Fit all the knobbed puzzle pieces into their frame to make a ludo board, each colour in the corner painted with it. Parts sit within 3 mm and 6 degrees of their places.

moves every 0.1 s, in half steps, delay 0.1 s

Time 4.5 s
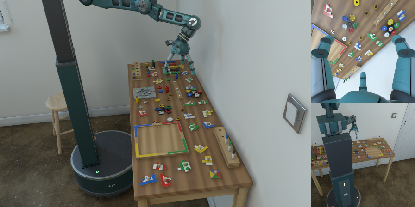C533 R526653575500600500596500527148t500416653i573542653m427542653e485575604

hold
R503506506500502498500t500506500i495497500m505497500
R510514517499506496500t500512500i490494500m510494500
R518526531499512494500t500511500i490494500m510494500
R523536541499516492500t500509500i491495500m509495500
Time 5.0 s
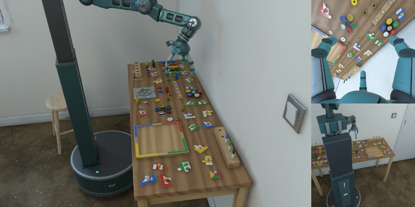C533 R527655577502600499597498524134t500425653i565538653m435538653e485576605

R524544549499520490500t500506500i491495500m509495500
R527546556500524488500t500505500i491495500m509495500
R523546559501526490500t500505500i491495500m509495500
R517544557501526492500t500507500i491495500m509495500
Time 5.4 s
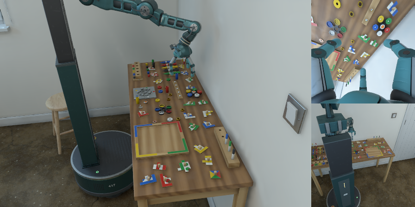C533 R533664588509600498599491509112t500433653i555532653m445532653e486583609

R515544556501526492500t500508500i491495500m509495500e492554527
R511554572503532492500t500508500i490494500m510494500e485574536
R506566594503540494500t500508500i490494500m510494500e482576544
R494570606504544499500t500508500i490494500m510494500e482568548
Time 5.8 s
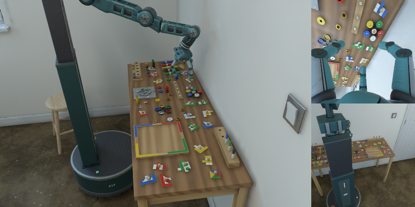C533 R535675601513599496598486487089t500442653i544525653m456525653e484595616

R486568607506546501500t500508500i490494500m510494500
R472566607507546505500t500508500i489494500m511494500
R460562606507544509500t500511500i489494500m511494500
R446556606506544515500t500512500i489493500m511493500
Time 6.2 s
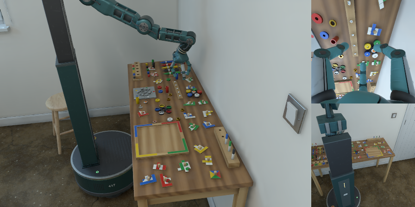C533 R532689624510599496589489456064t500452653i532518653m468518653e480608626

R438550605506544517500t500513500i489493500m511493500
R438540607506542513500t500513499i490494499m510494499
R442528607505540505500t500513499i494497499m506497499
R432516602504536499500t500513500i496498500m504498500
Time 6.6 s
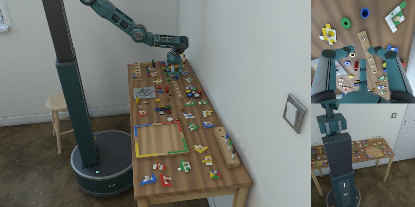C533 R519698646499600498572499431034t500468653i519511653m480511653e470623635

R422506593504530497500t500502499i496498498m504498498
R409496581502524498500t500511495i483490491m517490491
R402490572500518498500t500504500i500500501m500500501
R397486563500514498500t500507498i494496497m506496497
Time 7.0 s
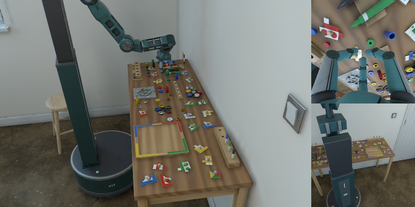C533 R502699665500600500557499418012t500479650i510506648m490506648e449640642

R394484559500510500500t500513495i487492492m513492492
R392482555500508502500t500499502i506503502m494503502
R392482553500508502500
R397482551502508502500
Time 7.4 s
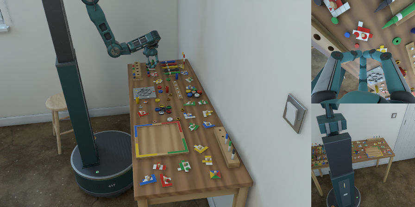C533 R480696677501600499551499414007t500486650i509505649m491505649e429648643

R405484546502506502500t500497501
R427486537502504500500
R448490526502504500500
R472494513
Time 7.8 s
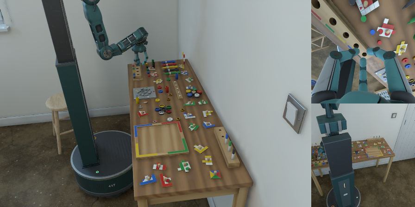C533 R462693686501600499547499412022t500481652i517510652m483510652e414651641

hold
R500500502
hold
hold
B500500496
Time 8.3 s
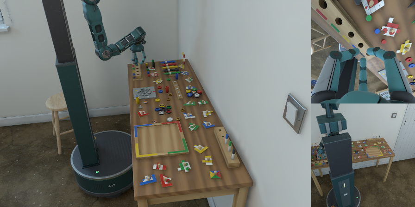C533 R459692688500600500546500411022t500481652i517510652m483510652e412651640

B500500490
B500500480
R502500498 B500500471
B500500463
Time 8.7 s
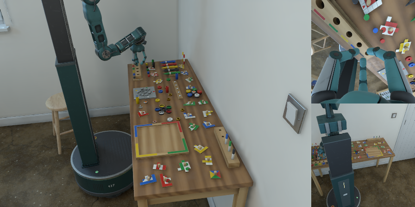C533 R461692686500600500544500410022t500481652i517510652m483510652e412651639

R500500498 B500500456
B500500449
B500500442
B500500436
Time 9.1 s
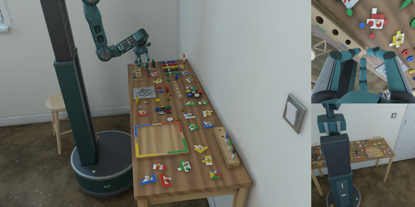C533 R467692676500600500533500405022t500481652i517510652m483510652e413651636

R500500498 B500500430
B500500425
B500500421
B500500418
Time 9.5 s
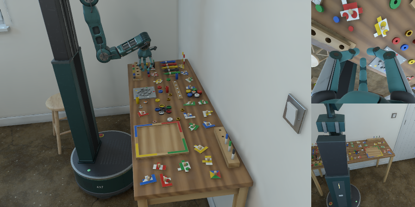C533 R474692659500600500513500401022t500481652i517510652m483510652e414651631

R500500500500502500500 B500500416
B500500414
B500500413
B500500413
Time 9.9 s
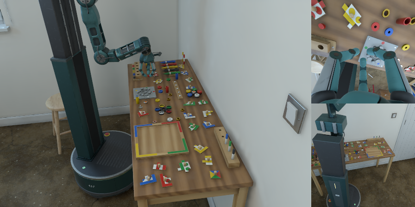C533 R479692637500600500488500401022t500481652i517510652m483510652e413651624

B500500414
B500500416
B500500419
B500500423
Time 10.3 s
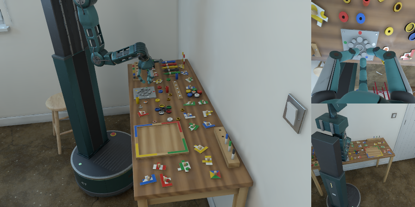C533 R477692614500600500464500407022t500481652i517510652m483510652e410651618

B500500427
B500500432
B500500438
B500500445
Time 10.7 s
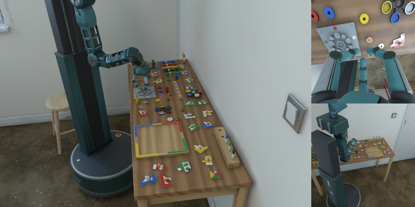C533 R472692595500600500445500416022t500481652i517510652m483510652e407651614

B500500452
B500500459
B500500467
R502500502500498500500 B500500476
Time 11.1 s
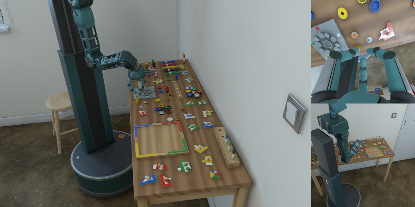C533 R466692584500600500434500425022t500481652i517510652m483510652e404651611

B500500484
hold
B502500502
B505500512
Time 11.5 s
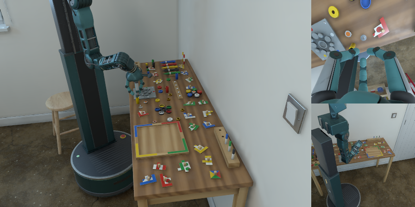C533 R463692580500600500430500428022t500481652i517510652m483510652e403651610

B510500522
B514500531
B519501540
R502500500 B523501549
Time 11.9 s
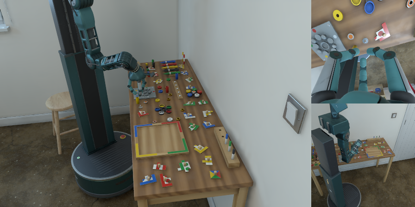C533 R468692581500600500434500425022t500481652i517510652m483510652e407651608

B527501557
B530502563
B533502570
B535502574
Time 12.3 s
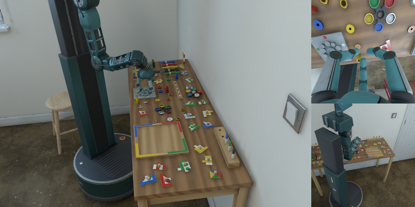C533 R481692586500600500447500415022t500481652i517510652m483510652e417651603

B537503578
R502500502 B538503583
B540503584
B540503583
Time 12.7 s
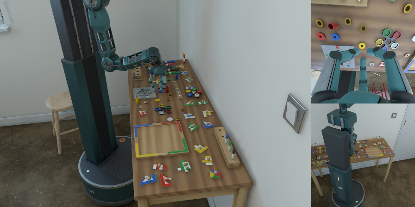C533 R499692597500600500468500405022t500481652i517510652m483510652e432651599

B540503585
B539503584
B539503581
B537503578
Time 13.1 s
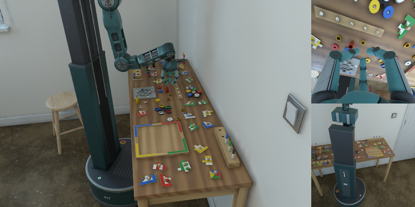C533 R515692613500600500491500400022t500481652i517510652m483510652e449651598

B535503573
B532503567
R500500500 B530502560
B526502553
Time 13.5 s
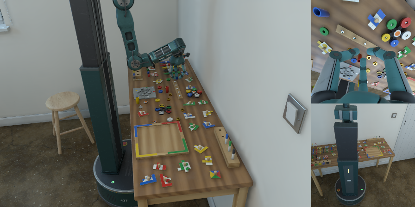C533 R525692630500600500513500401022t500481652i517510652m483510652e465651601

B522502545
B517501537
B513501527
B509501519
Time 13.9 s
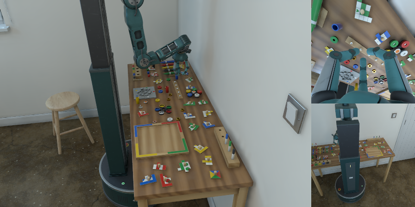C533 R531692642500600500527500404022t500481652i517510652m483510652e474651605

R498498498 B505501511
hold
hold
hold
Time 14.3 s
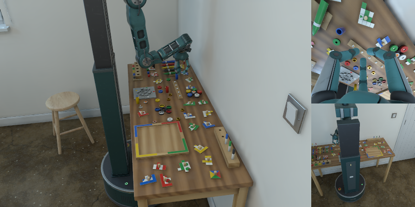C533 R532692645500600500530500405022t500481652i517510652m483510652e477651606

hold
hold
R502478512500498500500 B500500500
R503456527500494498500
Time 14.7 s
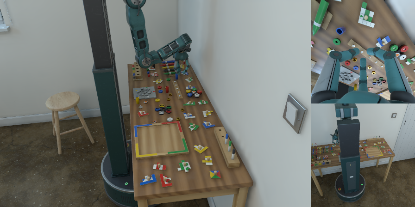C533 R531692645500600500530500405022t500481652i517510652m483510652e477651606

R504460549501490496500
R505480567501486496500
R509492590501484496500
R511498606501482494500
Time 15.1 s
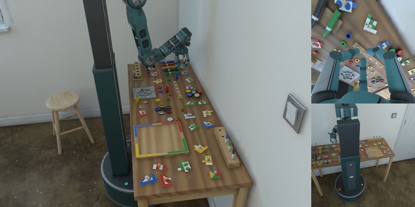C533 R532685654502600500536499407022t500481652i517510652m483510652e482651610

R511500614501482494500
R511500616501482494500
R511498614501482494500
R510500612501482494500
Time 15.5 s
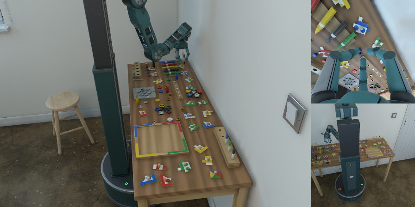C533 R534685674505600500547498412022t500481652i517510652m483510652e491647621

R509500614501482492500
R510500612501482492500
R510498598501484494500
R508498580501484496500
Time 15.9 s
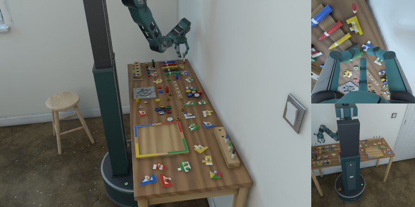C533 R537685700511599500559494419022t500480652i517510652m483510652e498640637

R507500557501488496500
R504502535501492496500
R502512516
R501522504
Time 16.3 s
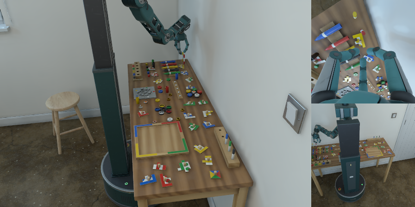C533 R538685713514599501565492425022t500480652i517510652m483510652e502632647

R502520500502500500500
R500514498
hold
hold
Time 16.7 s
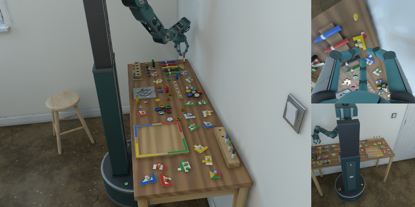C533 R538689714514599502566492425022t500480652i517510652m483510652e502632647

R500500500
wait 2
R500502500
R502504502
R502506502
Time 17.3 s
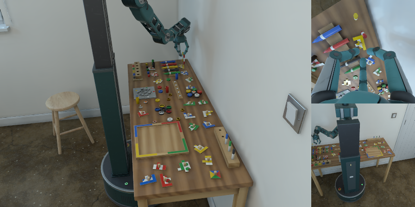C533 R538689714514599502566492425022t500480652i517510652m483510652e502632647

R500508502
R500512500
R500518498
R500526498
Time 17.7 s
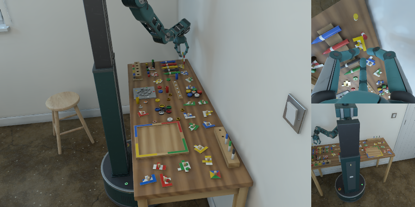C533 R538691714514599502566492425022t500480652i517510652m483510652e502632647

R500534500
R500538500
R500538500
R500538500
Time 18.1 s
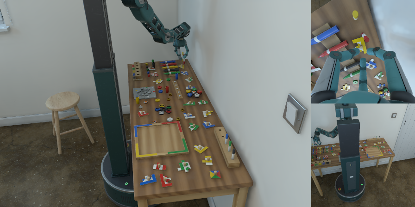C533 R538698714514599502566492425022t500480652i517510652m483510652e503632648

R500536500
R500530500
R500522500
R500520500
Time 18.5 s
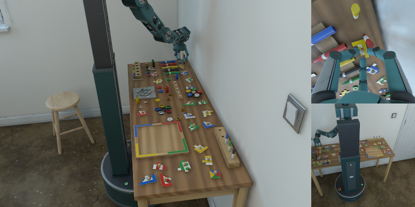C533 R538705714514599502566492425022t500480652i517510652m483510652e504630649

R500520500t500502500i498499500m502499500
R500520500t500505500i496498500m504498500
R500518500
Rt500505500i496498500m504498500
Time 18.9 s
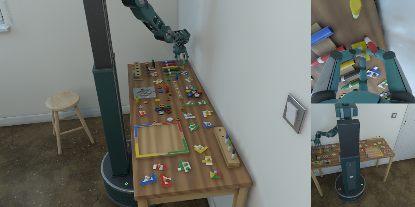C533 R538709714514599502566492425019t500482652i516509652m484509652e505629650

Rt500505500i496498500m504498500
Rt500505500i496498500m504498500
Rt500505500i496498500m504498500
R500492500t500502499i497498498m503498498
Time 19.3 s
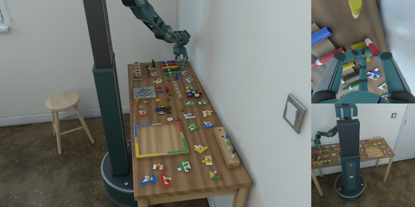C533 R538711714514599502566492425009t500488653i512507653m488507653e505628651

R500480500t500505496i492495495m508495495
R500462500t500509494i487493492m513493492
R500446500t500510494i487492492m513492492
R500436498
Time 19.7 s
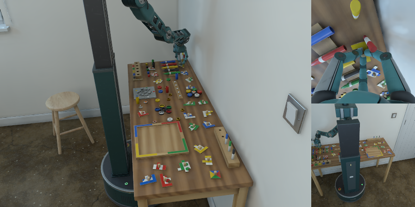C533 R538707714514599502566492425007t500489652i511506652m489506652e504630649

R500432500
R500438500
R500446500
R500458500
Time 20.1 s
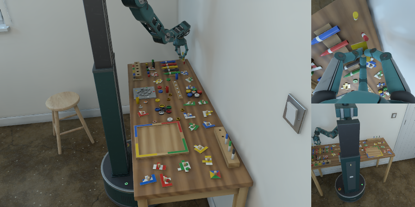C533 R538693714514599502566492425006t500489651i510506652m489506652e502632647

R500468498
R500474482498498502500
R503478462498492502500
R503496432498486500500
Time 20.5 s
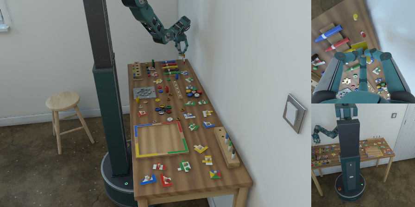C533 R538686713513599502566492425006t500489651i510506652m489506652e502633646

R502514405497482496500
R501524383495480491500
R502524373496478487500
R498522371496478483500
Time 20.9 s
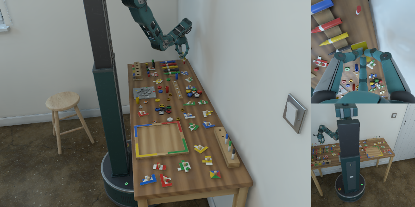C533 R539687695516599502574489434006t500489651i510506652m489506652e499640635

R497520370496478481500
R495520370495476477500
R497520370493476475500
R499518369491476473500
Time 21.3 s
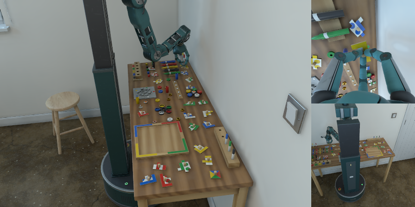C533 R539691668529596504582477447006t500489651i510506652m489506652e487649617

R501514369492474471500
R503508369488472470500
R505504370484470470500
R505502368477466473500
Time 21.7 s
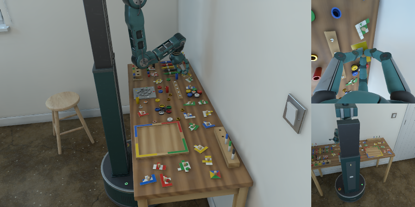C533 R539694641547588506584458465006t500489651i510506652m489506652e469652603

R503498369473464476500
R497498370470464484500
R489500369469464492500
R478502370468466500500
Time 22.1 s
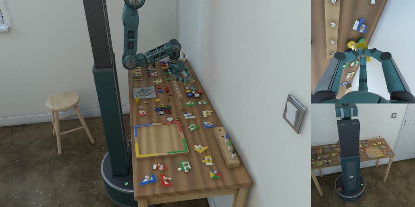C533 R540693614559581506581441494006t500489651i510506652m489506652e456650602

R470504373469468506500
R462506376470470514500
R453506377473472521500
R447506380478474527500
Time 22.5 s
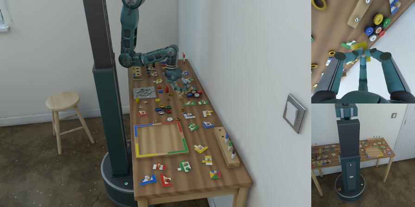C533 R533694588555584503580446525006t500489651i510506652m489506652e454650608

R441508381482476530500
R438506385486480530500
R434504385490482531500
R434502385492482531500
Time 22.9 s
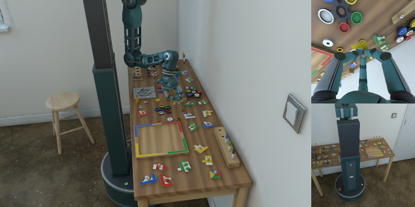C533 R520695564537593502583466545006t500489651i510506652m489506652e462651610

R436504383494482529500
R438504383495480526500
R439504381495480524500
R439504381495480520500
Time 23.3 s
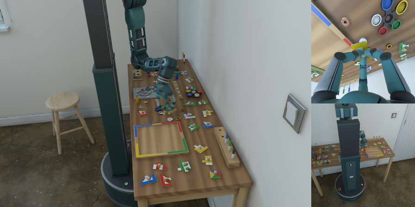C533 R506696541519598503581483556006t500489651i510506652m489506652e472652601

R439504379494480517500
R437506381494478513500
R434504383494478511500
R437502391495480509500
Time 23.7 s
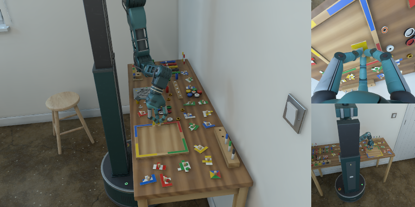C533 R493697517507600502573494568006t500489651i510506652m489506652e477650588

R442500400495480507500
R456500420495484505500
R467500441495488505500
R484500470
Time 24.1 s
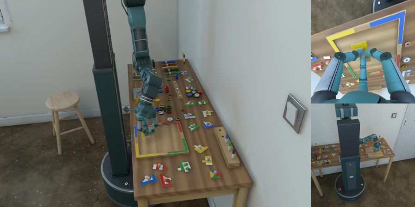C533 R481698497501600501564498577006t500489651i510506652m489506652e477646575

hold
hold
hold
hold
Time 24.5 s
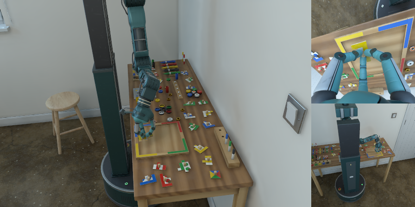C533 R478698494500600500562500579006t500489651i510506652m489506652e476645572

R501508496504500501500
R499518494510500503500
R497522492512502504500
R499522494510502503500
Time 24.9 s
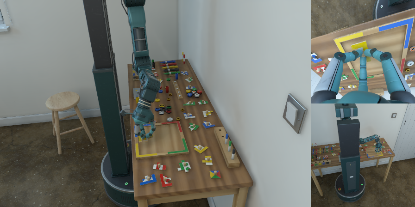C533 R478699493499600503562498579006t500489651i510506652m489506652e477645570

R499524496
R500524500504500501500
R500520502t500508496m513492492
R500512500500500500500
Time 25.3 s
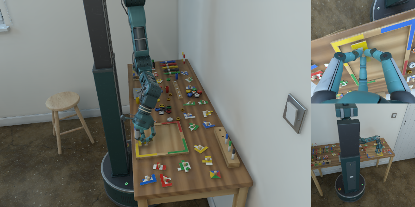C533 R478704492498600508562495578006t500489651i510506652m489506652e477643566

R500506500
R500504500
hold
hold
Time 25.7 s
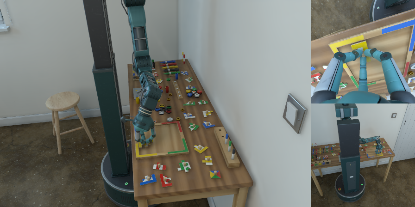C533 R478706492498600508562495578006t500489652i510506652m490506652e478643566

hold
R500500500502500500500
R502502500504498501500
R502502498
R500504500
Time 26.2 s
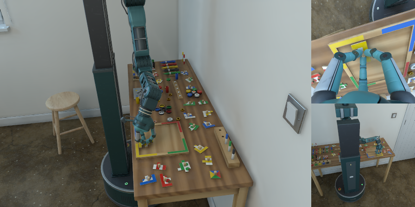C533 R478707492497599510562494578006t500489652i510506652m490506652e478642565

R500506500
R500508502
R498508500
R498510500
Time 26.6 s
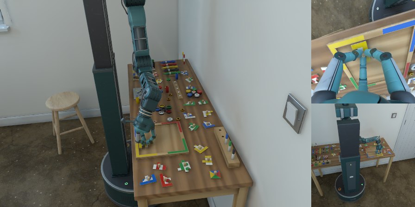C533 R478708492497599510562494578006t500489652i510506652m490506652e478642565

R498506500
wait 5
Rt500504498i494496496m506496496
Rt500501500i499500500m501500500
Rt500499500i501500500m499500500
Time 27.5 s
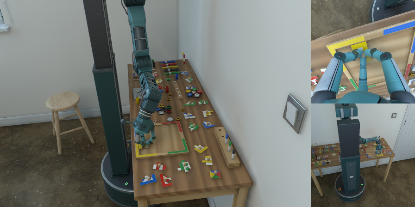C533 R478709492497599510562494578006t500489652i510506652m490506652e478642565

Rt500498500i501501500m499501500
Rt500498500i502501500m498501500
Rt500497500i502501500m498501500
Ri502501500m498501500
Rt500497500
Ri502501500m499501500
Rt500498500m499501500
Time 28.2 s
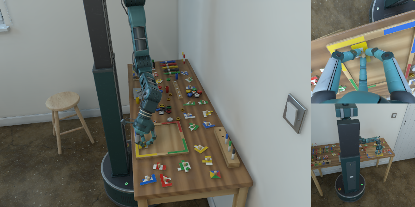C533 R478709492497599510562494578015t500484652i514508652m486508652e478642565

R500494500t500497500i503502500m497502500
R500484500
R505468505
R512454514
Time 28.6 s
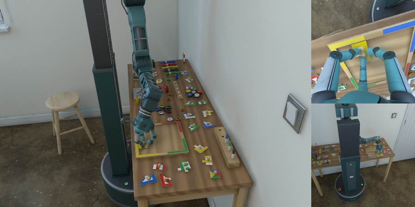C533 R478707492497599510562494578021t500481652i517510652m483510652e478642565

R525452527498500500500
R539464541
R557480558498500500500
R571490572498500500500
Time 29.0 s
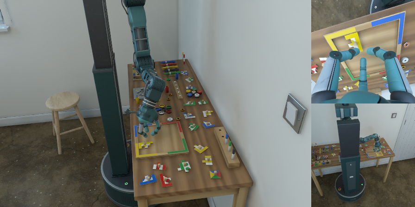C533 R484698499497600508562495578022t500481652i517510652m483510652e479644570

R578498581496500498500
R580500583496498498500
R580502583
R580500581498500498500
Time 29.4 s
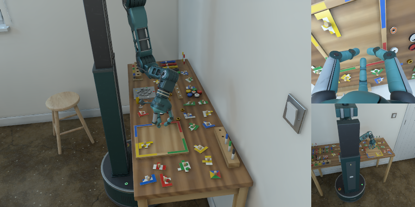C533 R500698515498600505561497579022t500481652i517510652m483510652e481648582

R582500581498500498500
R582500581496500498500
R580502581
R580500583498498498500
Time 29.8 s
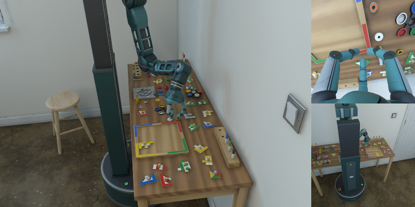C533 R517698532499600502561499579022t500481652i517510652m483510652e482650590

R575502576498498498500
R564504565
R550512549498500500500
R534524533
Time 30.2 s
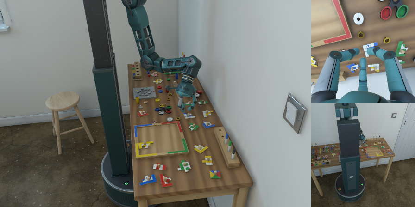C533 R532698547500600500560500580022t500481652i517510652m483510652e486650594

R518534518
R507534507
R502528502
R500518500
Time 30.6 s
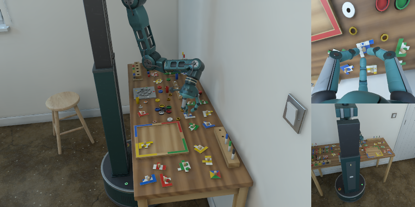C533 R535705551499600500560501580022t500481652i517510652m483510652e488649595

R500508500
hold
R500500498
hold
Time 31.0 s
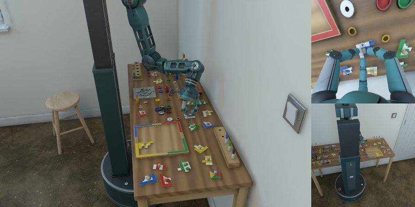C533 R536706551499600500560500580022t500481652i517510652m483510652e488649595

R500500500
R500506502
R499518504500498498500
R499524504t500504500i496498500m504498500
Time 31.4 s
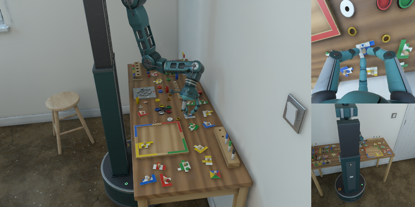C533 R536707551500600500560500580022t500481652i517510652m483510652e488649595

R498522504
R500514502t500504500
R500506500t500504500i496498500m504498500
Rt500504500i496498500m504498500
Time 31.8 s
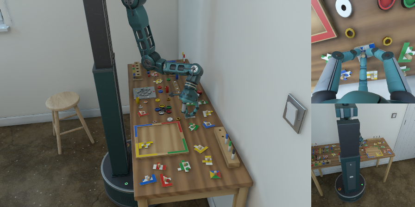C533 R535711551500600500560500580014t500485652i514508652m486508652e487650595

Rt500504500i496498500m504498500
R500494500t500504500i496498500m504498500
R500484500t500502499i497498498m503498498
R495470495t500505497i492495495m508495495
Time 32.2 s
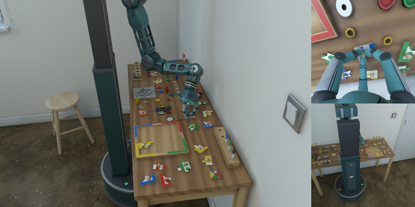C533 R535710551500600500560500580009t500488653i511507653m489507653e487650595

R483454488t500509494i487492491m513492491
R467446474t500510495
R449442459
R430454445
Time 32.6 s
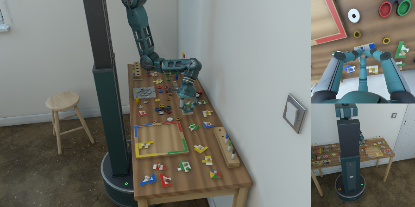C533 R531701547501600500560500580006t500489652i510506652m490506652e485650595

R412472430500502502500
R403490421
R400498419
R400500419498502500500
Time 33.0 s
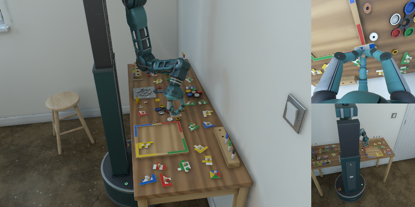C533 R513696533500600501560499580006t500489652i510506652m490506652e480651594

R400500419
R402500419498502502500
R400500419
R407506423500502502500
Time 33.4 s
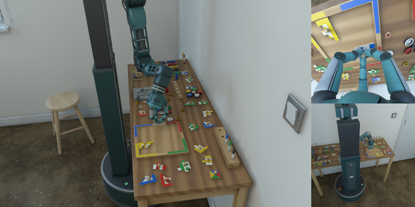C533 R492696516500600500561500579006t500489652i510506652m490506652e476650590

R422518433
R440528450
R460534467
R478536481
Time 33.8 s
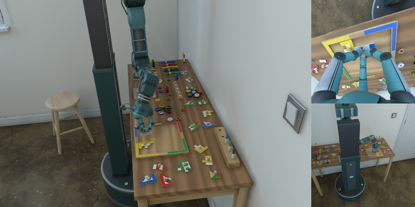C533 R476700504500600501562499579006t500489652i510506652m490506652e475649582

R493532493
R498524498
R502516500
R500510500
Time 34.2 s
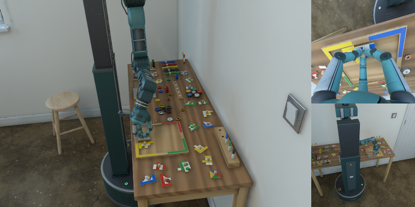C533 R474706502500600500562500579006t500489652i510506652m490506652e474648581

R500506500
hold
hold
hold
R500504500498500500500
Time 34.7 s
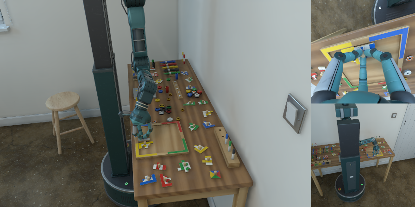C533 R474707502500600500562500579006t500489652i510506652m490506652e474648581

R500506500496500501500
R500508502
R500508500
R500510500500502500500
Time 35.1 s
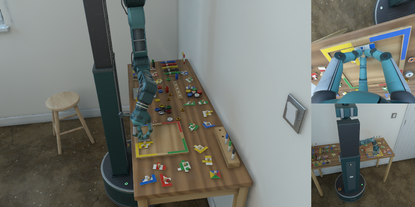C533 R474708502499600498562502579006t500489652i510506652m490506652e474649582

R498510498
hold
hold
hold
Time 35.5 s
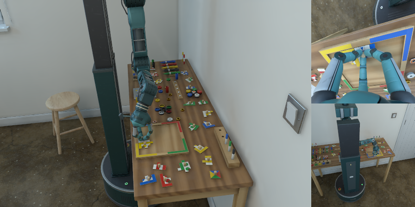C533 R474709502499600498563502578006t500489652i510506652m490506652e474649581

hold
hold
R500500500
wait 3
Rt500506497i493496496m507496496
R500502500t500501499i499499499m501499499
Rt500499500i501500500m499500500
Rt500498500i501501500m499501500
Rt500498500i502501500m499501500
Rt500498500i502501500m498501500
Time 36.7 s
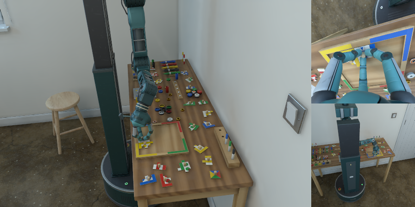C533 R474709502499600498563502578010t500487652i512507652m488507652e474649581

Rt500498500i503502500m497502500
Rt500498500
hold
Ri501500500m499500500
R500496500t500497500i502501500m498501500
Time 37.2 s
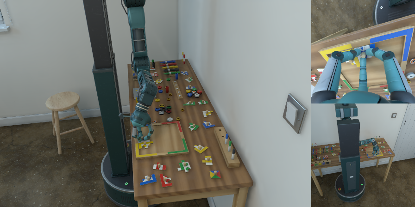C533 R474709502499600498563502578016t500484652i515508652m486508652e474649581

R500486500i503502501m497502501
R502476502500498500500t500497501i502501501m498501501
R508466513502496500500
R520464531502490500500
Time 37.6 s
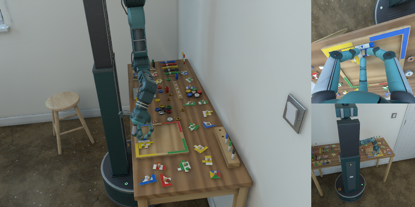C533 R475706502499600498562502579021t500481652i517510652m483510652e474649582

R541474560502482502500t500499500
R555486586502474502500
R565496605502470502500
R566502611502466502500
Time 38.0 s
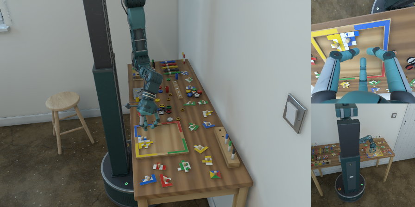C533 R483701516498600499550502587022t500480653i517510652m483510653e474651592

R568502614504464502500
R566500613504464501500
R568500614504464501500
R566500615506462501500
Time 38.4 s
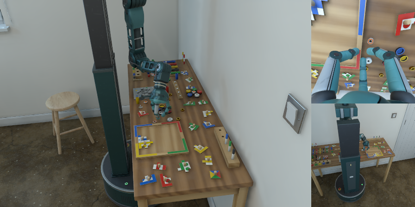C533 R497701539496600500526502596022t500480653i517510652m483510653e467651608

R566500615506460501500
R564502617506458501500
R561502619506458501500
R557502620506458501500
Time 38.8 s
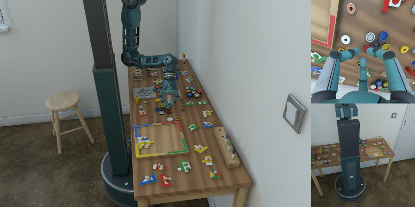C533 R511701563494600500498499600022t500480653i517510652m483510653e456650612

R555502622506456499500
R551500623504454497500
R546500625504454497500
R544498629504454497500
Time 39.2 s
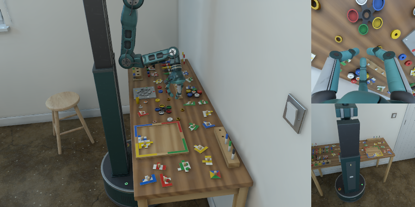C533 R521701589494600500466498594022t500480653i517510652m483510653e453650604

R540498630506456497500
R536498630504456497500
R535498632504454497500
R533498633504454497500
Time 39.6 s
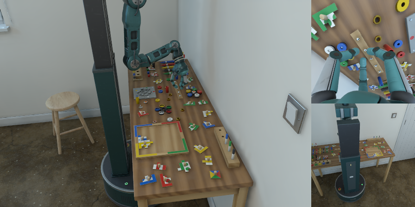C533 R529701615496600500438498578022t500480653i517510652m483510653e460651599

R531496633502456496500
R531496633502458496500
R531496633502458496500
R529498633502458498500
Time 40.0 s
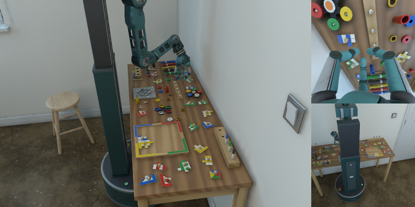C533 R535700642498600500417499555022t500480653i517510652m483510653e472652605

R527498633502458498500
R526500630502460498500
R521504622502462498500
R517508605502468498500
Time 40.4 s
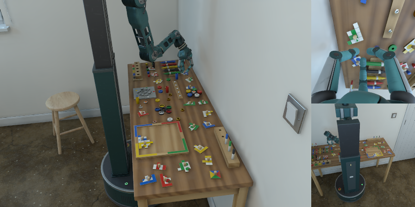C533 R540700669499600499404500529022t500480653i517510652m483510653e483649620

R512512578502474498500
R508518549502482500500
R503524523
R501524506
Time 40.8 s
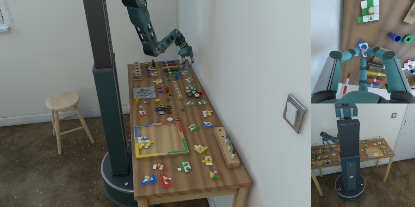C533 R542703684499600500401499512022t500480653i517510652m483510653e488645631

R500520500
R500512498
hold
hold
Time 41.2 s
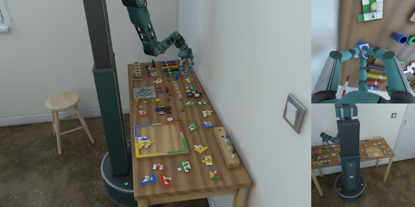C533 R542707684500600500401499512022t500480653i517510652m483510653e488645631

hold
R498502504
R497504508500498498500
R497510506
R500518502t500503500i498499500m503499500
R500522500t500505500i496497500m504497500
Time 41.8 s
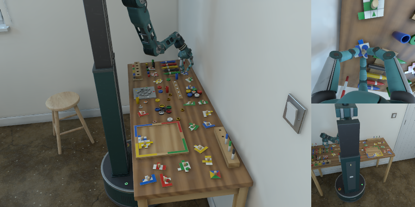C533 R542708685500600500401500512022t500480653i517510652m483510653e488645631

R500518500t500505500
Rt500505500i495497500m505497500
Rt500505500i495497500m505497500
R500500500t500505500i495497500m505497500
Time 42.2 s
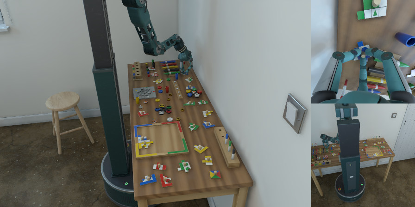C533 R542711685500600500401500511012t500486653i513507653m487507653e488645632

Rt500501499i498499499m502499499
R500490498t500505497i494496496m507496496
R500478498t500509494i489493492m512493492
R500464500t500511494i486492491m514492491
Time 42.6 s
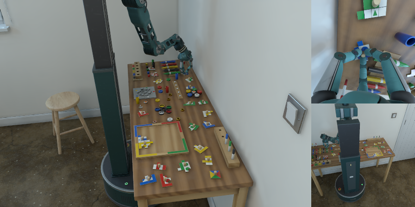C533 R542711685500600500401500512008t500487653i511506653m489506653e488645632

R500456498
R498456488500506500500
R493460473500512500500
R485470442498520502500
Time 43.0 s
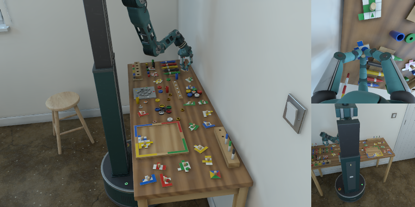C533 R542702684501600501401501513006t500489652i510506652m490506652e487645630

R481478413498528502500
R478488390500536502500
R479494380500540502500
R478500376500540502500
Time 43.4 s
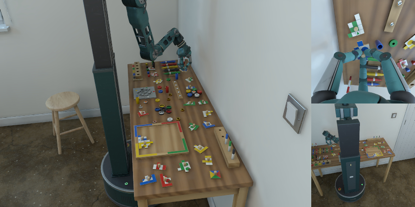C533 R538697668500600500405500531006t500489652i510506652m490506652e482649620

R478502376500540502500
R478502376498542502500
R475502378498544504500
R473502378498544504500
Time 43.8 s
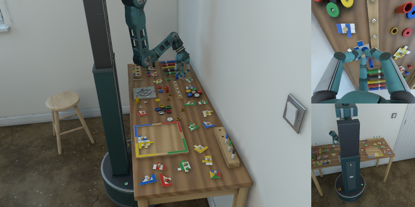C533 R533697642499600501418498558006t500489652i510506652m490506652e473652606

R473502378498542504500
R473502378498544504500
R471504379497544506500
R469504381497544506500
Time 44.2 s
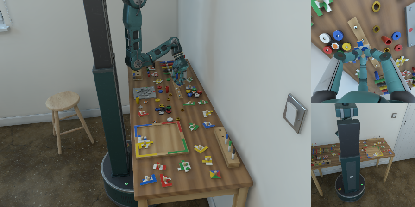C533 R528698616496600502441497581006t500489652i510506652m490506652e462651599

R467504381498544504500
R465504381496546503500
R461504380496546501500
R457504382496544501500
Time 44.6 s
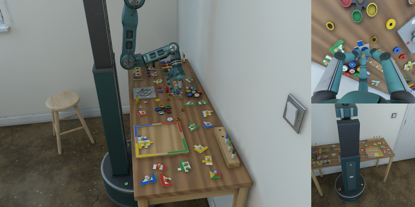C533 R520698592494600503470495595006t500489652i510506652m490506652e454650602

R453502383496544501500
R448502384494542501500
R446502386494542499500
R442502388494540499500
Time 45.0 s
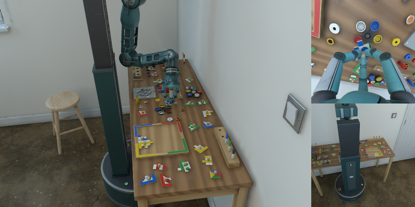C533 R510699568494600504501497600006t500489652i510506652m490506652e455650611

R438500389494540499500
R435502391494538497500
R435502391494536497500
R433502391494536499500
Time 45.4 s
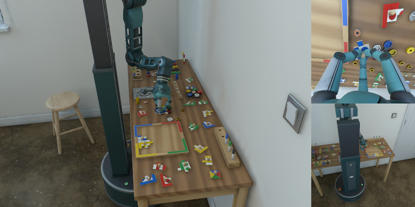C533 R497699545497600503530498595006t500489652i510506652m490506652e464651611

R433500391494536499500
R437502395496532498500
R442504404496528498500
R457512428498522500500
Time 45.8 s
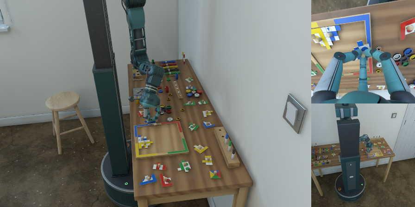C533 R484699524500600501553499585006t500489652i510506652m490506652e471652600

R472522454498514502500
R487528478498506502500
R497526494
R502520498
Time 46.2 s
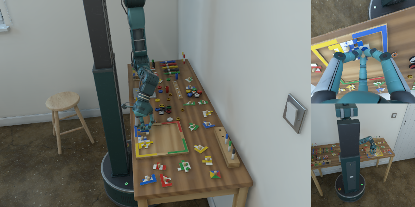C533 R477704513500600500562500578006t500489652i510506652m490506652e473651591

R502514500
hold
R500504500
hold
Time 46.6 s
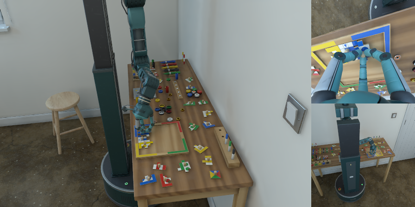C533 R477707513500600500562500578006t500489652i510506652m490506652e473651591

hold
hold
R500500498500500498500
R500502498501502496500
hold
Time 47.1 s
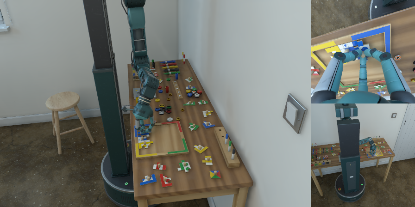C533 R477707513500600500562500578006t500489652i510506652m490506652e473651591

R500504500
R500506500
R500508500
R498510500
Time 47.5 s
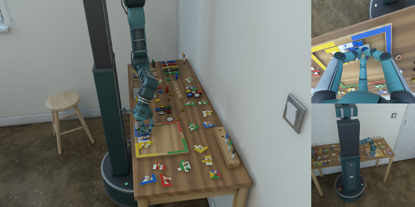C533 R477708513502600500563499578006t500489652i510506652m490506652e473651591

R498510500500498500500
hold
hold
hold
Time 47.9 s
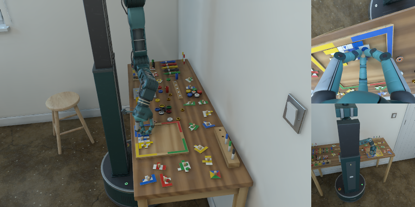C533 R477709513502600500562499578006t500489652i510506652m490506652e473651591

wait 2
Rt500505498i493496496m507496496
Rt500501500i499500500m501500500
Rt500499500i501500500m499500500
Rt500498500i501501500m499501500
R500502500t500498500i502501500m498501500
Rt500497500i502501500m498501500
Rt500496500i503502500m497502500
Ri503502500m497502500
Rt500497500i503502500m497502500
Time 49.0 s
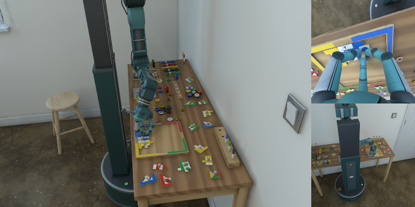C533 R477709513502600500562499578012t500485652i513507652m488507652e473651591

hold
R500494500t500495500i504503500m496502500
R500484500t500495501i505503501
R503472504498498500500t500498501i502501501m498501501
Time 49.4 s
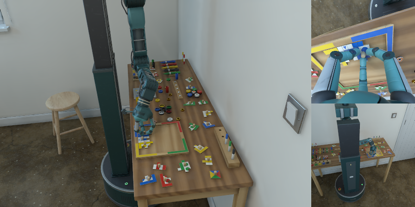C533 R477709513502600500562499578019t500482652i516509652m485509652e473651591

R510464515498496502500
R525466538499490504500
R542478568501480504500t500501500i499499500
R554490594503472504500
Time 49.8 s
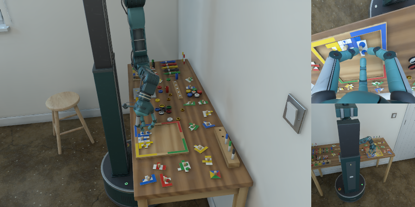C533 R479703516500600499560501580024t500480653i518510653m483510653e472651594

R561496609503468504500
R564498615503466504500
R568496618503464504500
R568494618505462507500
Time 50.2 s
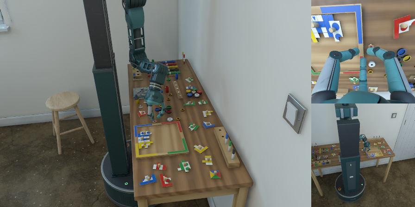C533 R491701537496600500541501591023t500480653i517510653m483510653e466651609

R566494617507460507500
R561496619507460507500
R559498623507458507500
R550498625507456507500
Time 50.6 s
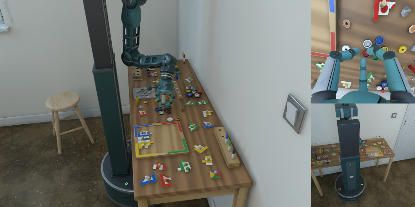C533 R504700562490600501514500599023t500480653i517510653m483510653e456650612

R542498628505454505500
R532498631504450502500
R521498634504448501500
R507498634506446499500
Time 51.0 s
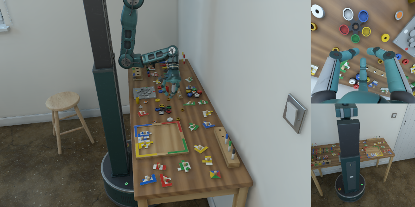C533 R513699588486599498480499598023t500480653i517510653m483510653e452650603

R493498636506442497500
R481500635507436495500
R469502631509432493500
R459506630511430491500
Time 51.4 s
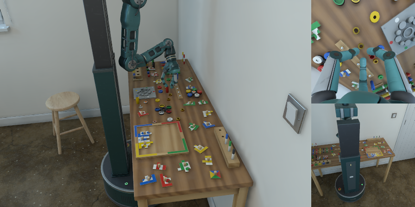C533 R512699615489599495442498582023t500480653i517510653m483510653e456650593

R451510629511430493500
R450510623511432493500
R451508615509436495500
R457510595506446497500
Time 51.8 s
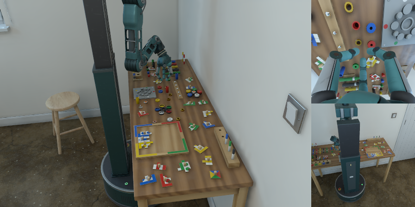C533 R503700641497600497410499544023t500480653i517510653m483510653e464650590

R466512572506460499500
R478518546504476499500
R491526521
R499526506
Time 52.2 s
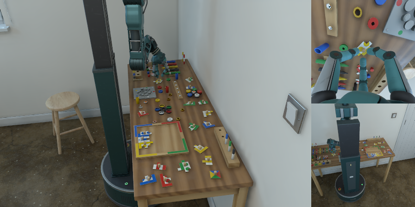C533 R496703656500600499401500515023t500480653i517510653m483510653e469651594

R502518500
R500510500
hold
R500500500
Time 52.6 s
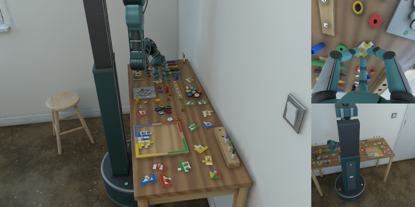C533 R496707657500600500401500515023t500480653i517510653m483510653e469651594

hold
hold
R498510502500498500500
R496522503t500503500i497498500m504498500
R496524503t500505500i495497500m505497500
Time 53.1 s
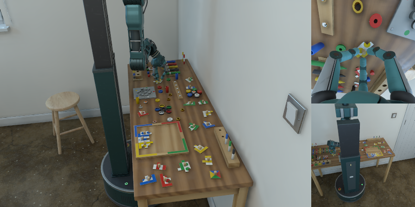C533 R495708657500600500401500514023t500480653i517510653m483510653e469651594

R498518502t500505500m506497500
R500510500t500505500i495497500m506497499
Rt500505500i495497500m506497499
Rt500505500i495497500m505497500
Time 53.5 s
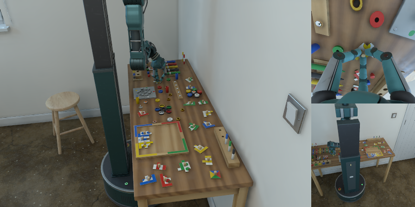C533 R495711658500600500401500514010t500486653i512507653m489506653e469651595

Rt500502499i497498498m503498498
R500490500t500506496i492495494m508495494
R500480498t500510494i487492491m513492491
R503466492500506500500t500511494i486492491m514492491
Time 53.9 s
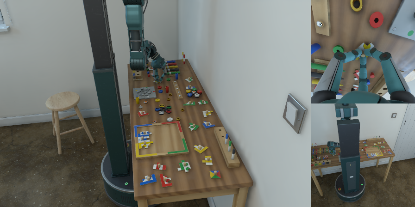C533 R495710658500600500401500514007t500488652i511506652m490506652e469651595

R511456479500516500500t500510495
R522448454500530502500
R533446430498544502500
R543462405495558505500
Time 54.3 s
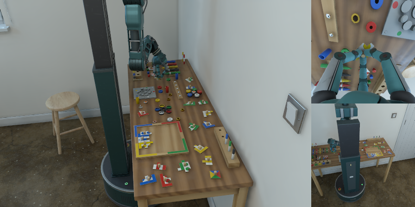C533 R498700651499600500404499529006t500488652i510506652m490506652e468651593

R547482387493566507500
R546494377491572509500
R544496375489572509500
R540498374489572507500
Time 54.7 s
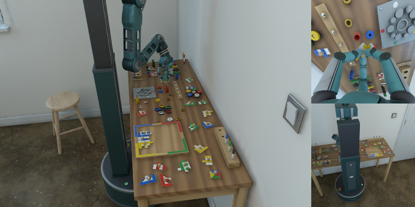C533 R507696628493600498428497570006t500488652i510506652m490506652e461650589

R533498371491570505500
R521500368494568501500
R511502366494564499500
R501506367494558497500
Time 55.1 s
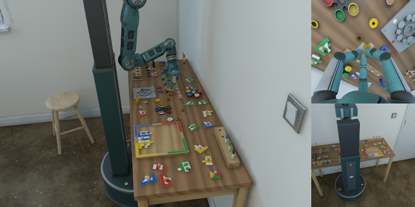C533 R513696601488599499470498595006t500488652i510506652m490506652e453650597

R493508368495556495500
R485510369493554493500
R479510368493552493500
R474510370493550493500
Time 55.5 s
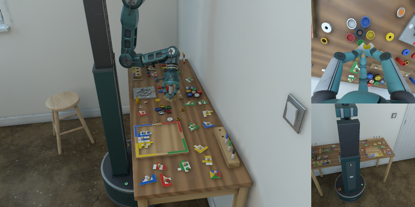C533 R511698574491600501510500599006t500488652i510506652m490506652e454650607

R470508369493550495500
R471506367493550495500
R469504367495548495500
R468502369496546498500
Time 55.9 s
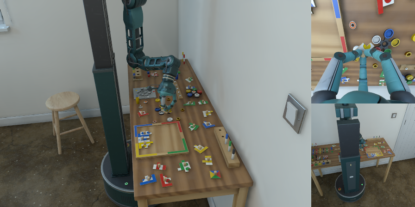C533 R505699547496600500545502589006t500488652i510506652m490506652e465651608

R469498367496544499500
R471498367498544500500
R468498369498544498500
R467500369498542498500
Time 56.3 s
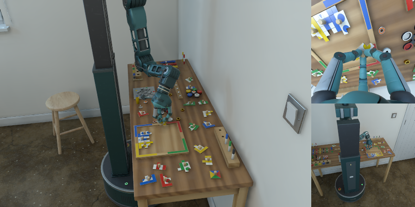C533 R498699521498600501571501571006t500488652i510506652m490506652e477650592

R464504370498540498500
R465504381498540500500
R467504393496536499500
R474512420496526499500
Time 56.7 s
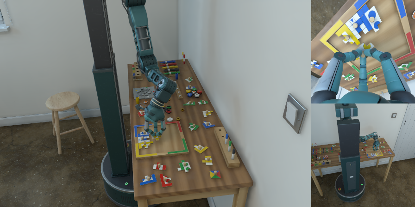C533 R490700495499600502588500547006t500488652i510506652m490506652e484643568

R481522447496516499500
R491528477498508500500
R497526494
R500520502
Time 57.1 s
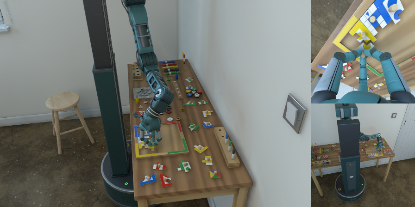C533 R487704485500600501593500537006t500488652i510506652m490506652e485635554

R500512500
R500506500
R500504500
hold
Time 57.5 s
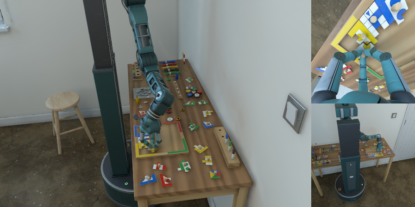C533 R487707486500600500593500538006t500488652i510506652m490506652e485634554

R502500500
hold
hold
hold
hold
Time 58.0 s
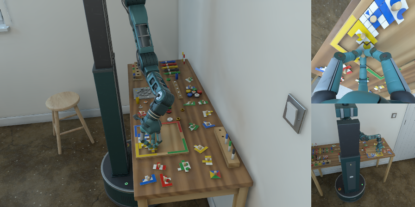C533 R487707485500600500593500538006t500488652i510506652m490506652e485634554

hold
R500500500500500502500
R502500500501498504500
R502502500
R502504500
R500506502
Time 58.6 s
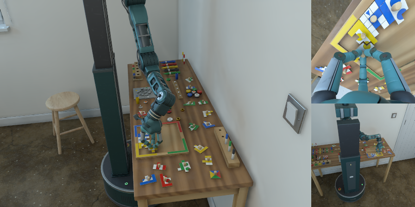C533 R487707485498600501592502538006t500488652i510506652m490506652e486633553

R500508500
R498510500500502500500
R498508500
R498504500
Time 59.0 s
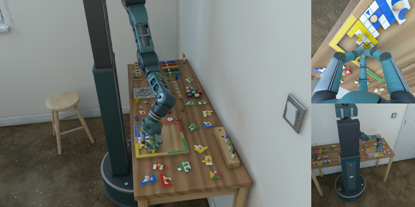C533 R487709486498600501592502538006t500488652i510506652m490506652e486633552

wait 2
Rt500505498i493496497m507496497
Rt500501500i499500500m501500500
Rt500499500i501500500m499500500
Rt500498500i501501500m499501500
Rt500498499i502501499m498501499
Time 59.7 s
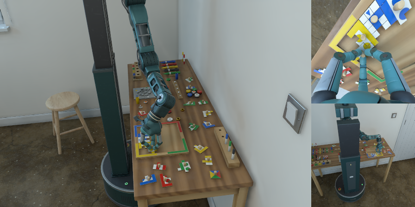C533 R487709485498600501593502538009t500487653i512507653m489506653e486633552

Rt500497499i502501499m498501499
Rt500497500i503502500m497502500
Rt500498500
R500494500t500497500i503502500m496503500
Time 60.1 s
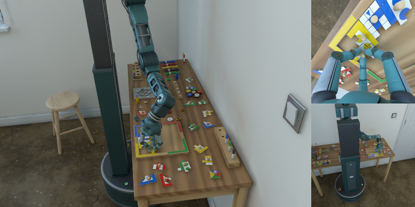C533 R487709486498600501593502538014t500484652i514508652m487507652e486633552

R500484500t500497500i503502500m495503500
R505470505500496500500m497502500
R513454510500488500500t500499501
R527454522500476500500m500500501
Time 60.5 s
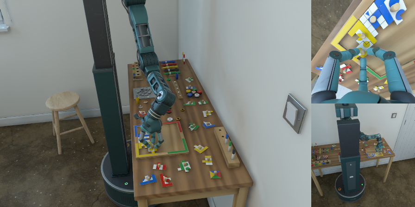C533 R488705486498600501592502539022t500481652i517510652m483510652e486634554

R544466536500462500500
R562482550502452500500
R575492558502446498500
R584498565500442498500
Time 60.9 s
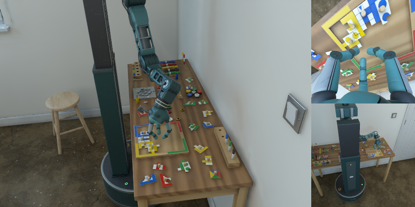C533 R498699494498600500577501564022t500481653i517510652m483510653e486640564

R588502568500440498500
R588502568500440498500
R586500568500440498500
R586500568502442498500
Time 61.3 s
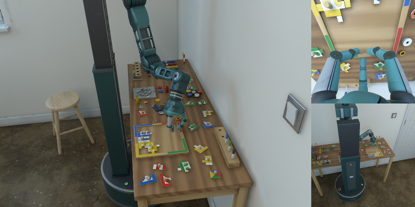C533 R516699508499600500543501590022t500481653i517510652m483510653e487646577

R586500568502442498500
R583500561500442498500
R570500553500448498500
R553508541500458498500
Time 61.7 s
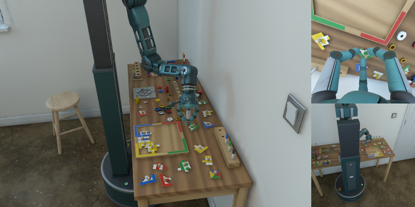C533 R533699521499600499503501600022t500481653i517510652m483510653e488648585

R535522529502468498500
R518532516502480498500
R507532505
R502526500
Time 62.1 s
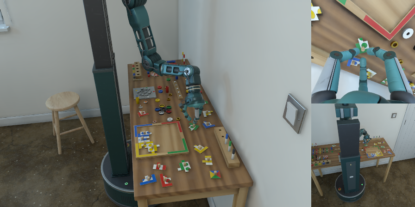C533 R540703527499600500483500598022t500481653i517510652m483510653e488648588

R500518498
R500510500
R500504500
hold
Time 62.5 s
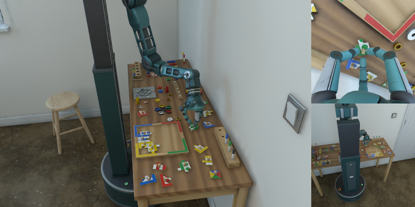C533 R540707527500600500483500599022t500481653i517510652m483510653e488648588

hold
R500510500
R502520500t500503500i498499501m503498500
R502524500t500506500i497498501m505497500
R502518500i496498500
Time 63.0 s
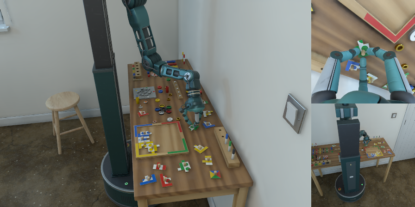C533 R540709527500600500483500599020t500482653i516510653m484509653e488648588

R500512502t500506500i495497500m505497500
Rt500506500i495497500m505497500
Rt500506500i495497500m505497500
R500498500t500502499i498499499m502499499
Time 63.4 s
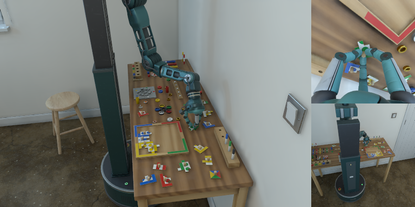C533 R540711527500600500483500599009t500489653i512507653m489506653e488648588

R500490500t500505496i493496495m507496495
R498478498t500509494i488493492m513493492
R495462489500506500500t500512494i485492491m515492491
R487450478500516500500
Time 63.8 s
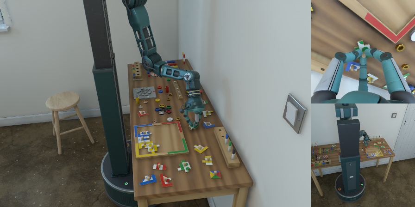C533 R540708526500600500483500599007t500489652i511506652m490506653e488648588

R477446457500530500500t500511495
R465452439500540500500
R458470418500546500500
R450490405500552502500
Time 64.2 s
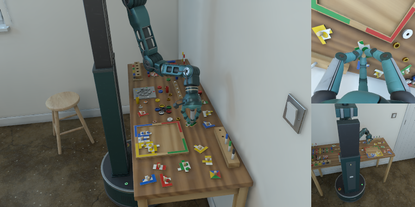C533 R535698517501600500506500600006t500490652i511506652m490506652e490647583

R445500396500554502500
R445500398500554500500
R451504411498550500500
R461508428498544502500
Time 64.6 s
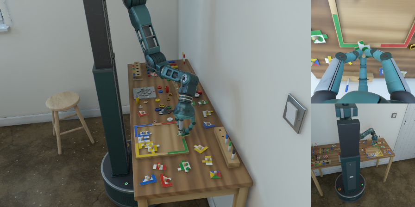C533 R524698496501600501543499590006t500490652i511506652m490506652e494640569

R472520450498534502500
R484530468500524500500
R492534485500512500500
R499528496
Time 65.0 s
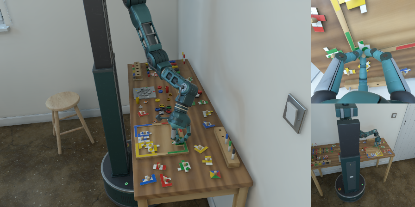C533 R518703486500600501562499578006t500490652i511506652m490506652e497632557

R500522502
R500512502
R500506500
R500504500
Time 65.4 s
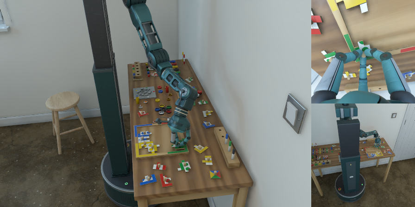C533 R518707486500600500562500578006t500490652i511506652m490506652e498631555

hold
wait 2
R502500500
R502502500498498498500
R500504498
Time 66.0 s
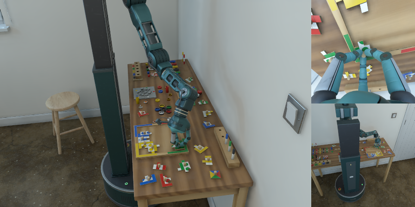C533 R518707486500600500562500578006t500490652i511506652m490506652e498630555

R498506500
R500506500
R502508500
R502508500
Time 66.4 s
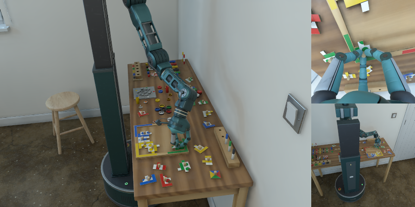C533 R518708486501600499562500579006t500490652i511506652m490506652e498631555

R502508498
hold
hold
hold
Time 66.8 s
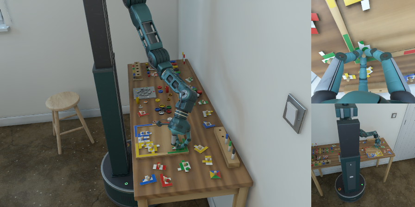C533 R519709485501600499562500579006t500490652i511506652m490506652e498630554

Rt500505497i493496496m507496496
Rt500499500i499500500m501500500
Ri501500500m499500500
Rt500499500i501501500m498501500
Rt500498500i502501500m498501500
Rt500497500i503501500m497502500
Rt500493500i505503500m495503500
Rt500493500i505503500m495503500
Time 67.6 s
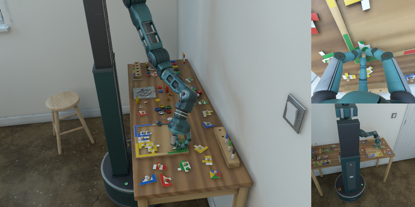C533 R519709485501600499562500579011t500487652i513508652m488507652e498630554

Rt500493500i505503500m495503500
Ri504502501
R500496500t500495501i505503501m496502501
R500486500t500497501i502501501m498501501
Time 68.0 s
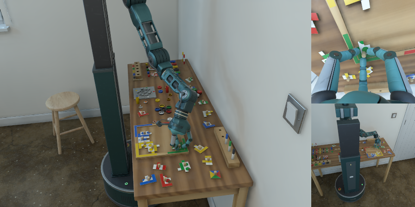C533 R519709485501600499562500579022t500480652i517510652m483510652e498630554

R505470505500496500500t500502499i497498498m504498498
R512454514500488500500t500508497i490494496m510494496
R525452527500474500500t500501500i499500500m501499500
R539466545500460500500t500502499i497498499m503498499
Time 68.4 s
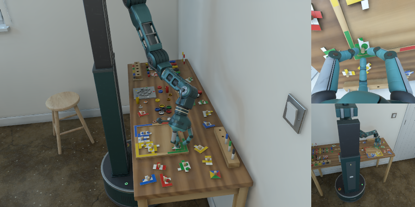C533 R520704486501600499559500581020t500481651i516509651m485508651e497633557

R555484561500448502500t500497502i503502502m495503502
R569494575500440502500
R578500583500436500500
R580502587502434500500
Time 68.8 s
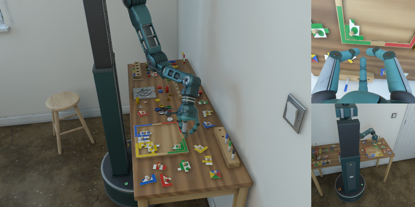C533 R530699498500600499528501596020t500480652i516509652m484509652e496640569

R578500587502434500500
R578500587500436500500
R572500580500440498500
R564500569502444498500
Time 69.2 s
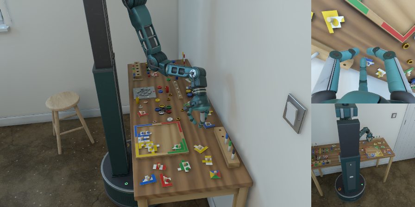C533 R547699516500600499481501598023t500480653i517510652m483510652e496644579

R548508553502452500500
R532518534500464500500
R518528520500478498500
R507530509502492498500
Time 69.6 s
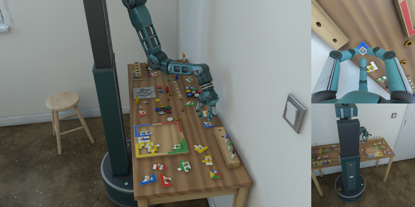C533 R557701528499600499449500586023t500480653i517510652m483510652e496645584

R502526502
R500518498
R500510498
hold
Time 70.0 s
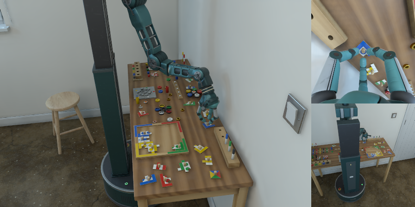C533 R558706529500600500445500584023t500480653i517510652m483510652e496645584

hold
hold
R500512502
R500522502t500503500i499499501m502499501
R500524502t500506500i497498501m504498501
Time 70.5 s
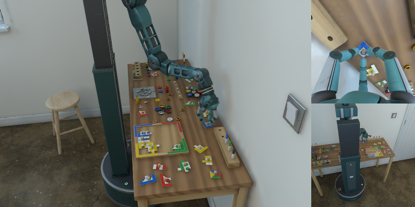C533 R558707529500600500446500584023t500480653i517510652m483510652e496645584

R502518500i496498500m504498500
R502510500t500506500i495497500m506497500
Rt500506500i495497500m506497500
Rt500505500i495497500m505497500
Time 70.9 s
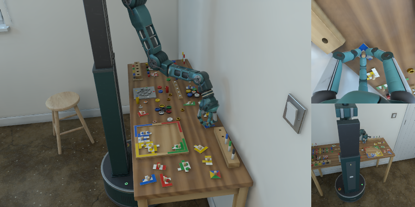C533 R559711529500600500446500584015t500485653i514508653m486508653e497645583

Rt500502499i498499499m502499499
R498490500t500505497i493496496m507496496
R500478500t500509495i488493493m512493492
R500460500t500511494i485492491m515491490
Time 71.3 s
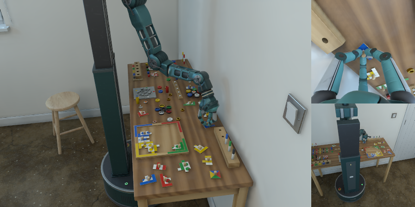C533 R559711529500600500446500584008t500489653i511507653m489506653e497645583

R498448500
R488442498500508500500
R472446498500520500500m514492492
R450462498500536500500
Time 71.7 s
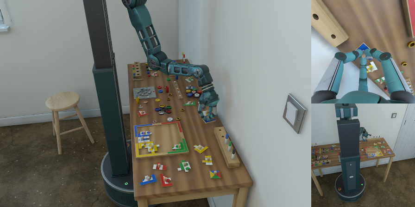C533 R558701529500600500447500585006t500490652i511506652m490506652e496645584

R428482495500548502500
R404494492500558502500
R386498491500564500500
R378500492500568500500
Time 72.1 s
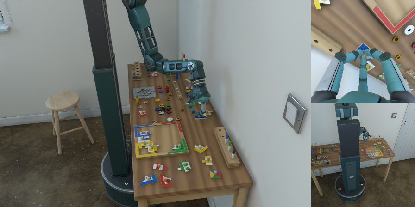C533 R544695528500600500477501597006t500490652i511506652m490506652e489648587

R378500490502568502500
R378500490502568502500
R378502490500568502500
R378502490500566502500
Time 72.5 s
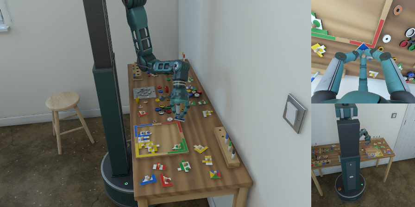C533 R518695526501600500525500597006t500490652i511506652m490506652e480650592

R378500490500566502500
R378500490500568502500
R380504491502568502500
R396514493502562502500
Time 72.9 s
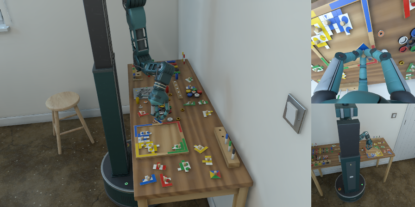C533 R493695524501600500568500574006t500490652i511506652m490506652e474651595

R414524493500554502500
R438534494500542502500
R460536495500530502500
R482534498
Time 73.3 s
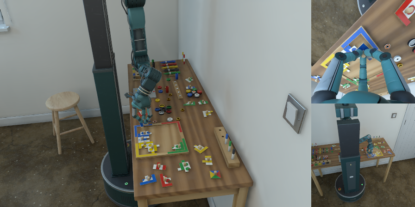C533 R474700523501600500591499542006t500490652i511506652m490506652e473651594

R494528499500504502500
R500522502
R502514500500500500500
R500508500
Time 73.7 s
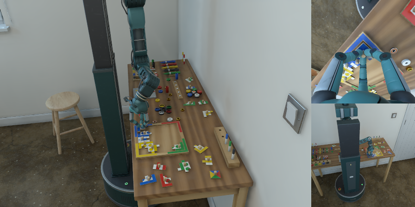C533 R472706523500600500593500536006t500490652i511506652m490506652e473651593

hold
hold
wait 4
R500502500
R500502500500502500500
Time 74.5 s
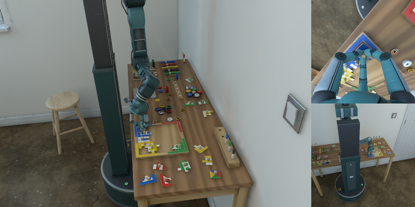C533 R472707523500600500593500536006t500490652i511506652m490506652e473651593

R500502500
R500502500
R500506500
R500508500
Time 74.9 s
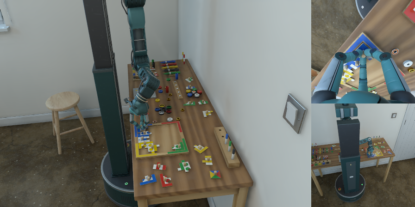C533 R472708523500600500594500535006t500490652i511506652m490506652e473651593

R498510500
R498510500500498500500
hold
hold
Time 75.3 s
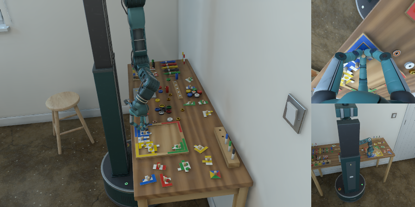C533 R472709522500600500593500536006t500490652i510506652m490506652e473651593

Rt500508496i489494493m510494494
Rt500503499i496498498m504498498
Rt500499500i501500500m499500500
Rt500499500i501501500m499501500
Rt500498500i501501500m498501500
Rt500498500i502501500m498501500
Rt500495500i504502500m496502500
Rt500494500i505503500m495503500
Rt500493500
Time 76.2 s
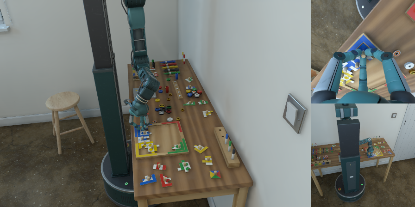C533 R472709523500600500593500536012t500487652i513507652m487507652e472651593

R500500500i504502500
R500498500t500494501i505503501m496503501
R500490500i503502501
R502478502t500499500i500500501m498501500
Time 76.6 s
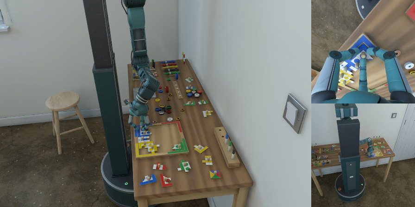C533 R472709523500600500593500536023t500480652i518510652m483510652e472651593

R509468509500496500500t500502500i498499500m501500500
R518462520500490500500
R538472547500480502500t500502500
R557486576500470502500
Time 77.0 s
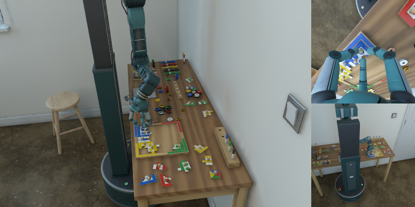C533 R473703524500600500592500539025t500479653i518510653m482510653e472651595

R570496596502460502500
R573498604502456500500
R577498609502452500500
R576498611504450501500
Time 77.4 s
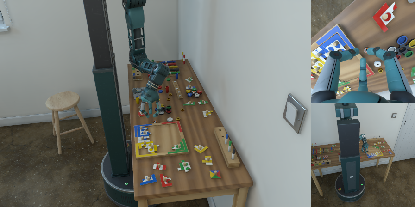C533 R487701542498600500579502561023t500480652i517510653m482510653e467651609

R576500611504450501500
R573504610504450499500
R572504612504448497500
R570504614504446497500
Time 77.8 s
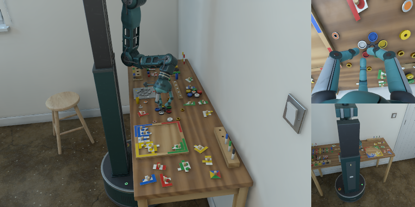C533 R502701565497600500553502585023t500480652i517510653m482510653e455650611

R568500616504446499500
R566500617504446499500
R565498619504448497500
R563498621504448497500
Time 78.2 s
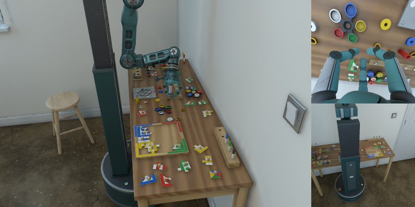C533 R516701589497600500517501599023t500480652i517510653m482510653e455650603

R561498621504450499500
R561500623502450498500
R561502625502450498500
R559504625502452498500
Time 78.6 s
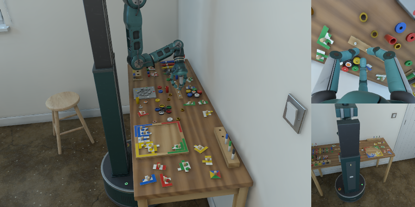C533 R528701614498600500481500598023t500480652i517510653m482510653e467652602

R557504624502452498500
R555502622502452498500
R549498617502454498500
R543496606502460498500
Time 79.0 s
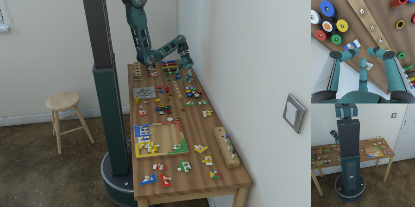C533 R540702639499600499448500586023t500480652i517510653m482510653e481651612

R534502583502468498500
R523510557500478498500
R513520528500488500500
R505524509
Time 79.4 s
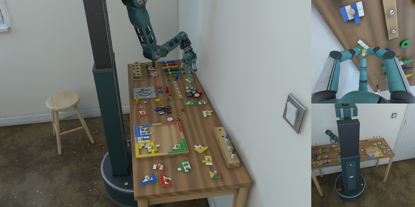C533 R547702657500600499430500571023t500480652i517510653m482510653e488647622

R500522500
R500514498
hold
hold
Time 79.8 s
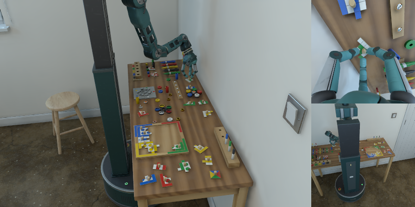C533 R548706658500600499428500570023t500480652i517510653m482510653e489647623

hold
R498510502
R498522504t500503500i497498500m503499500
R498524504t500505500i495497500m504497500
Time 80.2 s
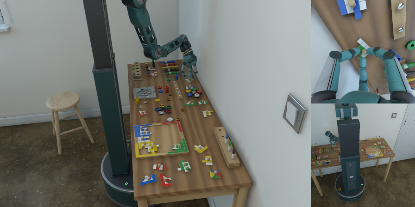C533 R547708658500600500428500570023t500480652i517510653m482510653e489647623

R500518502t500505500
R500510500t500505500i495497500m505497500
Rt500505500i495497500m505497500
Rt500505500i495497500m505497500
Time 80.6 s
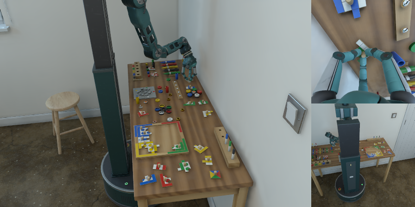C533 R547711659500600500428500570011t500486653i512507653m487507653e489647624

R500498500t500503500i499499500m501499500
R500490500t500504497i494496496m506497496
R500478498500502500500t500508495i488493492m511494493
R498462488500508500500t500511494i485491490m515491491
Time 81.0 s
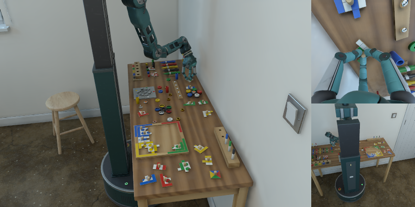C533 R547710659500600500428500570008t500488653i510506653m489506653e489647624

R494450471500514500500i486492491
R489444448500522500500t500510495m514492492
R485444428500532500500
R480460403500540500500
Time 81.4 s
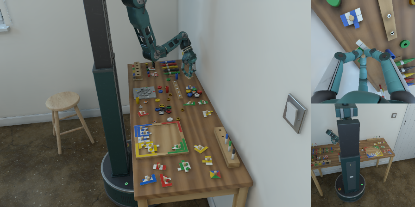C533 R546700651500600500438500578006t500489652i510506652m489506652e487648620

R476480386500542500500
R474494376500544500500
R474498376498546502500
R474500376498546502500
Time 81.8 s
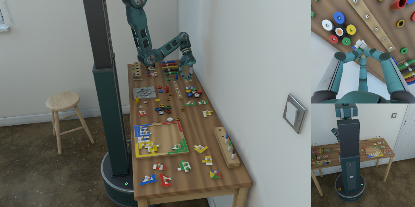C533 R541695627501600501464499593006t500489652i510506652m489506652e480651610

R476502376498546500500
R476502376498544500500
R476500376498544500500
R476500376498544500500
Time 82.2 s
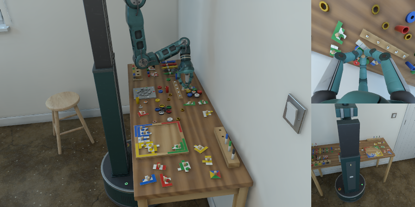C533 R535695602500600501496499600006t500489652i510506652m489506652e473652604

R476502376498544502500
R476502376498546502500
R476500376498546500500
R478500376496544499500
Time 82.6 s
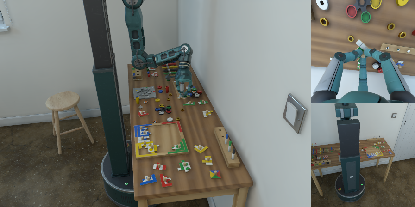C533 R530695576500600501528499596006t500489652i510506652m489506652e471652603

R476500374498544502500
R478500374498544502500
R478500374498546500500
R478500374498546500500
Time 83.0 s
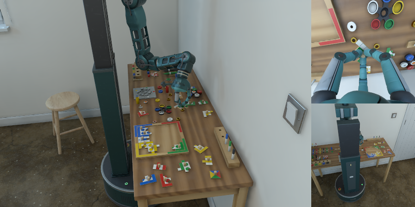C533 R525695550500600501557499582006t500489652i510506652m489506652e478651599

R476500374498544502500
R476500374498544502500
R478502376498544502500
R480512391498542500500
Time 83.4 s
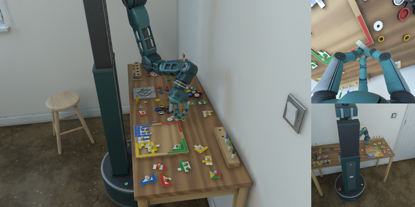C533 R519696525500600501580499559006t500489652i510506652m489506652e488648585

R483524409498536500500
R488532438498528502500
R493534461498520502500
R496532481
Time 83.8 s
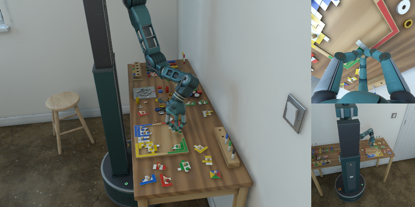C533 R516701508500600501592500539006t500489652i510506652m489506652e494641570

R499528494
R502522500
R502514500
hold
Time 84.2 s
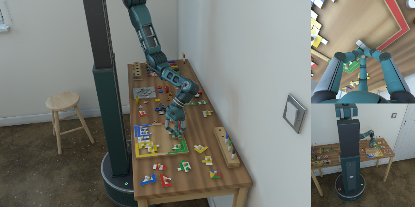C533 R516706506500600500593500536006t500489652i510506652m489506652e495639567

R500502500
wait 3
R500502502
hold
R500504502
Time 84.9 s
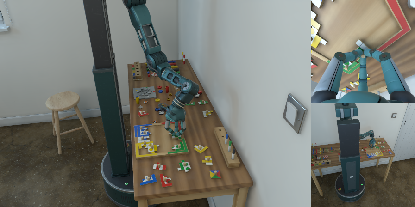C533 R516707506500600500593500536006t500489652i510506652m489506652e495639567

R500504502
R500506502
R500508500
R502508500
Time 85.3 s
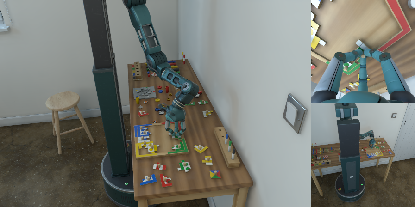C533 R516708507500600500593500536006t500489652i510506652m489506652e495639567

R502508500
R502506500
hold
hold
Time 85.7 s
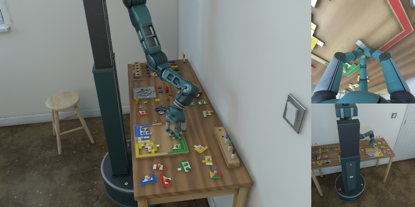C533 R516709507500600500593500536006t500489652i510506652m490506652e496639566

Rt500507496i490494494m510494494
R502502500500498500500t500503499i497498498m504498498
Rt500499500i501500500m499500500
R500502500t500499500m499501500
Rt500498500i501501500m498501500
Rt500498500i502501500m498501500
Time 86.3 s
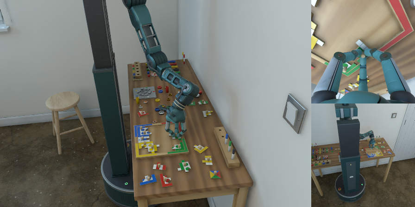C533 R516709507500600500593500537009t500487652i511506652m488507652e496639567

Rt500496500i504502500m496502500
Rt500496500i504502500m496502500
Rt500496500i504502500m496502500
Rt500496500i503502500m497502500
R500500500t500495500i505503500m495503500
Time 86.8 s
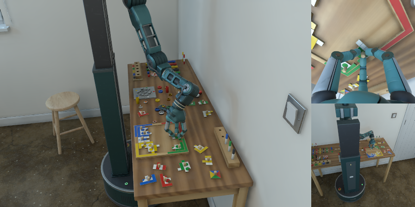C533 R516709507500600500593500537016t500484652i514508652m485509652e496639567

R500490500t500495501i505503501m496503501
R502478502t500496501i503502501
R507460511500492500500t500499500i499499500m501500500
R513450526500482500500t500506498i493496497m507496497
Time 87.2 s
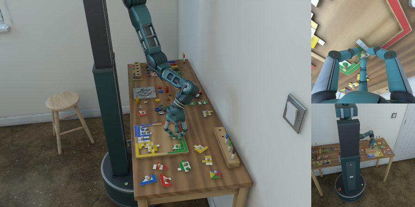C533 R516707507500600500593500537027t500478652i519511652m481511652e495639567

R524454545500468500500t500501500i499499500m501499500
R536466565500456500500t500504499i495497498m505497498
R549482587500446500500t500499501i502501501m498501501
R557496602500442500500i502501501m499501501
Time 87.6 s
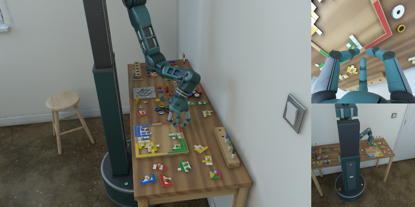C533 R521698515500600499583500556020t500481652i515509651m484509651e493644576

R563502609502438500500
R563500609502438498500
R563500609502440498500
R561500609500440498500
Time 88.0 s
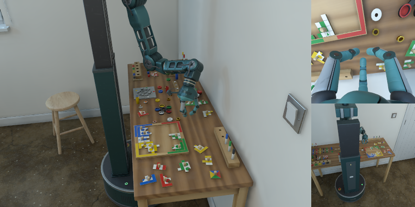C533 R534698537500600500552500586022t500481652i517510652m483510652e489648590

R561502609500438500500
R563502609500438500500
R565500609502438498500
R561500607502440498500
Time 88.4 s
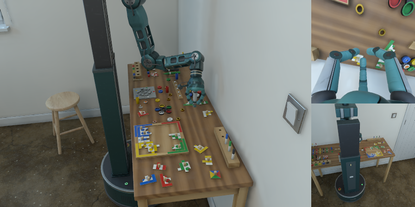C533 R546698560500600499510501600022t500481652i517510652m483510652e486650598

R552502593502444498500
R545508576502450498500
R533520555502462498500
R522530535500474500500
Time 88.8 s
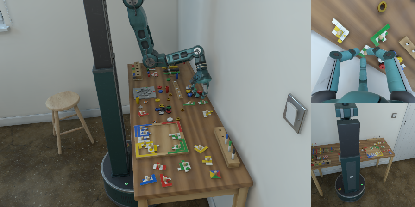C533 R558698580501600499470501595022t500481652i517510652m483510652e487650602

R510534515
R503532504502496498500
R500524500
R498514500
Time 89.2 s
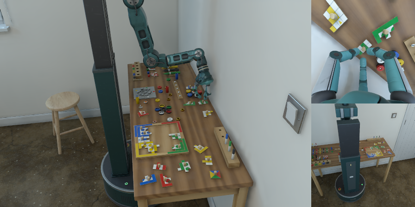C533 R561705584501600500458500591022t500481652i517510652m483510652e487650603

hold
R500502498
hold
hold
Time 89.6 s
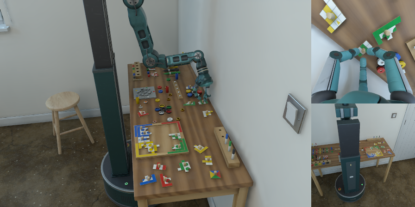C533 R560707584501600500458500591022t500481652i517510652m483510652e486650603

R500510502
R500520502t500502500i498499500m502499500
R500524502500498502500t500504500i496498500m504498500
R500518500t500505500
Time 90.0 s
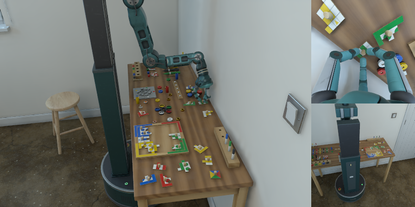C533 R560709584501600500458500591020t500482652i516509652m484509652e486650603

R500510500500500500500t500505500i496498500m504498500
Rt500505500i496498500m504498500
Rt500505500i496498500m504498500
Rt500505500i496498500m504498500
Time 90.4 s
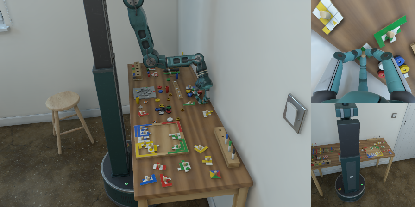C533 R560711584500600500458500591010t500488652i512507653m488507653e487650603

R500490500t500502499i497498498m503498498
R498478500t500505496i492495495m508495495
R493462491500508500500t500509494i487493492m513493492
R485450478500518500500t500510494i487492492m513492492
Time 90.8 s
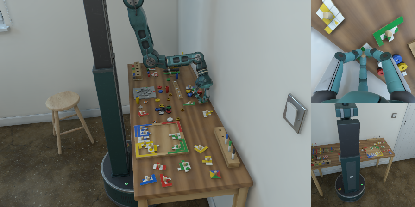C533 R560708584501600500458500591007t500489652i511506652m489506652e486650603

R473442458500528500500
R459444440500538500500
R446462420500548502500
R437480407500552502500
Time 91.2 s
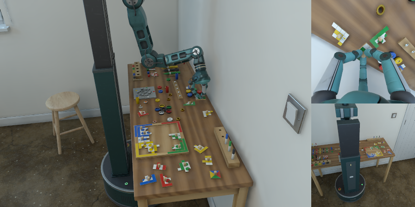C533 R553697575501600500480500598006t500489651i510506652m490506652e485650602

R432492403500554502500
R430498400500554502500
R432502401498554502500
R432502401498554502500
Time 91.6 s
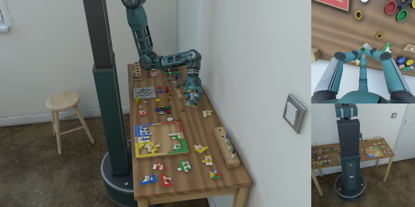C533 R539695554501600501519499598006t500489651i510506652m490506652e483650598

R432500401498554502500
R432500399498554500500
R432500399498554500500
R432500399500554502500
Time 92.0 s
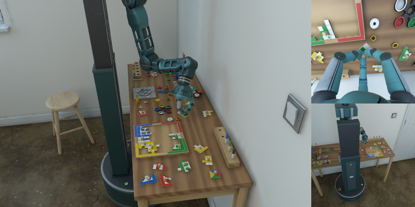C533 R525696533501600500555499584006t500489651i510506652m490506652e485650592

R432500401500554502500
R434502403498554502500
R441512414498550502500
R451522429500544502500
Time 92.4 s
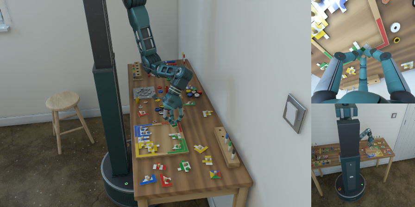C533 R511696513501600500583500556006t500489651i510506652m490506652e488646579

R466532451500534502500
R480534469498524500500
R490534485498512500500
R497528496
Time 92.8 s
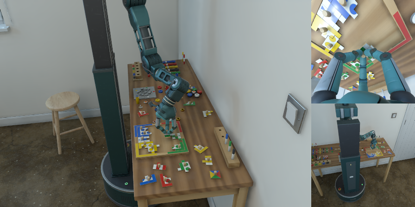C533 R504703503500600500593500537006t500489651i510506652m490506652e489642569

R502520500
R502512502
R502506500
R500504500
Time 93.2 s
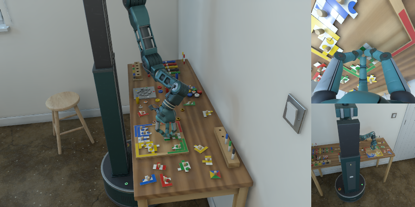C533 R504707503500600500593500536004t500490651i509505651m491505651e490641568

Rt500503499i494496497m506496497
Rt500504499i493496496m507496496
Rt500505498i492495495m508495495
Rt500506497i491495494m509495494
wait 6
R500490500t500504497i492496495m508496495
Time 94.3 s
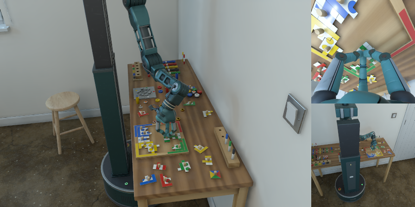C533 R504707503500600500593500536000t500493650i507504650m493504650e490641568

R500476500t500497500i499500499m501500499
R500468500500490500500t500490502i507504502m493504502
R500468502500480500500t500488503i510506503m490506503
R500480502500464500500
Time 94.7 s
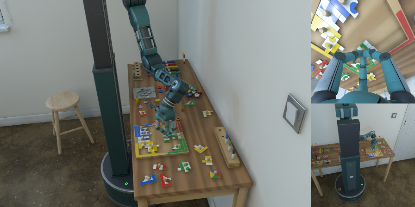C533 R504703503500600500592500538003t500489650i508505650m492505650e489642568

R500492500500452500500
R500500500500442500500
R500500500500438500500
R500500500500434500500
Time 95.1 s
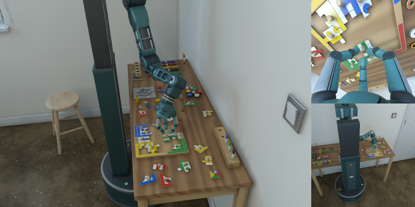C533 R505700503500600500575500566022t500480653i516510653m484510653e486644573

R500500500500434500500
R500500500500438500500
R500500500498446500500
R500500500498458500500
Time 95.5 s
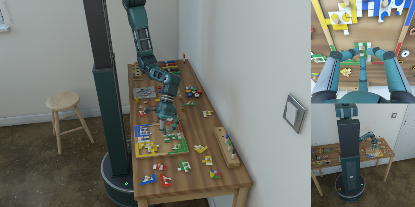C533 R505700503500600500538500592022t500480653i517510653m483510653e482647579

R498502502500472500500
R500512500500486500500
R500524500
R500524500
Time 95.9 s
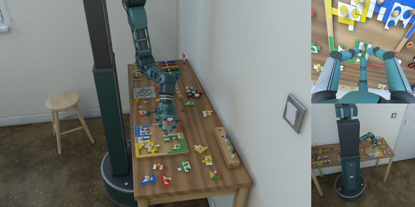C533 R505701503500600500517500599022t500480653i517510653m483510653e480648581

R500514500500500500500
hold
hold
hold
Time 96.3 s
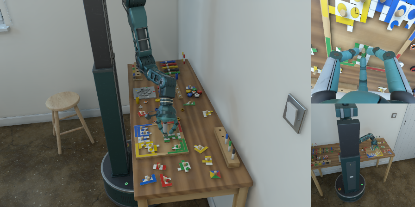C533 R505704503500600500516500599022t500480653i517510653m483510653e480648581

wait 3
R500512500
R500524500t500504500i497498500m503498500
R500526500t500506500i495497500m505497500
R500518500t500506500
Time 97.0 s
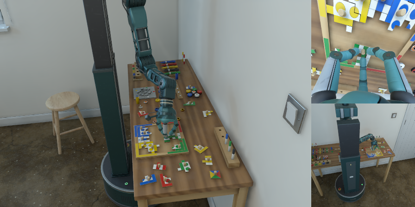C533 R505707503500600500516500599021t500481653i516509653m484509653e480648581

R500510500t500506500i495497500m505497500
Rt500506500i495497500m505497500
R500500500t500506500i495497500m505497500
R500500500t500504498i495497497m505497497
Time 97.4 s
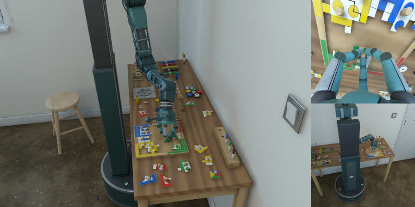C533 R505709503500600500516500599009t500488653i512507653m489507653e480648581

R500492500t500507495i490494493m510494493
R500480500t500511493i485492490m514492490
R500460500
R500454502500498500500
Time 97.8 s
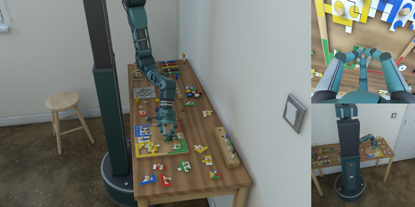C533 R505707503500600500516500599006t500489653i510506653m490506652e480648581

R499476504
R498504502
R498522500
R500526500
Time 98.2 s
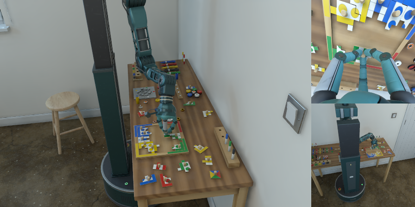C533 R504702504500600500515500599006t500489652i510506652m490506652e480648581

R500522500
R500514500
R500506500
hold
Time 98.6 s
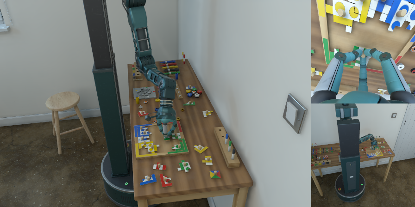C533 R504707503500600500515500599006t500489652i510506652m490506652e480648581

R500502500
hold
hold
hold
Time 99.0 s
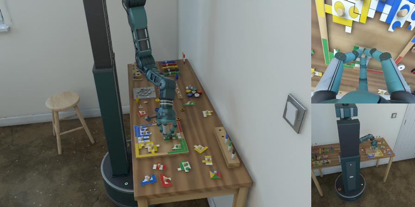C533 R504707503500600500515500599006t500489652i510506652m490506652e480648581

R500500502
R500502502498500502500
hold
R500504500
R500506500
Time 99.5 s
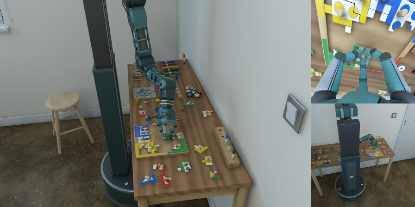C533 R504707504499600499516501599006t500489652i510506652m490506652e480648582

R500508500
R502510500
R502508502
R502506502
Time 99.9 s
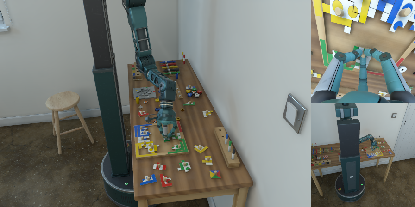C533 R505709504499600499515501599006t500489652i510506652m490506652e480648582

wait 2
Rt500508496i490494494m510494495
Rt500503498i496498498m503498498
R500502502t500499500i501500500m499500500
Rt500499500i501501500m499501500
Rt500498500i502501500m498501500
Rt500498500i502501500m498501500
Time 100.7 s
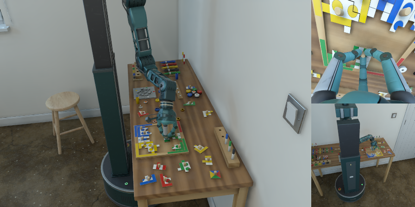C533 R505709504499600499515501599010t500487653i512507652m488507652e480648582

Rt500495500i504502500m496503500
Rt500494500i505503500m495503500
Rm495503500
Rt500496501i504502501m496502501
R500500500t500495500i505503501m495503501
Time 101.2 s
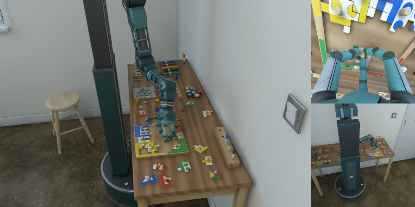C533 R505709504499600499515501599019t500482652i516509652m484509652e480648582

R500490500
R500478502t500497500m496502501
R493462509500508500500t500501500i499500500m500500501
R485452522500520500500t500502500m502499500
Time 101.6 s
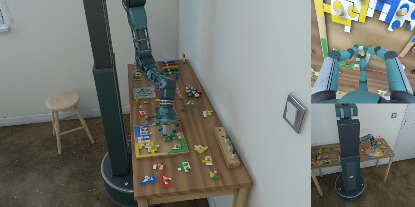C533 R504707504499600499516501599029t500478652i520511653m480511653e480648582

R470460543500534500500t500502500
R456480563500546500500i498499500
R441494583500556500500t500501500
R431498598500562498500
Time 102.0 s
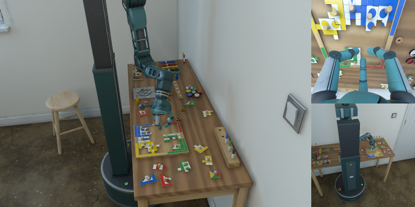C533 R497700514499600499542502591024t500480652i518510653m482510653e477650589

R428500606502564498500
R428502604502562500500
R436508591502558500500
R448514574502552500500
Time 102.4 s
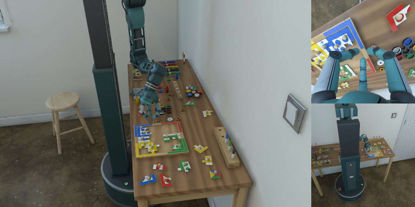C533 R483700535500600499577501564023t500480652i517510653m482510653e469652605

R463526554502542500500
R476532533502528500500
R488524517502514500500
hold
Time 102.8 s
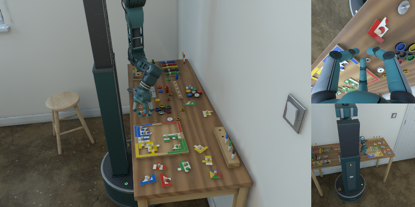C533 R475705545500600499591500541023t500480652i517510653m482510653e466651614

hold
hold
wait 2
R500490500e500490498
R500474500e500474498
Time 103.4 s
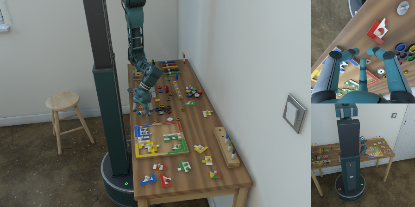C533 R475705546500600500591500541023t500480652i517510653m482510653e465651614

R500458500e500460498
R500448500e500456498
R500448500e500456498
R500452500e500456498
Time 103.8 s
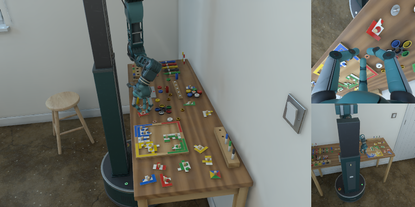C533 R475696546500600500591500541023t500480652i517510653m482510653e466644614

R500456500e500456498
R500460500e500456498
R500472500e500458500
hold
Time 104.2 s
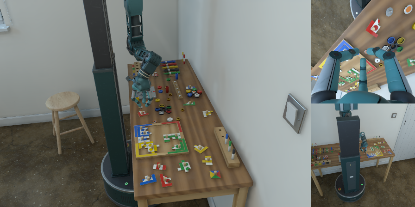C533 R475687546500600500591500541023t500480652i517510653m482510653e466635614

hold
hold
hold
hold
R497506508500516500500
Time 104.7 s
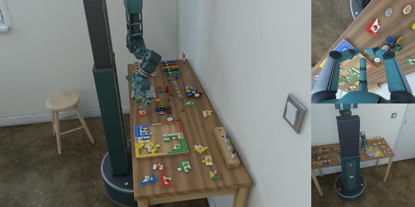C533 R475687546500600500591500541023t500480652i517510653m482510653e466632614

R493518519500534500500
R489534535500554500500
R486548547500570500500
R483554554502580500500
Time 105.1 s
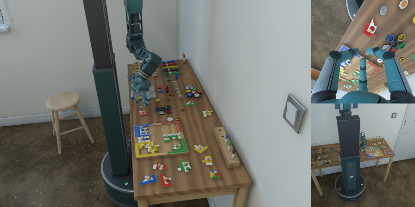C533 R474690549500600500598500520023t500480652i517510653m482510653e465632614

R483552552502578500500
R487540541502564502500
R490528527500544502500
R496526512500522500500
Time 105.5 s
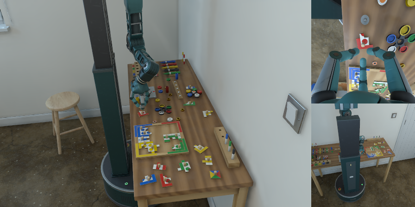C533 R471701560500600500595500468023t500480652i517510653m482510653e466632615

R498526504
R500520500
R500514500500500500500
hold
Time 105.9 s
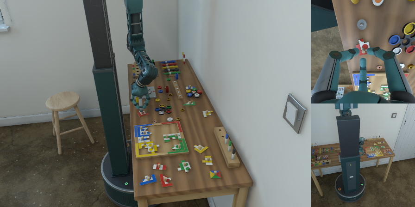C533 R470706561500600500591500459023t500480652i517510653m482510653e466632615

hold
hold
R502510496
R502522496t500502500i497498500m503498500
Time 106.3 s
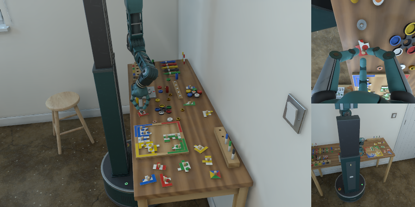C533 R470707561500600500591500459023t500480652i517510653m482510653e466632614

R502524496t500504500i495497500m505497500
R500518500t500504500
R500510500t500504501i495497500m505497500
Rt500504500i495497499m505497499
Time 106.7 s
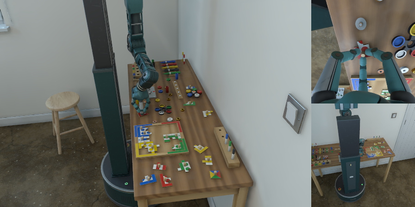C533 R471711561500600500591501459014t500484652i513507653m486508653e467632613

Rt500505500i495497500m505497500
R500498500t500506500i497498500m503498500
R500490500t500504498i495497497m505497497
R500480500498502498500t500507495i489494493m511494493
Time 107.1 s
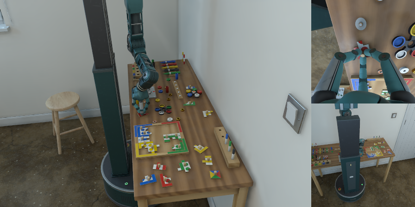C533 R471711561500600500591500459008t500487654i510506654m489507654e467632613

R500470498495510495500t500511493i485491490m515491490
R503462494489522493500i486492491m514492491
R506452485480536485500t500510495
R509446477474548481500
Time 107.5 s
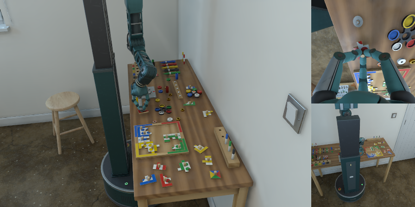C533 R471704560504600494586494449006t500488652i509505652m490506652e466632615

R517458474473560478500
R526474471475568479500
R534486474480572479500
R537494477488572480500
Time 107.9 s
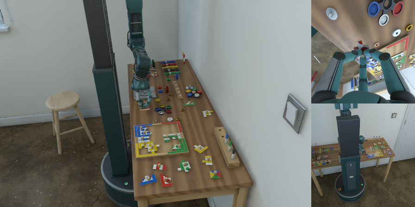C533 R476696553511595472554471421006t500488652i509505652m490506652e467631620

R539498481496574481500
R539500483502576482500
R536502486508576485500
R536504488514576486500
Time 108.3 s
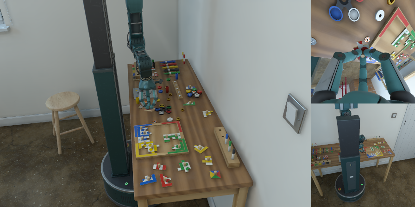C533 R484696549505594466503465406006t500488652i509505652m490506652e467631618

R536504485518574486500
R535504480520574488500
R535504476521574491500
R536504472521574491500
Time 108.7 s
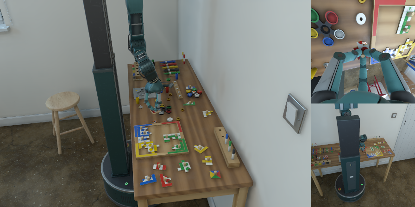C533 R491697546497597477451479415006t500488652i509505652m490506652e468632610

R534504468519576490500
R534504468515576492500
R534504468511576491500
R534504470507576493500
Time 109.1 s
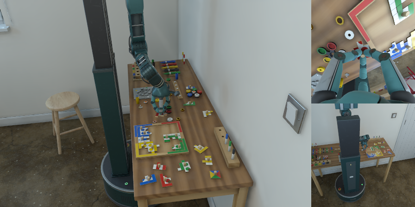C533 R498698540495600492413492452006t500488652i509505652m490506652e471633601

R534504472505578495500
R536502474503578494500
R534500472501578494500
R532502472501576494500
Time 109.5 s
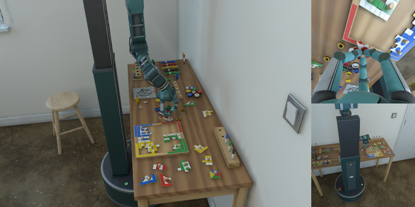C533 R506698534497600499400497505006t500488652i509505652m490506652e471633599

R532508472501572496500
R530514474501566496500
R523518479499554496500
R516520486498538498500
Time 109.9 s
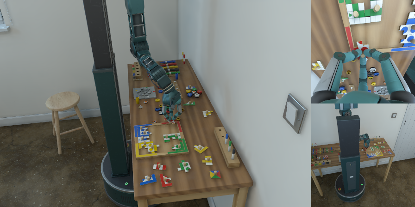C533 R512700528499600501415499552006t500488652i509505652m490506652e472632598

R507524493498520498500
R502524498
R498520502500500500500
R500512500
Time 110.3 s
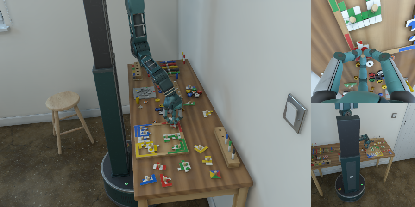C533 R514705527500600500422500563006t500488652i509505652m490506652e473632597

R500508500
hold
hold
R500500500
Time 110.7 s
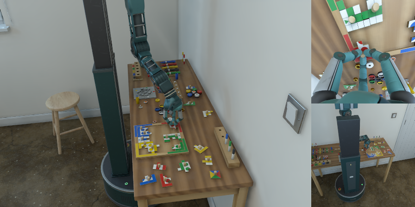C533 R514707527500600500422500562006t500488652i509505652m490506652e473632596

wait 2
R500500500
R498502502
R498502502502502500500
R498504502
R500506500
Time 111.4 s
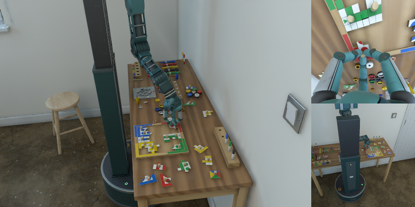C533 R513707527500600501422499563006t500488652i509505652m490506652e473632596

R500508500
R502508500
R502508502
R502506502
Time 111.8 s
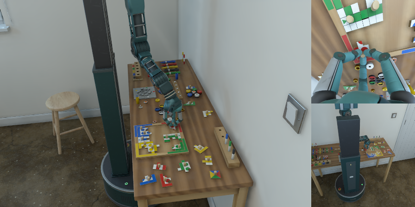C533 R513709527500600501422499563006t500488652i509505652m490506652e473632596

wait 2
Rt500505498i493496496m507496496
Rt500501500i499500500m501500500
Rt500499500i501500500m499500500
Rt500498500i501501500m499501500
Rt500498499i502501499m498501499
Rt500497500i502501500m498501500
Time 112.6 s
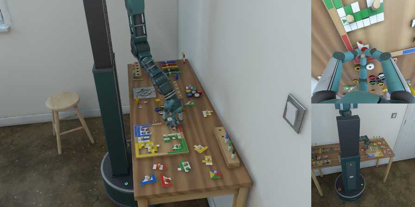C533 R513709528500600501422499563010t500485652i511506652m488507652e473632596

Rt500496500i503502500m497502500
Rt500496500i503502500
Ri503502500
Ri501501500
R500494500t500498500i503502500m497502500
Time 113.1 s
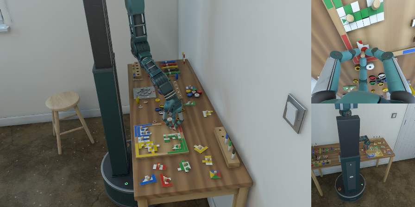C533 R513709528500600501422499563017t500482652i514508652m486508652e473632596

R500484500
R503468506500496500500t500500501
R508454517500488500500
R518454533498478500500
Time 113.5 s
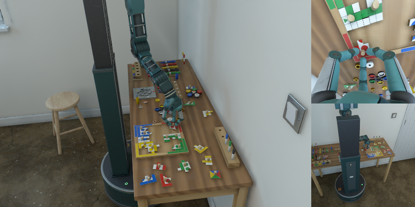C533 R514706528500600501422499562022t500480652i516509652m483510652e473632597

R527468554500468500500
R539484576500460500500
R549494593500454500500
R553500604500450500500
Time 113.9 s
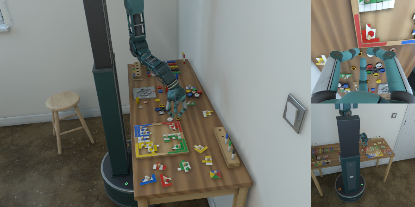C533 R519699539500600500410500544022t500481653i517510652m483510652e470633603

R555502608502450500500
R554500610502450498500
R555500608502450498500
R552500599502452498500
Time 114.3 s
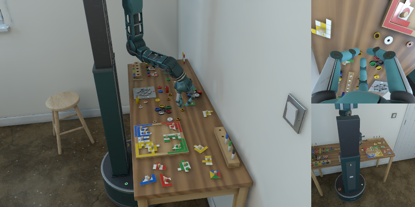C533 R530699561499600500401499510022t500481653i517510652m483510652e466632608

R545500586502456498500
R536508565500462498500
R525520544500472498500
R515528524502484500500
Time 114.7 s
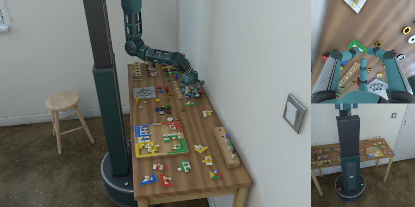C533 R539699579500600499402499478022t500481653i517510652m483510652e465632606

R507530511502494500500
R502526502
R498518500
R500510500
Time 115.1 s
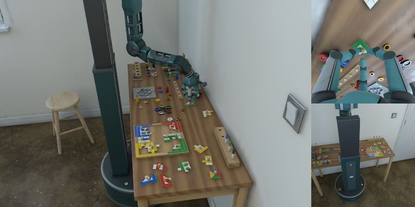C533 R541705582499600500404499471022t500481653i517510652m483510652e467633605

R500504500
hold
hold
R500510500
R500522502500498500500t500504499i498499500m502499500
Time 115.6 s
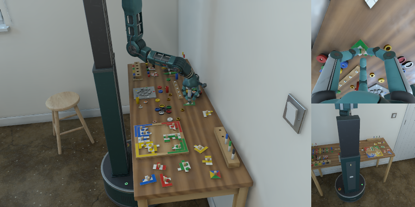C533 R541707582500600500404500471022t500481653i517510652m483510652e467633605

R500524502t500506499i497498500m504498500
R500518500t500505500
R500510500t500504500i496498500m504498500
Rt500504500i496498500m504498500
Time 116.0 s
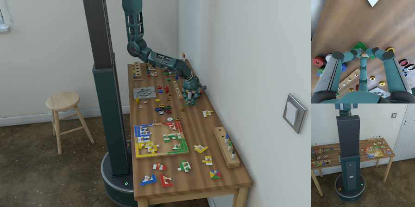C533 R541710582500600500404500470016t500485652i515509652m485509652e468633605

Rt500505500i496498500m504498500
R500498500i496498500m504498500
R500490500t500502499i497498498m503498498
R498478498t500505496i492496495m508495495
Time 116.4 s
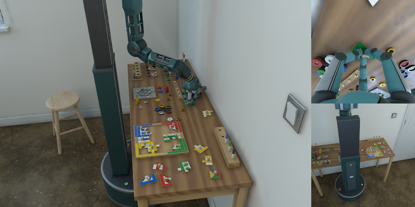C533 R541711582500600500404500470009t500489653i512507653m488507653e468633605

R495462489500506500500t500509494i488493492m513492492
R491448475500516500500t500510494i487493492m513492492
R484442452500526500500t500509495i488493493
R475446430500534500500
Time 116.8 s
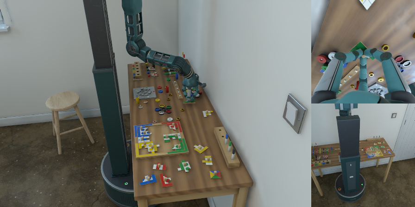C533 R540704580500600500403500475006t500490651i511506651m489506652e466633606

R466462407500542500500
R461480392500546500500
R460494384500548500500
R459500382500548502500
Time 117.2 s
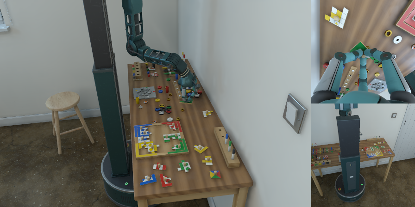C533 R534695562501600500400501503006t500490651i511506651m489506652e467633606

R457500380498550502500
R457500380498548502500
R459500382498548502500
R459500380498548502500
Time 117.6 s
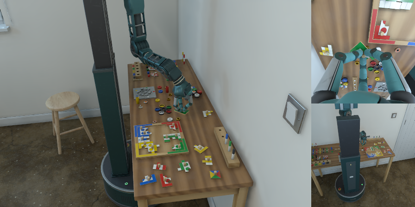C533 R525695537501600501407500537006t500490651i511506651m489506652e473632599

R459500382498548502500
R459500382498548500500
R459500382500548500500
R459502384500548502500
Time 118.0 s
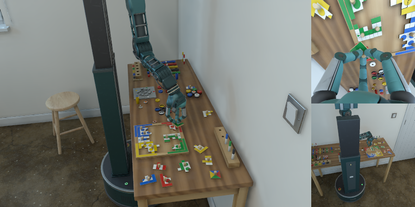C533 R516695513500600500426500567006t500490651i511506651m489506652e478630585

R465512399498544502500
R470524418498540502500
R479534443498530500500
R487536462498520500500
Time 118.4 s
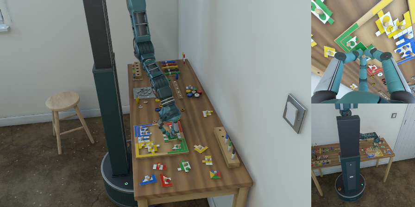C533 R508698491500600501451499587006t500490651i511506651m489506652e481624568

R494534483498510502500
R499528496498504502500
R502520502
R502512502
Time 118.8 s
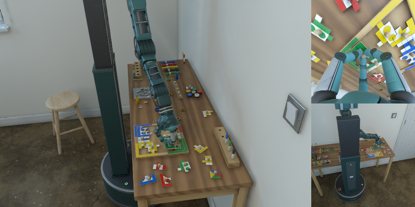C533 R506705486500600500459500591006t500490651i511506651m489506652e483620560

R502506500
R500504500
R500502500
hold
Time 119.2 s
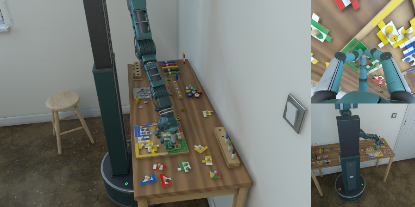C533 R507707486500600500459500591006t500490651i511506651m489506652e483619559

hold
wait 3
R500500500502498498500
R502500500504496497500
R502502498
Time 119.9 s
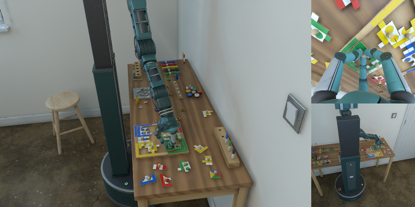C533 R507707486501600501458500591006t500490651i511506651m489506652e483619559

R500504500
R500506500
R500508500
R500508500
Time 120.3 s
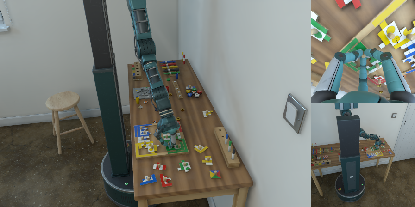C533 R507708486501600502458499591006t500490651i511506651m489506652e483618557

R500508500500498500500
hold
R500502500
hold
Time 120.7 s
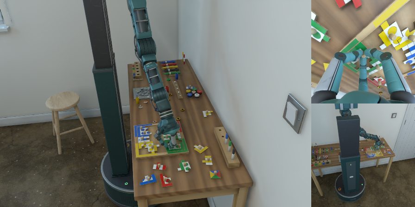C533 R507709486501600502457499590006t500490651i511506651m489506652e483617555

hold
Rt500504498i494496497m507496496
Rt500501500i499500500m501500500
Rt500499500i501500500m499500500
Rt500498500i501501500m499501500
Rt500498499i502501499m498501499
R502500500t500497500i502501500m498501500
Ri503502500m498501500
Rt500497500i502501500
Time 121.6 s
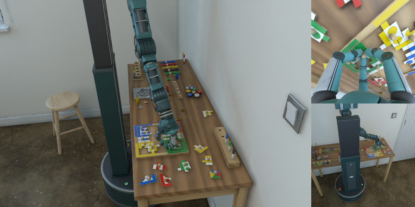C533 R507709486501600502457499590012t500487651i513507651m487508652e484617555

R500494500t500495500i503502500m497502500
R500484500t500495501i502501501
R501474504500496500500i502501501
R504468513500490502500
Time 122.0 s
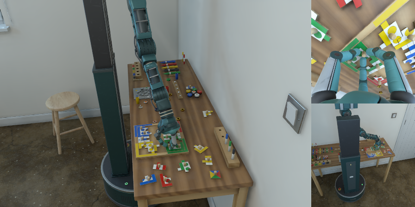C533 R507708486501600502457499590020t500482652i516509652m484509652e483618557

R510468536502474502500
R513476570502456502500
R515486603502440502500
R515496621501430504500
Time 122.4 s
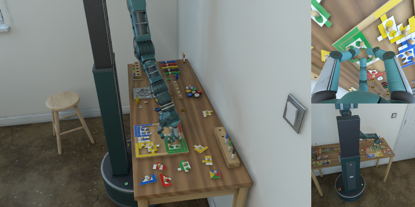C533 R509702494500600502442498581022t500481653i517510652m483510652e481624567

R516502629504424502500
R515502631504422502500
R511500631504422502500
R509500632504420501500
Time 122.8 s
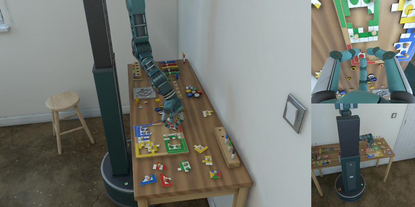C533 R511701516496600502412496547022t500481653i517510652m483510652e476631587

R507500632504420501500
R507502632504422501500
R507502632506422503500
R507502632506420503500
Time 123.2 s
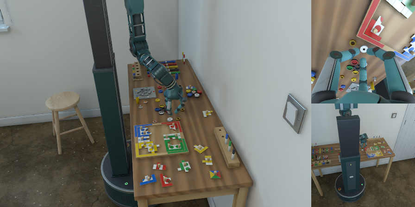C533 R513701547494600500401494486022t500481653i517510652m483510652e470633603

R505500630508418501500
R503500630508418501500
R502498627508420501500
R498498625508420501500
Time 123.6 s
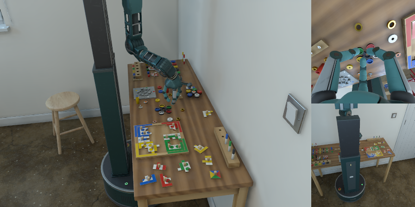C533 R514701570493600499421494439022t500481653i517510652m483510652e463632612

R494496622510420501500
R490496622508420501500
R484496621508418501500
R483496619508418501500
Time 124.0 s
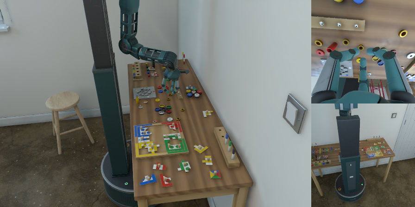C533 R513700599492600499474497404022t500481653i517510652m483510652e454631611

R478498620508420501500
R474500624508420499500
R468504625508420499500
R464508624508420499500
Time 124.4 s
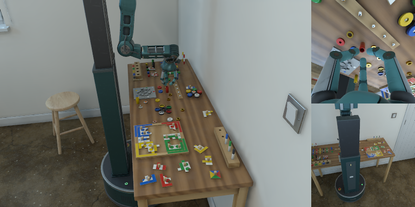C533 R509699624493600498531500405022t500481653i517510652m483510652e453631602

R460510626508422499500
R458512626508424497500
R457510628506426497500
R455508627504426497500
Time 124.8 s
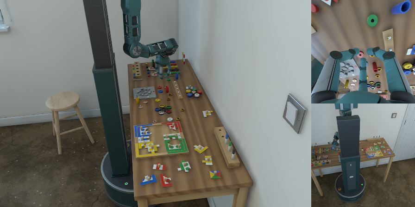C533 R501700649496600499577502437022t500481653i517510652m483510652e465632600

R456502623504430499500
R459498616502434498500
R465500596502446498500
R472506573502460498500
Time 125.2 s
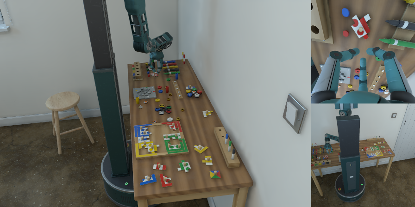C533 R492701674499600499598501482022t500481653i517510652m483510652e477632615

R482514542502474500500
R493522519
R499524504
R500518498
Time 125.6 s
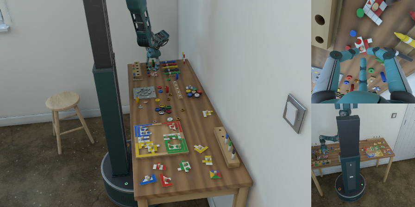C533 R488704684500600500600500503022t500481653i517510652m483510652e480629627

R500510500
hold
hold
hold
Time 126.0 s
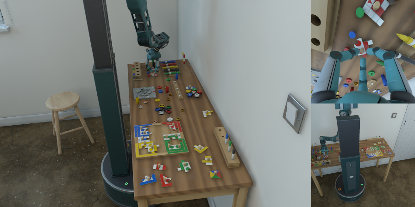C533 R488707684500600500600500503022t500481653i517510652m483510652e480629627

hold
R498510500500498500500
R496522501t500503500i498499500m502499500
R496524501500498500500t500505500i496498500m504498500
R498518500t500505500
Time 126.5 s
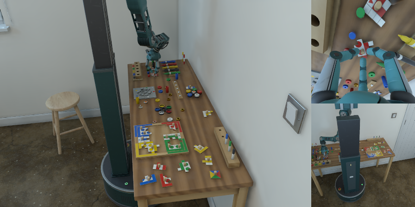C533 R487709684500600500600500503021t500481653i516510652m483510652e480628628

R498510500t500505500i496497500m504498500
R500504500t500505500i496497500m504498500
Rt500505500i496497500m504498500
R500498500i495497500m504498500
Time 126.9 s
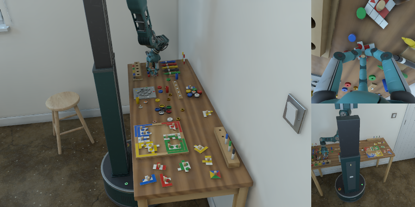C533 R487711685500600500600500504010t500487653i512507653m488507652e481628629

R500490500t500503498i496498498m504498498
R500478498t500507496i491495494m509495495
R500464498t500511493i486492490m514492491
R500456498500502500500
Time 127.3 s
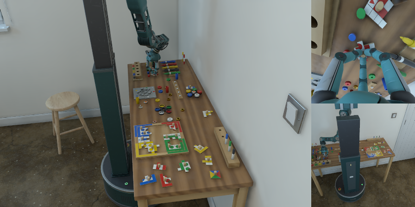C533 R487709685500600500600500504007t500489653i511506653m489506653e480628628

R506454489500510500500
R514462472500520500500t500510495
R526478441500538502500
R538492412498554504500
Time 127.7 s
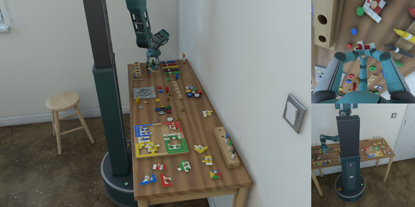C533 R488700682500600500600500497006t500489652i510506652m489506652e479630622

R545496389498566504500
R546496379500572502500
R546494377498578502500
R546492377496578503500
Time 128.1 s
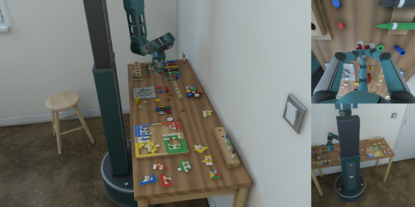C533 R497699661497600501589503454006t500489652i510506652m489506652e470633604

R546490379494580503500
R546492379494580503500
R542496378491582505500
R538500378491582505500
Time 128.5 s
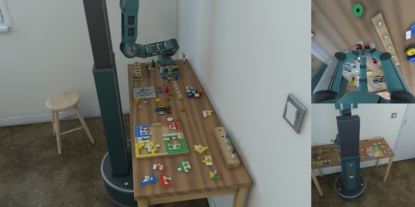C533 R506696636494600501550504413006t500489652i510506652m489506652e456631599

R532500379492580503500
R526500380494580501500
R517500381492580501500
R511502382492582501500
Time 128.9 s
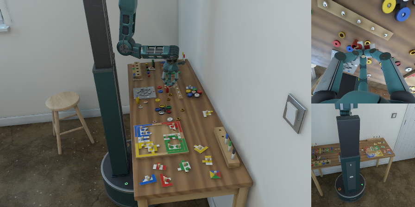C533 R512696611491600502494502400006t500489652i510506652m489506652e453631608

R507502384490582499500
R501502385490582497500
R496502387490580497500
R492504388490580499500
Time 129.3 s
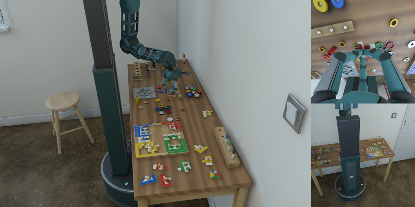C533 R514696587493600503439498421006t500489652i510506652m489506652e457631614

R488508388490582499500
R486510387492582499500
R485510385492582497500
R483510383494582499500
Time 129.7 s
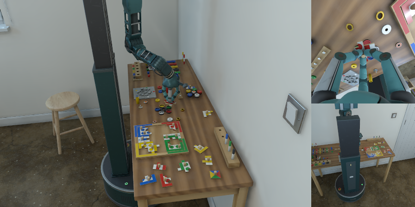C533 R511697565495600502405496468006t500489652i510506652m489506652e464632614

R481508379494580499500
R480506376494580497500
R479504382494576497500
R481504395496570498500
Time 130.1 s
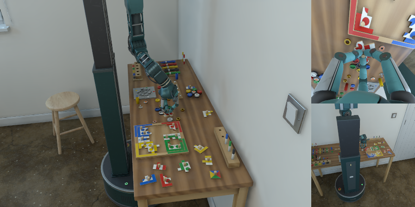C533 R507699541498600502403498525006t500489652i510506652m489506652e469633606

R484514419496554498500
R489524446496536499500
R495530473498518502500
R499528492
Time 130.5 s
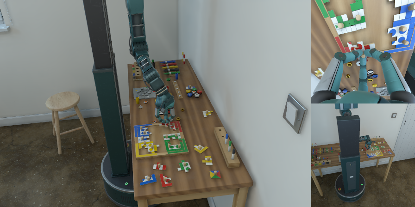C533 R504701525501600501419500559006t500489652i510506652m489506652e472632597

R500520500
R500512500
R500508500
hold
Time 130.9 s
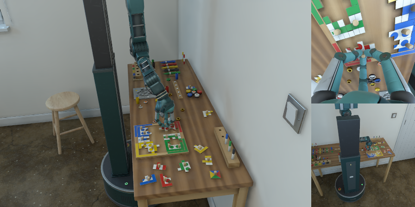C533 R503706523500600501422500563006t500489652i510506652m489506652e472632595

hold
hold
R500502500i488492492m513491491
R500502498502500500500
R500504498
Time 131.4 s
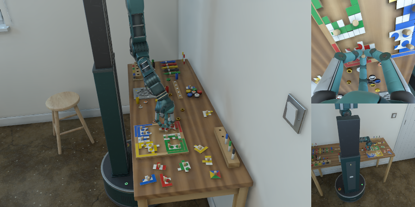C533 R503707523500600500422500563006t500489652i510506652m489506652e472632595

R500504498i488492493m512492492
R500506500
R500508500
R502510502500498500500
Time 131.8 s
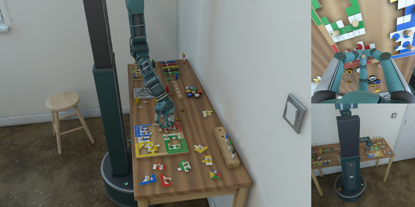C533 R503708522500600501422499563006t500489652i510506652m489506652e473632594

R502508502
hold
R502502500t500509495m513491492
Rm512491492
hold
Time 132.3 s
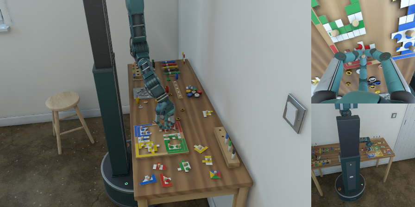C533 R504709523500600501422499562006t500490652i510506652m489506652e473632594

Rt500507497i491494495m510493495
Rt500502499i497498498m503498498
Rt500499500i501500500m499500500
Rt500499500i501501500m499501500
Rt500498500i501501500m499501500
Rt500497500i502501500m498501500
Rt500496500i503502500m497502500
Rt500496500m498501500
Ri503502500m500500499
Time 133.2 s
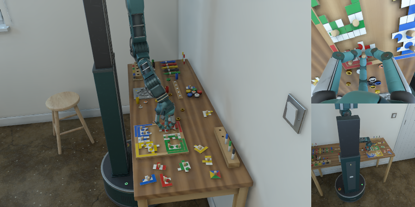C533 R504709523500600501422499562014t500486652i513507652m486508652e473632594

Rt500497500
R500500500t500497501m499501501
R500490500t500502500i496497499m503498499
R500478502t500507498i490494496m508495496
R503466510500494500500t500511495i487492493m513493493
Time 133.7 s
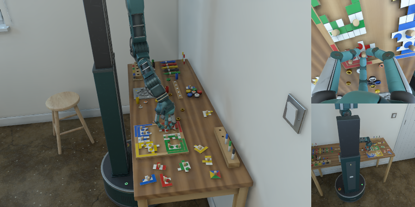C533 R504708523500600501422499562014t500484652i513508651m487508651e473632594

R509462527500484500500t500508496
R513472542500478502500t500494503i507504504m493504504
R508488529
R503498510500494500500m493504504
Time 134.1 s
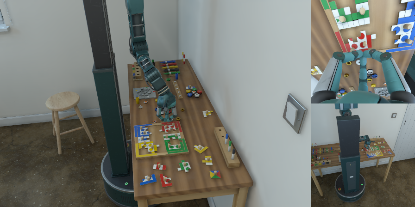C533 R506702529499600501415499553005t500488651i509505650m491505650e471633599

hold
hold
R506498519500490500500
R512496544500480502500
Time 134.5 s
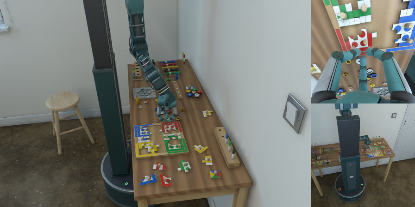C533 R506702529499600501415499552015t500484653i514508652m486508652e471633600

R521498573501466504500
R524500594501456504500
R528500612502448502500
R529500621504444502500
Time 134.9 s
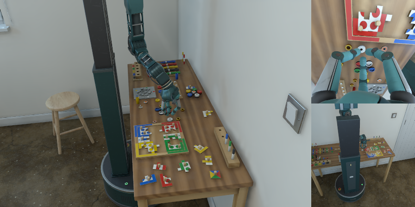C533 R510701545496600500404496528015t500484653i514508652m486508652e468633607

R531498623505440505500
R529496623507438505500
R529492623509436505500
R529492623509434505500
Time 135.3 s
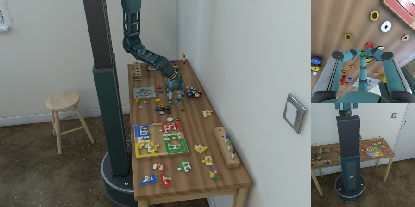C533 R516701571492600501401493485016t500484653i514508652m486508652e460631615

R526492624509434505500
R520494626509436505500
R512496627509436505500
R503498630508438503500
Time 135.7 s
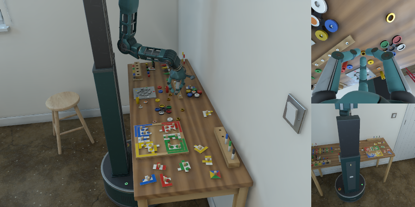C533 R520699593488599501416490446016t500484653i514508652m486508652e454631611

R494500628508442501500
R483500629508444499500
R476500626506444497500
R468500625507446495500
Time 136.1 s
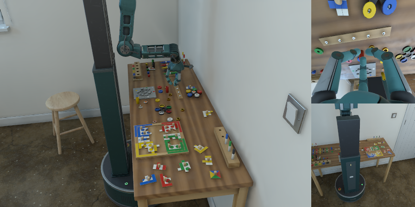C533 R518699623487599499451492413016t500484653i514508652m486508652e452631603

R462500622507448495500
R458500622509448495500
R454500621509450493500
R450502621509452495500
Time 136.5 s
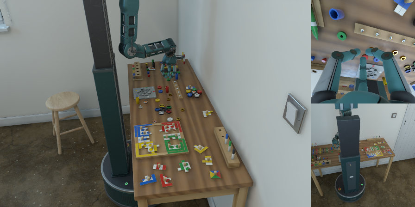C533 R510699648492600498488497401016t500484653i514508652m486508652e457631596

R450502619508452497500
R450502619506454497500
R448504620506456497500
R446504620504456497500
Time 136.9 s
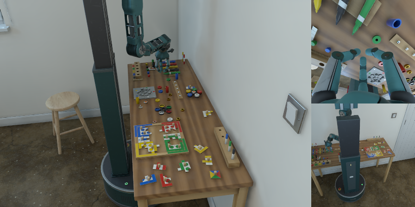C533 R500700672496600499522500402016t500484653i514508652m486508652e467633600

R444502620504456499500
R444498618502458498500
R447492610502460498500
R451488599502464498500
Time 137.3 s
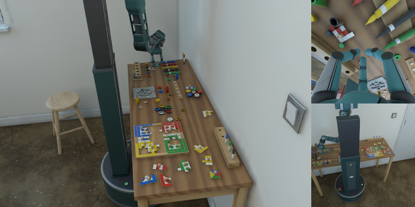C533 R488700695499600499550500414016t500484653i514508652m486508652e475631617

R460498576502472498500
R472512549502482498500
R487518523
R497518506
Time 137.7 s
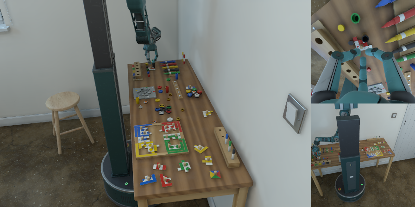C533 R480701709500600499565499424016t500483653i514508652m486508652e477627633

R500520500
R500524500
R500522500
R502514500
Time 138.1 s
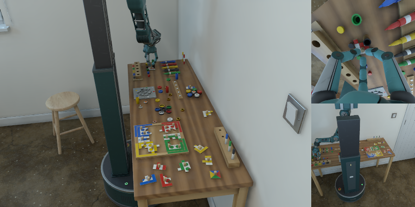C533 R480705709500600500565500424016t500483653i514508652m486508652e477626635

R502506500
hold
hold
hold
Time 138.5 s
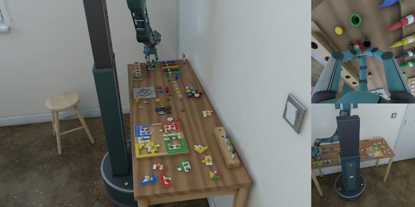C533 R480707710500600500565500424016t500484653i514508652m486508652e478626636

R498502500500498500500
R496504499
R496506501
R498506502
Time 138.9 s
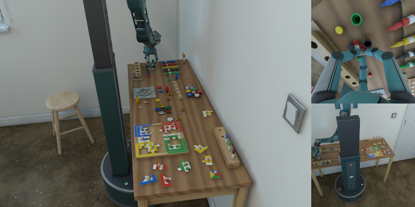C533 R480707709500600500566500425016t500483653i514508652m486508652e478626636

R500508500
R500512498
R502512500
R502512500t500503500i498499500m502499500
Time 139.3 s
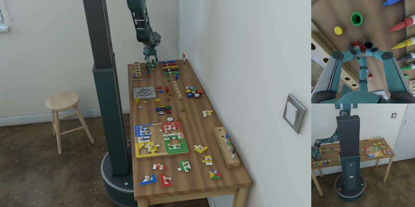C533 R480709710500600500566500425016t500483653i514508652m486508652e478626637

R500508500t500505500i496498500m504498500
Rt500505500i496497500
R500500500t500505500i495497500m504498500
Rt500502499i498499499m502499499
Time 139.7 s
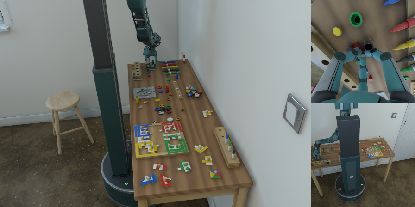C533 R480711710500600500566500425009t500488653i511506653m488507653e478625638

Rt500506496i493496495m508496495
Rt500510494i488493492m513493492
R504500499t500511494i486492491m514492491
R508500499m513493492
R510500497
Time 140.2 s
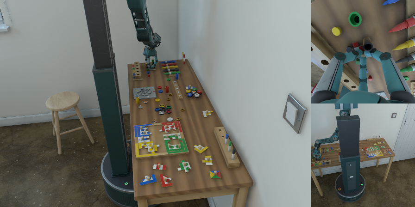C533 R481711709500600500566500425006t500489652i510506652m490506652e478625638

R511500495
R511500495
R509500495
hold
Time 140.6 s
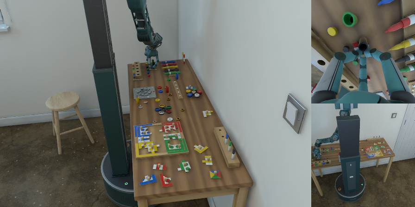C533 R483711709500600500566500425006t500489652i510506652m490506652e479625637

R502498498
R500490500
R500480498
R500468498
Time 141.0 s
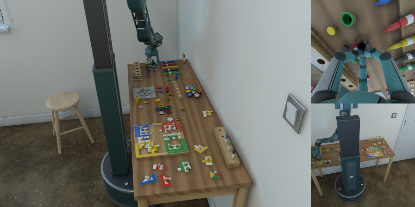C533 R483709708500600500566500425006t500489652i510506652m490506652e479625637

R500458500
R500452500
R501452496
R508464483500504502500
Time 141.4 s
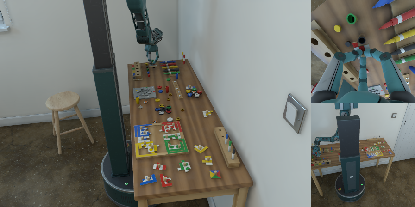C533 R483701708500600500566500425006t500489652i510506652m490506652e478627633

R517478462500506502500
R527494433498510502500
R534502410499514504500
R540506392499518504500
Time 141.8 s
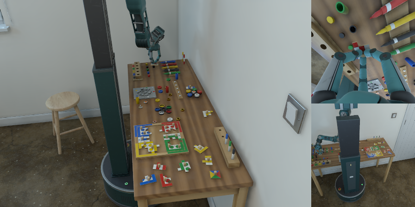C533 R487697698499600500561501421006t500489652i510506652m490506652e477630625

R541504384500520502500
R542502378500520502500
R542498378499520504500
R544498381498522504500
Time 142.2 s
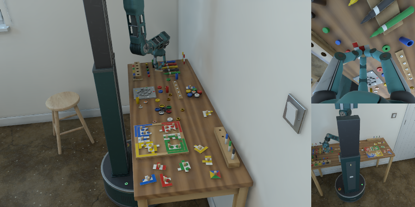C533 R496697674496600501550503413006t500489652i510506652m490506652e471633606

R544498381496522503500
R542498380494522503500
R538498378493524505500
R534500377496526503500
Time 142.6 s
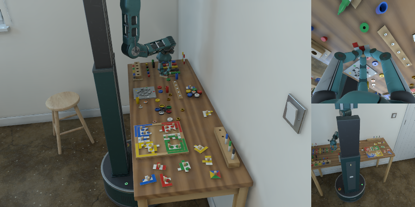C533 R504696649492600500535503406006t500489652i510506652m490506652e461632597

R532500377496528501500
R528500377494530501500
R522502374494530501500
R514502373494532499500
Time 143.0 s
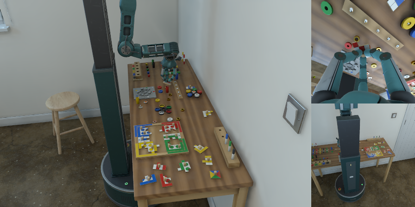C533 R510696624490600501515502401006t500489652i510506652m490506652e453631602

R509502370494534497500
R500504371495536495500
R495504370493536495500
R488506371491536495500
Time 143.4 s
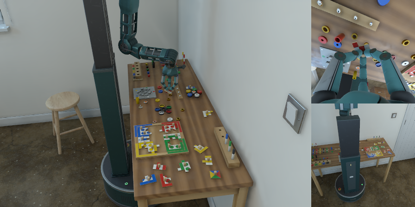C533 R511697597493600501490501401006t500489652i510506652m490506652e455631611

R484506371490536497500
R480508370492536497500
R478508370493534495500
R474508372494532497500
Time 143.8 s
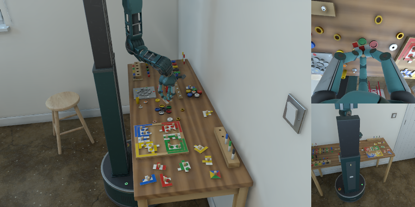C533 R507698571497600498465497407006t500489652i510506652m490506652e464632611

R472506371494532497500
R470504371496528498500
R466502375498526498500
R462502384500520498500
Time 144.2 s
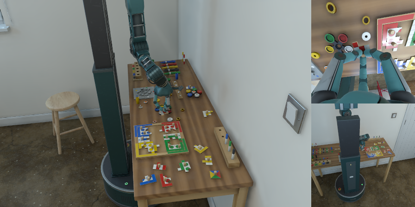C533 R501699545499600497445497416006t500489652i510506652m490506652e472632597

R461504398504514499500
R465512425504508499500
R474520452
R486526480502500500500
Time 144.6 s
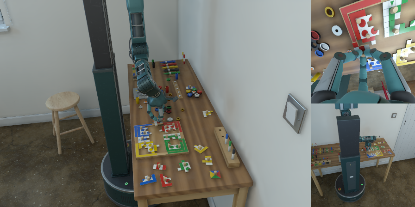C533 R494701527501600500438500422006t500489652i510506652m490506652e474629578

R497524496
R500520500
R502514500
R500508498
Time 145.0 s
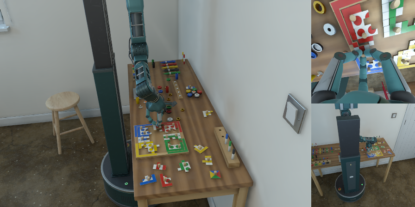C533 R492706525500600501438501422006t500489652i510506652m490506652e474627573

hold
hold
hold
R502502502
R502502502498500502500
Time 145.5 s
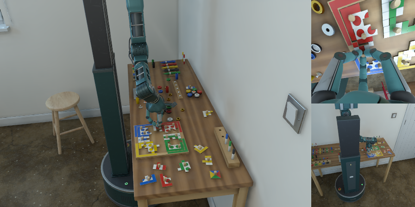C533 R492706525500600500438501422006t500489652i510506652m490506652e474627573

R502504500
R500504500
R500506500
R500508500
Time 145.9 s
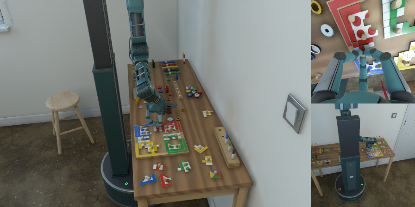C533 R493707525500600499438499422006t500489652i510506652m490506652e474627573

R502510500
R502510500
hold
hold
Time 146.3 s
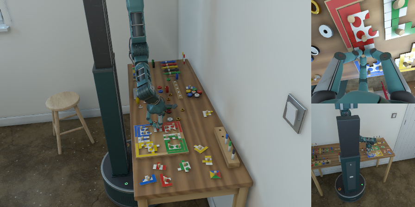C533 R493709525500600500438499422006t500489652i510506652m490506652e474627572

hold
hold
hold
R500500500
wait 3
Rt500506497i492496496m507495496
R500502500t500501499i499499499m501499499
R500502502t500499500i501500500m499500500
Rt500499500i501501500m499501500
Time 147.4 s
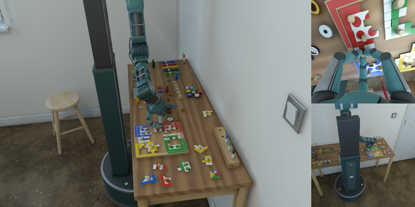C533 R493709525500600499438499422007t500489652i510506652m489506652e474627572

Rt500498500i502501500m498501500
Rt500497500m498501500
Rt500497500i502501500m498501500
R500500500t500497500i502501500
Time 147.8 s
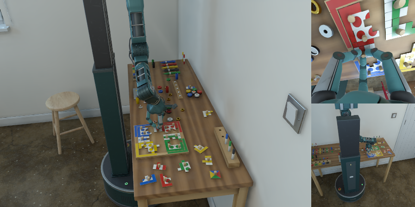C533 R493709525500600500438499422013t500485652i513507652m487508652e474627572

Ri502501500m499501500
hold
R500496500t500497500i503502500m497502500
R500486500
R501472504
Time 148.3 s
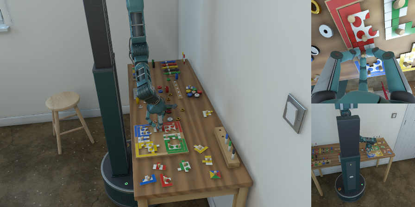C533 R493709525500600499438499422019t500482652i515509652m485509652e474627572

R508456515500496498500m499501501
R516452532497490496500
R527462556489484493500
R538476580485480492500
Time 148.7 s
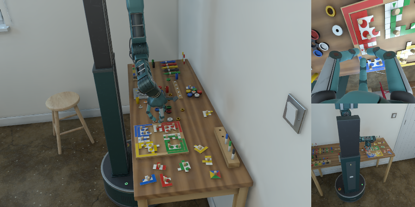C533 R495700529502600498442499419023t500481652i517510652m483510653e474629579

R549488601491476493500
R554496610499474494500
R556500614506472497500
R558502612510472501500
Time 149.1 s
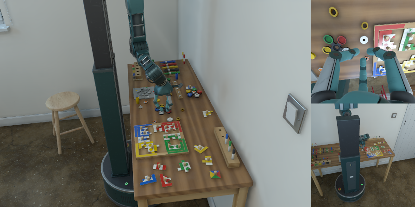C533 R506698550507600493456497410023t500480652i517510652m483510653e472632598

R558502612510474503500
R560500615508474501500
R560500615504474497500
R558500614502474496500
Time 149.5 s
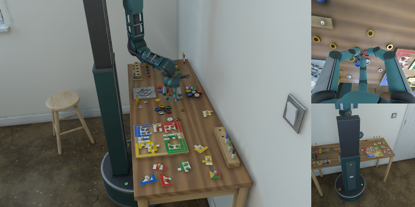C533 R518698574506600499475501403023t500480652i517510652m483510653e468633606

R558502616501474494500
R560500615501474494500
R560500615501474494500
R560500615501474494500
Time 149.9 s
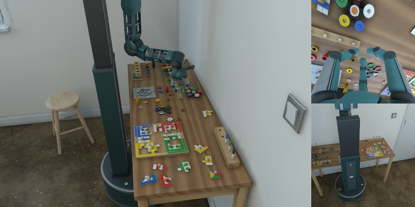C533 R530698598509600500493501400023t500480652i517510652m483510653e463632607

R560500617499472494500
R558502610499474494500
R552504597501476494500
R541510576501480496500
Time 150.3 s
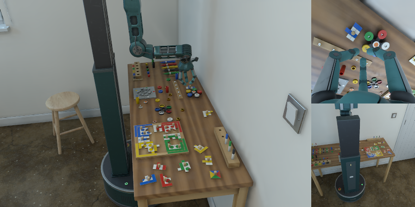C533 R541698621512599500512499401023t500480652i517510652m483510653e470633604

R528522550501484496500
R518532531500490498500
R508534513
R504528502
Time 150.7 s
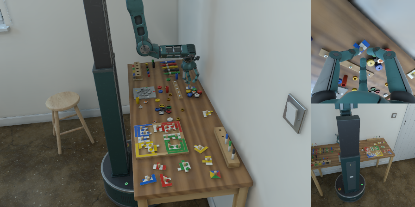C533 R547703631513599501522498402023t500480652i517510652m483510653e478632605

R500520500
R500510500
R500504500
hold
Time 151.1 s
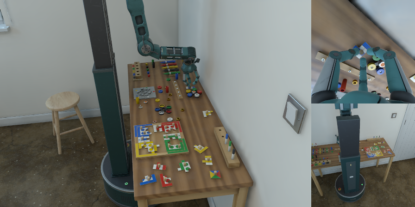C533 R547707631514599501522498402023t500480652i517510652m483510653e479632605

hold
hold
R498510502
R496518503500502500500t500502501i498499501m503498500
R496520503t500504501i497498501m505497500
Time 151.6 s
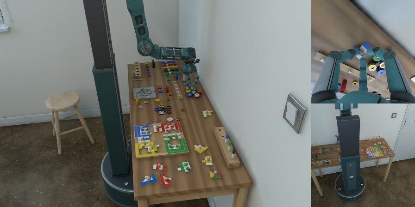C533 R546708631514599501522498402022t500480652i517510652m483510653e479632605

R498518502t500504500i496498500
Rt500506500i495497500m505497500
R500504500t500506500i495497500m505497500
Rt500505500i495497500m505497500
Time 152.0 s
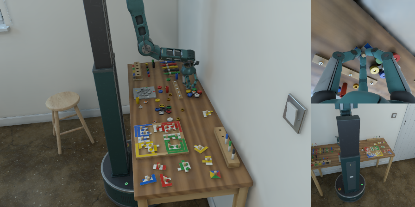C533 R546711631514599501521498402011t500486653i513507653m488507653e480632605

R500498500t500502499i498499499m502499499
R500490500t500505497i493496496m507496496
R500480498t500509495i488493492m512493492
R503466490501498504500t500511494i485492491m515491491
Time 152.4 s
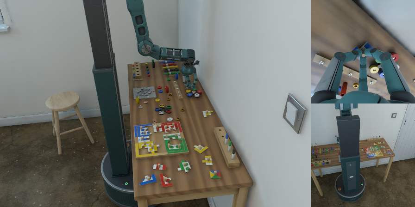C533 R546710631514599501521498402008t500488653i511507653m489506653e480632605

R505458476501496506500
R512450451499492510500
R516452423497488510500
R521470398497484510500
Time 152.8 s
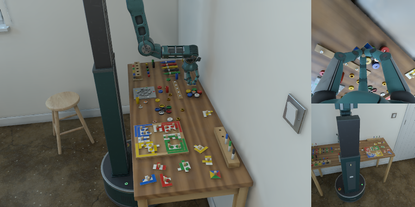C533 R547700624509600502525499403006t500489652i511506652m490506653e481632604

R518496379495484507500
R519506371495484505500
R521506370496484503500
R523502372496484501500
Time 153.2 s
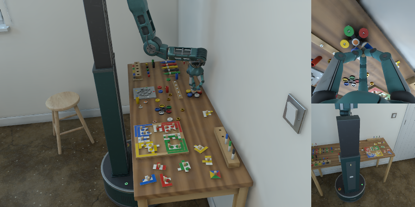C533 R551699603505600500535499406006t500489652i511506652m490506653e490630599

R523502370496484499500
R519500369496482499500
R511500370496478499500
R494500372496472501500
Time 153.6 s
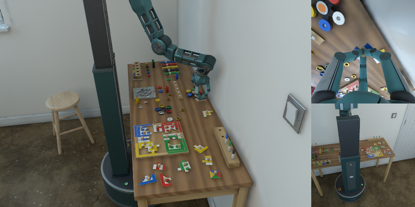C533 R555699573505600499547497412006t500489652i511506652m490506653e502625588

R476500376496464503500
R453500383497454506500
R431500392499446508500
R416502404501440508500
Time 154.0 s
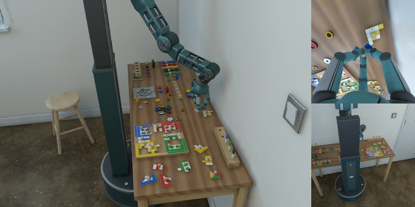C533 R548699547503600499570497429006t500489652i511506652m490506653e510616574

R406502413503440506500
R397500420504442502500
R393498426502444500500
R388498429498444500500
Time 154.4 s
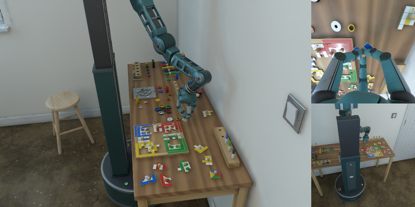C533 R529699529500600503593501464006t500489652i511506652m490506653e505616566

R390498433498444498500
R390500433500444500500
R392502432502444500500
R395502436502446502500
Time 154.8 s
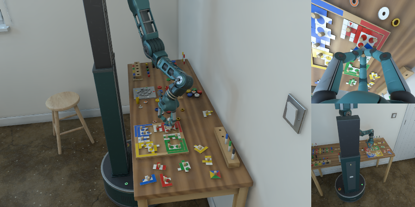C533 R506699515500600505600500502006t500489652i511506652m490506653e492621567

R404504445504450502500
R428514461504460501500
R454524478502474500500
R479530491500486500500
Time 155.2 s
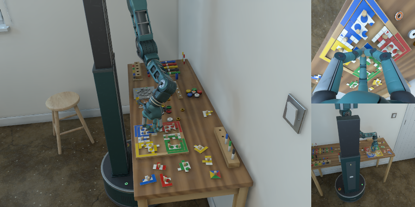C533 R488701505498600509594499533006t500489652i511506652m490506653e485622565

R494528497
R502522498
R502514500
R500508500
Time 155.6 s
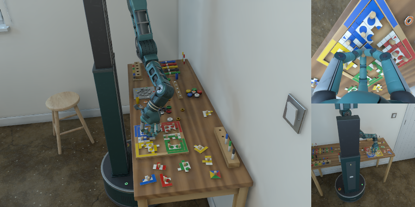C533 R486706505497600509593499537006t500489652i511506652m490506653e484621563

hold
hold
hold
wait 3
R502500500500502498500
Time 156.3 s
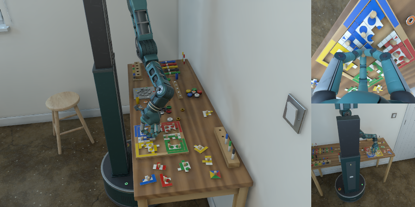C533 R486707505497600508593499537006t500489652i511506652m490506653e484621563

R502502498499504496500
hold
R500504500
R500506500
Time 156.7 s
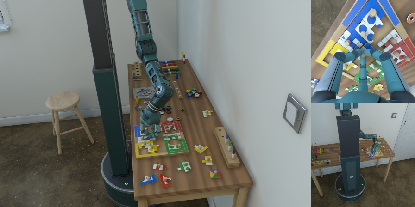C533 R486707504499600508594498535006t500489652i511506652m490506653e484621563

R500508500
R498508500
R498508500
R498506500
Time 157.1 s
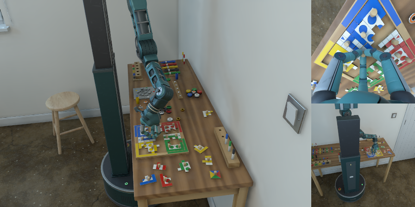C533 R486709504499600508594498535006t500489652i511506652m490506653e484620562

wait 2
Rt500507496i490494494m511493493
Rt500503499i497498498m504498498
Rt500499500i501500500m499500500
Rt500499500m499501500
Rt500498500i501501500m498501500
Rt500498500i502501500m498501500
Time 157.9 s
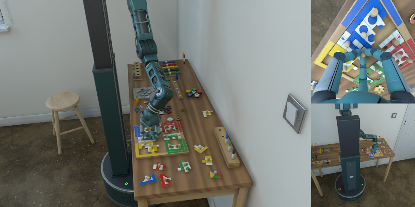C533 R486709504500600507594498535010t500487652i512507653m489506653e484620561

Rt500496500i504502500m496502500
Rm496502500
Rt500498500i502501500m496503501
Rm496502501
R500498500t500497500i501501500m494504501
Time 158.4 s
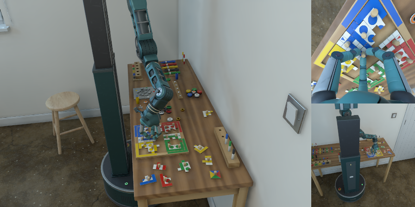C533 R486709504499600508594498535017t500484652i516509653m486508652e484620561

R500488500
R502478500m495503500
R511462507500492500500m500500499
R524450517498482500500m502499500
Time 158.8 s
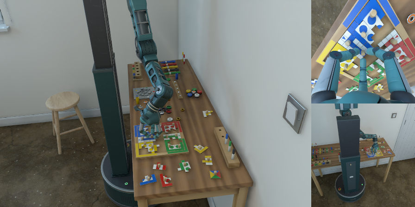C533 R486706504499600508593498535024t500481652i517510653m481511653e484621563

R544456534498470498500
R563470546499460496500
R585484559499450496500
R600494567498446498500
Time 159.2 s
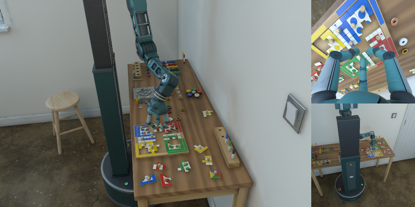C533 R497698512500600506583497556022t500481652i517510653m483510653e483627575

R608500572498444498500
R607502574499444496500
R605502574499444496500
R607500574499444496500
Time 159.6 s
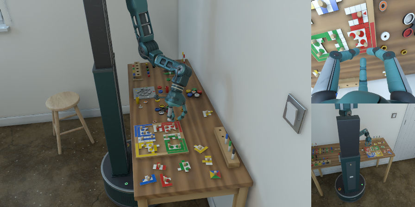C533 R519698527499600504554497584022t500481652i517510653m483510653e484630587

R607500574499444496500
R608500572499444496500
R608500572498444498500
R608500572498444498500
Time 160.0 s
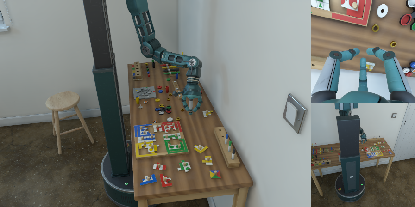C533 R541698542499600502516499599022t500481652i517510653m483510653e487630592

R593504564500448498500
R576508552500454498500
R554518535500464498500
R535528523500476498500
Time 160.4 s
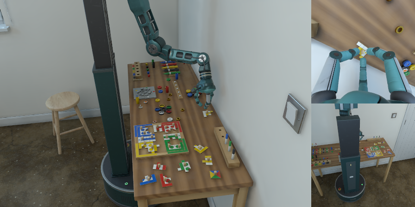C533 R559699554499600500480500598022t500481652i517510653m483510653e494629594

R517534510500488498500
R506532503
R500524500
R498514500
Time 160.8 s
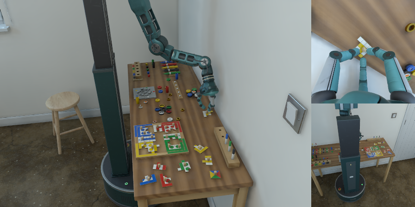C533 R562705556499600500472500596022t500481652i517510653m483510653e498627594

hold
hold
hold
R498512502
R498522502t500502501i497498500m503498500
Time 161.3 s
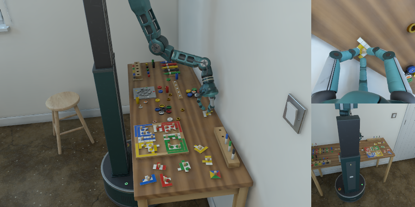C533 R562707556500600500472500596022t500481652i517510653m483510653e498627594

R500524502t500504501i495497500m505497500
R502518500t500505500
Rt500506500i495497500m505497500
R500504500t500506500i495497500m505497500
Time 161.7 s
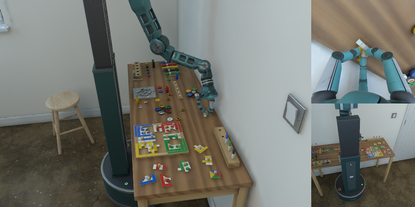C533 R562711557500600500473500596014t500484653i513508653m486508653e500627593

Rt500505500i495497500m505497500
R498498500t500502499i496498498m504498498
R498490500t500506496i491495494m509495494
R498480500t500510494i487492491m513492491
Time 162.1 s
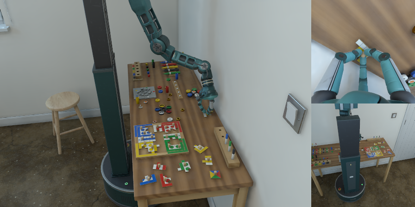C533 R562711557500600500472500596008t500488654i511506654m489506654e500627593

R491462505t500511494i486492491m514492491
R478448511
R459442521
R442442531
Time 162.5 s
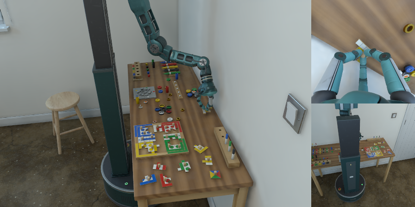C533 R561706557500600500473500596006t500489652i510506652m490506652e495629595

R422444540
R407444547
R401444550
R403444550
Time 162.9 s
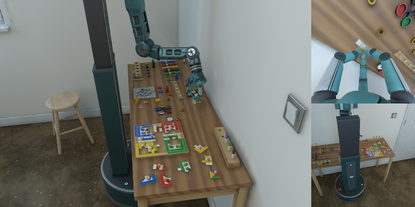C533 R545692565500600500473500596006t500489652i510506652m490506652e477632602

R414452543
R429464535
R450482526
R470494516
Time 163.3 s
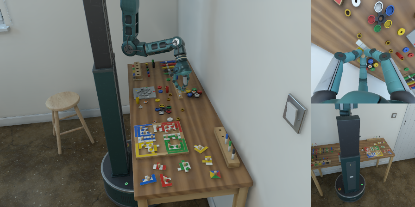C533 R527682574500600500472500596006t500489652i510506652m490506652e458632606

R487500506
R496500501
hold
hold
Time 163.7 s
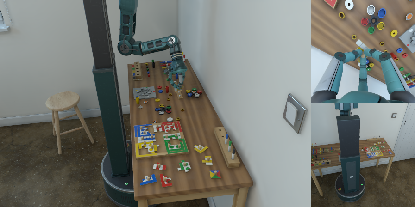C533 R523681576500600500472500596006t500489652i510506652m490506652e454631607

B499500501
B497500504
B495500510
B492500516
B488500521
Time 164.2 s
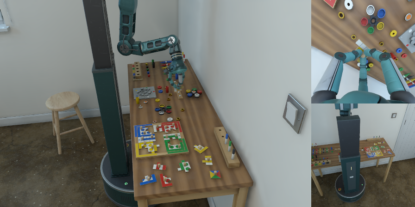C533 R522681577500600500471500596006t500489652i510506652m490506652e453631607

R498500502 B485500526
B482499531
B480499537
B477499541
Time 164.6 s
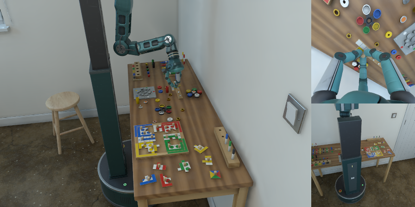C533 R518681582500600500465500594006t500489652i510506652m490506652e447631606

B474499544
B471499549
B469498554
B466498559
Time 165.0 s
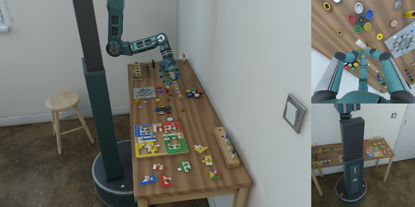C533 R510681589500600500453500588006t500489652i510506652m490506652e436631604

B464498562
R500500500 B462498565
B460497570
B459497572
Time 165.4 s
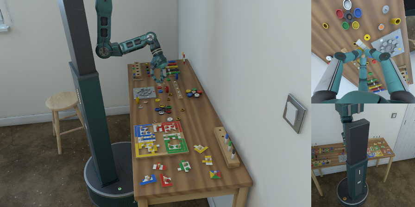C533 R496681597500600500438500578006t500489652i510506652m490506652e421631599

B457497575
B455497578
B453496581
B452496583
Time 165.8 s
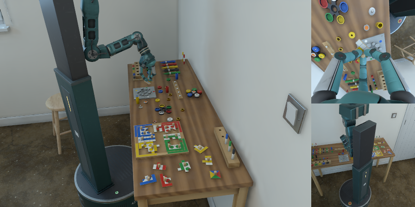C533 R479681604500600500422500563006t500489652i510506652m490506652e405631589

B451496584
B450496585
B450495587
B449495588
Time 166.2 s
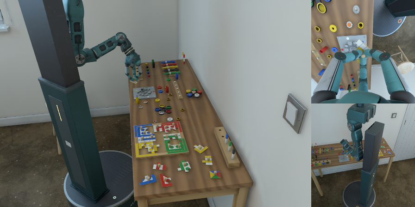C533 R457681606500600500409500542006t500489652i510506652m490506652e389631573

B448495589
R500500500 B448495588
B449495589
B449495588
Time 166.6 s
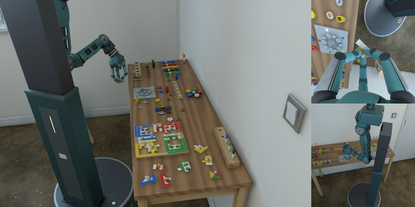C533 R435681603500600500401500517006t500489652i510506652m490506652e378631554

B449495587
B449495587
B450495586
B451495585
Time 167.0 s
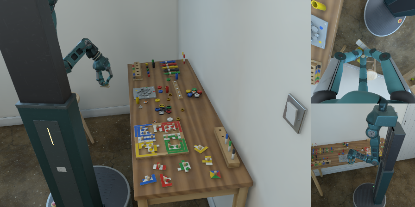C533 R414681594500600500400500491006t500489652i510506652m490506652e372631532

B452495582
B453495579
B454496576
B456496573
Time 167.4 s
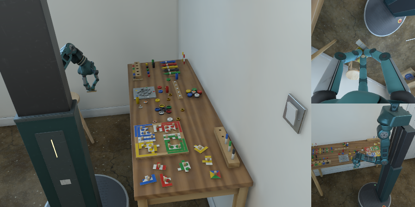C533 R396681581500600500406500466006t500489652i510506652m490506652e371631510

R502500500 B458496570
B460496567
B462497561
B464497557
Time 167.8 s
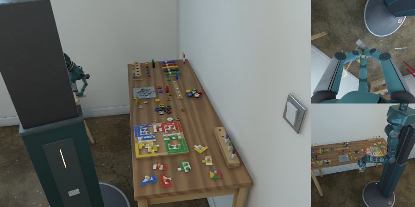C533 R385681566500600500416500446006t500489652i510506652m490506652e376631491

B466498554
B468498550
B471498545
B473498541
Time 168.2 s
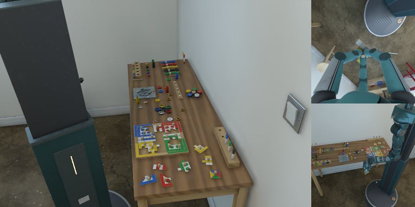C533 R378681552500600500427500432006t500489652i510506652m490506652e382631477

R502500502 B476499536
B478499531
B481499528
B484499524
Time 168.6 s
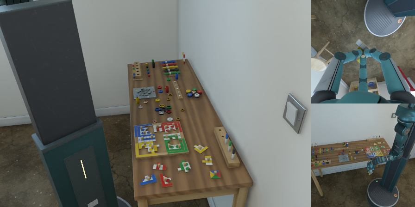C533 R375681542500600500436500423006t500489652i510506652m490506652e388631467

B487499520
B490500516
B493500511
B496500507
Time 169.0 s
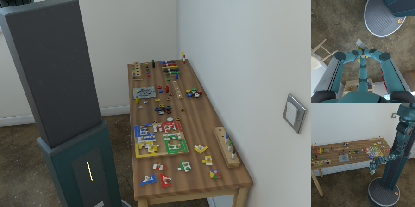C533 R374681536500600500441500419006t500489652i510506652m490506652e392631463

hold
B500500500
B501500494
B500500488
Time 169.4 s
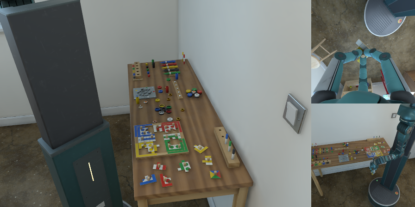C533 R374681535500600500441500419006t500489652i510506652m490506652e393631462

B500500482
B500500476
R502500500 B500500470
R502500500500502500500 B500500466
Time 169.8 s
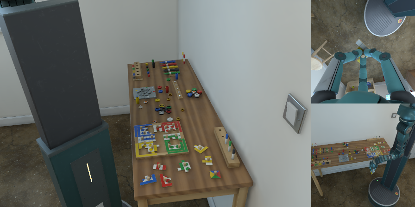C533 R378681536500600500437500422006t500489652i510506652m490506652e393631462

B500500461
B500500456
Ri487491491m513492492 B499500451
B499500447
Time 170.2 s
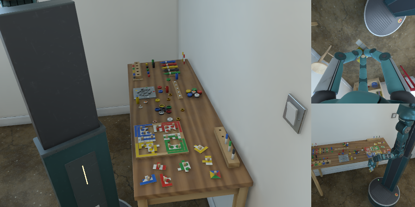C533 R386681538500600500429500430006t500489652i510506652m490506652e393631463

B500500442
Ri487491491m513492492 B500500438
Ri487491491m513492492 B500500435
Ri487491491m513492492 B499500432
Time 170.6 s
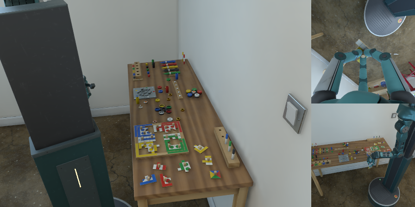C533 R399681539500600500418500443006t500489652i510506652m490506652e393631464

Ri487491492m513492492 B500500427
Ri487491492m513492492 B499499424
R502500500i487491492m513492492 B500499421
Ri487491491m512492492 B499499419
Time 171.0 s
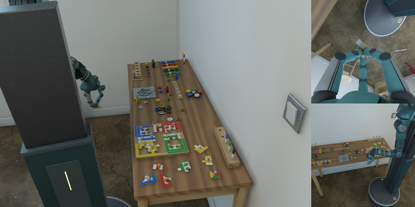C533 R415681538500600500408500461006t500489652i510506652m490506652e393631466

Ri487491491m512492492 B500499416
Ri487491492m512492492 B499499415
Ri487491492m512492492 B499499413
Ri487491492m512492492 B499499412
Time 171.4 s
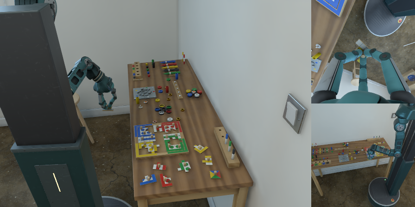C533 R432681532500600500401500484006t500489652i510506652m490506652e394631467

Ri487491492m512492493 B499499410
Ri487491492m512492493 B499499410
Ri487491492m512492493 B499499409
Ri487491492m513492493 B500499409
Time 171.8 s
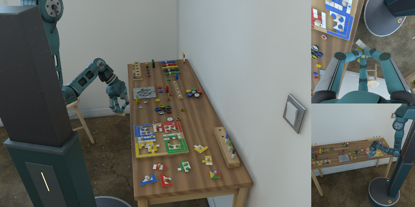C533 R449681521500600500400500510006t500489652i510506652m490506652e396631468

Ri487491492m513492493 B499499409
Ri487491492m513492492 B499499411
Ri487491492 B499499411
Ri487491492 B499499412
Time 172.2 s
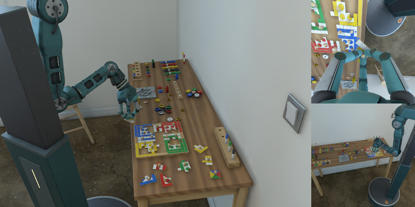C533 R463681507500600500406500535006t500489652i510506652m490506652e397631469

Ri487491492m512492492 B499499413
Ri487491492m512492493 B499499414
Ri487491492m512492493 B499499417
Ri487491492m512492493 B499499420
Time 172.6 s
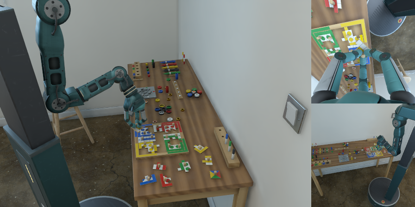C533 R472681489500600500418500557006t500489652i510506652m490506652e399631470

Rt500511494i487491492m512492492 B499498423
Ri487491492m512492492 B499498425
Ri487491492m512492492 B498498429
Ri487491492m512492493 B498498432
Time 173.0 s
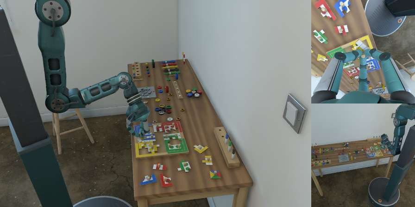C533 R476681473500600500433500574006t500489652i510506652m490506652e401631470

Ri487491492m512492493 B499498436
Ri487491492m512492493 B499498439
Ri487491492m513492493 B499498445
Ri487491492 B498498449
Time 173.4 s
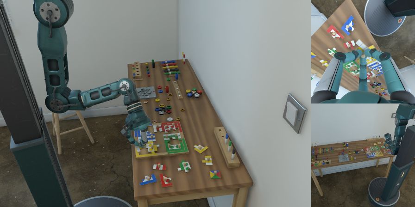C533 R477681458500600500448500586006t500489652i510506652m490506652e402631469

Ri487491492 B498498452
Ri487491492 B498498456
Ri487491492m513492492 B499498461
R500500502i487491492m513492492 B499498467
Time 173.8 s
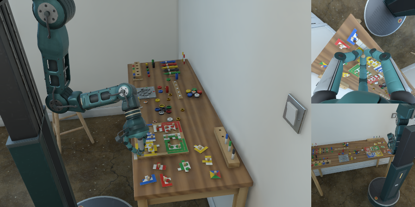C533 R475681447500600500461500592006t500489652i510506652m490506652e403631469

Ri487491492m513492492 B499498473
Ri487491492 B499498478
Ri487491492 B499498482
Ri487491492 B499498488
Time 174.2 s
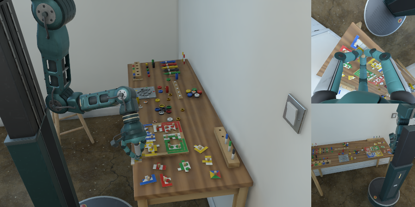C533 R474681441500600500469500595006t500489652i510506652m490506652e403631468

Ri487491492 B499498493
Ri487491492
Ri487491492
Ri487491492
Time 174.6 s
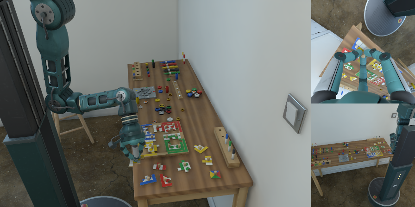C533 R473681439500600500471500596006t500489652i510506652m490506652e403631468

Ri487491492m513492492
Ri487491492m513492492
Ri487491492m513492492
Ri487491492m513492492
Ri487491492m513492492
Ri487491492m513492492
Ri487491492m513492492
Ri487491492m513492492 B500500500
R500508500i487491492m513492492e500508500
R500524500i487491492m513492492e500524500
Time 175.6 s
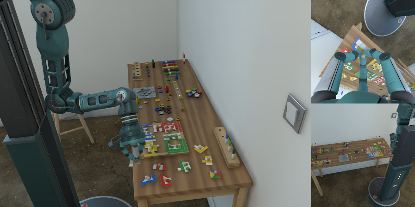C533 R473681439500600500471500596006t500489652i510506652m490506652e403631468

R500540500i487491492m513492492e500538500
R500552500i487491492m513492492e500544500
R500552500i487491492m513492492e498544500
R500548500i487491492m513492492e498544500
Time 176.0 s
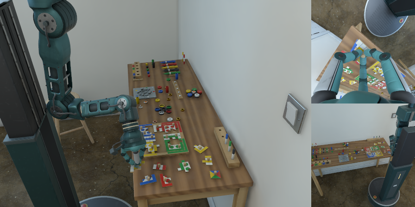C533 R473690439500600500471500596006t500489652i510506652m490506652e403638468

R500544500i487491492m513492492e500544500
R500540500i487491492m513492492e500544500
R500528500t500510495i487491492m513492492e502544500
R500512500i487491492m513492492
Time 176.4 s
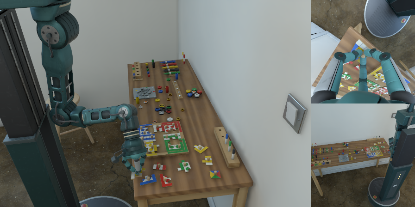C533 R473699439500600500471500596006t500489652i510506652m490506652e403647468

Ri487491492m513492492
Ri487491492m513492492
Ri487491492m513492492
Ri487491492m513492492
R502500502500502500500i487491492m513492492
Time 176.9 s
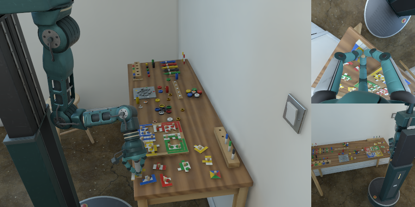C533 R473700439500600500471500596006t500489652i510506652m490506652e403650468

R503494506502514498500i487491492m513492492
R507490511505528495500i487491492m513492492
R511492522507546493500i487491492m513492492
R514496530511560491500i487491492m513492492
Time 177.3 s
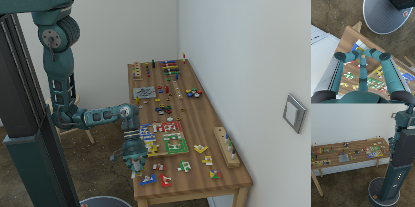C533 R474699441503600502484498599006t500489652i510506652m490506652e404650468

R516492534516570486500i487491492m513492492
R516490534519574480500i487491492m513492492
R516488534519574474500i487491492m513492492
R516490534522572471500i487491492m513492492
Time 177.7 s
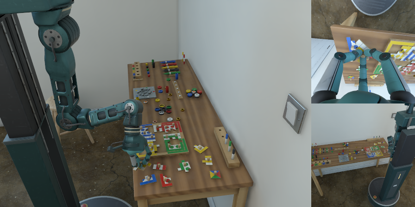C533 R477697448517598509533486593006t500489652i510506652m490506652e409651466

R516492534526568469500i487491492m513492492
R519494537528568467500i487491492m513492492
R523494541530570470500i487491492m513492492
R525492544532570474500i487491492m513492492
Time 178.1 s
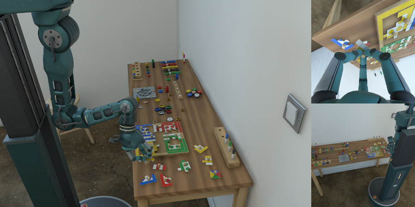C533 R482695456544589511567460563006t500489652i510506652m490506652e405650467

R523494543533570480500i487491492m513492492
R523494543534572486500i487491492m513492492
R521498543535574492500i487491492m513492492
R521500543536574499500i487491492m513492492
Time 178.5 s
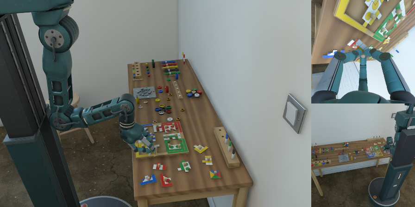C533 R487694465559581503580441512006t500489652i510506652m490506652e402650465

R519502543535572507500i487491492m513492492
R519504543534572515500i487491492m513492492
R521506543534570520500i488491492m513492492
R523506543533570526500i488491492m513492492
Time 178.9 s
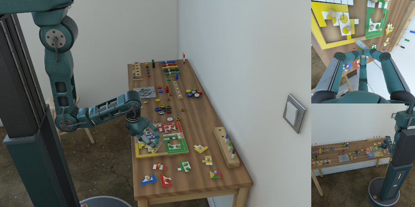C533 R491694474553585494575450457006t500489652i510506652m490506652e408651464

R527510540532568534500i488491492m513492492
R530514532529562540500i487491492m513492492
R530524520522554545500i488491492m513492492
R525530511518546547500i488491492m513492492
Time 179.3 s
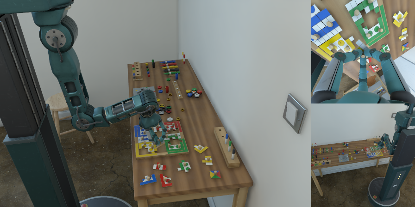C533 R496697482526596494554480418006t500489652i510506652m490506652e423651466

R518528504515534538500i488491492m513492492
R510524501511522528500i488491492m513492492
R504524499i488491492
R502524500501502504500i488491492
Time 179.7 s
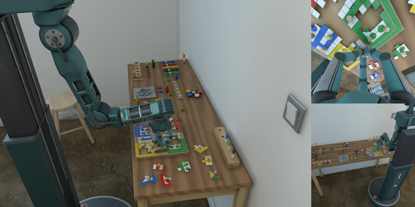C533 R498703483500600500537500407006t500489652i510506652m490506652e438650466

R498520500i488491492
R500514500i488491492
Ri488491492
R500504500i488491492
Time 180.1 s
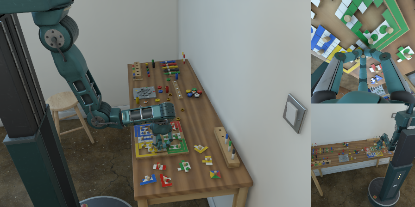C533 R498707483499600500537500407006t500489652i510506652m490506652e439649466

Ri488491492
Ri488491492
Ri488491492
Ri488491492
Ri488491492
Ri488491492
Ri488491492
Ri488491492
Ri488491492
Ri488491492
Ri488491492
Ri488491492
R500500502i488491492
Ri488491492
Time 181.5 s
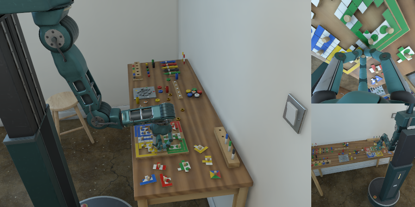C533 R498707483500600500537500407006t500489652i510506652m490506652e439649466

R500502502i488491492
R500504502i488491492
R500506502i488491492
R500508500i488491492
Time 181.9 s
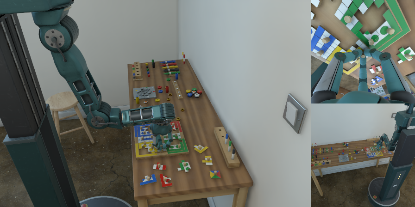C533 R498708484500600500537500407006t500489652i510506652m490506652e439649466

R500510498i488491492
R500510498i488491492
Ri488491492
Ri488491493
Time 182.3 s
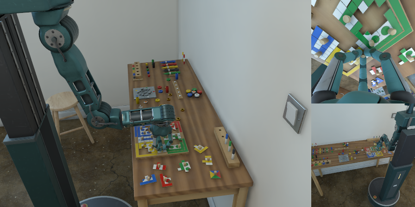C533 R498709483500600500537500407006t500489652i510506652m490506652e439649466

Ri488491493
Ri488491493
R500500500i488491493
Ri488491493
Ri488491492
Ri488491492
Rt500508496i490493494m511494494
Rt500503499i496497498m504497498
R500502500t500499500i501500500m499500500
Rt500499500
Rt500498500i502501500m498501500
Rt500498500i502501500m498501500
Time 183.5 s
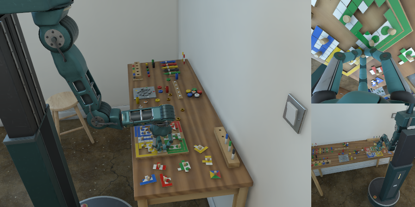C533 R498709483500600500537500407010t500487652i511507652m488507652e439649466

Rt500495500i504502500m496502500
Ri504502500m496502500
Rt500495500i504503500m496502500
Rm496502500
R500500500t500495500i505503500m495503500
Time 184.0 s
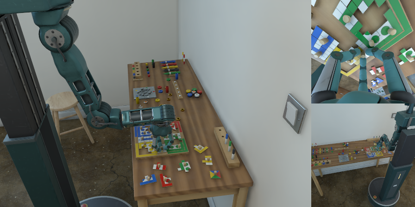C533 R498709483500600500537500407018t500483652i515508652m485509652e439649466

R500492500t500495501i505503501
R502480500500502500500i503502501m499501501
R508462497500510500500t500501500i500500501
R517452494500522500500i498499500m502499500
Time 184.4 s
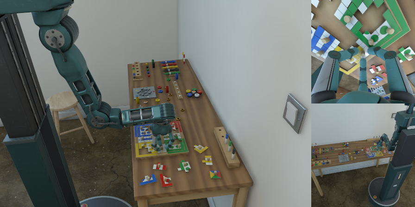C533 R498707483500600500536500407027t500478653i519511653m481511652e439649466

R534460488500538500500
R548476484500554500500t500501500
R565490478500566500500
R578498474500572500500
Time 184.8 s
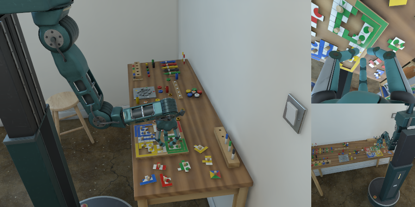C533 R506700481500600500506500400023t500480652i517510653m483510652e441649465

R584500471500574498500
R585500469498576498500
R585500469498576498500
R584500471500576498500
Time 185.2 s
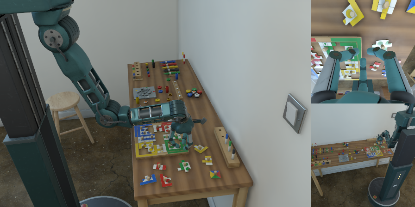C533 R523700475499600500454500411023t500480652i517510653m483510652e449646463

R584500471500576498500
R584500471498576498500
R576500475498570498500
R563500480498562498500
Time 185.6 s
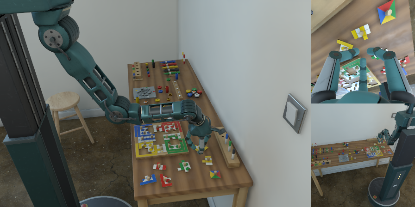C533 R541700468499600501415500448023t500480652i517510653m483510652e459642463

R544510486498548498500
R527520491498534498500
R513528496498520500500
R504528499
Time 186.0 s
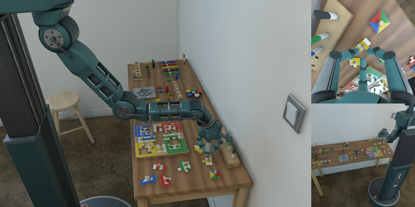C533 R549702466500600500403500477023t500480652i517510653m483510652e466638464

R500524500
R500514500
R500506500
hold
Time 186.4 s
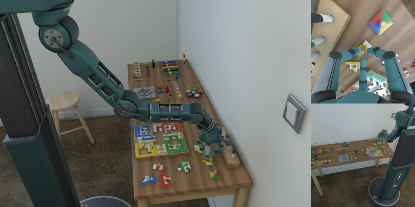C533 R549706466500600500402500479023t500480652i517510653m483510652e467637464

hold
R500512500
R498522500500502500500t500502500i497498500m502499500
R498524500t500505500i495497500m504498500
R500518500
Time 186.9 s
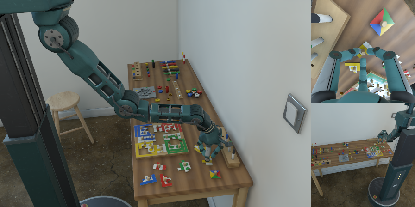C533 R549709466500600500402500479022t500480652i517510653m483510652e468637464

R502510500t500505500i495497500m504498500
R500504500t500505500i495497500m504498500
Rt500505500i495497500m504498500
R500498500t500505500i495497499m504498500
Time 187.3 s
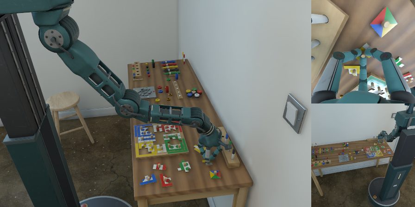C533 R549711466500600500402500480011t500487652i511506653m487507652e469636464

R500490500t500502498i496497497m504498498
R498478502500498500500t500506496i491495494m509495495
R491462505500488500500t500510494i486492491m514492491
R481450510500476500500i486492491
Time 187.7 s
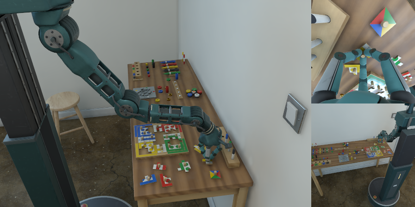C533 R549709466500600500402500479008t500488652i510506653m489507653e468637464

R463442519502460500500
R446446529502446500500
R429466537500434500500
R415488546500426502500
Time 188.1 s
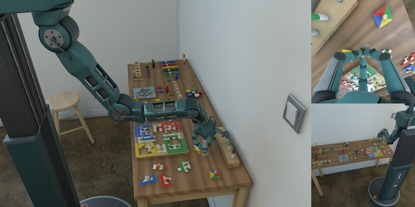C533 R542698469501600500411501455006t500488652i509505652m489506652e460641464

R409500549500422502500
R411502549500422502500
R411502549502422502500
R409502551502422502500
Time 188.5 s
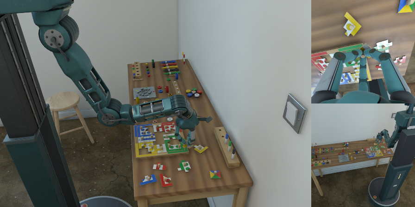C533 R525697479501600499447500415006t500488652i509505652m489506652e449646465

R409502549502422502500
R411504547500424502500
R422508542500428502500
R435518536500436502500
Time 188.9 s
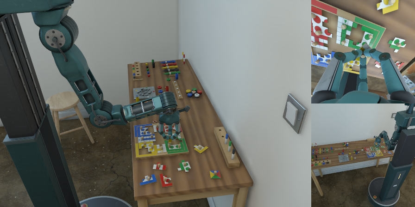C533 R506697489501600500499500400006t500488652i509505652m489506652e440649467

R454528526502452502500
R472534517502468502500
R487534506500482502500
R496530501
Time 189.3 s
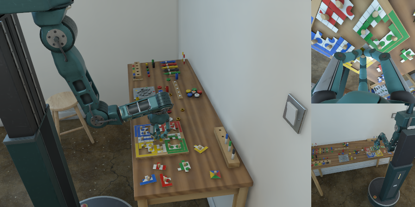C533 R496702494501600500535500406006t500488652i509505652m489506652e436650468

R500520500
R500512500
R500508500
hold
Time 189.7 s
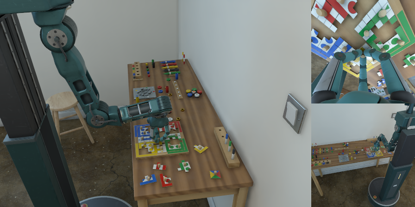C533 R495706495500600500538500407006t500488652i509505652m489506652e436650468

hold
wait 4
R502502502
R502502502500502500500
R502502502t500510495i488492492m512492492
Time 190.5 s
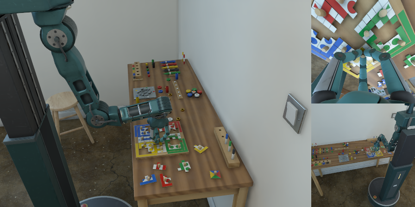C533 R495707495500600500538500407006t500488652i509505652m489506652e437650468

R500504502
R500506500
R500508500
R500508500
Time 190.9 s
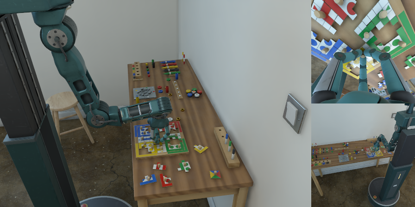C533 R495708495500600500537500407006t500489652i509505652m489506652e437650468

R500508500500502500500
R500506498
hold
hold
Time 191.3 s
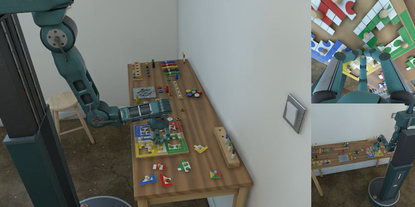C533 R495709495500600500536500407006t500488652i509505652m489506652e437650468

Rt500508497i491494495m509494495
Rt500503499i497498499m503498499
Rt500499500i501500500m499500500
Rt500499500i501501500m499501500
R500502500t500498499i502501499m499501499
Rt500498500i502501500m498501500
Rt500496500i503502500m497502500
Rt500496500
Rt500496500i503502500
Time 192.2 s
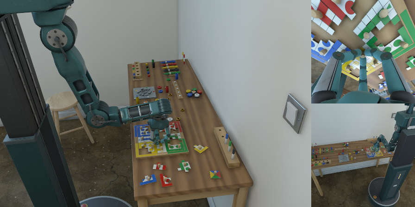C533 R495709495500600500536500407012t500486652i512507652m487508652e437650468

Rt500498500
R500498500t500498500i506503500m497502500
R500490500i504502501m496503501
R500478498500502500500t500499501m497502501
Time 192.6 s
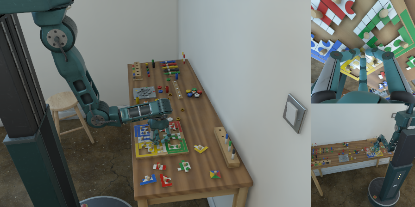C533 R495709495500600500536500407018t500482652i515509652m485509652e437650468

R507462493500512500500m500500501
R512452483500524500500
R522462471500540500500
R532482458500554500500
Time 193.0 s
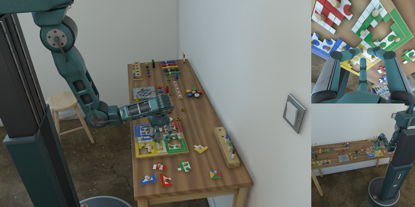C533 R497702493500600500528500404023t500481653i518510653m483510653e436650468

R544496443500566500500t500499500
R551500432500574500500
R556500427500576500500
R556500427500576500500
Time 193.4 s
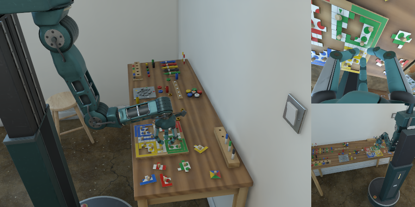C533 R505700482500600500484500401023t500480653i518510653m483510653e437650465

R556500429498576498500
R553500430498576498500
R546500439498570500500
R539500449498562500500
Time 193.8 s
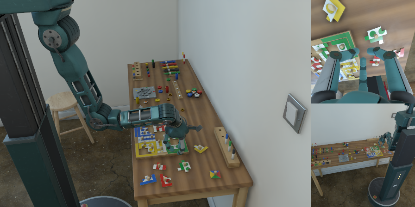C533 R516700467500600501434500425023t500480653i518510653m483510653e440649463

R527508463498548498500
R517518478498532498500
R507526491498516500500
R502526498500506500500
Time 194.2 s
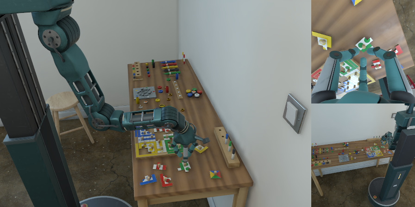C533 R523702459500600500412500453023t500480653i518510653m483510653e442648461

R500522500
R500514500
R500506500
hold
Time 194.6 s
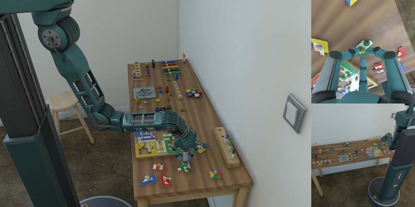C533 R523706459500600500411500455023t500480653i518510653m483510653e442648461

hold
R500512500
R500522498t500503500i497498500m503498500
R502524498t500506500i495497500m505497500
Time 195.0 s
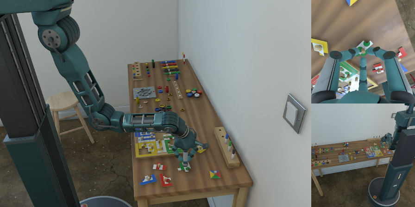C533 R523707459500600500411500455023t500480653i518510653m483510653e442648461

R502518500m505497500
R500510500t500506500i495497500m506497500
Rt500506500i495497500m506497500
Rt500506500i495497500m506497500
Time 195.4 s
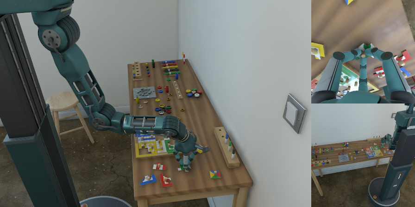C533 R523711458500600500411500455012t500486653i513507653m488507653e442648461

R500498500t500503499i497498498m504498498
R500492500t500506496i492495495m509495494
R500482500t500510493i487492491m514492490
R504474502500488500500t500512493i485492491m515491490
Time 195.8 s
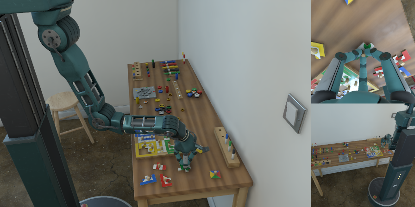C533 R523711458500600500411500455008t500488653i511507653m490506654e442648461

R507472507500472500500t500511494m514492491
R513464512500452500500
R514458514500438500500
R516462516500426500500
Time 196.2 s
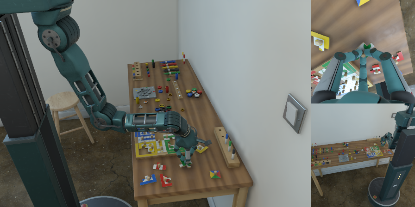C533 R524705460500600500421500439006t500489652i511506652m491505653e445647461

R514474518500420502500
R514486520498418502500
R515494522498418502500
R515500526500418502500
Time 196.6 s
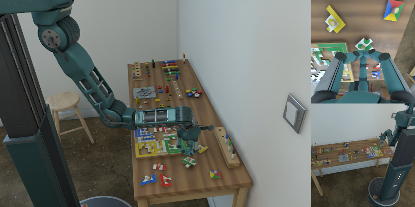C533 R527699463500600499465499407000t500492650i507504650m494503651e456643459

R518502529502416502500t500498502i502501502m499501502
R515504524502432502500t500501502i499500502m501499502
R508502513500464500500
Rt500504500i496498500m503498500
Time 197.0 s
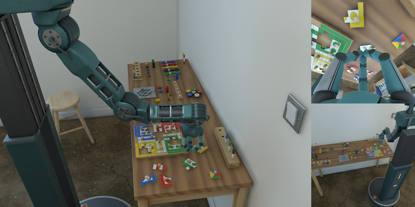C533 R531699469499600499520499402001t500491652i508505652m493504652e469635460

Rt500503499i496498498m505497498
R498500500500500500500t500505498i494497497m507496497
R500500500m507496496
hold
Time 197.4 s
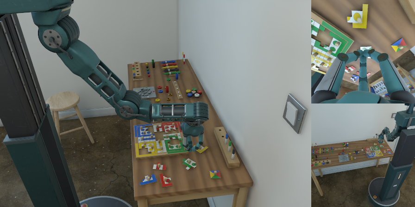C533 R531699469500600499525499403000t500492653i507504653m494504654e470635460

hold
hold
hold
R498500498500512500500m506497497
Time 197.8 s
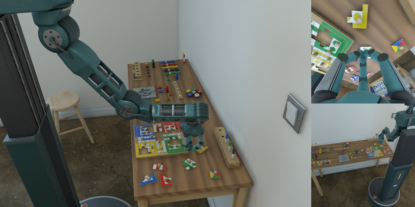C533 R531699469500600499525499403000t500492653i507504653m494504653e470635460

R499502496500526500500t500499498i499500498m501500498
R497504492500544498500t500492499i506504499m493504499
R495504489500558498500t500488499i510506499m489506499
R492506485500572498500t500490500i509505500
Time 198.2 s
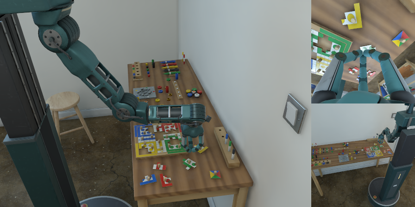C533 R530700468500600499502499400005t500488652i509505652m491505652e467637460

R490506483500578498500
R490508483500580498500
R492508483502580498500
R494506485502576498500
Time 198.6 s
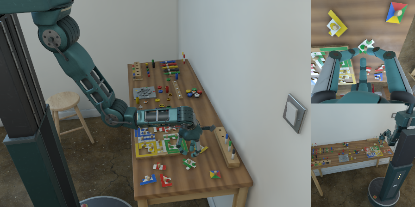C533 R529701465500600499449499414023t500480652i517510652m483510652e456643460

R494506487500568500500
R495504491500552500500
R497504496500536500500
R498514498500518500500
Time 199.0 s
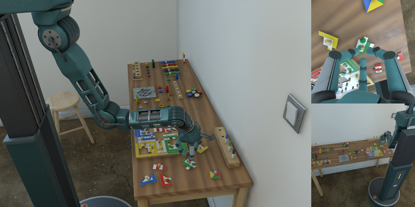C533 R528702462500600500417500444023t500480652i517510652m483510652e448647461

R500524500
R500522500
R500514500
hold
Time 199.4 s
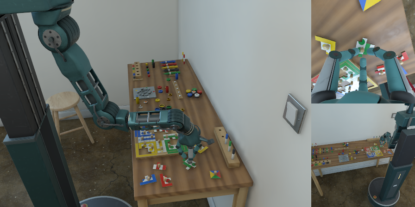C533 R528706462500600500414500448023t500480652i517510652m483510652e447647462

hold
hold
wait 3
R502512502
R503522504t500502500i498499500m502499500
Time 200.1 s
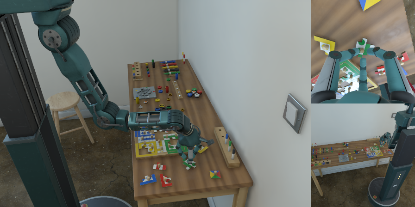C533 R527706462500600500415500448023t500480652i517510652m483510652e447647462

R504524502t500504500i496498500m504498500
R502520500
Rt500504500i496498500m504497500
R500504500t500504500i496498500m504497500
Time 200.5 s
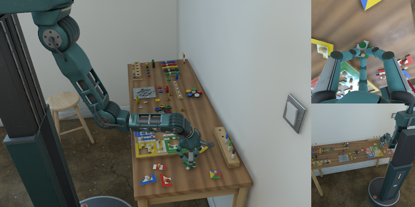C533 R528711462500600500415500448017t500483652i514508652m485508653e448647462

Rt500504500i496498500m504497500
R500498500t500504500i496498500m505497500
R500488500t500499500i499500500m501499499
R500480502500498500500t500503498i495497497m506497496
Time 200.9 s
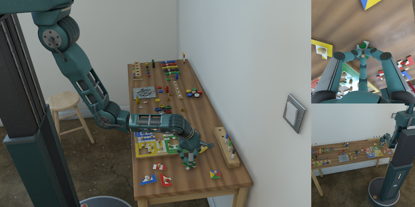C533 R528711462500600500415500448009t500487653i511506653m489506653e448647462

R501476504500486500500t500508496i489494493m511494493
R503474506500472500500t500511495i487492492m514492492
R509466509500454500500
R510460513500440500500
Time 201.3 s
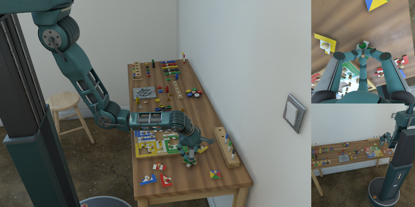C533 R528707463500600500420500440007t500488652i510506652m490506652e449646461

R512464518500428500500
R509476521500424502500
R507488523498420502500m512493492
R507494523498420502500
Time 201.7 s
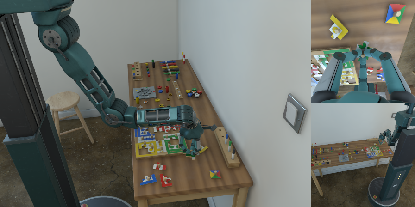C533 R530700466500600500457500410006t500488652i510506652m490506652e457643460

R509500523500420502500
R509502523500420502500
R509502525500420500500
R509500525500420500500
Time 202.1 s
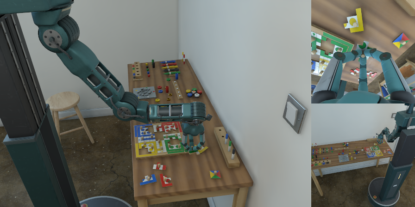C533 R532699471500600498514498401006t500488652i510506652m490506652e469636461

R507498525500420500500
R507498527500420500500
R505500527500420498500
R503498525500420498500
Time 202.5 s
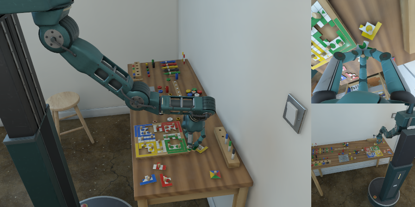C533 R533699477501600499566498425006t500488652i510506652m490506652e480626465

R499498524500420498500
R499498524500420498500
R497498524500420498500
R497498522500420498500
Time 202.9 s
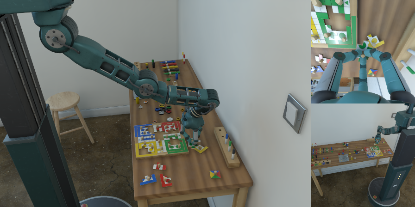C533 R534699482503600500596497473006t500488652i510506652m490506652e487618471

R497500522498420498500
R497500522498420500500
R493500523498420502500
R493500523498420502500
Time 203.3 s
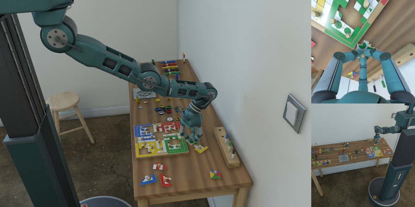C533 R533699486504600502595496530006t500488652i510506652m490506652e488615479

R489502523498420502500
R485500522498420502500
R475502521496420501500i488492492m511493493
R465502522496422499500
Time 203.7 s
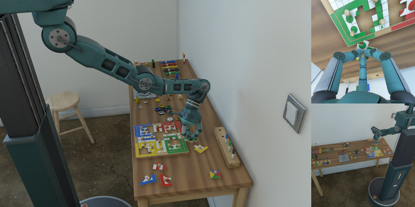C533 R531699491501600502564498577006t500488652i510506652m490506652e481622485

R443502521499428496500
R427502517501440496500
R432512509501468496500t500510495i489492493
R455522506500492498500
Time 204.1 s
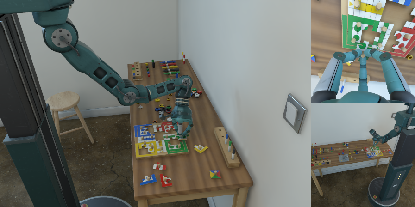C533 R520700495502600501518499598006t500488652i510506652m490506652e462638485

R479530503499502504500
R496530501499502508500i489492493m511493494
R502522502499502506500i489492493m511493494
R500514500i489492493m511493494
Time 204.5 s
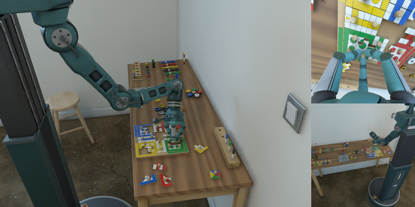C533 R514705496501600500514499599006t500488652i510506652m490506652e457640484

Ri489492493m511492493
R498502500i489492493m511492493
Ri489492493m511492493
Ri489492493m511492493
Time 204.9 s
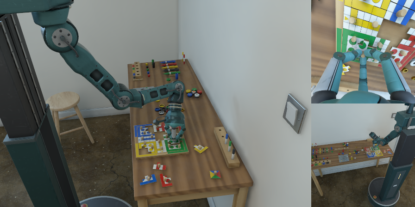C533 R514707496500600500515500599006t500488652i510506652m490506652e458640484

Ri489492493m511492493
Ri489492493m511492493
Ri489492493m511492493
Ri489492493m511492493
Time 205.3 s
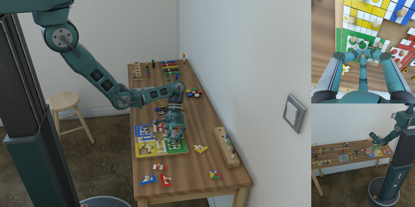C533 R514707496500600500515500599006t500488652i510506652m490506652e458640484

Ri489492493m511492493
Ri489492493m511492493
Ri489492493m511492493
Ri489492493m511492494
Ri489492493m511492494
Ri489492493m511492493
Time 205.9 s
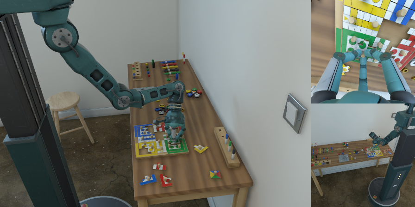C533 R514707496500600500515500599006t500488652i510506652m490506652e458640484

R500502500i489492493m511492493
R500502502500498500500i489492493m511492493
R500502502i489492493m511492493
R500502500i489492493m511492493
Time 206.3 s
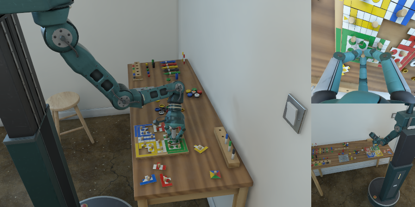C533 R514707496500600500514500599006t500488652i510506652m490506652e458640484

R500506500i489492493m511492493
R500508500i489492493m511492493
R502510500i489492493m511492493
R500510500i489492493m511492493
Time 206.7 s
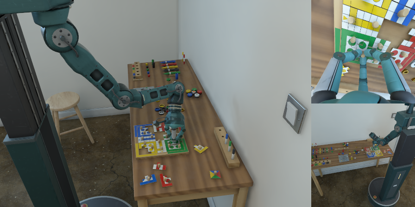C533 R514708496500600500514500599006t500488652i510506652m490506652e458640485

Ri489492493m511492493
Ri489492493m511492493
Ri489492493m511492493
Ri489492493m511492493
Rt500508496i492494495m508494495
Rt500503499i497498499m503498499
Rt500499500i501500500m499500500
Rt500499500i501501500
Rt500498500i501501500m499501500
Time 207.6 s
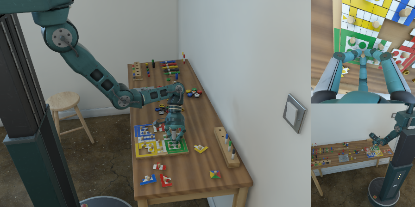C533 R514709496500600500514500599009t500486652i511506652m489506653e458640485

Rt500498500i502501500m498501500
Rt500497500i502501500m497502500
Rt500498500
Rm497502500
hold
R502498500t500498500i502501500m496502500
R502490500t500496500i503502500
R502478498i503502500
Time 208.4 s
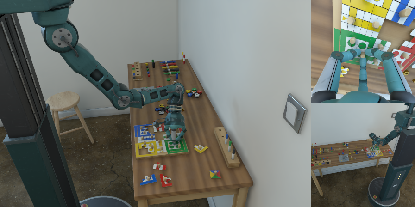C533 R514709496500600500514500599016t500483652i513508652m485509652e458640485

R504466488500496500500
R505462474500492498500
R497472441500492500500
R484488407
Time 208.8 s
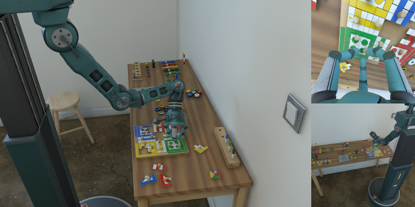C533 R515703494500600500511499599022t500480652i516509652m483510652e457641483

R475496382i501500500
R468498373498498500500
R466500371
R464502374
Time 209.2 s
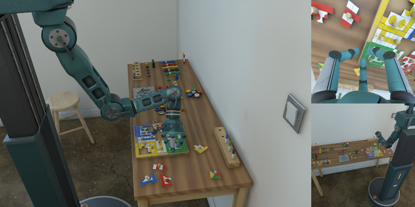C533 R510701471500600501509499600023t500480652i517510652m483510652e448646473

R465502381
R468500391
R476502416
R483506441
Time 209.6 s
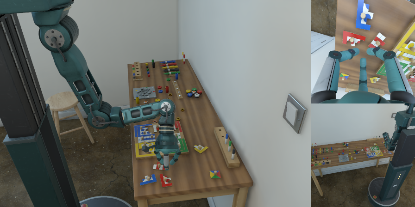C533 R503702446500600501509499600023t500480652i517510652m483510652e439649465

R492518471
R497524490
R500522500
R500514502
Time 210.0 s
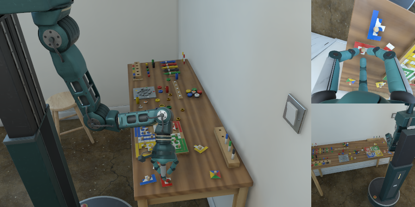C533 R501705438500600500508500600023t500480652i517510652m483510652e437650463

hold
R500502500
hold
hold
R502510500500502500500
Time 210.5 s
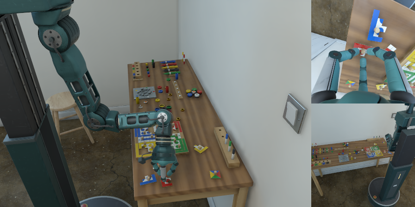C533 R501707438500600500509500600023t500480652i517510652m483510652e437650463

R502522498t500502500i498499500m502499500
R500524498t500504500i496498500m503498500
R500518500
R500510500t500504500i496498500m504498500
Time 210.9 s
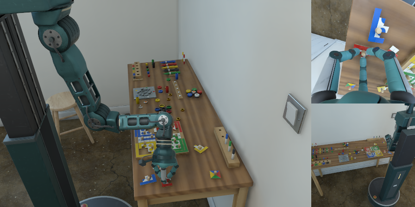C533 R501710438500600500509500600020t500482652i516509652m484509652e437650463

Rt500504500i496498500m504498500
Ri496498500
Rt500504500i496498500m504498500
Rt500504500i496498500m504498500
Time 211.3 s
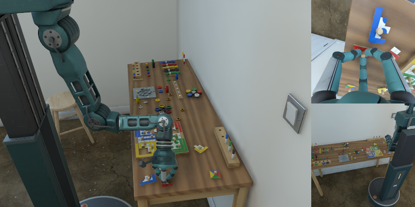C533 R501711438500600500509500600010t500487652i511507653m488507652e437650463

Rt500501500i497498499m502499499
R500490500t500504497i492495495m507496495
R500478502t500508495i487493492m512493492
R502462512500492500500t500510494i487492491m513492492
R504450529500480500500t500509495
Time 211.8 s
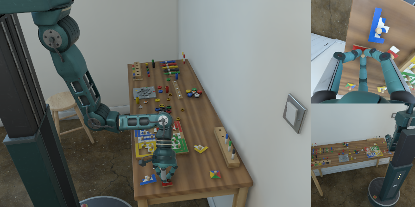C533 R501709438500600500510500600007t500488652i510506652m489506652e437650463

R507442553500464500500
R510446576500452500500
R515464601500442500500m512493493
R519482617502436500500
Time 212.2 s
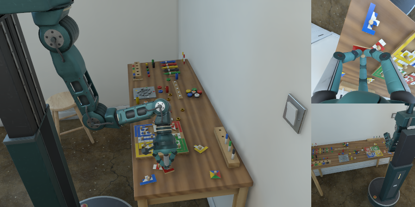C533 R502698448500600499486501599006t500488651i509505652m490506652e435650466

R520494628502434502500
R522498630502434500500
R522500630502434500500
R520502628502434500500
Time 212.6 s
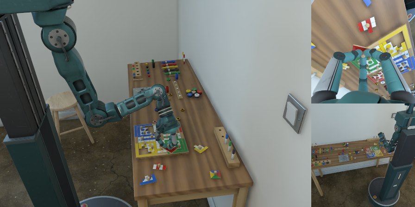C533 R507696474500600499443501582006t500488651i509505652m490506652e434650470

R520502628502434500500
R522502626502434500500
R518512611502438500500
R515524591502446498500
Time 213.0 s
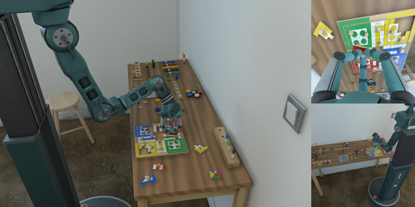C533 R511696500499600499412500547006t500488651i509505652m490506652e439649477

R510532564502458498500
R507536539502472500500
R506534519502486500500
R501530506
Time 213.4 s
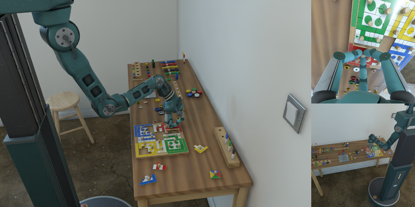C533 R513701514500600499402500519006t500488651i509505652m490506652e441647481

R500520500
R500514498
R500508498
R500504500
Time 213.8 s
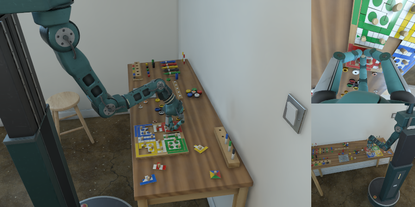C533 R513706516500600499401500515006t500488651i509505652m490506652e441647481

hold
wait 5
R498502498
hold
R498502500
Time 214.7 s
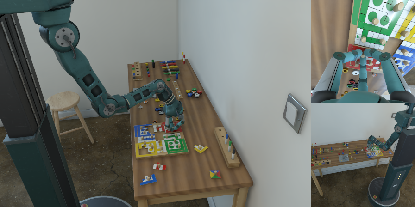C533 R513707516500600500401500515006t500488651i509505652m490506652e441647481

R498502500
R498506500
R500508500
R502510500
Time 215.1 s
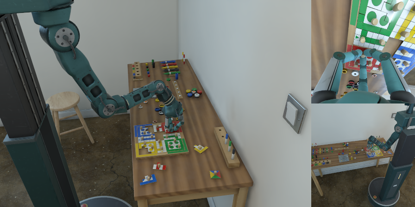C533 R513708516500600500401500515006t500488651i509505652m490506652e441647481

R502508500500498500500
R500506500
hold
hold
Rt500504498i494496497m506496497
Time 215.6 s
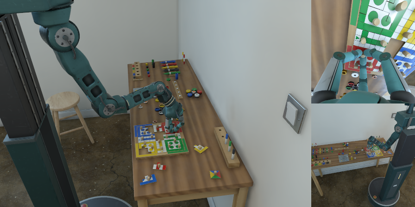C533 R513709516500600500401500515008t500487652i511506653m489506652e441647481

Rt500501500i500500501m501500500
Rt500499500i501500500m499500500
Rt500498500i501501500m499501500
Rt500498499i502501499m498501499
R500500500t500498500m498501500
Rt500498500i502501500m498501500
Rt500499500i503502500
R500494500t500497500i504502500m497502500
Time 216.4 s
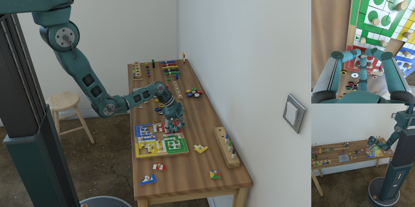C533 R513709516500600499401500515014t500484651i513507652m487508652e441647481

R500484500t500497501
R505468495500502500500t500497501i503502501m497502501
R512454487500506500500t500498501
R523456475500512500500
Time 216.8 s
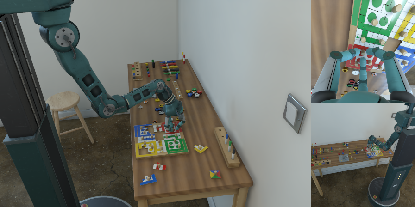C533 R513705515500600500401500516021t500481652i516509652m484509652e441647481

R537474460500518500500
R554492444500522500500
R569498432500524500500
R574500425500526500500
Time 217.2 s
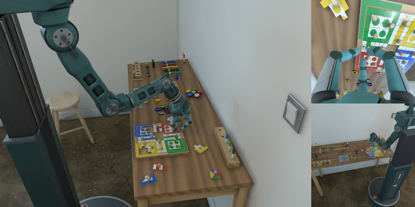C533 R522700506500600500404500528022t500481652i517510653m483510653e446646480

R577500421500528500500
R570500424500526500500
R561498435498524500500
R544504453498520498500
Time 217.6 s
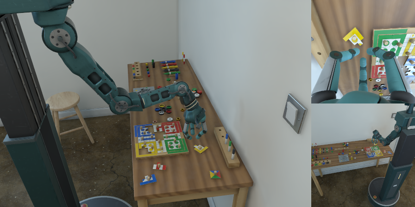C533 R537700490499600500411499546022t500481652i517510653m483510653e458641478

R530512470500514498500
R516522482500508500500
R509526493
R500526498
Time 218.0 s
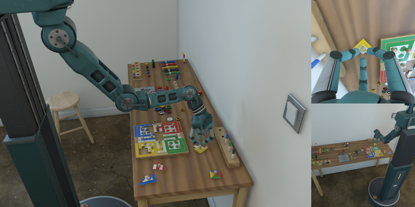C533 R543703484499600500416499554022t500481652i517510653m483510653e465638477

R500518500
hold
R500502502
hold
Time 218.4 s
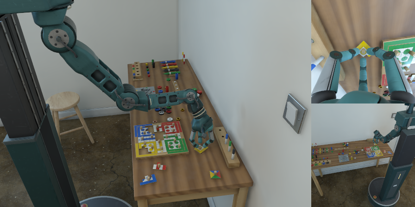C533 R543706484500600500416500554022t500481652i517510653m483510653e466637477

hold
hold
R498510500500502500500
R498522500t500503500i497498500m503498500
R500524500500502500500t500505500i495497500m505497500
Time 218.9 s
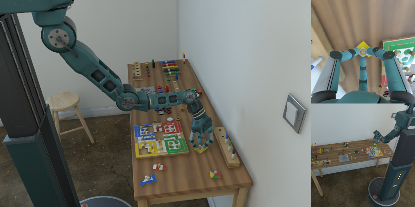C533 R543708484500600500416500555022t500481652i517510653m483510653e465637477

R500518500t500505500
R500510500t500505500i495497500m505497500
Rt500505500i495497500m505497500
Rt500505500i495497500m505497500
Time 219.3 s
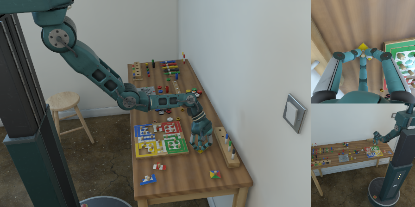C533 R543711484500600500417500555010t500487653i512507653m488507653e467636478

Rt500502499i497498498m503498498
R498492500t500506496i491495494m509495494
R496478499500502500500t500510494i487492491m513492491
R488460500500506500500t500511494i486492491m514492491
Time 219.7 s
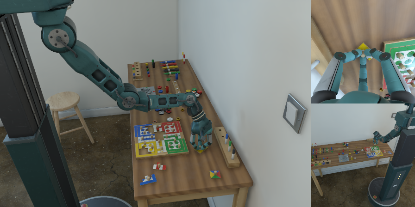C533 R543710484500600500417500555007t500488652i510506653m490506653e466636478

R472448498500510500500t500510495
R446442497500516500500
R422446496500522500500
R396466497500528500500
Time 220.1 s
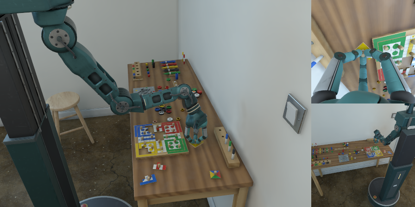C533 R535699484500600500422500562006t500488652i510506652m490506652e459641477

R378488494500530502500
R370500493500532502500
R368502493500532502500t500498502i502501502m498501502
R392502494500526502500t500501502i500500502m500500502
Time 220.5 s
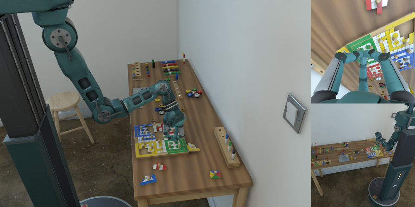C533 R510696483501600500437500578000t500492650i506504650m494504650e440649473

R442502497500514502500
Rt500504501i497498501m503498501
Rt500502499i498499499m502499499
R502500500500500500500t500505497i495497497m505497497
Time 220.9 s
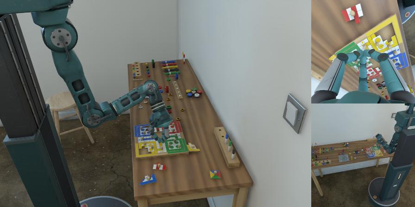C533 R499696482501600500444500583000t500492654i507504653m492504653e430651470

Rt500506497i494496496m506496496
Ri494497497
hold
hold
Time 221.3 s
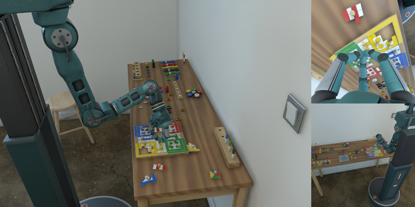C533 R499696482501600500444500583000t500493653i507504653m493504652e430651470

hold
R518480498500494500500t500504498m505497498
R541462495500486500500t500499499i499500499m501500499
R578468492500478500500t500492500i506504500m494504500
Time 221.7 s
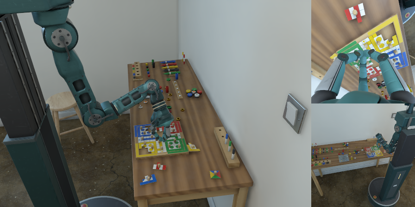C533 R502694482501600500442500581000t500492653i507504653m493504653e431651470

R604488489500472502500t500489500i510506500m490506500
R621498487500468502500t500490500
R618500489498468500500
R592500492498474498500
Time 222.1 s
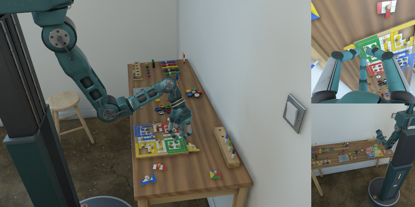C533 R523691480499600500427499568019t500481653i515509652m484509653e446647473

R559500494500480498500
R527512495
R508522499
R500522500
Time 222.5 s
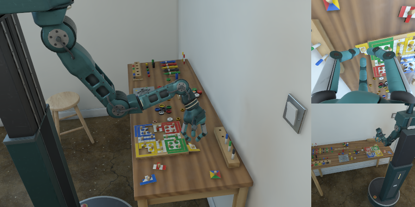C533 R534692478499600500419499559023t500480653i517510653m483510653e456643474

R500514500
R500508502
hold
hold
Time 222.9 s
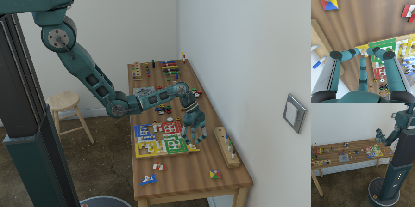C533 R534695479500600500419500559023t500480653i517510653m483510653e456643474

hold
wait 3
R507518511498500514500
R511536522496500530500
R515542526496500534500
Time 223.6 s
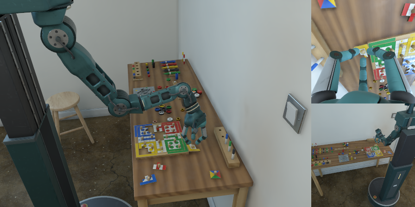C533 R534698480494600499420495559023t500480653i517510653m483510653e458642475

R513542524496500532500
R508530517499500524500
R499516506
R494510499500500502500
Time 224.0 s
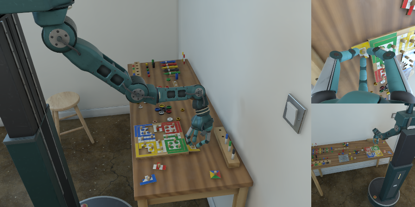C533 R536705484473596497422480559023t500480653i517510653m483510653e475629480

R494512499t500501500i499499500m501499500
R496514499t500506500i495497500m505497500
R496518499
R496514499t500506500i495497500m505497500
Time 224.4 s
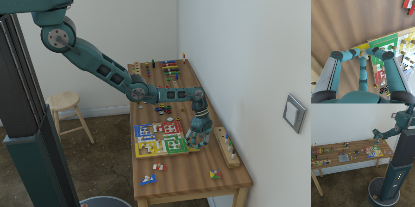C533 R535707484474596497422480559017t500483653i515509653m485509653e476629480

Rt500506500i495497500m505497500
Rt500505500i495497500m505497500
Rt500501499i498499499m502499499
R500494500t500505496i493496495m507496495
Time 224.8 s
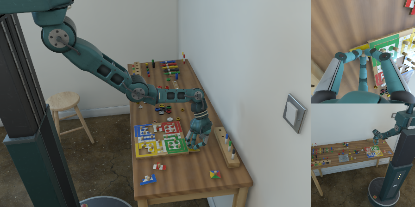C533 R535709484474596497422481559008t500488654i511506654m489507654e475629480

R500484500t500509495i488493492m512493492
R494468499500500498500t500512494i486492491m515491491
R482454498t500511495
R460452499501502494500
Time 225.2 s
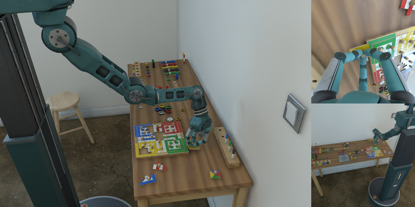C533 R534704484474597497422481560006t500489652i510506652m490506652e473631480

R438460498501504492500m514492492
R412476495499504490500
R396490495500504488500
R384498493500504488500
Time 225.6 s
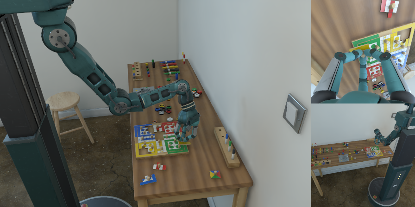C533 R520697483481598498422487561006t500489652i510506652m490506652e457642477

R382502495502504488500
R382502495502504488500
R382502493502506488500
R392504494502506488500
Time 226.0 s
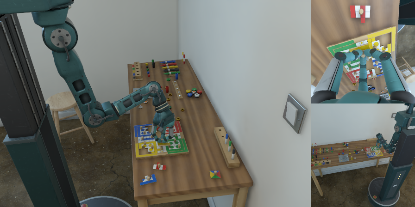C533 R496697482491600499423494564006t500489652i510506652m490506652e431651470

R410510494502504488500
R434522496501502492500
R456532498501502494500
R476536499
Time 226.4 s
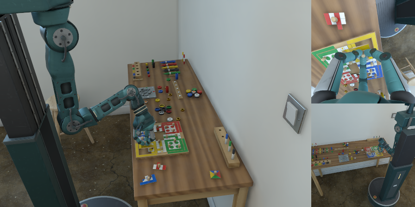C533 R479700481499600500425499566006t500489652i510506652m490506652e411651461

R490534501
R498524500
R500516500
R500510500
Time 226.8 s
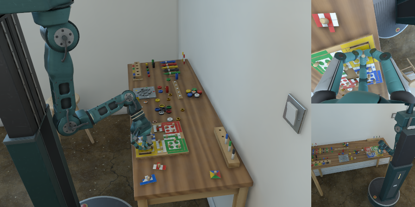C533 R477706481500600500425500566006t500489652i510506652m490506652e408650458

hold
R502502500
hold
hold
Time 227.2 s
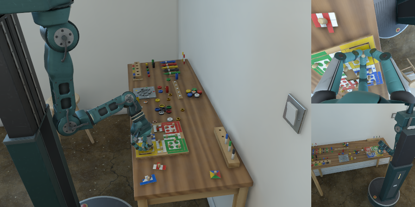C533 R477707481500600500425500566006t500489652i510506652m490506652e408650458

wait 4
R500500500502500500500
R500502500
R500502500502498498500
R500504500
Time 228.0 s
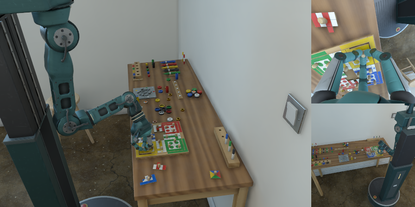C533 R477707481500600501425499566006t500489652i510506652m490506652e407650458

R500506500
R500508500
R500510500
R500512500
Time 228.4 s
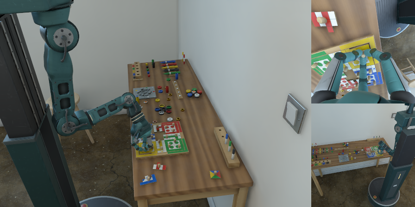C533 R477708481501600501424500565006t500489652i510506652m490506652e407650458

R500512500
hold
hold
hold
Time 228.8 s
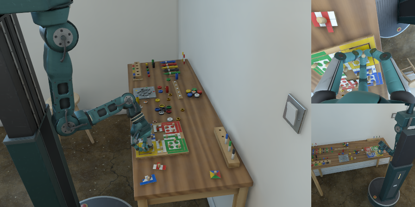C533 R477708481501600502424500565006t500489652i510506652m490506652e407650458

hold
hold
Rt500511494m512493493
hold
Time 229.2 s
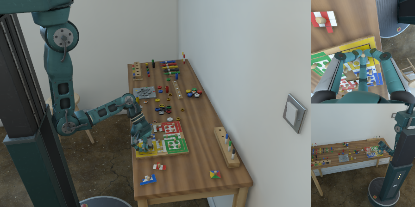C533 R477709481501600502424499565006t500489652i510506652m491505652e407650458

hold
hold
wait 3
R500502500
R500496500i487491492m512493494
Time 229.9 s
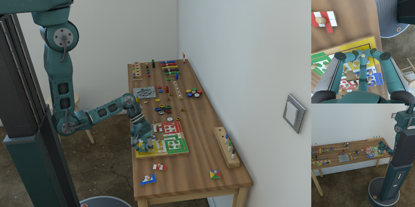C533 R477709481501600502424499565006t500489652i510506652m490505651e407650458

R500492500i487491492
R500492500i487491492
R500494500i487491492
Ri487491492
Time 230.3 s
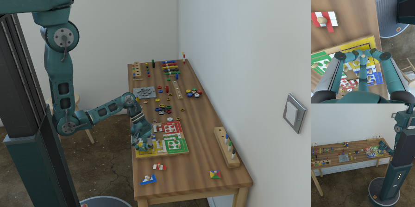C533 R477708481500600501424499565006t500489652i510506652m490506652e407650458

Ri488491492
Ri488491492
Ri488491492
Ri488491492
Ri488491492
Ri488491492
Ri488491492
Ri488491492
Ri488491492
Ri488491492
Ri488491493
Ri488491493
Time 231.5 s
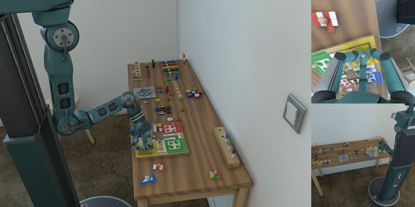C533 R477707481500600501424499565006t500489652i510506652m490506652e407650458

R500500500498498502500i488491493
R502500502494496501500i488491492
R502502502i488491492
Ri488491492
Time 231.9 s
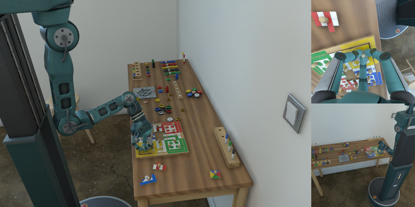C533 R478707481500600499423501564006t500489652i510506652m490506652e408651458

R500506500i488491492
R500508500i488491492
R498510500i488491492
R498510500i488491492
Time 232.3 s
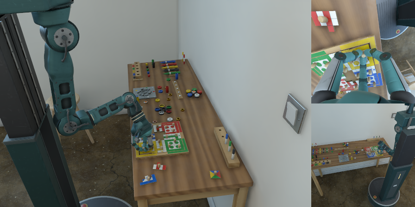C533 R478708481500600499423501564006t500489652i510506652m490506652e408651458

R500510500i487490492
Ri487490492
Ri487490492
Ri486490492
Ri486490491
Ri486490491
Ri486490491
Ri486490491
Ri486490491
Ri486490491
Ri486490491
Ri486490491
R500502500i486490491
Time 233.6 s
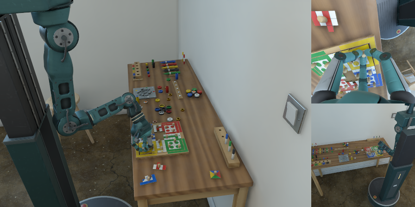C533 R477709481501600499423501564006t500489652i511506653m490506652e408650458

R502498500t501510495i486490491m513494493
R502494500t501510495i486490491m513494493
R500492500t501510495i486490491m513494493
R500494500i487490491m513494493
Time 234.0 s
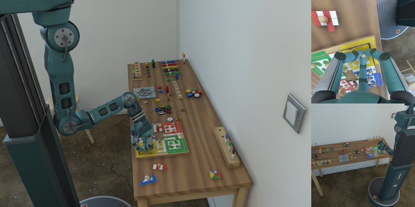C533 R478708481500600499423501564006t500489652i510506652m490506652e408651458

Ri487490491m513494493
Rt501511494i487490491m513494493
R500500500i487490492m513494493
Ri487490492m513494493
Ri487490492m513494493
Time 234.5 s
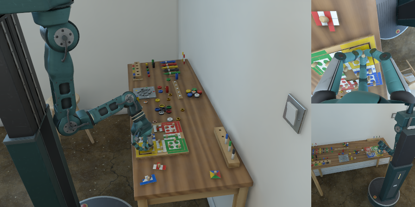C533 R478707481500600499423501564006t500489652i510506652m490506652e408651458

Rt501511495i487490492m513494493
Rt501511495i487490492m513494493
Rt501511494i487490491m513494493
Rt501511494i487490491m513494493
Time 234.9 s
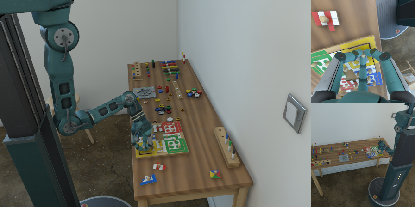C533 R478707481500600499423501564006t500489652i510506652m490506652e408651458

Rt501511494i487490491m513494493
Rt501511494i487490491
Rt501511494i487490491
Ri487490492m513494493
R500500500501502506500i487490492m513494493
R502500498501504510500i487490492m513494493
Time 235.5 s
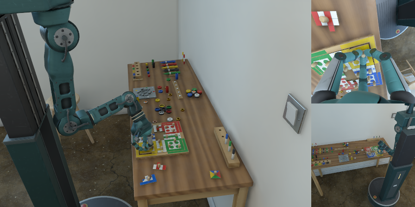C533 R478707481500600499423501564006t500489652i510506652m490506652e408651458

R502502500t501511494i487490491m513494493
R502504500t501511494i487490491m513494493
R500506500t501511494i487490491m513494493
R500506500t501511494i487490491m513494493
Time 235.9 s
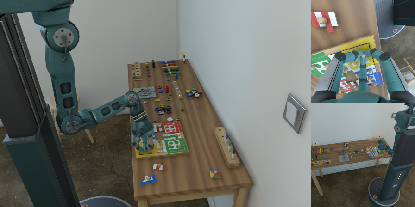C533 R478708481495600499424497565006t500489652i510506652m490506652e410651460

R500508500t501511494i487490491m513494493
R500510500500498500500t501511494i487490491m513494493
Rt501511494i487490491m513494493
Rt501511494i487490491m513494493
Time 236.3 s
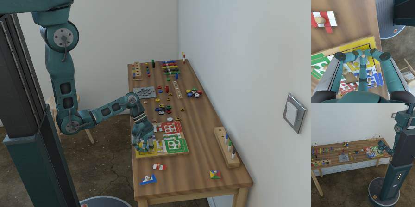C533 R478709481496600499424497565006t500489652i510506652m490506652e410651460

Rt501510495i487490492m513494493
Rt501510495i487490492m513494493
Rt501508496i490492494m510495495
Rt500503499i497497498m503498499
Rt500499500i501500500m499500500
Rt500499500m499501500
Rt500498500i501501500m498501500
Rt500498500i502501500m498501500
Rt500496500i503502500m496502500
Rt500495500m496502500
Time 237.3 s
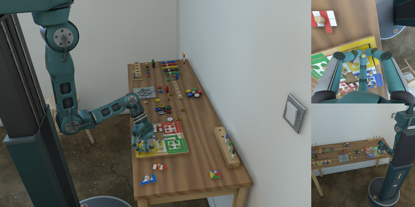C533 R478709481496600499424497565011t500487652i513507653m488507652e410651460

Rt500495500m496503500
Rt500496500
R500498500t500495501i502501500m495503501
R500490500t500495501m495503501
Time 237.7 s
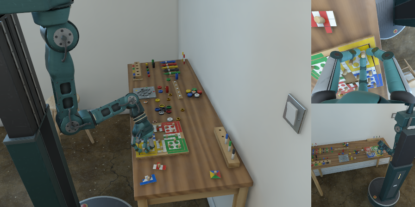C533 R478709481495600499424497565018t500482652i515509653m485509652e410651460

R500478498t500497501m497502501
R501462490500502500500t500501500m501500500
R505452478500506498500
R507464459500512498500
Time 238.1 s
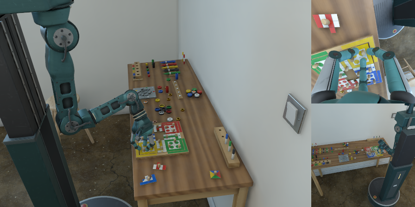C533 R478704480496600499424497565024t500479652i517510653m482511653e409651460

R510484439498516498500
R513496417498520498500
R515498403500522498500
R515500397500522498500
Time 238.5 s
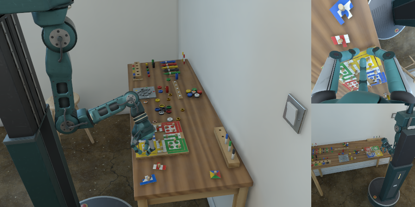C533 R480700466497600500433498574022t500481652i517510653m483510652e407651461

R515500399499520496500
R513500411499520496500
R512502425498518498500
R509508447498514498500
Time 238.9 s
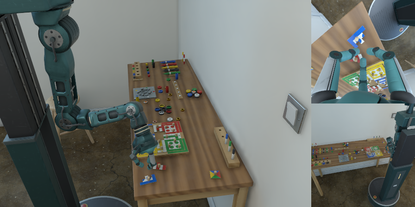C533 R483700446499600501445499583022t500481652i517510653m483510652e408651466

R506516467498510498500
R502524484
R501528496
R500522500
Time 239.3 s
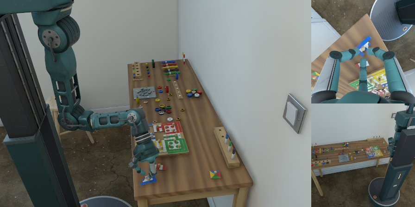C533 R484703440500600500450500586022t500481652i517510653m483510652e410651467

R500514500
hold
hold
hold
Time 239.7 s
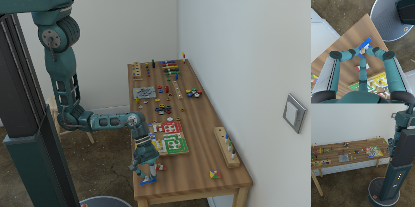C533 R484707440500600500450500586022t500481652i517510653m483510652e410651467

R500510500
R502522500t500502500i497498500m502499500
R502524500t500505500i495497500m504498500
R502518500m504498500
R500512500t500505500i495497500m504497500
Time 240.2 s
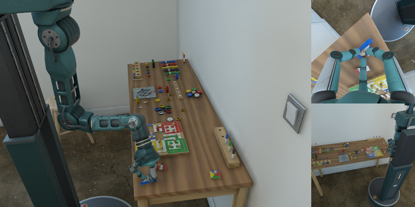C533 R484709440500600500450500587020t500482652i515509653m483510652e410651467

Rt500505500i495497500m504497500
Rt500505500i495497500m504497500
R500498500t500499500i499499499m502499500
R500490500t500504498i494496496m506497497
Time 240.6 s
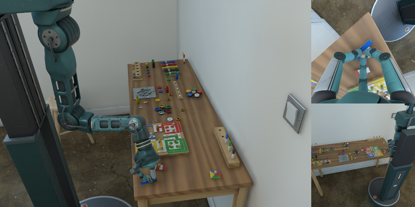C533 R484711440500600500450500586009t500488653i510506654m488507653e410651467

R500478502t500508495i489493492m511494493
R501460510500494500500t500512494i485492491m514492491
R499448524500484500500
R500442548500470500500t500510495
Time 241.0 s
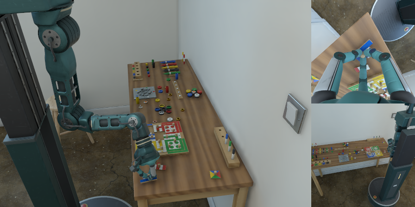C533 R484707441500600500449500586006t500488652i509505652m489506652e410651467

R499446568500460502500
R500462591500452502500
R500482607502448500500
R499494615502446500500
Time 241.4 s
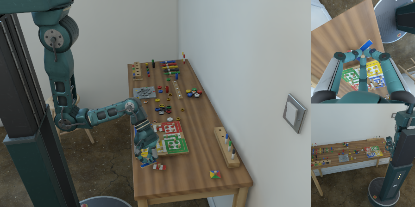C533 R484697451500600499431501573006t500488652i509505652m489506652e407651465

R499500615502446500500
R501500617502446500500
R501502617502446500500
R501502619502446500500
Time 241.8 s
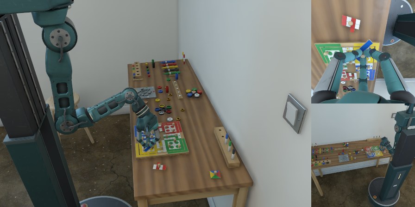C533 R484695478500600499407500537006t500488652i509505652m489506652e408651461

R501502619502444500500
R501500617502444500500
R502502613502446500500
R501512601502450500500
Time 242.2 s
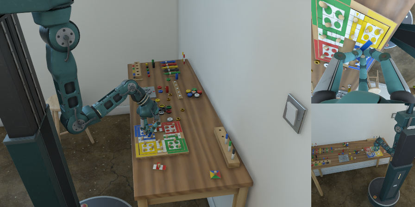C533 R484695502500600499400500498006t500488652i509505652m489506652e415651462

R499526585502456500500
R500534561502466500500
R501536538502476500500
R502534516502488500500
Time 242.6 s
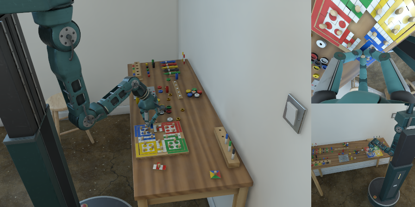C533 R484700520500600499406500467006t500488652i509505652m489506652e421652468

R499530504
R500520500502500500500
R500512500
R500508500
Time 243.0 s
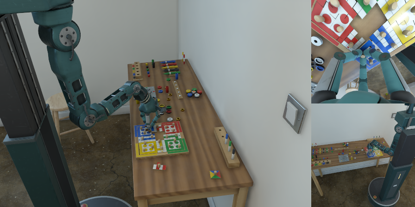C533 R484706522500600500408500462006t500488652i509505652m489506652e422652468

Ri487492492
R500502498
hold
hold
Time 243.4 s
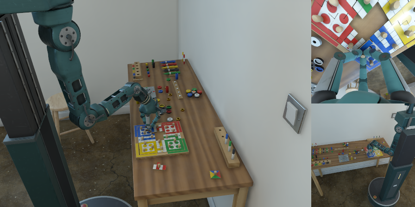C533 R484707522500600500408500462006t500488652i509505652m489506652e422652468

hold
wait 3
R500500498502500502500i488492493m513492492
R502502498
R502502498502500502500
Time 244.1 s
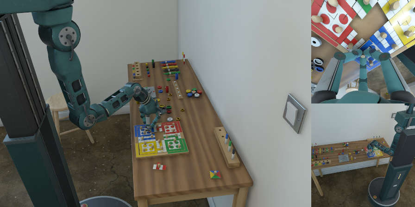C533 R484707522499600501408500462006t500488652i509505652m489506652e422652468

R500504500i488492492m512492492
R500506500i488492492m512492492
R500508500i488491492m512492492
R500508500i488492493m512492492
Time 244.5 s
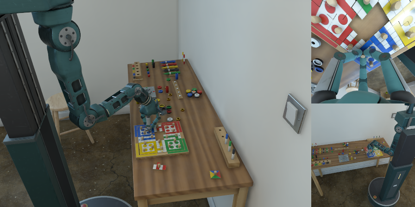C533 R484708522499600501408499462006t500488652i509505652m489506652e422652468

R498508500500502500500i488492493m512492493
R498506500i488492493m512492493
Ri488491493m512492493
Ri488491493m513491492
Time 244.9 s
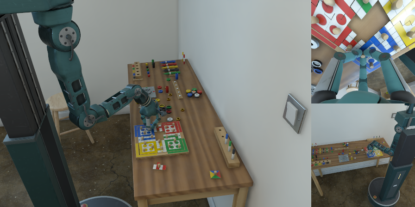C533 R484709522499600501407499463006t500488652i509505652m489506652e422652468

Ri488492493m513491492
Rt500508496i491494494m510493494
Rt500503498i497498498m503498498
Rt500499500i501500500m499500500
Rt500499500i501501500m499501500
Rt500498500i502501500m499501500
Rt500498500i502501500m498501500
Rt500496500i503502500m497502500
Ri504502500
Rt500496500m499500500
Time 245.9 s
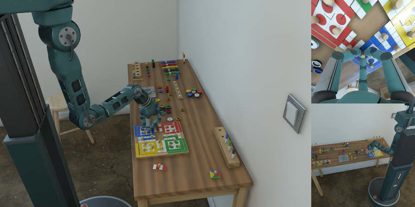C533 R484709522499600501407499463014t500484652i512507652m486508652e422652468

hold
R502498500t500496500i504502501m499501500
R502488500m498501500
R502478498t500499500
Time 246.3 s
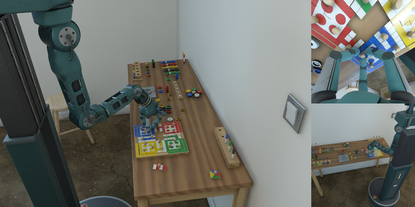C533 R484709522499600501407499463020t500480652i515509652m485509652e422652468

R507468493500502498500
R518464484498504498500t500501501
R539472463498512500500
R560484441498518500500
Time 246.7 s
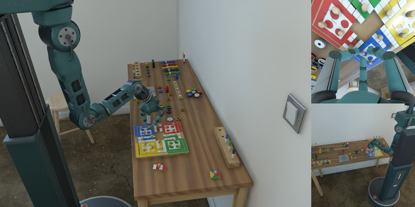C533 R487703519500600501406500465022t500480652i517510653m483510652e422652468

R576496425498522500500
R583500418498524500500
R584500414498524500500
R584498414498524498500
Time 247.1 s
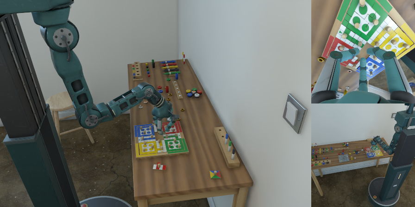C533 R502702503499600500402499480022t500480653i517510653m483510652e426651469

R582500412498524498500
R582500412498524500500
R582500412498524500500
R582500412500522498500
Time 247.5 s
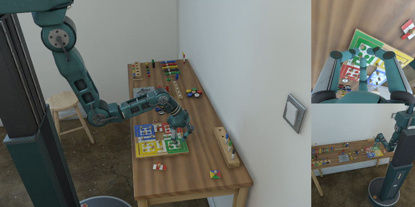C533 R520701485499600500400499498022t500480653i517510653m483510652e437650470

R580500410500522498500
R578498409498522500500
R578498409498520500500
R578500409498520498500
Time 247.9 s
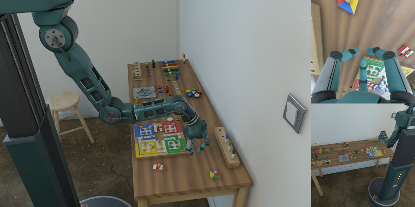C533 R536702466499600500401499514022t500480653i517510653m483510652e451645467

R572500412500520498500
R563498419500518498500
R548500438498514498500
R532508458498508498500
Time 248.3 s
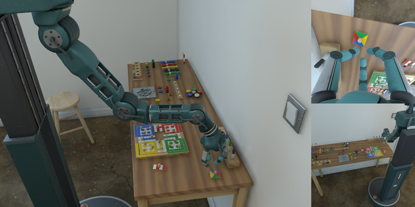C533 R551701449499600501404499527022t500480653i517510653m483510652e467637461

R515518480
R505524493500502500500
R500522502
R500514502
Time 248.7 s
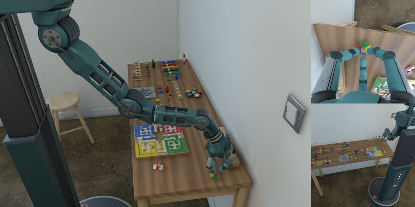C533 R553705445499600500404499530022t500480653i517510653m483510652e473632458

hold
hold
hold
R500512500
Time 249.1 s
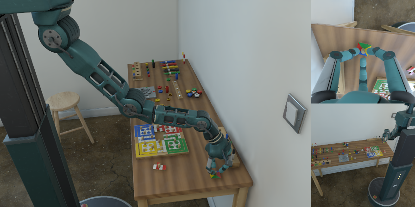C533 R553707445500600500404500529022t500480653i517510653m483510652e473632458

R500522502t500504500i497498500m502499500
R500524502t500506500i495497500m504498500
R500518500
R500510500t500506499i495497499m504498500
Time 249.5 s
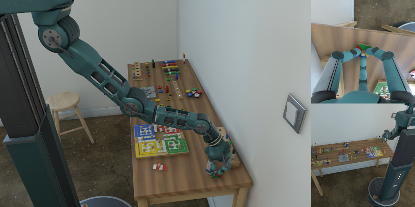C533 R553711445500600500404500529016t500485653i514508653m485508652e475631458

Rt500506500i495497500m504498500
R500500500t500505500i495497500m504498500
R500498500t500501499i498499499m501499499
R500490500t500504497i493496495m507496496
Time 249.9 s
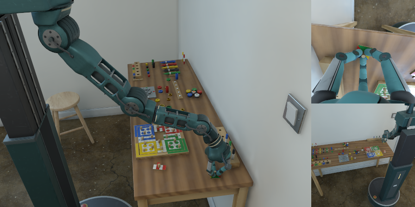C533 R553711445500600500404500529008t500489654i511506654m488507653e475630458

R500480500500502500500t500509495i488493492m512493493
R498476502500512500500t500511494i486492491m514492492
R493474507500526502500
R490466513500546502500
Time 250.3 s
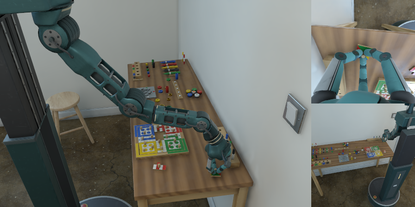C533 R553707445500600500406500535006t500490652i510506652m489506652e474632459

R490456519500562502500
R491462523502574502500
R491474525504580502500
R490488531504582502500
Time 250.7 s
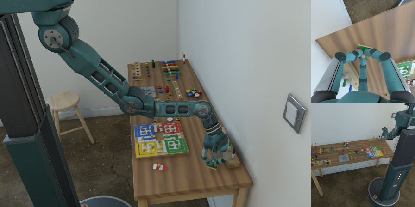C533 R551700449499600502431498573006t500490652i510506652m489506652e473632463

R485496536504582502500
R480500542504582502500
R476500545504582502500
R474500549502582500500
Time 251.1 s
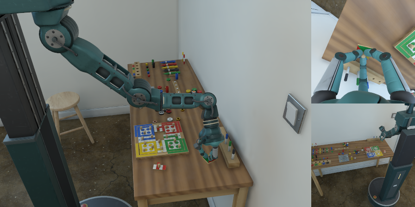C533 R547699457500600505483495598006t500490652i510506652m489506652e479627468

R472500549500582500500
R472500549500582500500
R474500549500582500500
R474500547498582500500
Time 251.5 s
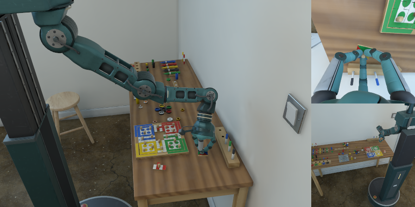C533 R542699467503600504541495591006t500490652i510506652m489506652e484622473

R476498547498582500500
R480498546500582500500
R482498546502582498500
R484498544502582498500
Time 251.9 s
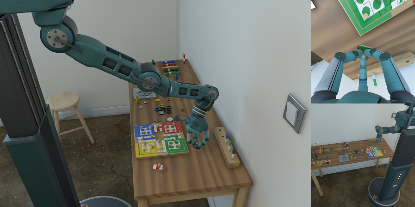C533 R537699477505600501585495553006t500490652i510506652m489506652e488615476

R486500543502582498500
R489500541502582500500
R489502541502582500500
R484502542502582502500
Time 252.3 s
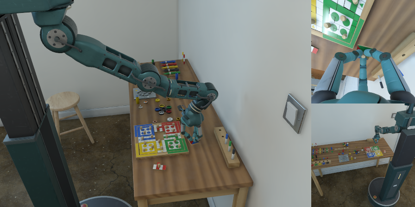C533 R534699486506600498600494497006t500490652i510506652m489506652e488616477

R477502541503582504500
R461500539503582504500
R447500536501582504500
R427502531501582504500
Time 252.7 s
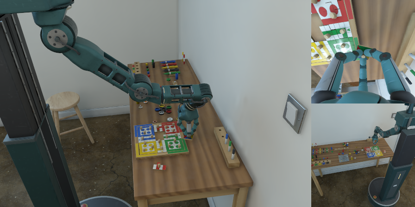C533 R528699495502600497582496442006t500490652i510506652m489506652e480626476

R414502527501582504500
R408502524504582501500
R412500523504582499500
R419502520502578496500
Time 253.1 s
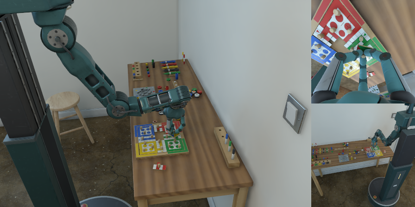C533 R511699501499600498536499407006t500490652i510506652m489506652e457643473

R427504519502570496500
R444514515502554498500
R461522509502540500500
R481528506500522500500
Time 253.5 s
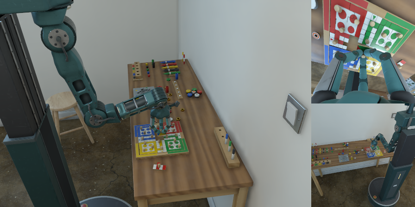C533 R497701504500600500491500400006t500490652i510506652m489506652e434650469

R494528501
R500522500
R500514500
R500508500
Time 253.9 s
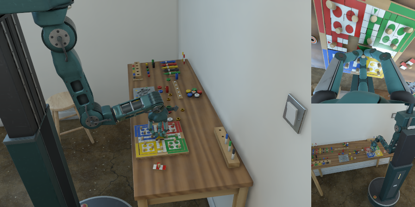C533 R496706505500600500485500401006t500490652i510506652m489506652e430651468

hold
hold
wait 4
R502500502
R502502502
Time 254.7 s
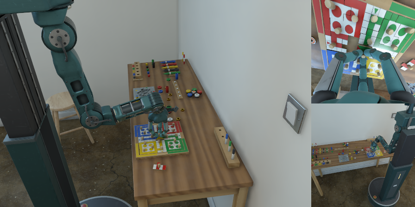C533 R496707505500600500485500401006t500490652i510506652m489506652e430651468

R502504502502500502500
R500504500
R500504500
R498508500
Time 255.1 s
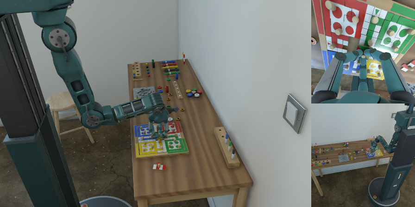C533 R496707505499600501485501401006t500490652i510506652m489506652e430651469

R498510498
R501510496
R500506498
hold
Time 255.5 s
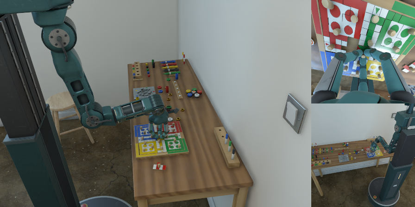C533 R496709505499600501485501401006t500490652i510506652m489506652e430651469

hold
Rt500505498i494496497m507496497
R500500500t500500501i499500500m501500500
Rt500499500i501500500m499500500
Rt500499500i501501500m499501500
Rt500498499i502501499m498501499
Rt500497499i502501499m498501499
Rt500496500i503502500m497502500
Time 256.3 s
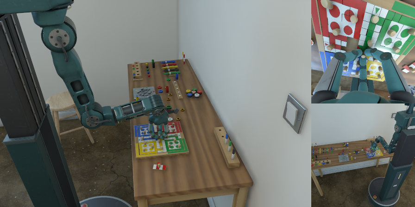C533 R496709505499600501485501401010t500488652i512507652m487507652e430651469

Rm498501500
Rt500497500
Rt500498500
R500494500t500497500i503502500m498501500
R500484500
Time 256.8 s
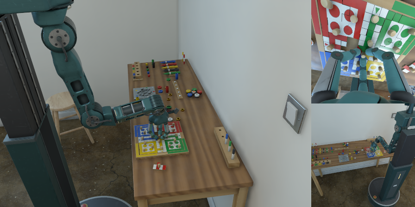C533 R496709505499600501485501401017t500483652i514508652m485509652e430651469

R501470494t500498500
R500454482500504500500
R499456464498508500500
R497472441498512500500
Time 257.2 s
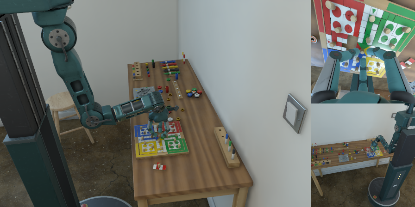C533 R496704503499600501484501401022t500481652i517510652m483510652e430651468

R498490419500514500500
R499498399500516500500
R498500387500516500500
R499500383498516500500
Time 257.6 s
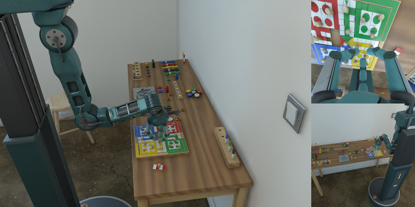C533 R495700487500600501474501403022t500481652i517510652m483510652e426651466

R500500391498516500500
R500500407498514500500
R499506429498512500500
R500516452498510502500
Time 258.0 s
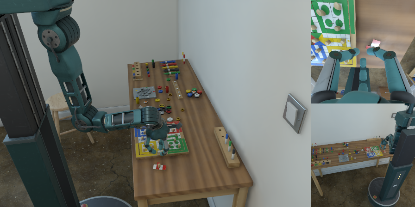C533 R495700465500600501464501407022t500481652i517510652m483510652e425651464

R501522474
R502526488498502500500
R500526498
R498520500
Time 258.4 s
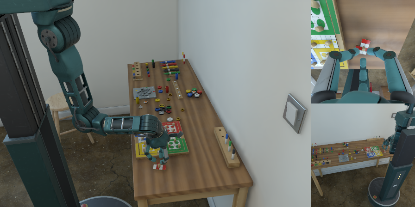C533 R495704458500600500460500409022t500481652i517510652m483510652e426651463

R500510500
hold
hold
hold
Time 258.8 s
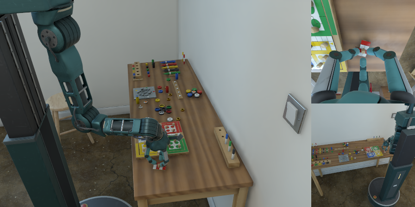C533 R495707458500600500460500409022t500481652i517510652m483510652e425651463

R500510500
R500522500t500502500i498499500m501499500
R500524500t500504500i496498500m503498500
R500518500
R500510500t500504500i496498500m503498500
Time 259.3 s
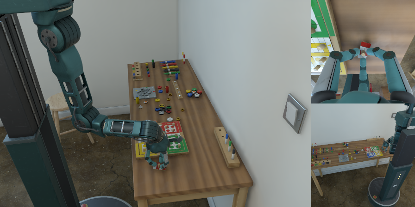C533 R495710458500600500460500409020t500482652i516509652m484509652e425651463

Rt500504500i496498500m504498500
R500500500t500504500i496498500
R500498500t500504500i496498500m504498500
R500490500t500502500i498499500m502499500
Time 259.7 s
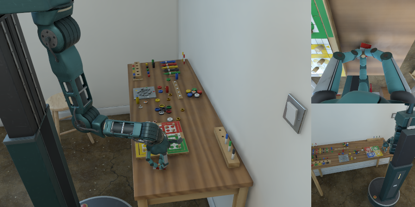C533 R495711458500600500460500409010t500487652i512507652m488507652e425651463

R500478502t500503498i495497497m505497497
R500462512500498500500t500507496i490494494m510494494
R501450524500496500500t500510494i486492491m513492491
R500444546500494500500i487493492m512493492
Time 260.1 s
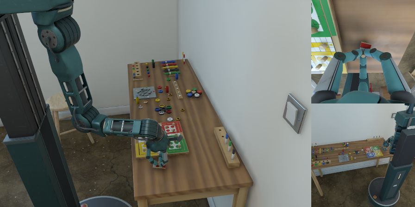C533 R495707459500600500460500408007t500488652i510506652m489506652e425651463

R501450567500490500500m512493493
R501470587500488500500
R501488601502486500500
R502498611502486502500
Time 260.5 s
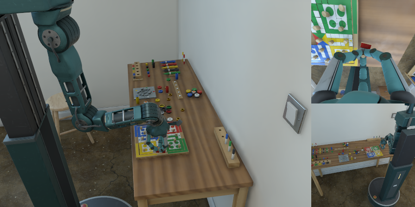C533 R496697472501600499466500406006t500489651i510506652m489506651e425651465

R504500611502486500500
R504500611502486500500
R502502607502486500500
R502506595502488498500
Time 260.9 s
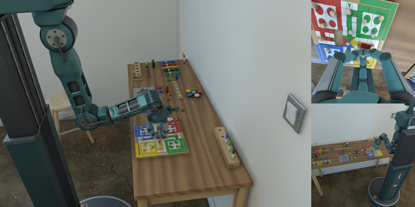C533 R496697495500600499476499403006t500489651i510506652m489506651e428651467

R502514579500490498500
R501524557502492500500
R501532536502494500500
R500534516
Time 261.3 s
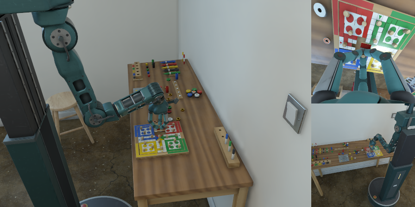C533 R496700512500600499483499401006t500489651i510506652m489506651e432650470

R499530504
R500520498
R500512498
R500508500
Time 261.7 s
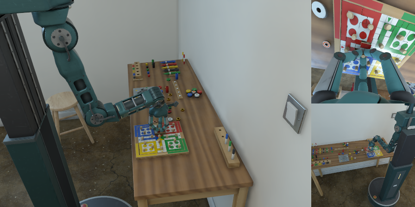C533 R496706514500600500485500401006t500489651i510506652m489506651e433650471

hold
R500502500
hold
hold
hold
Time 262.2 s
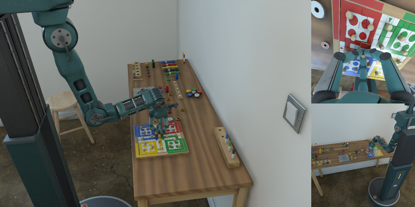C533 R496707514500600500485500401006t500489651i510506652m489506651e432650471

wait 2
R500502500498500498500
R500504500498502498500
R500506500498502498500
R500508500
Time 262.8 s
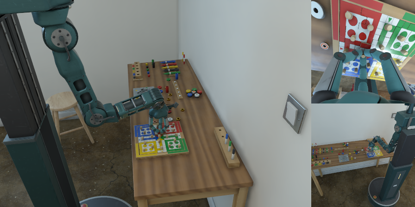C533 R496707514501600499484500401006t500489651i510506652m489506651e432650471

R500510500
R500510500
hold
hold
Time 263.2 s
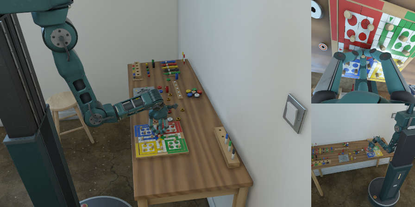C533 R496709514502600499484499401006t500489651i510506651m489506652e432650471

hold
hold
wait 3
Rt500504498i494496497m506496497
Rt500499500i499500500m501500500
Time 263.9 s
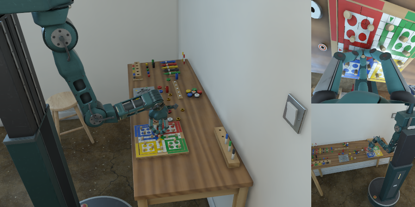C533 R496709514501600499484499401008t500488651i510506652m489507652e432650471

Ri501500500m499500500
Rt500499500i501501500m499501500
Rt500498500i502501500m498501500
Rt500498500m498501500
Rt500498500i502501500
Rm498501500
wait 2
R500494500
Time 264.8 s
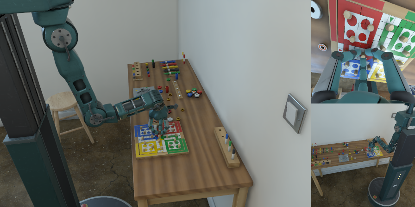C533 R496709514502600499484499401015t500485652i513508652m485508652e432650471

R500484500
R496468498t500494500i505503500m496502500
R491454495t500488500i511506500m490506500
R481440491t500486501i512507501m489506501
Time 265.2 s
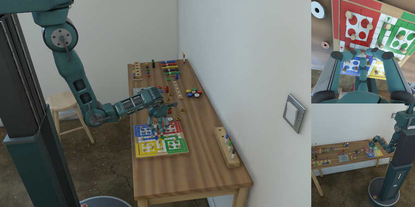C533 R496705513502600499484499401020t500482652i515509652m484509652e431651471

R472426486502500502500
R464414481i505503500
R462404479t500498500m498501500
R468414482500500502500
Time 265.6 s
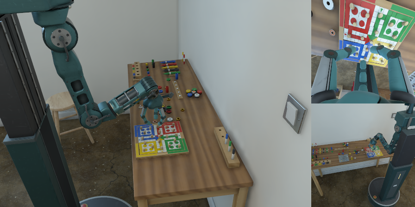C533 R490689510501600500484500401043t500470653i526515653m474515653e428651469

R475436487
R487464492
hold
R500498500
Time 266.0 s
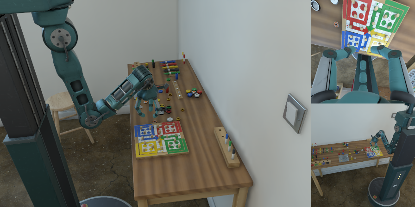C533 R485677508501600500484500401044t500469652i526515652m474515653e428651469

R500500500
hold
hold
hold
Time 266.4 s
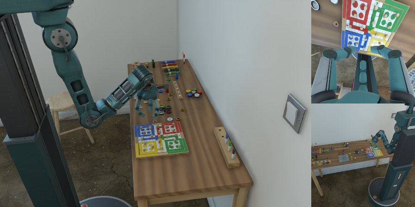C533 R485677508500600500484500401044t500469652i526515652m474515653e428651469

hold
hold
hold
hold
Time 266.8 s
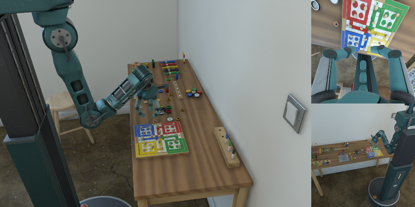C533 R485677508500600500484500401044t500469652i526515652m474515653e428651469

done
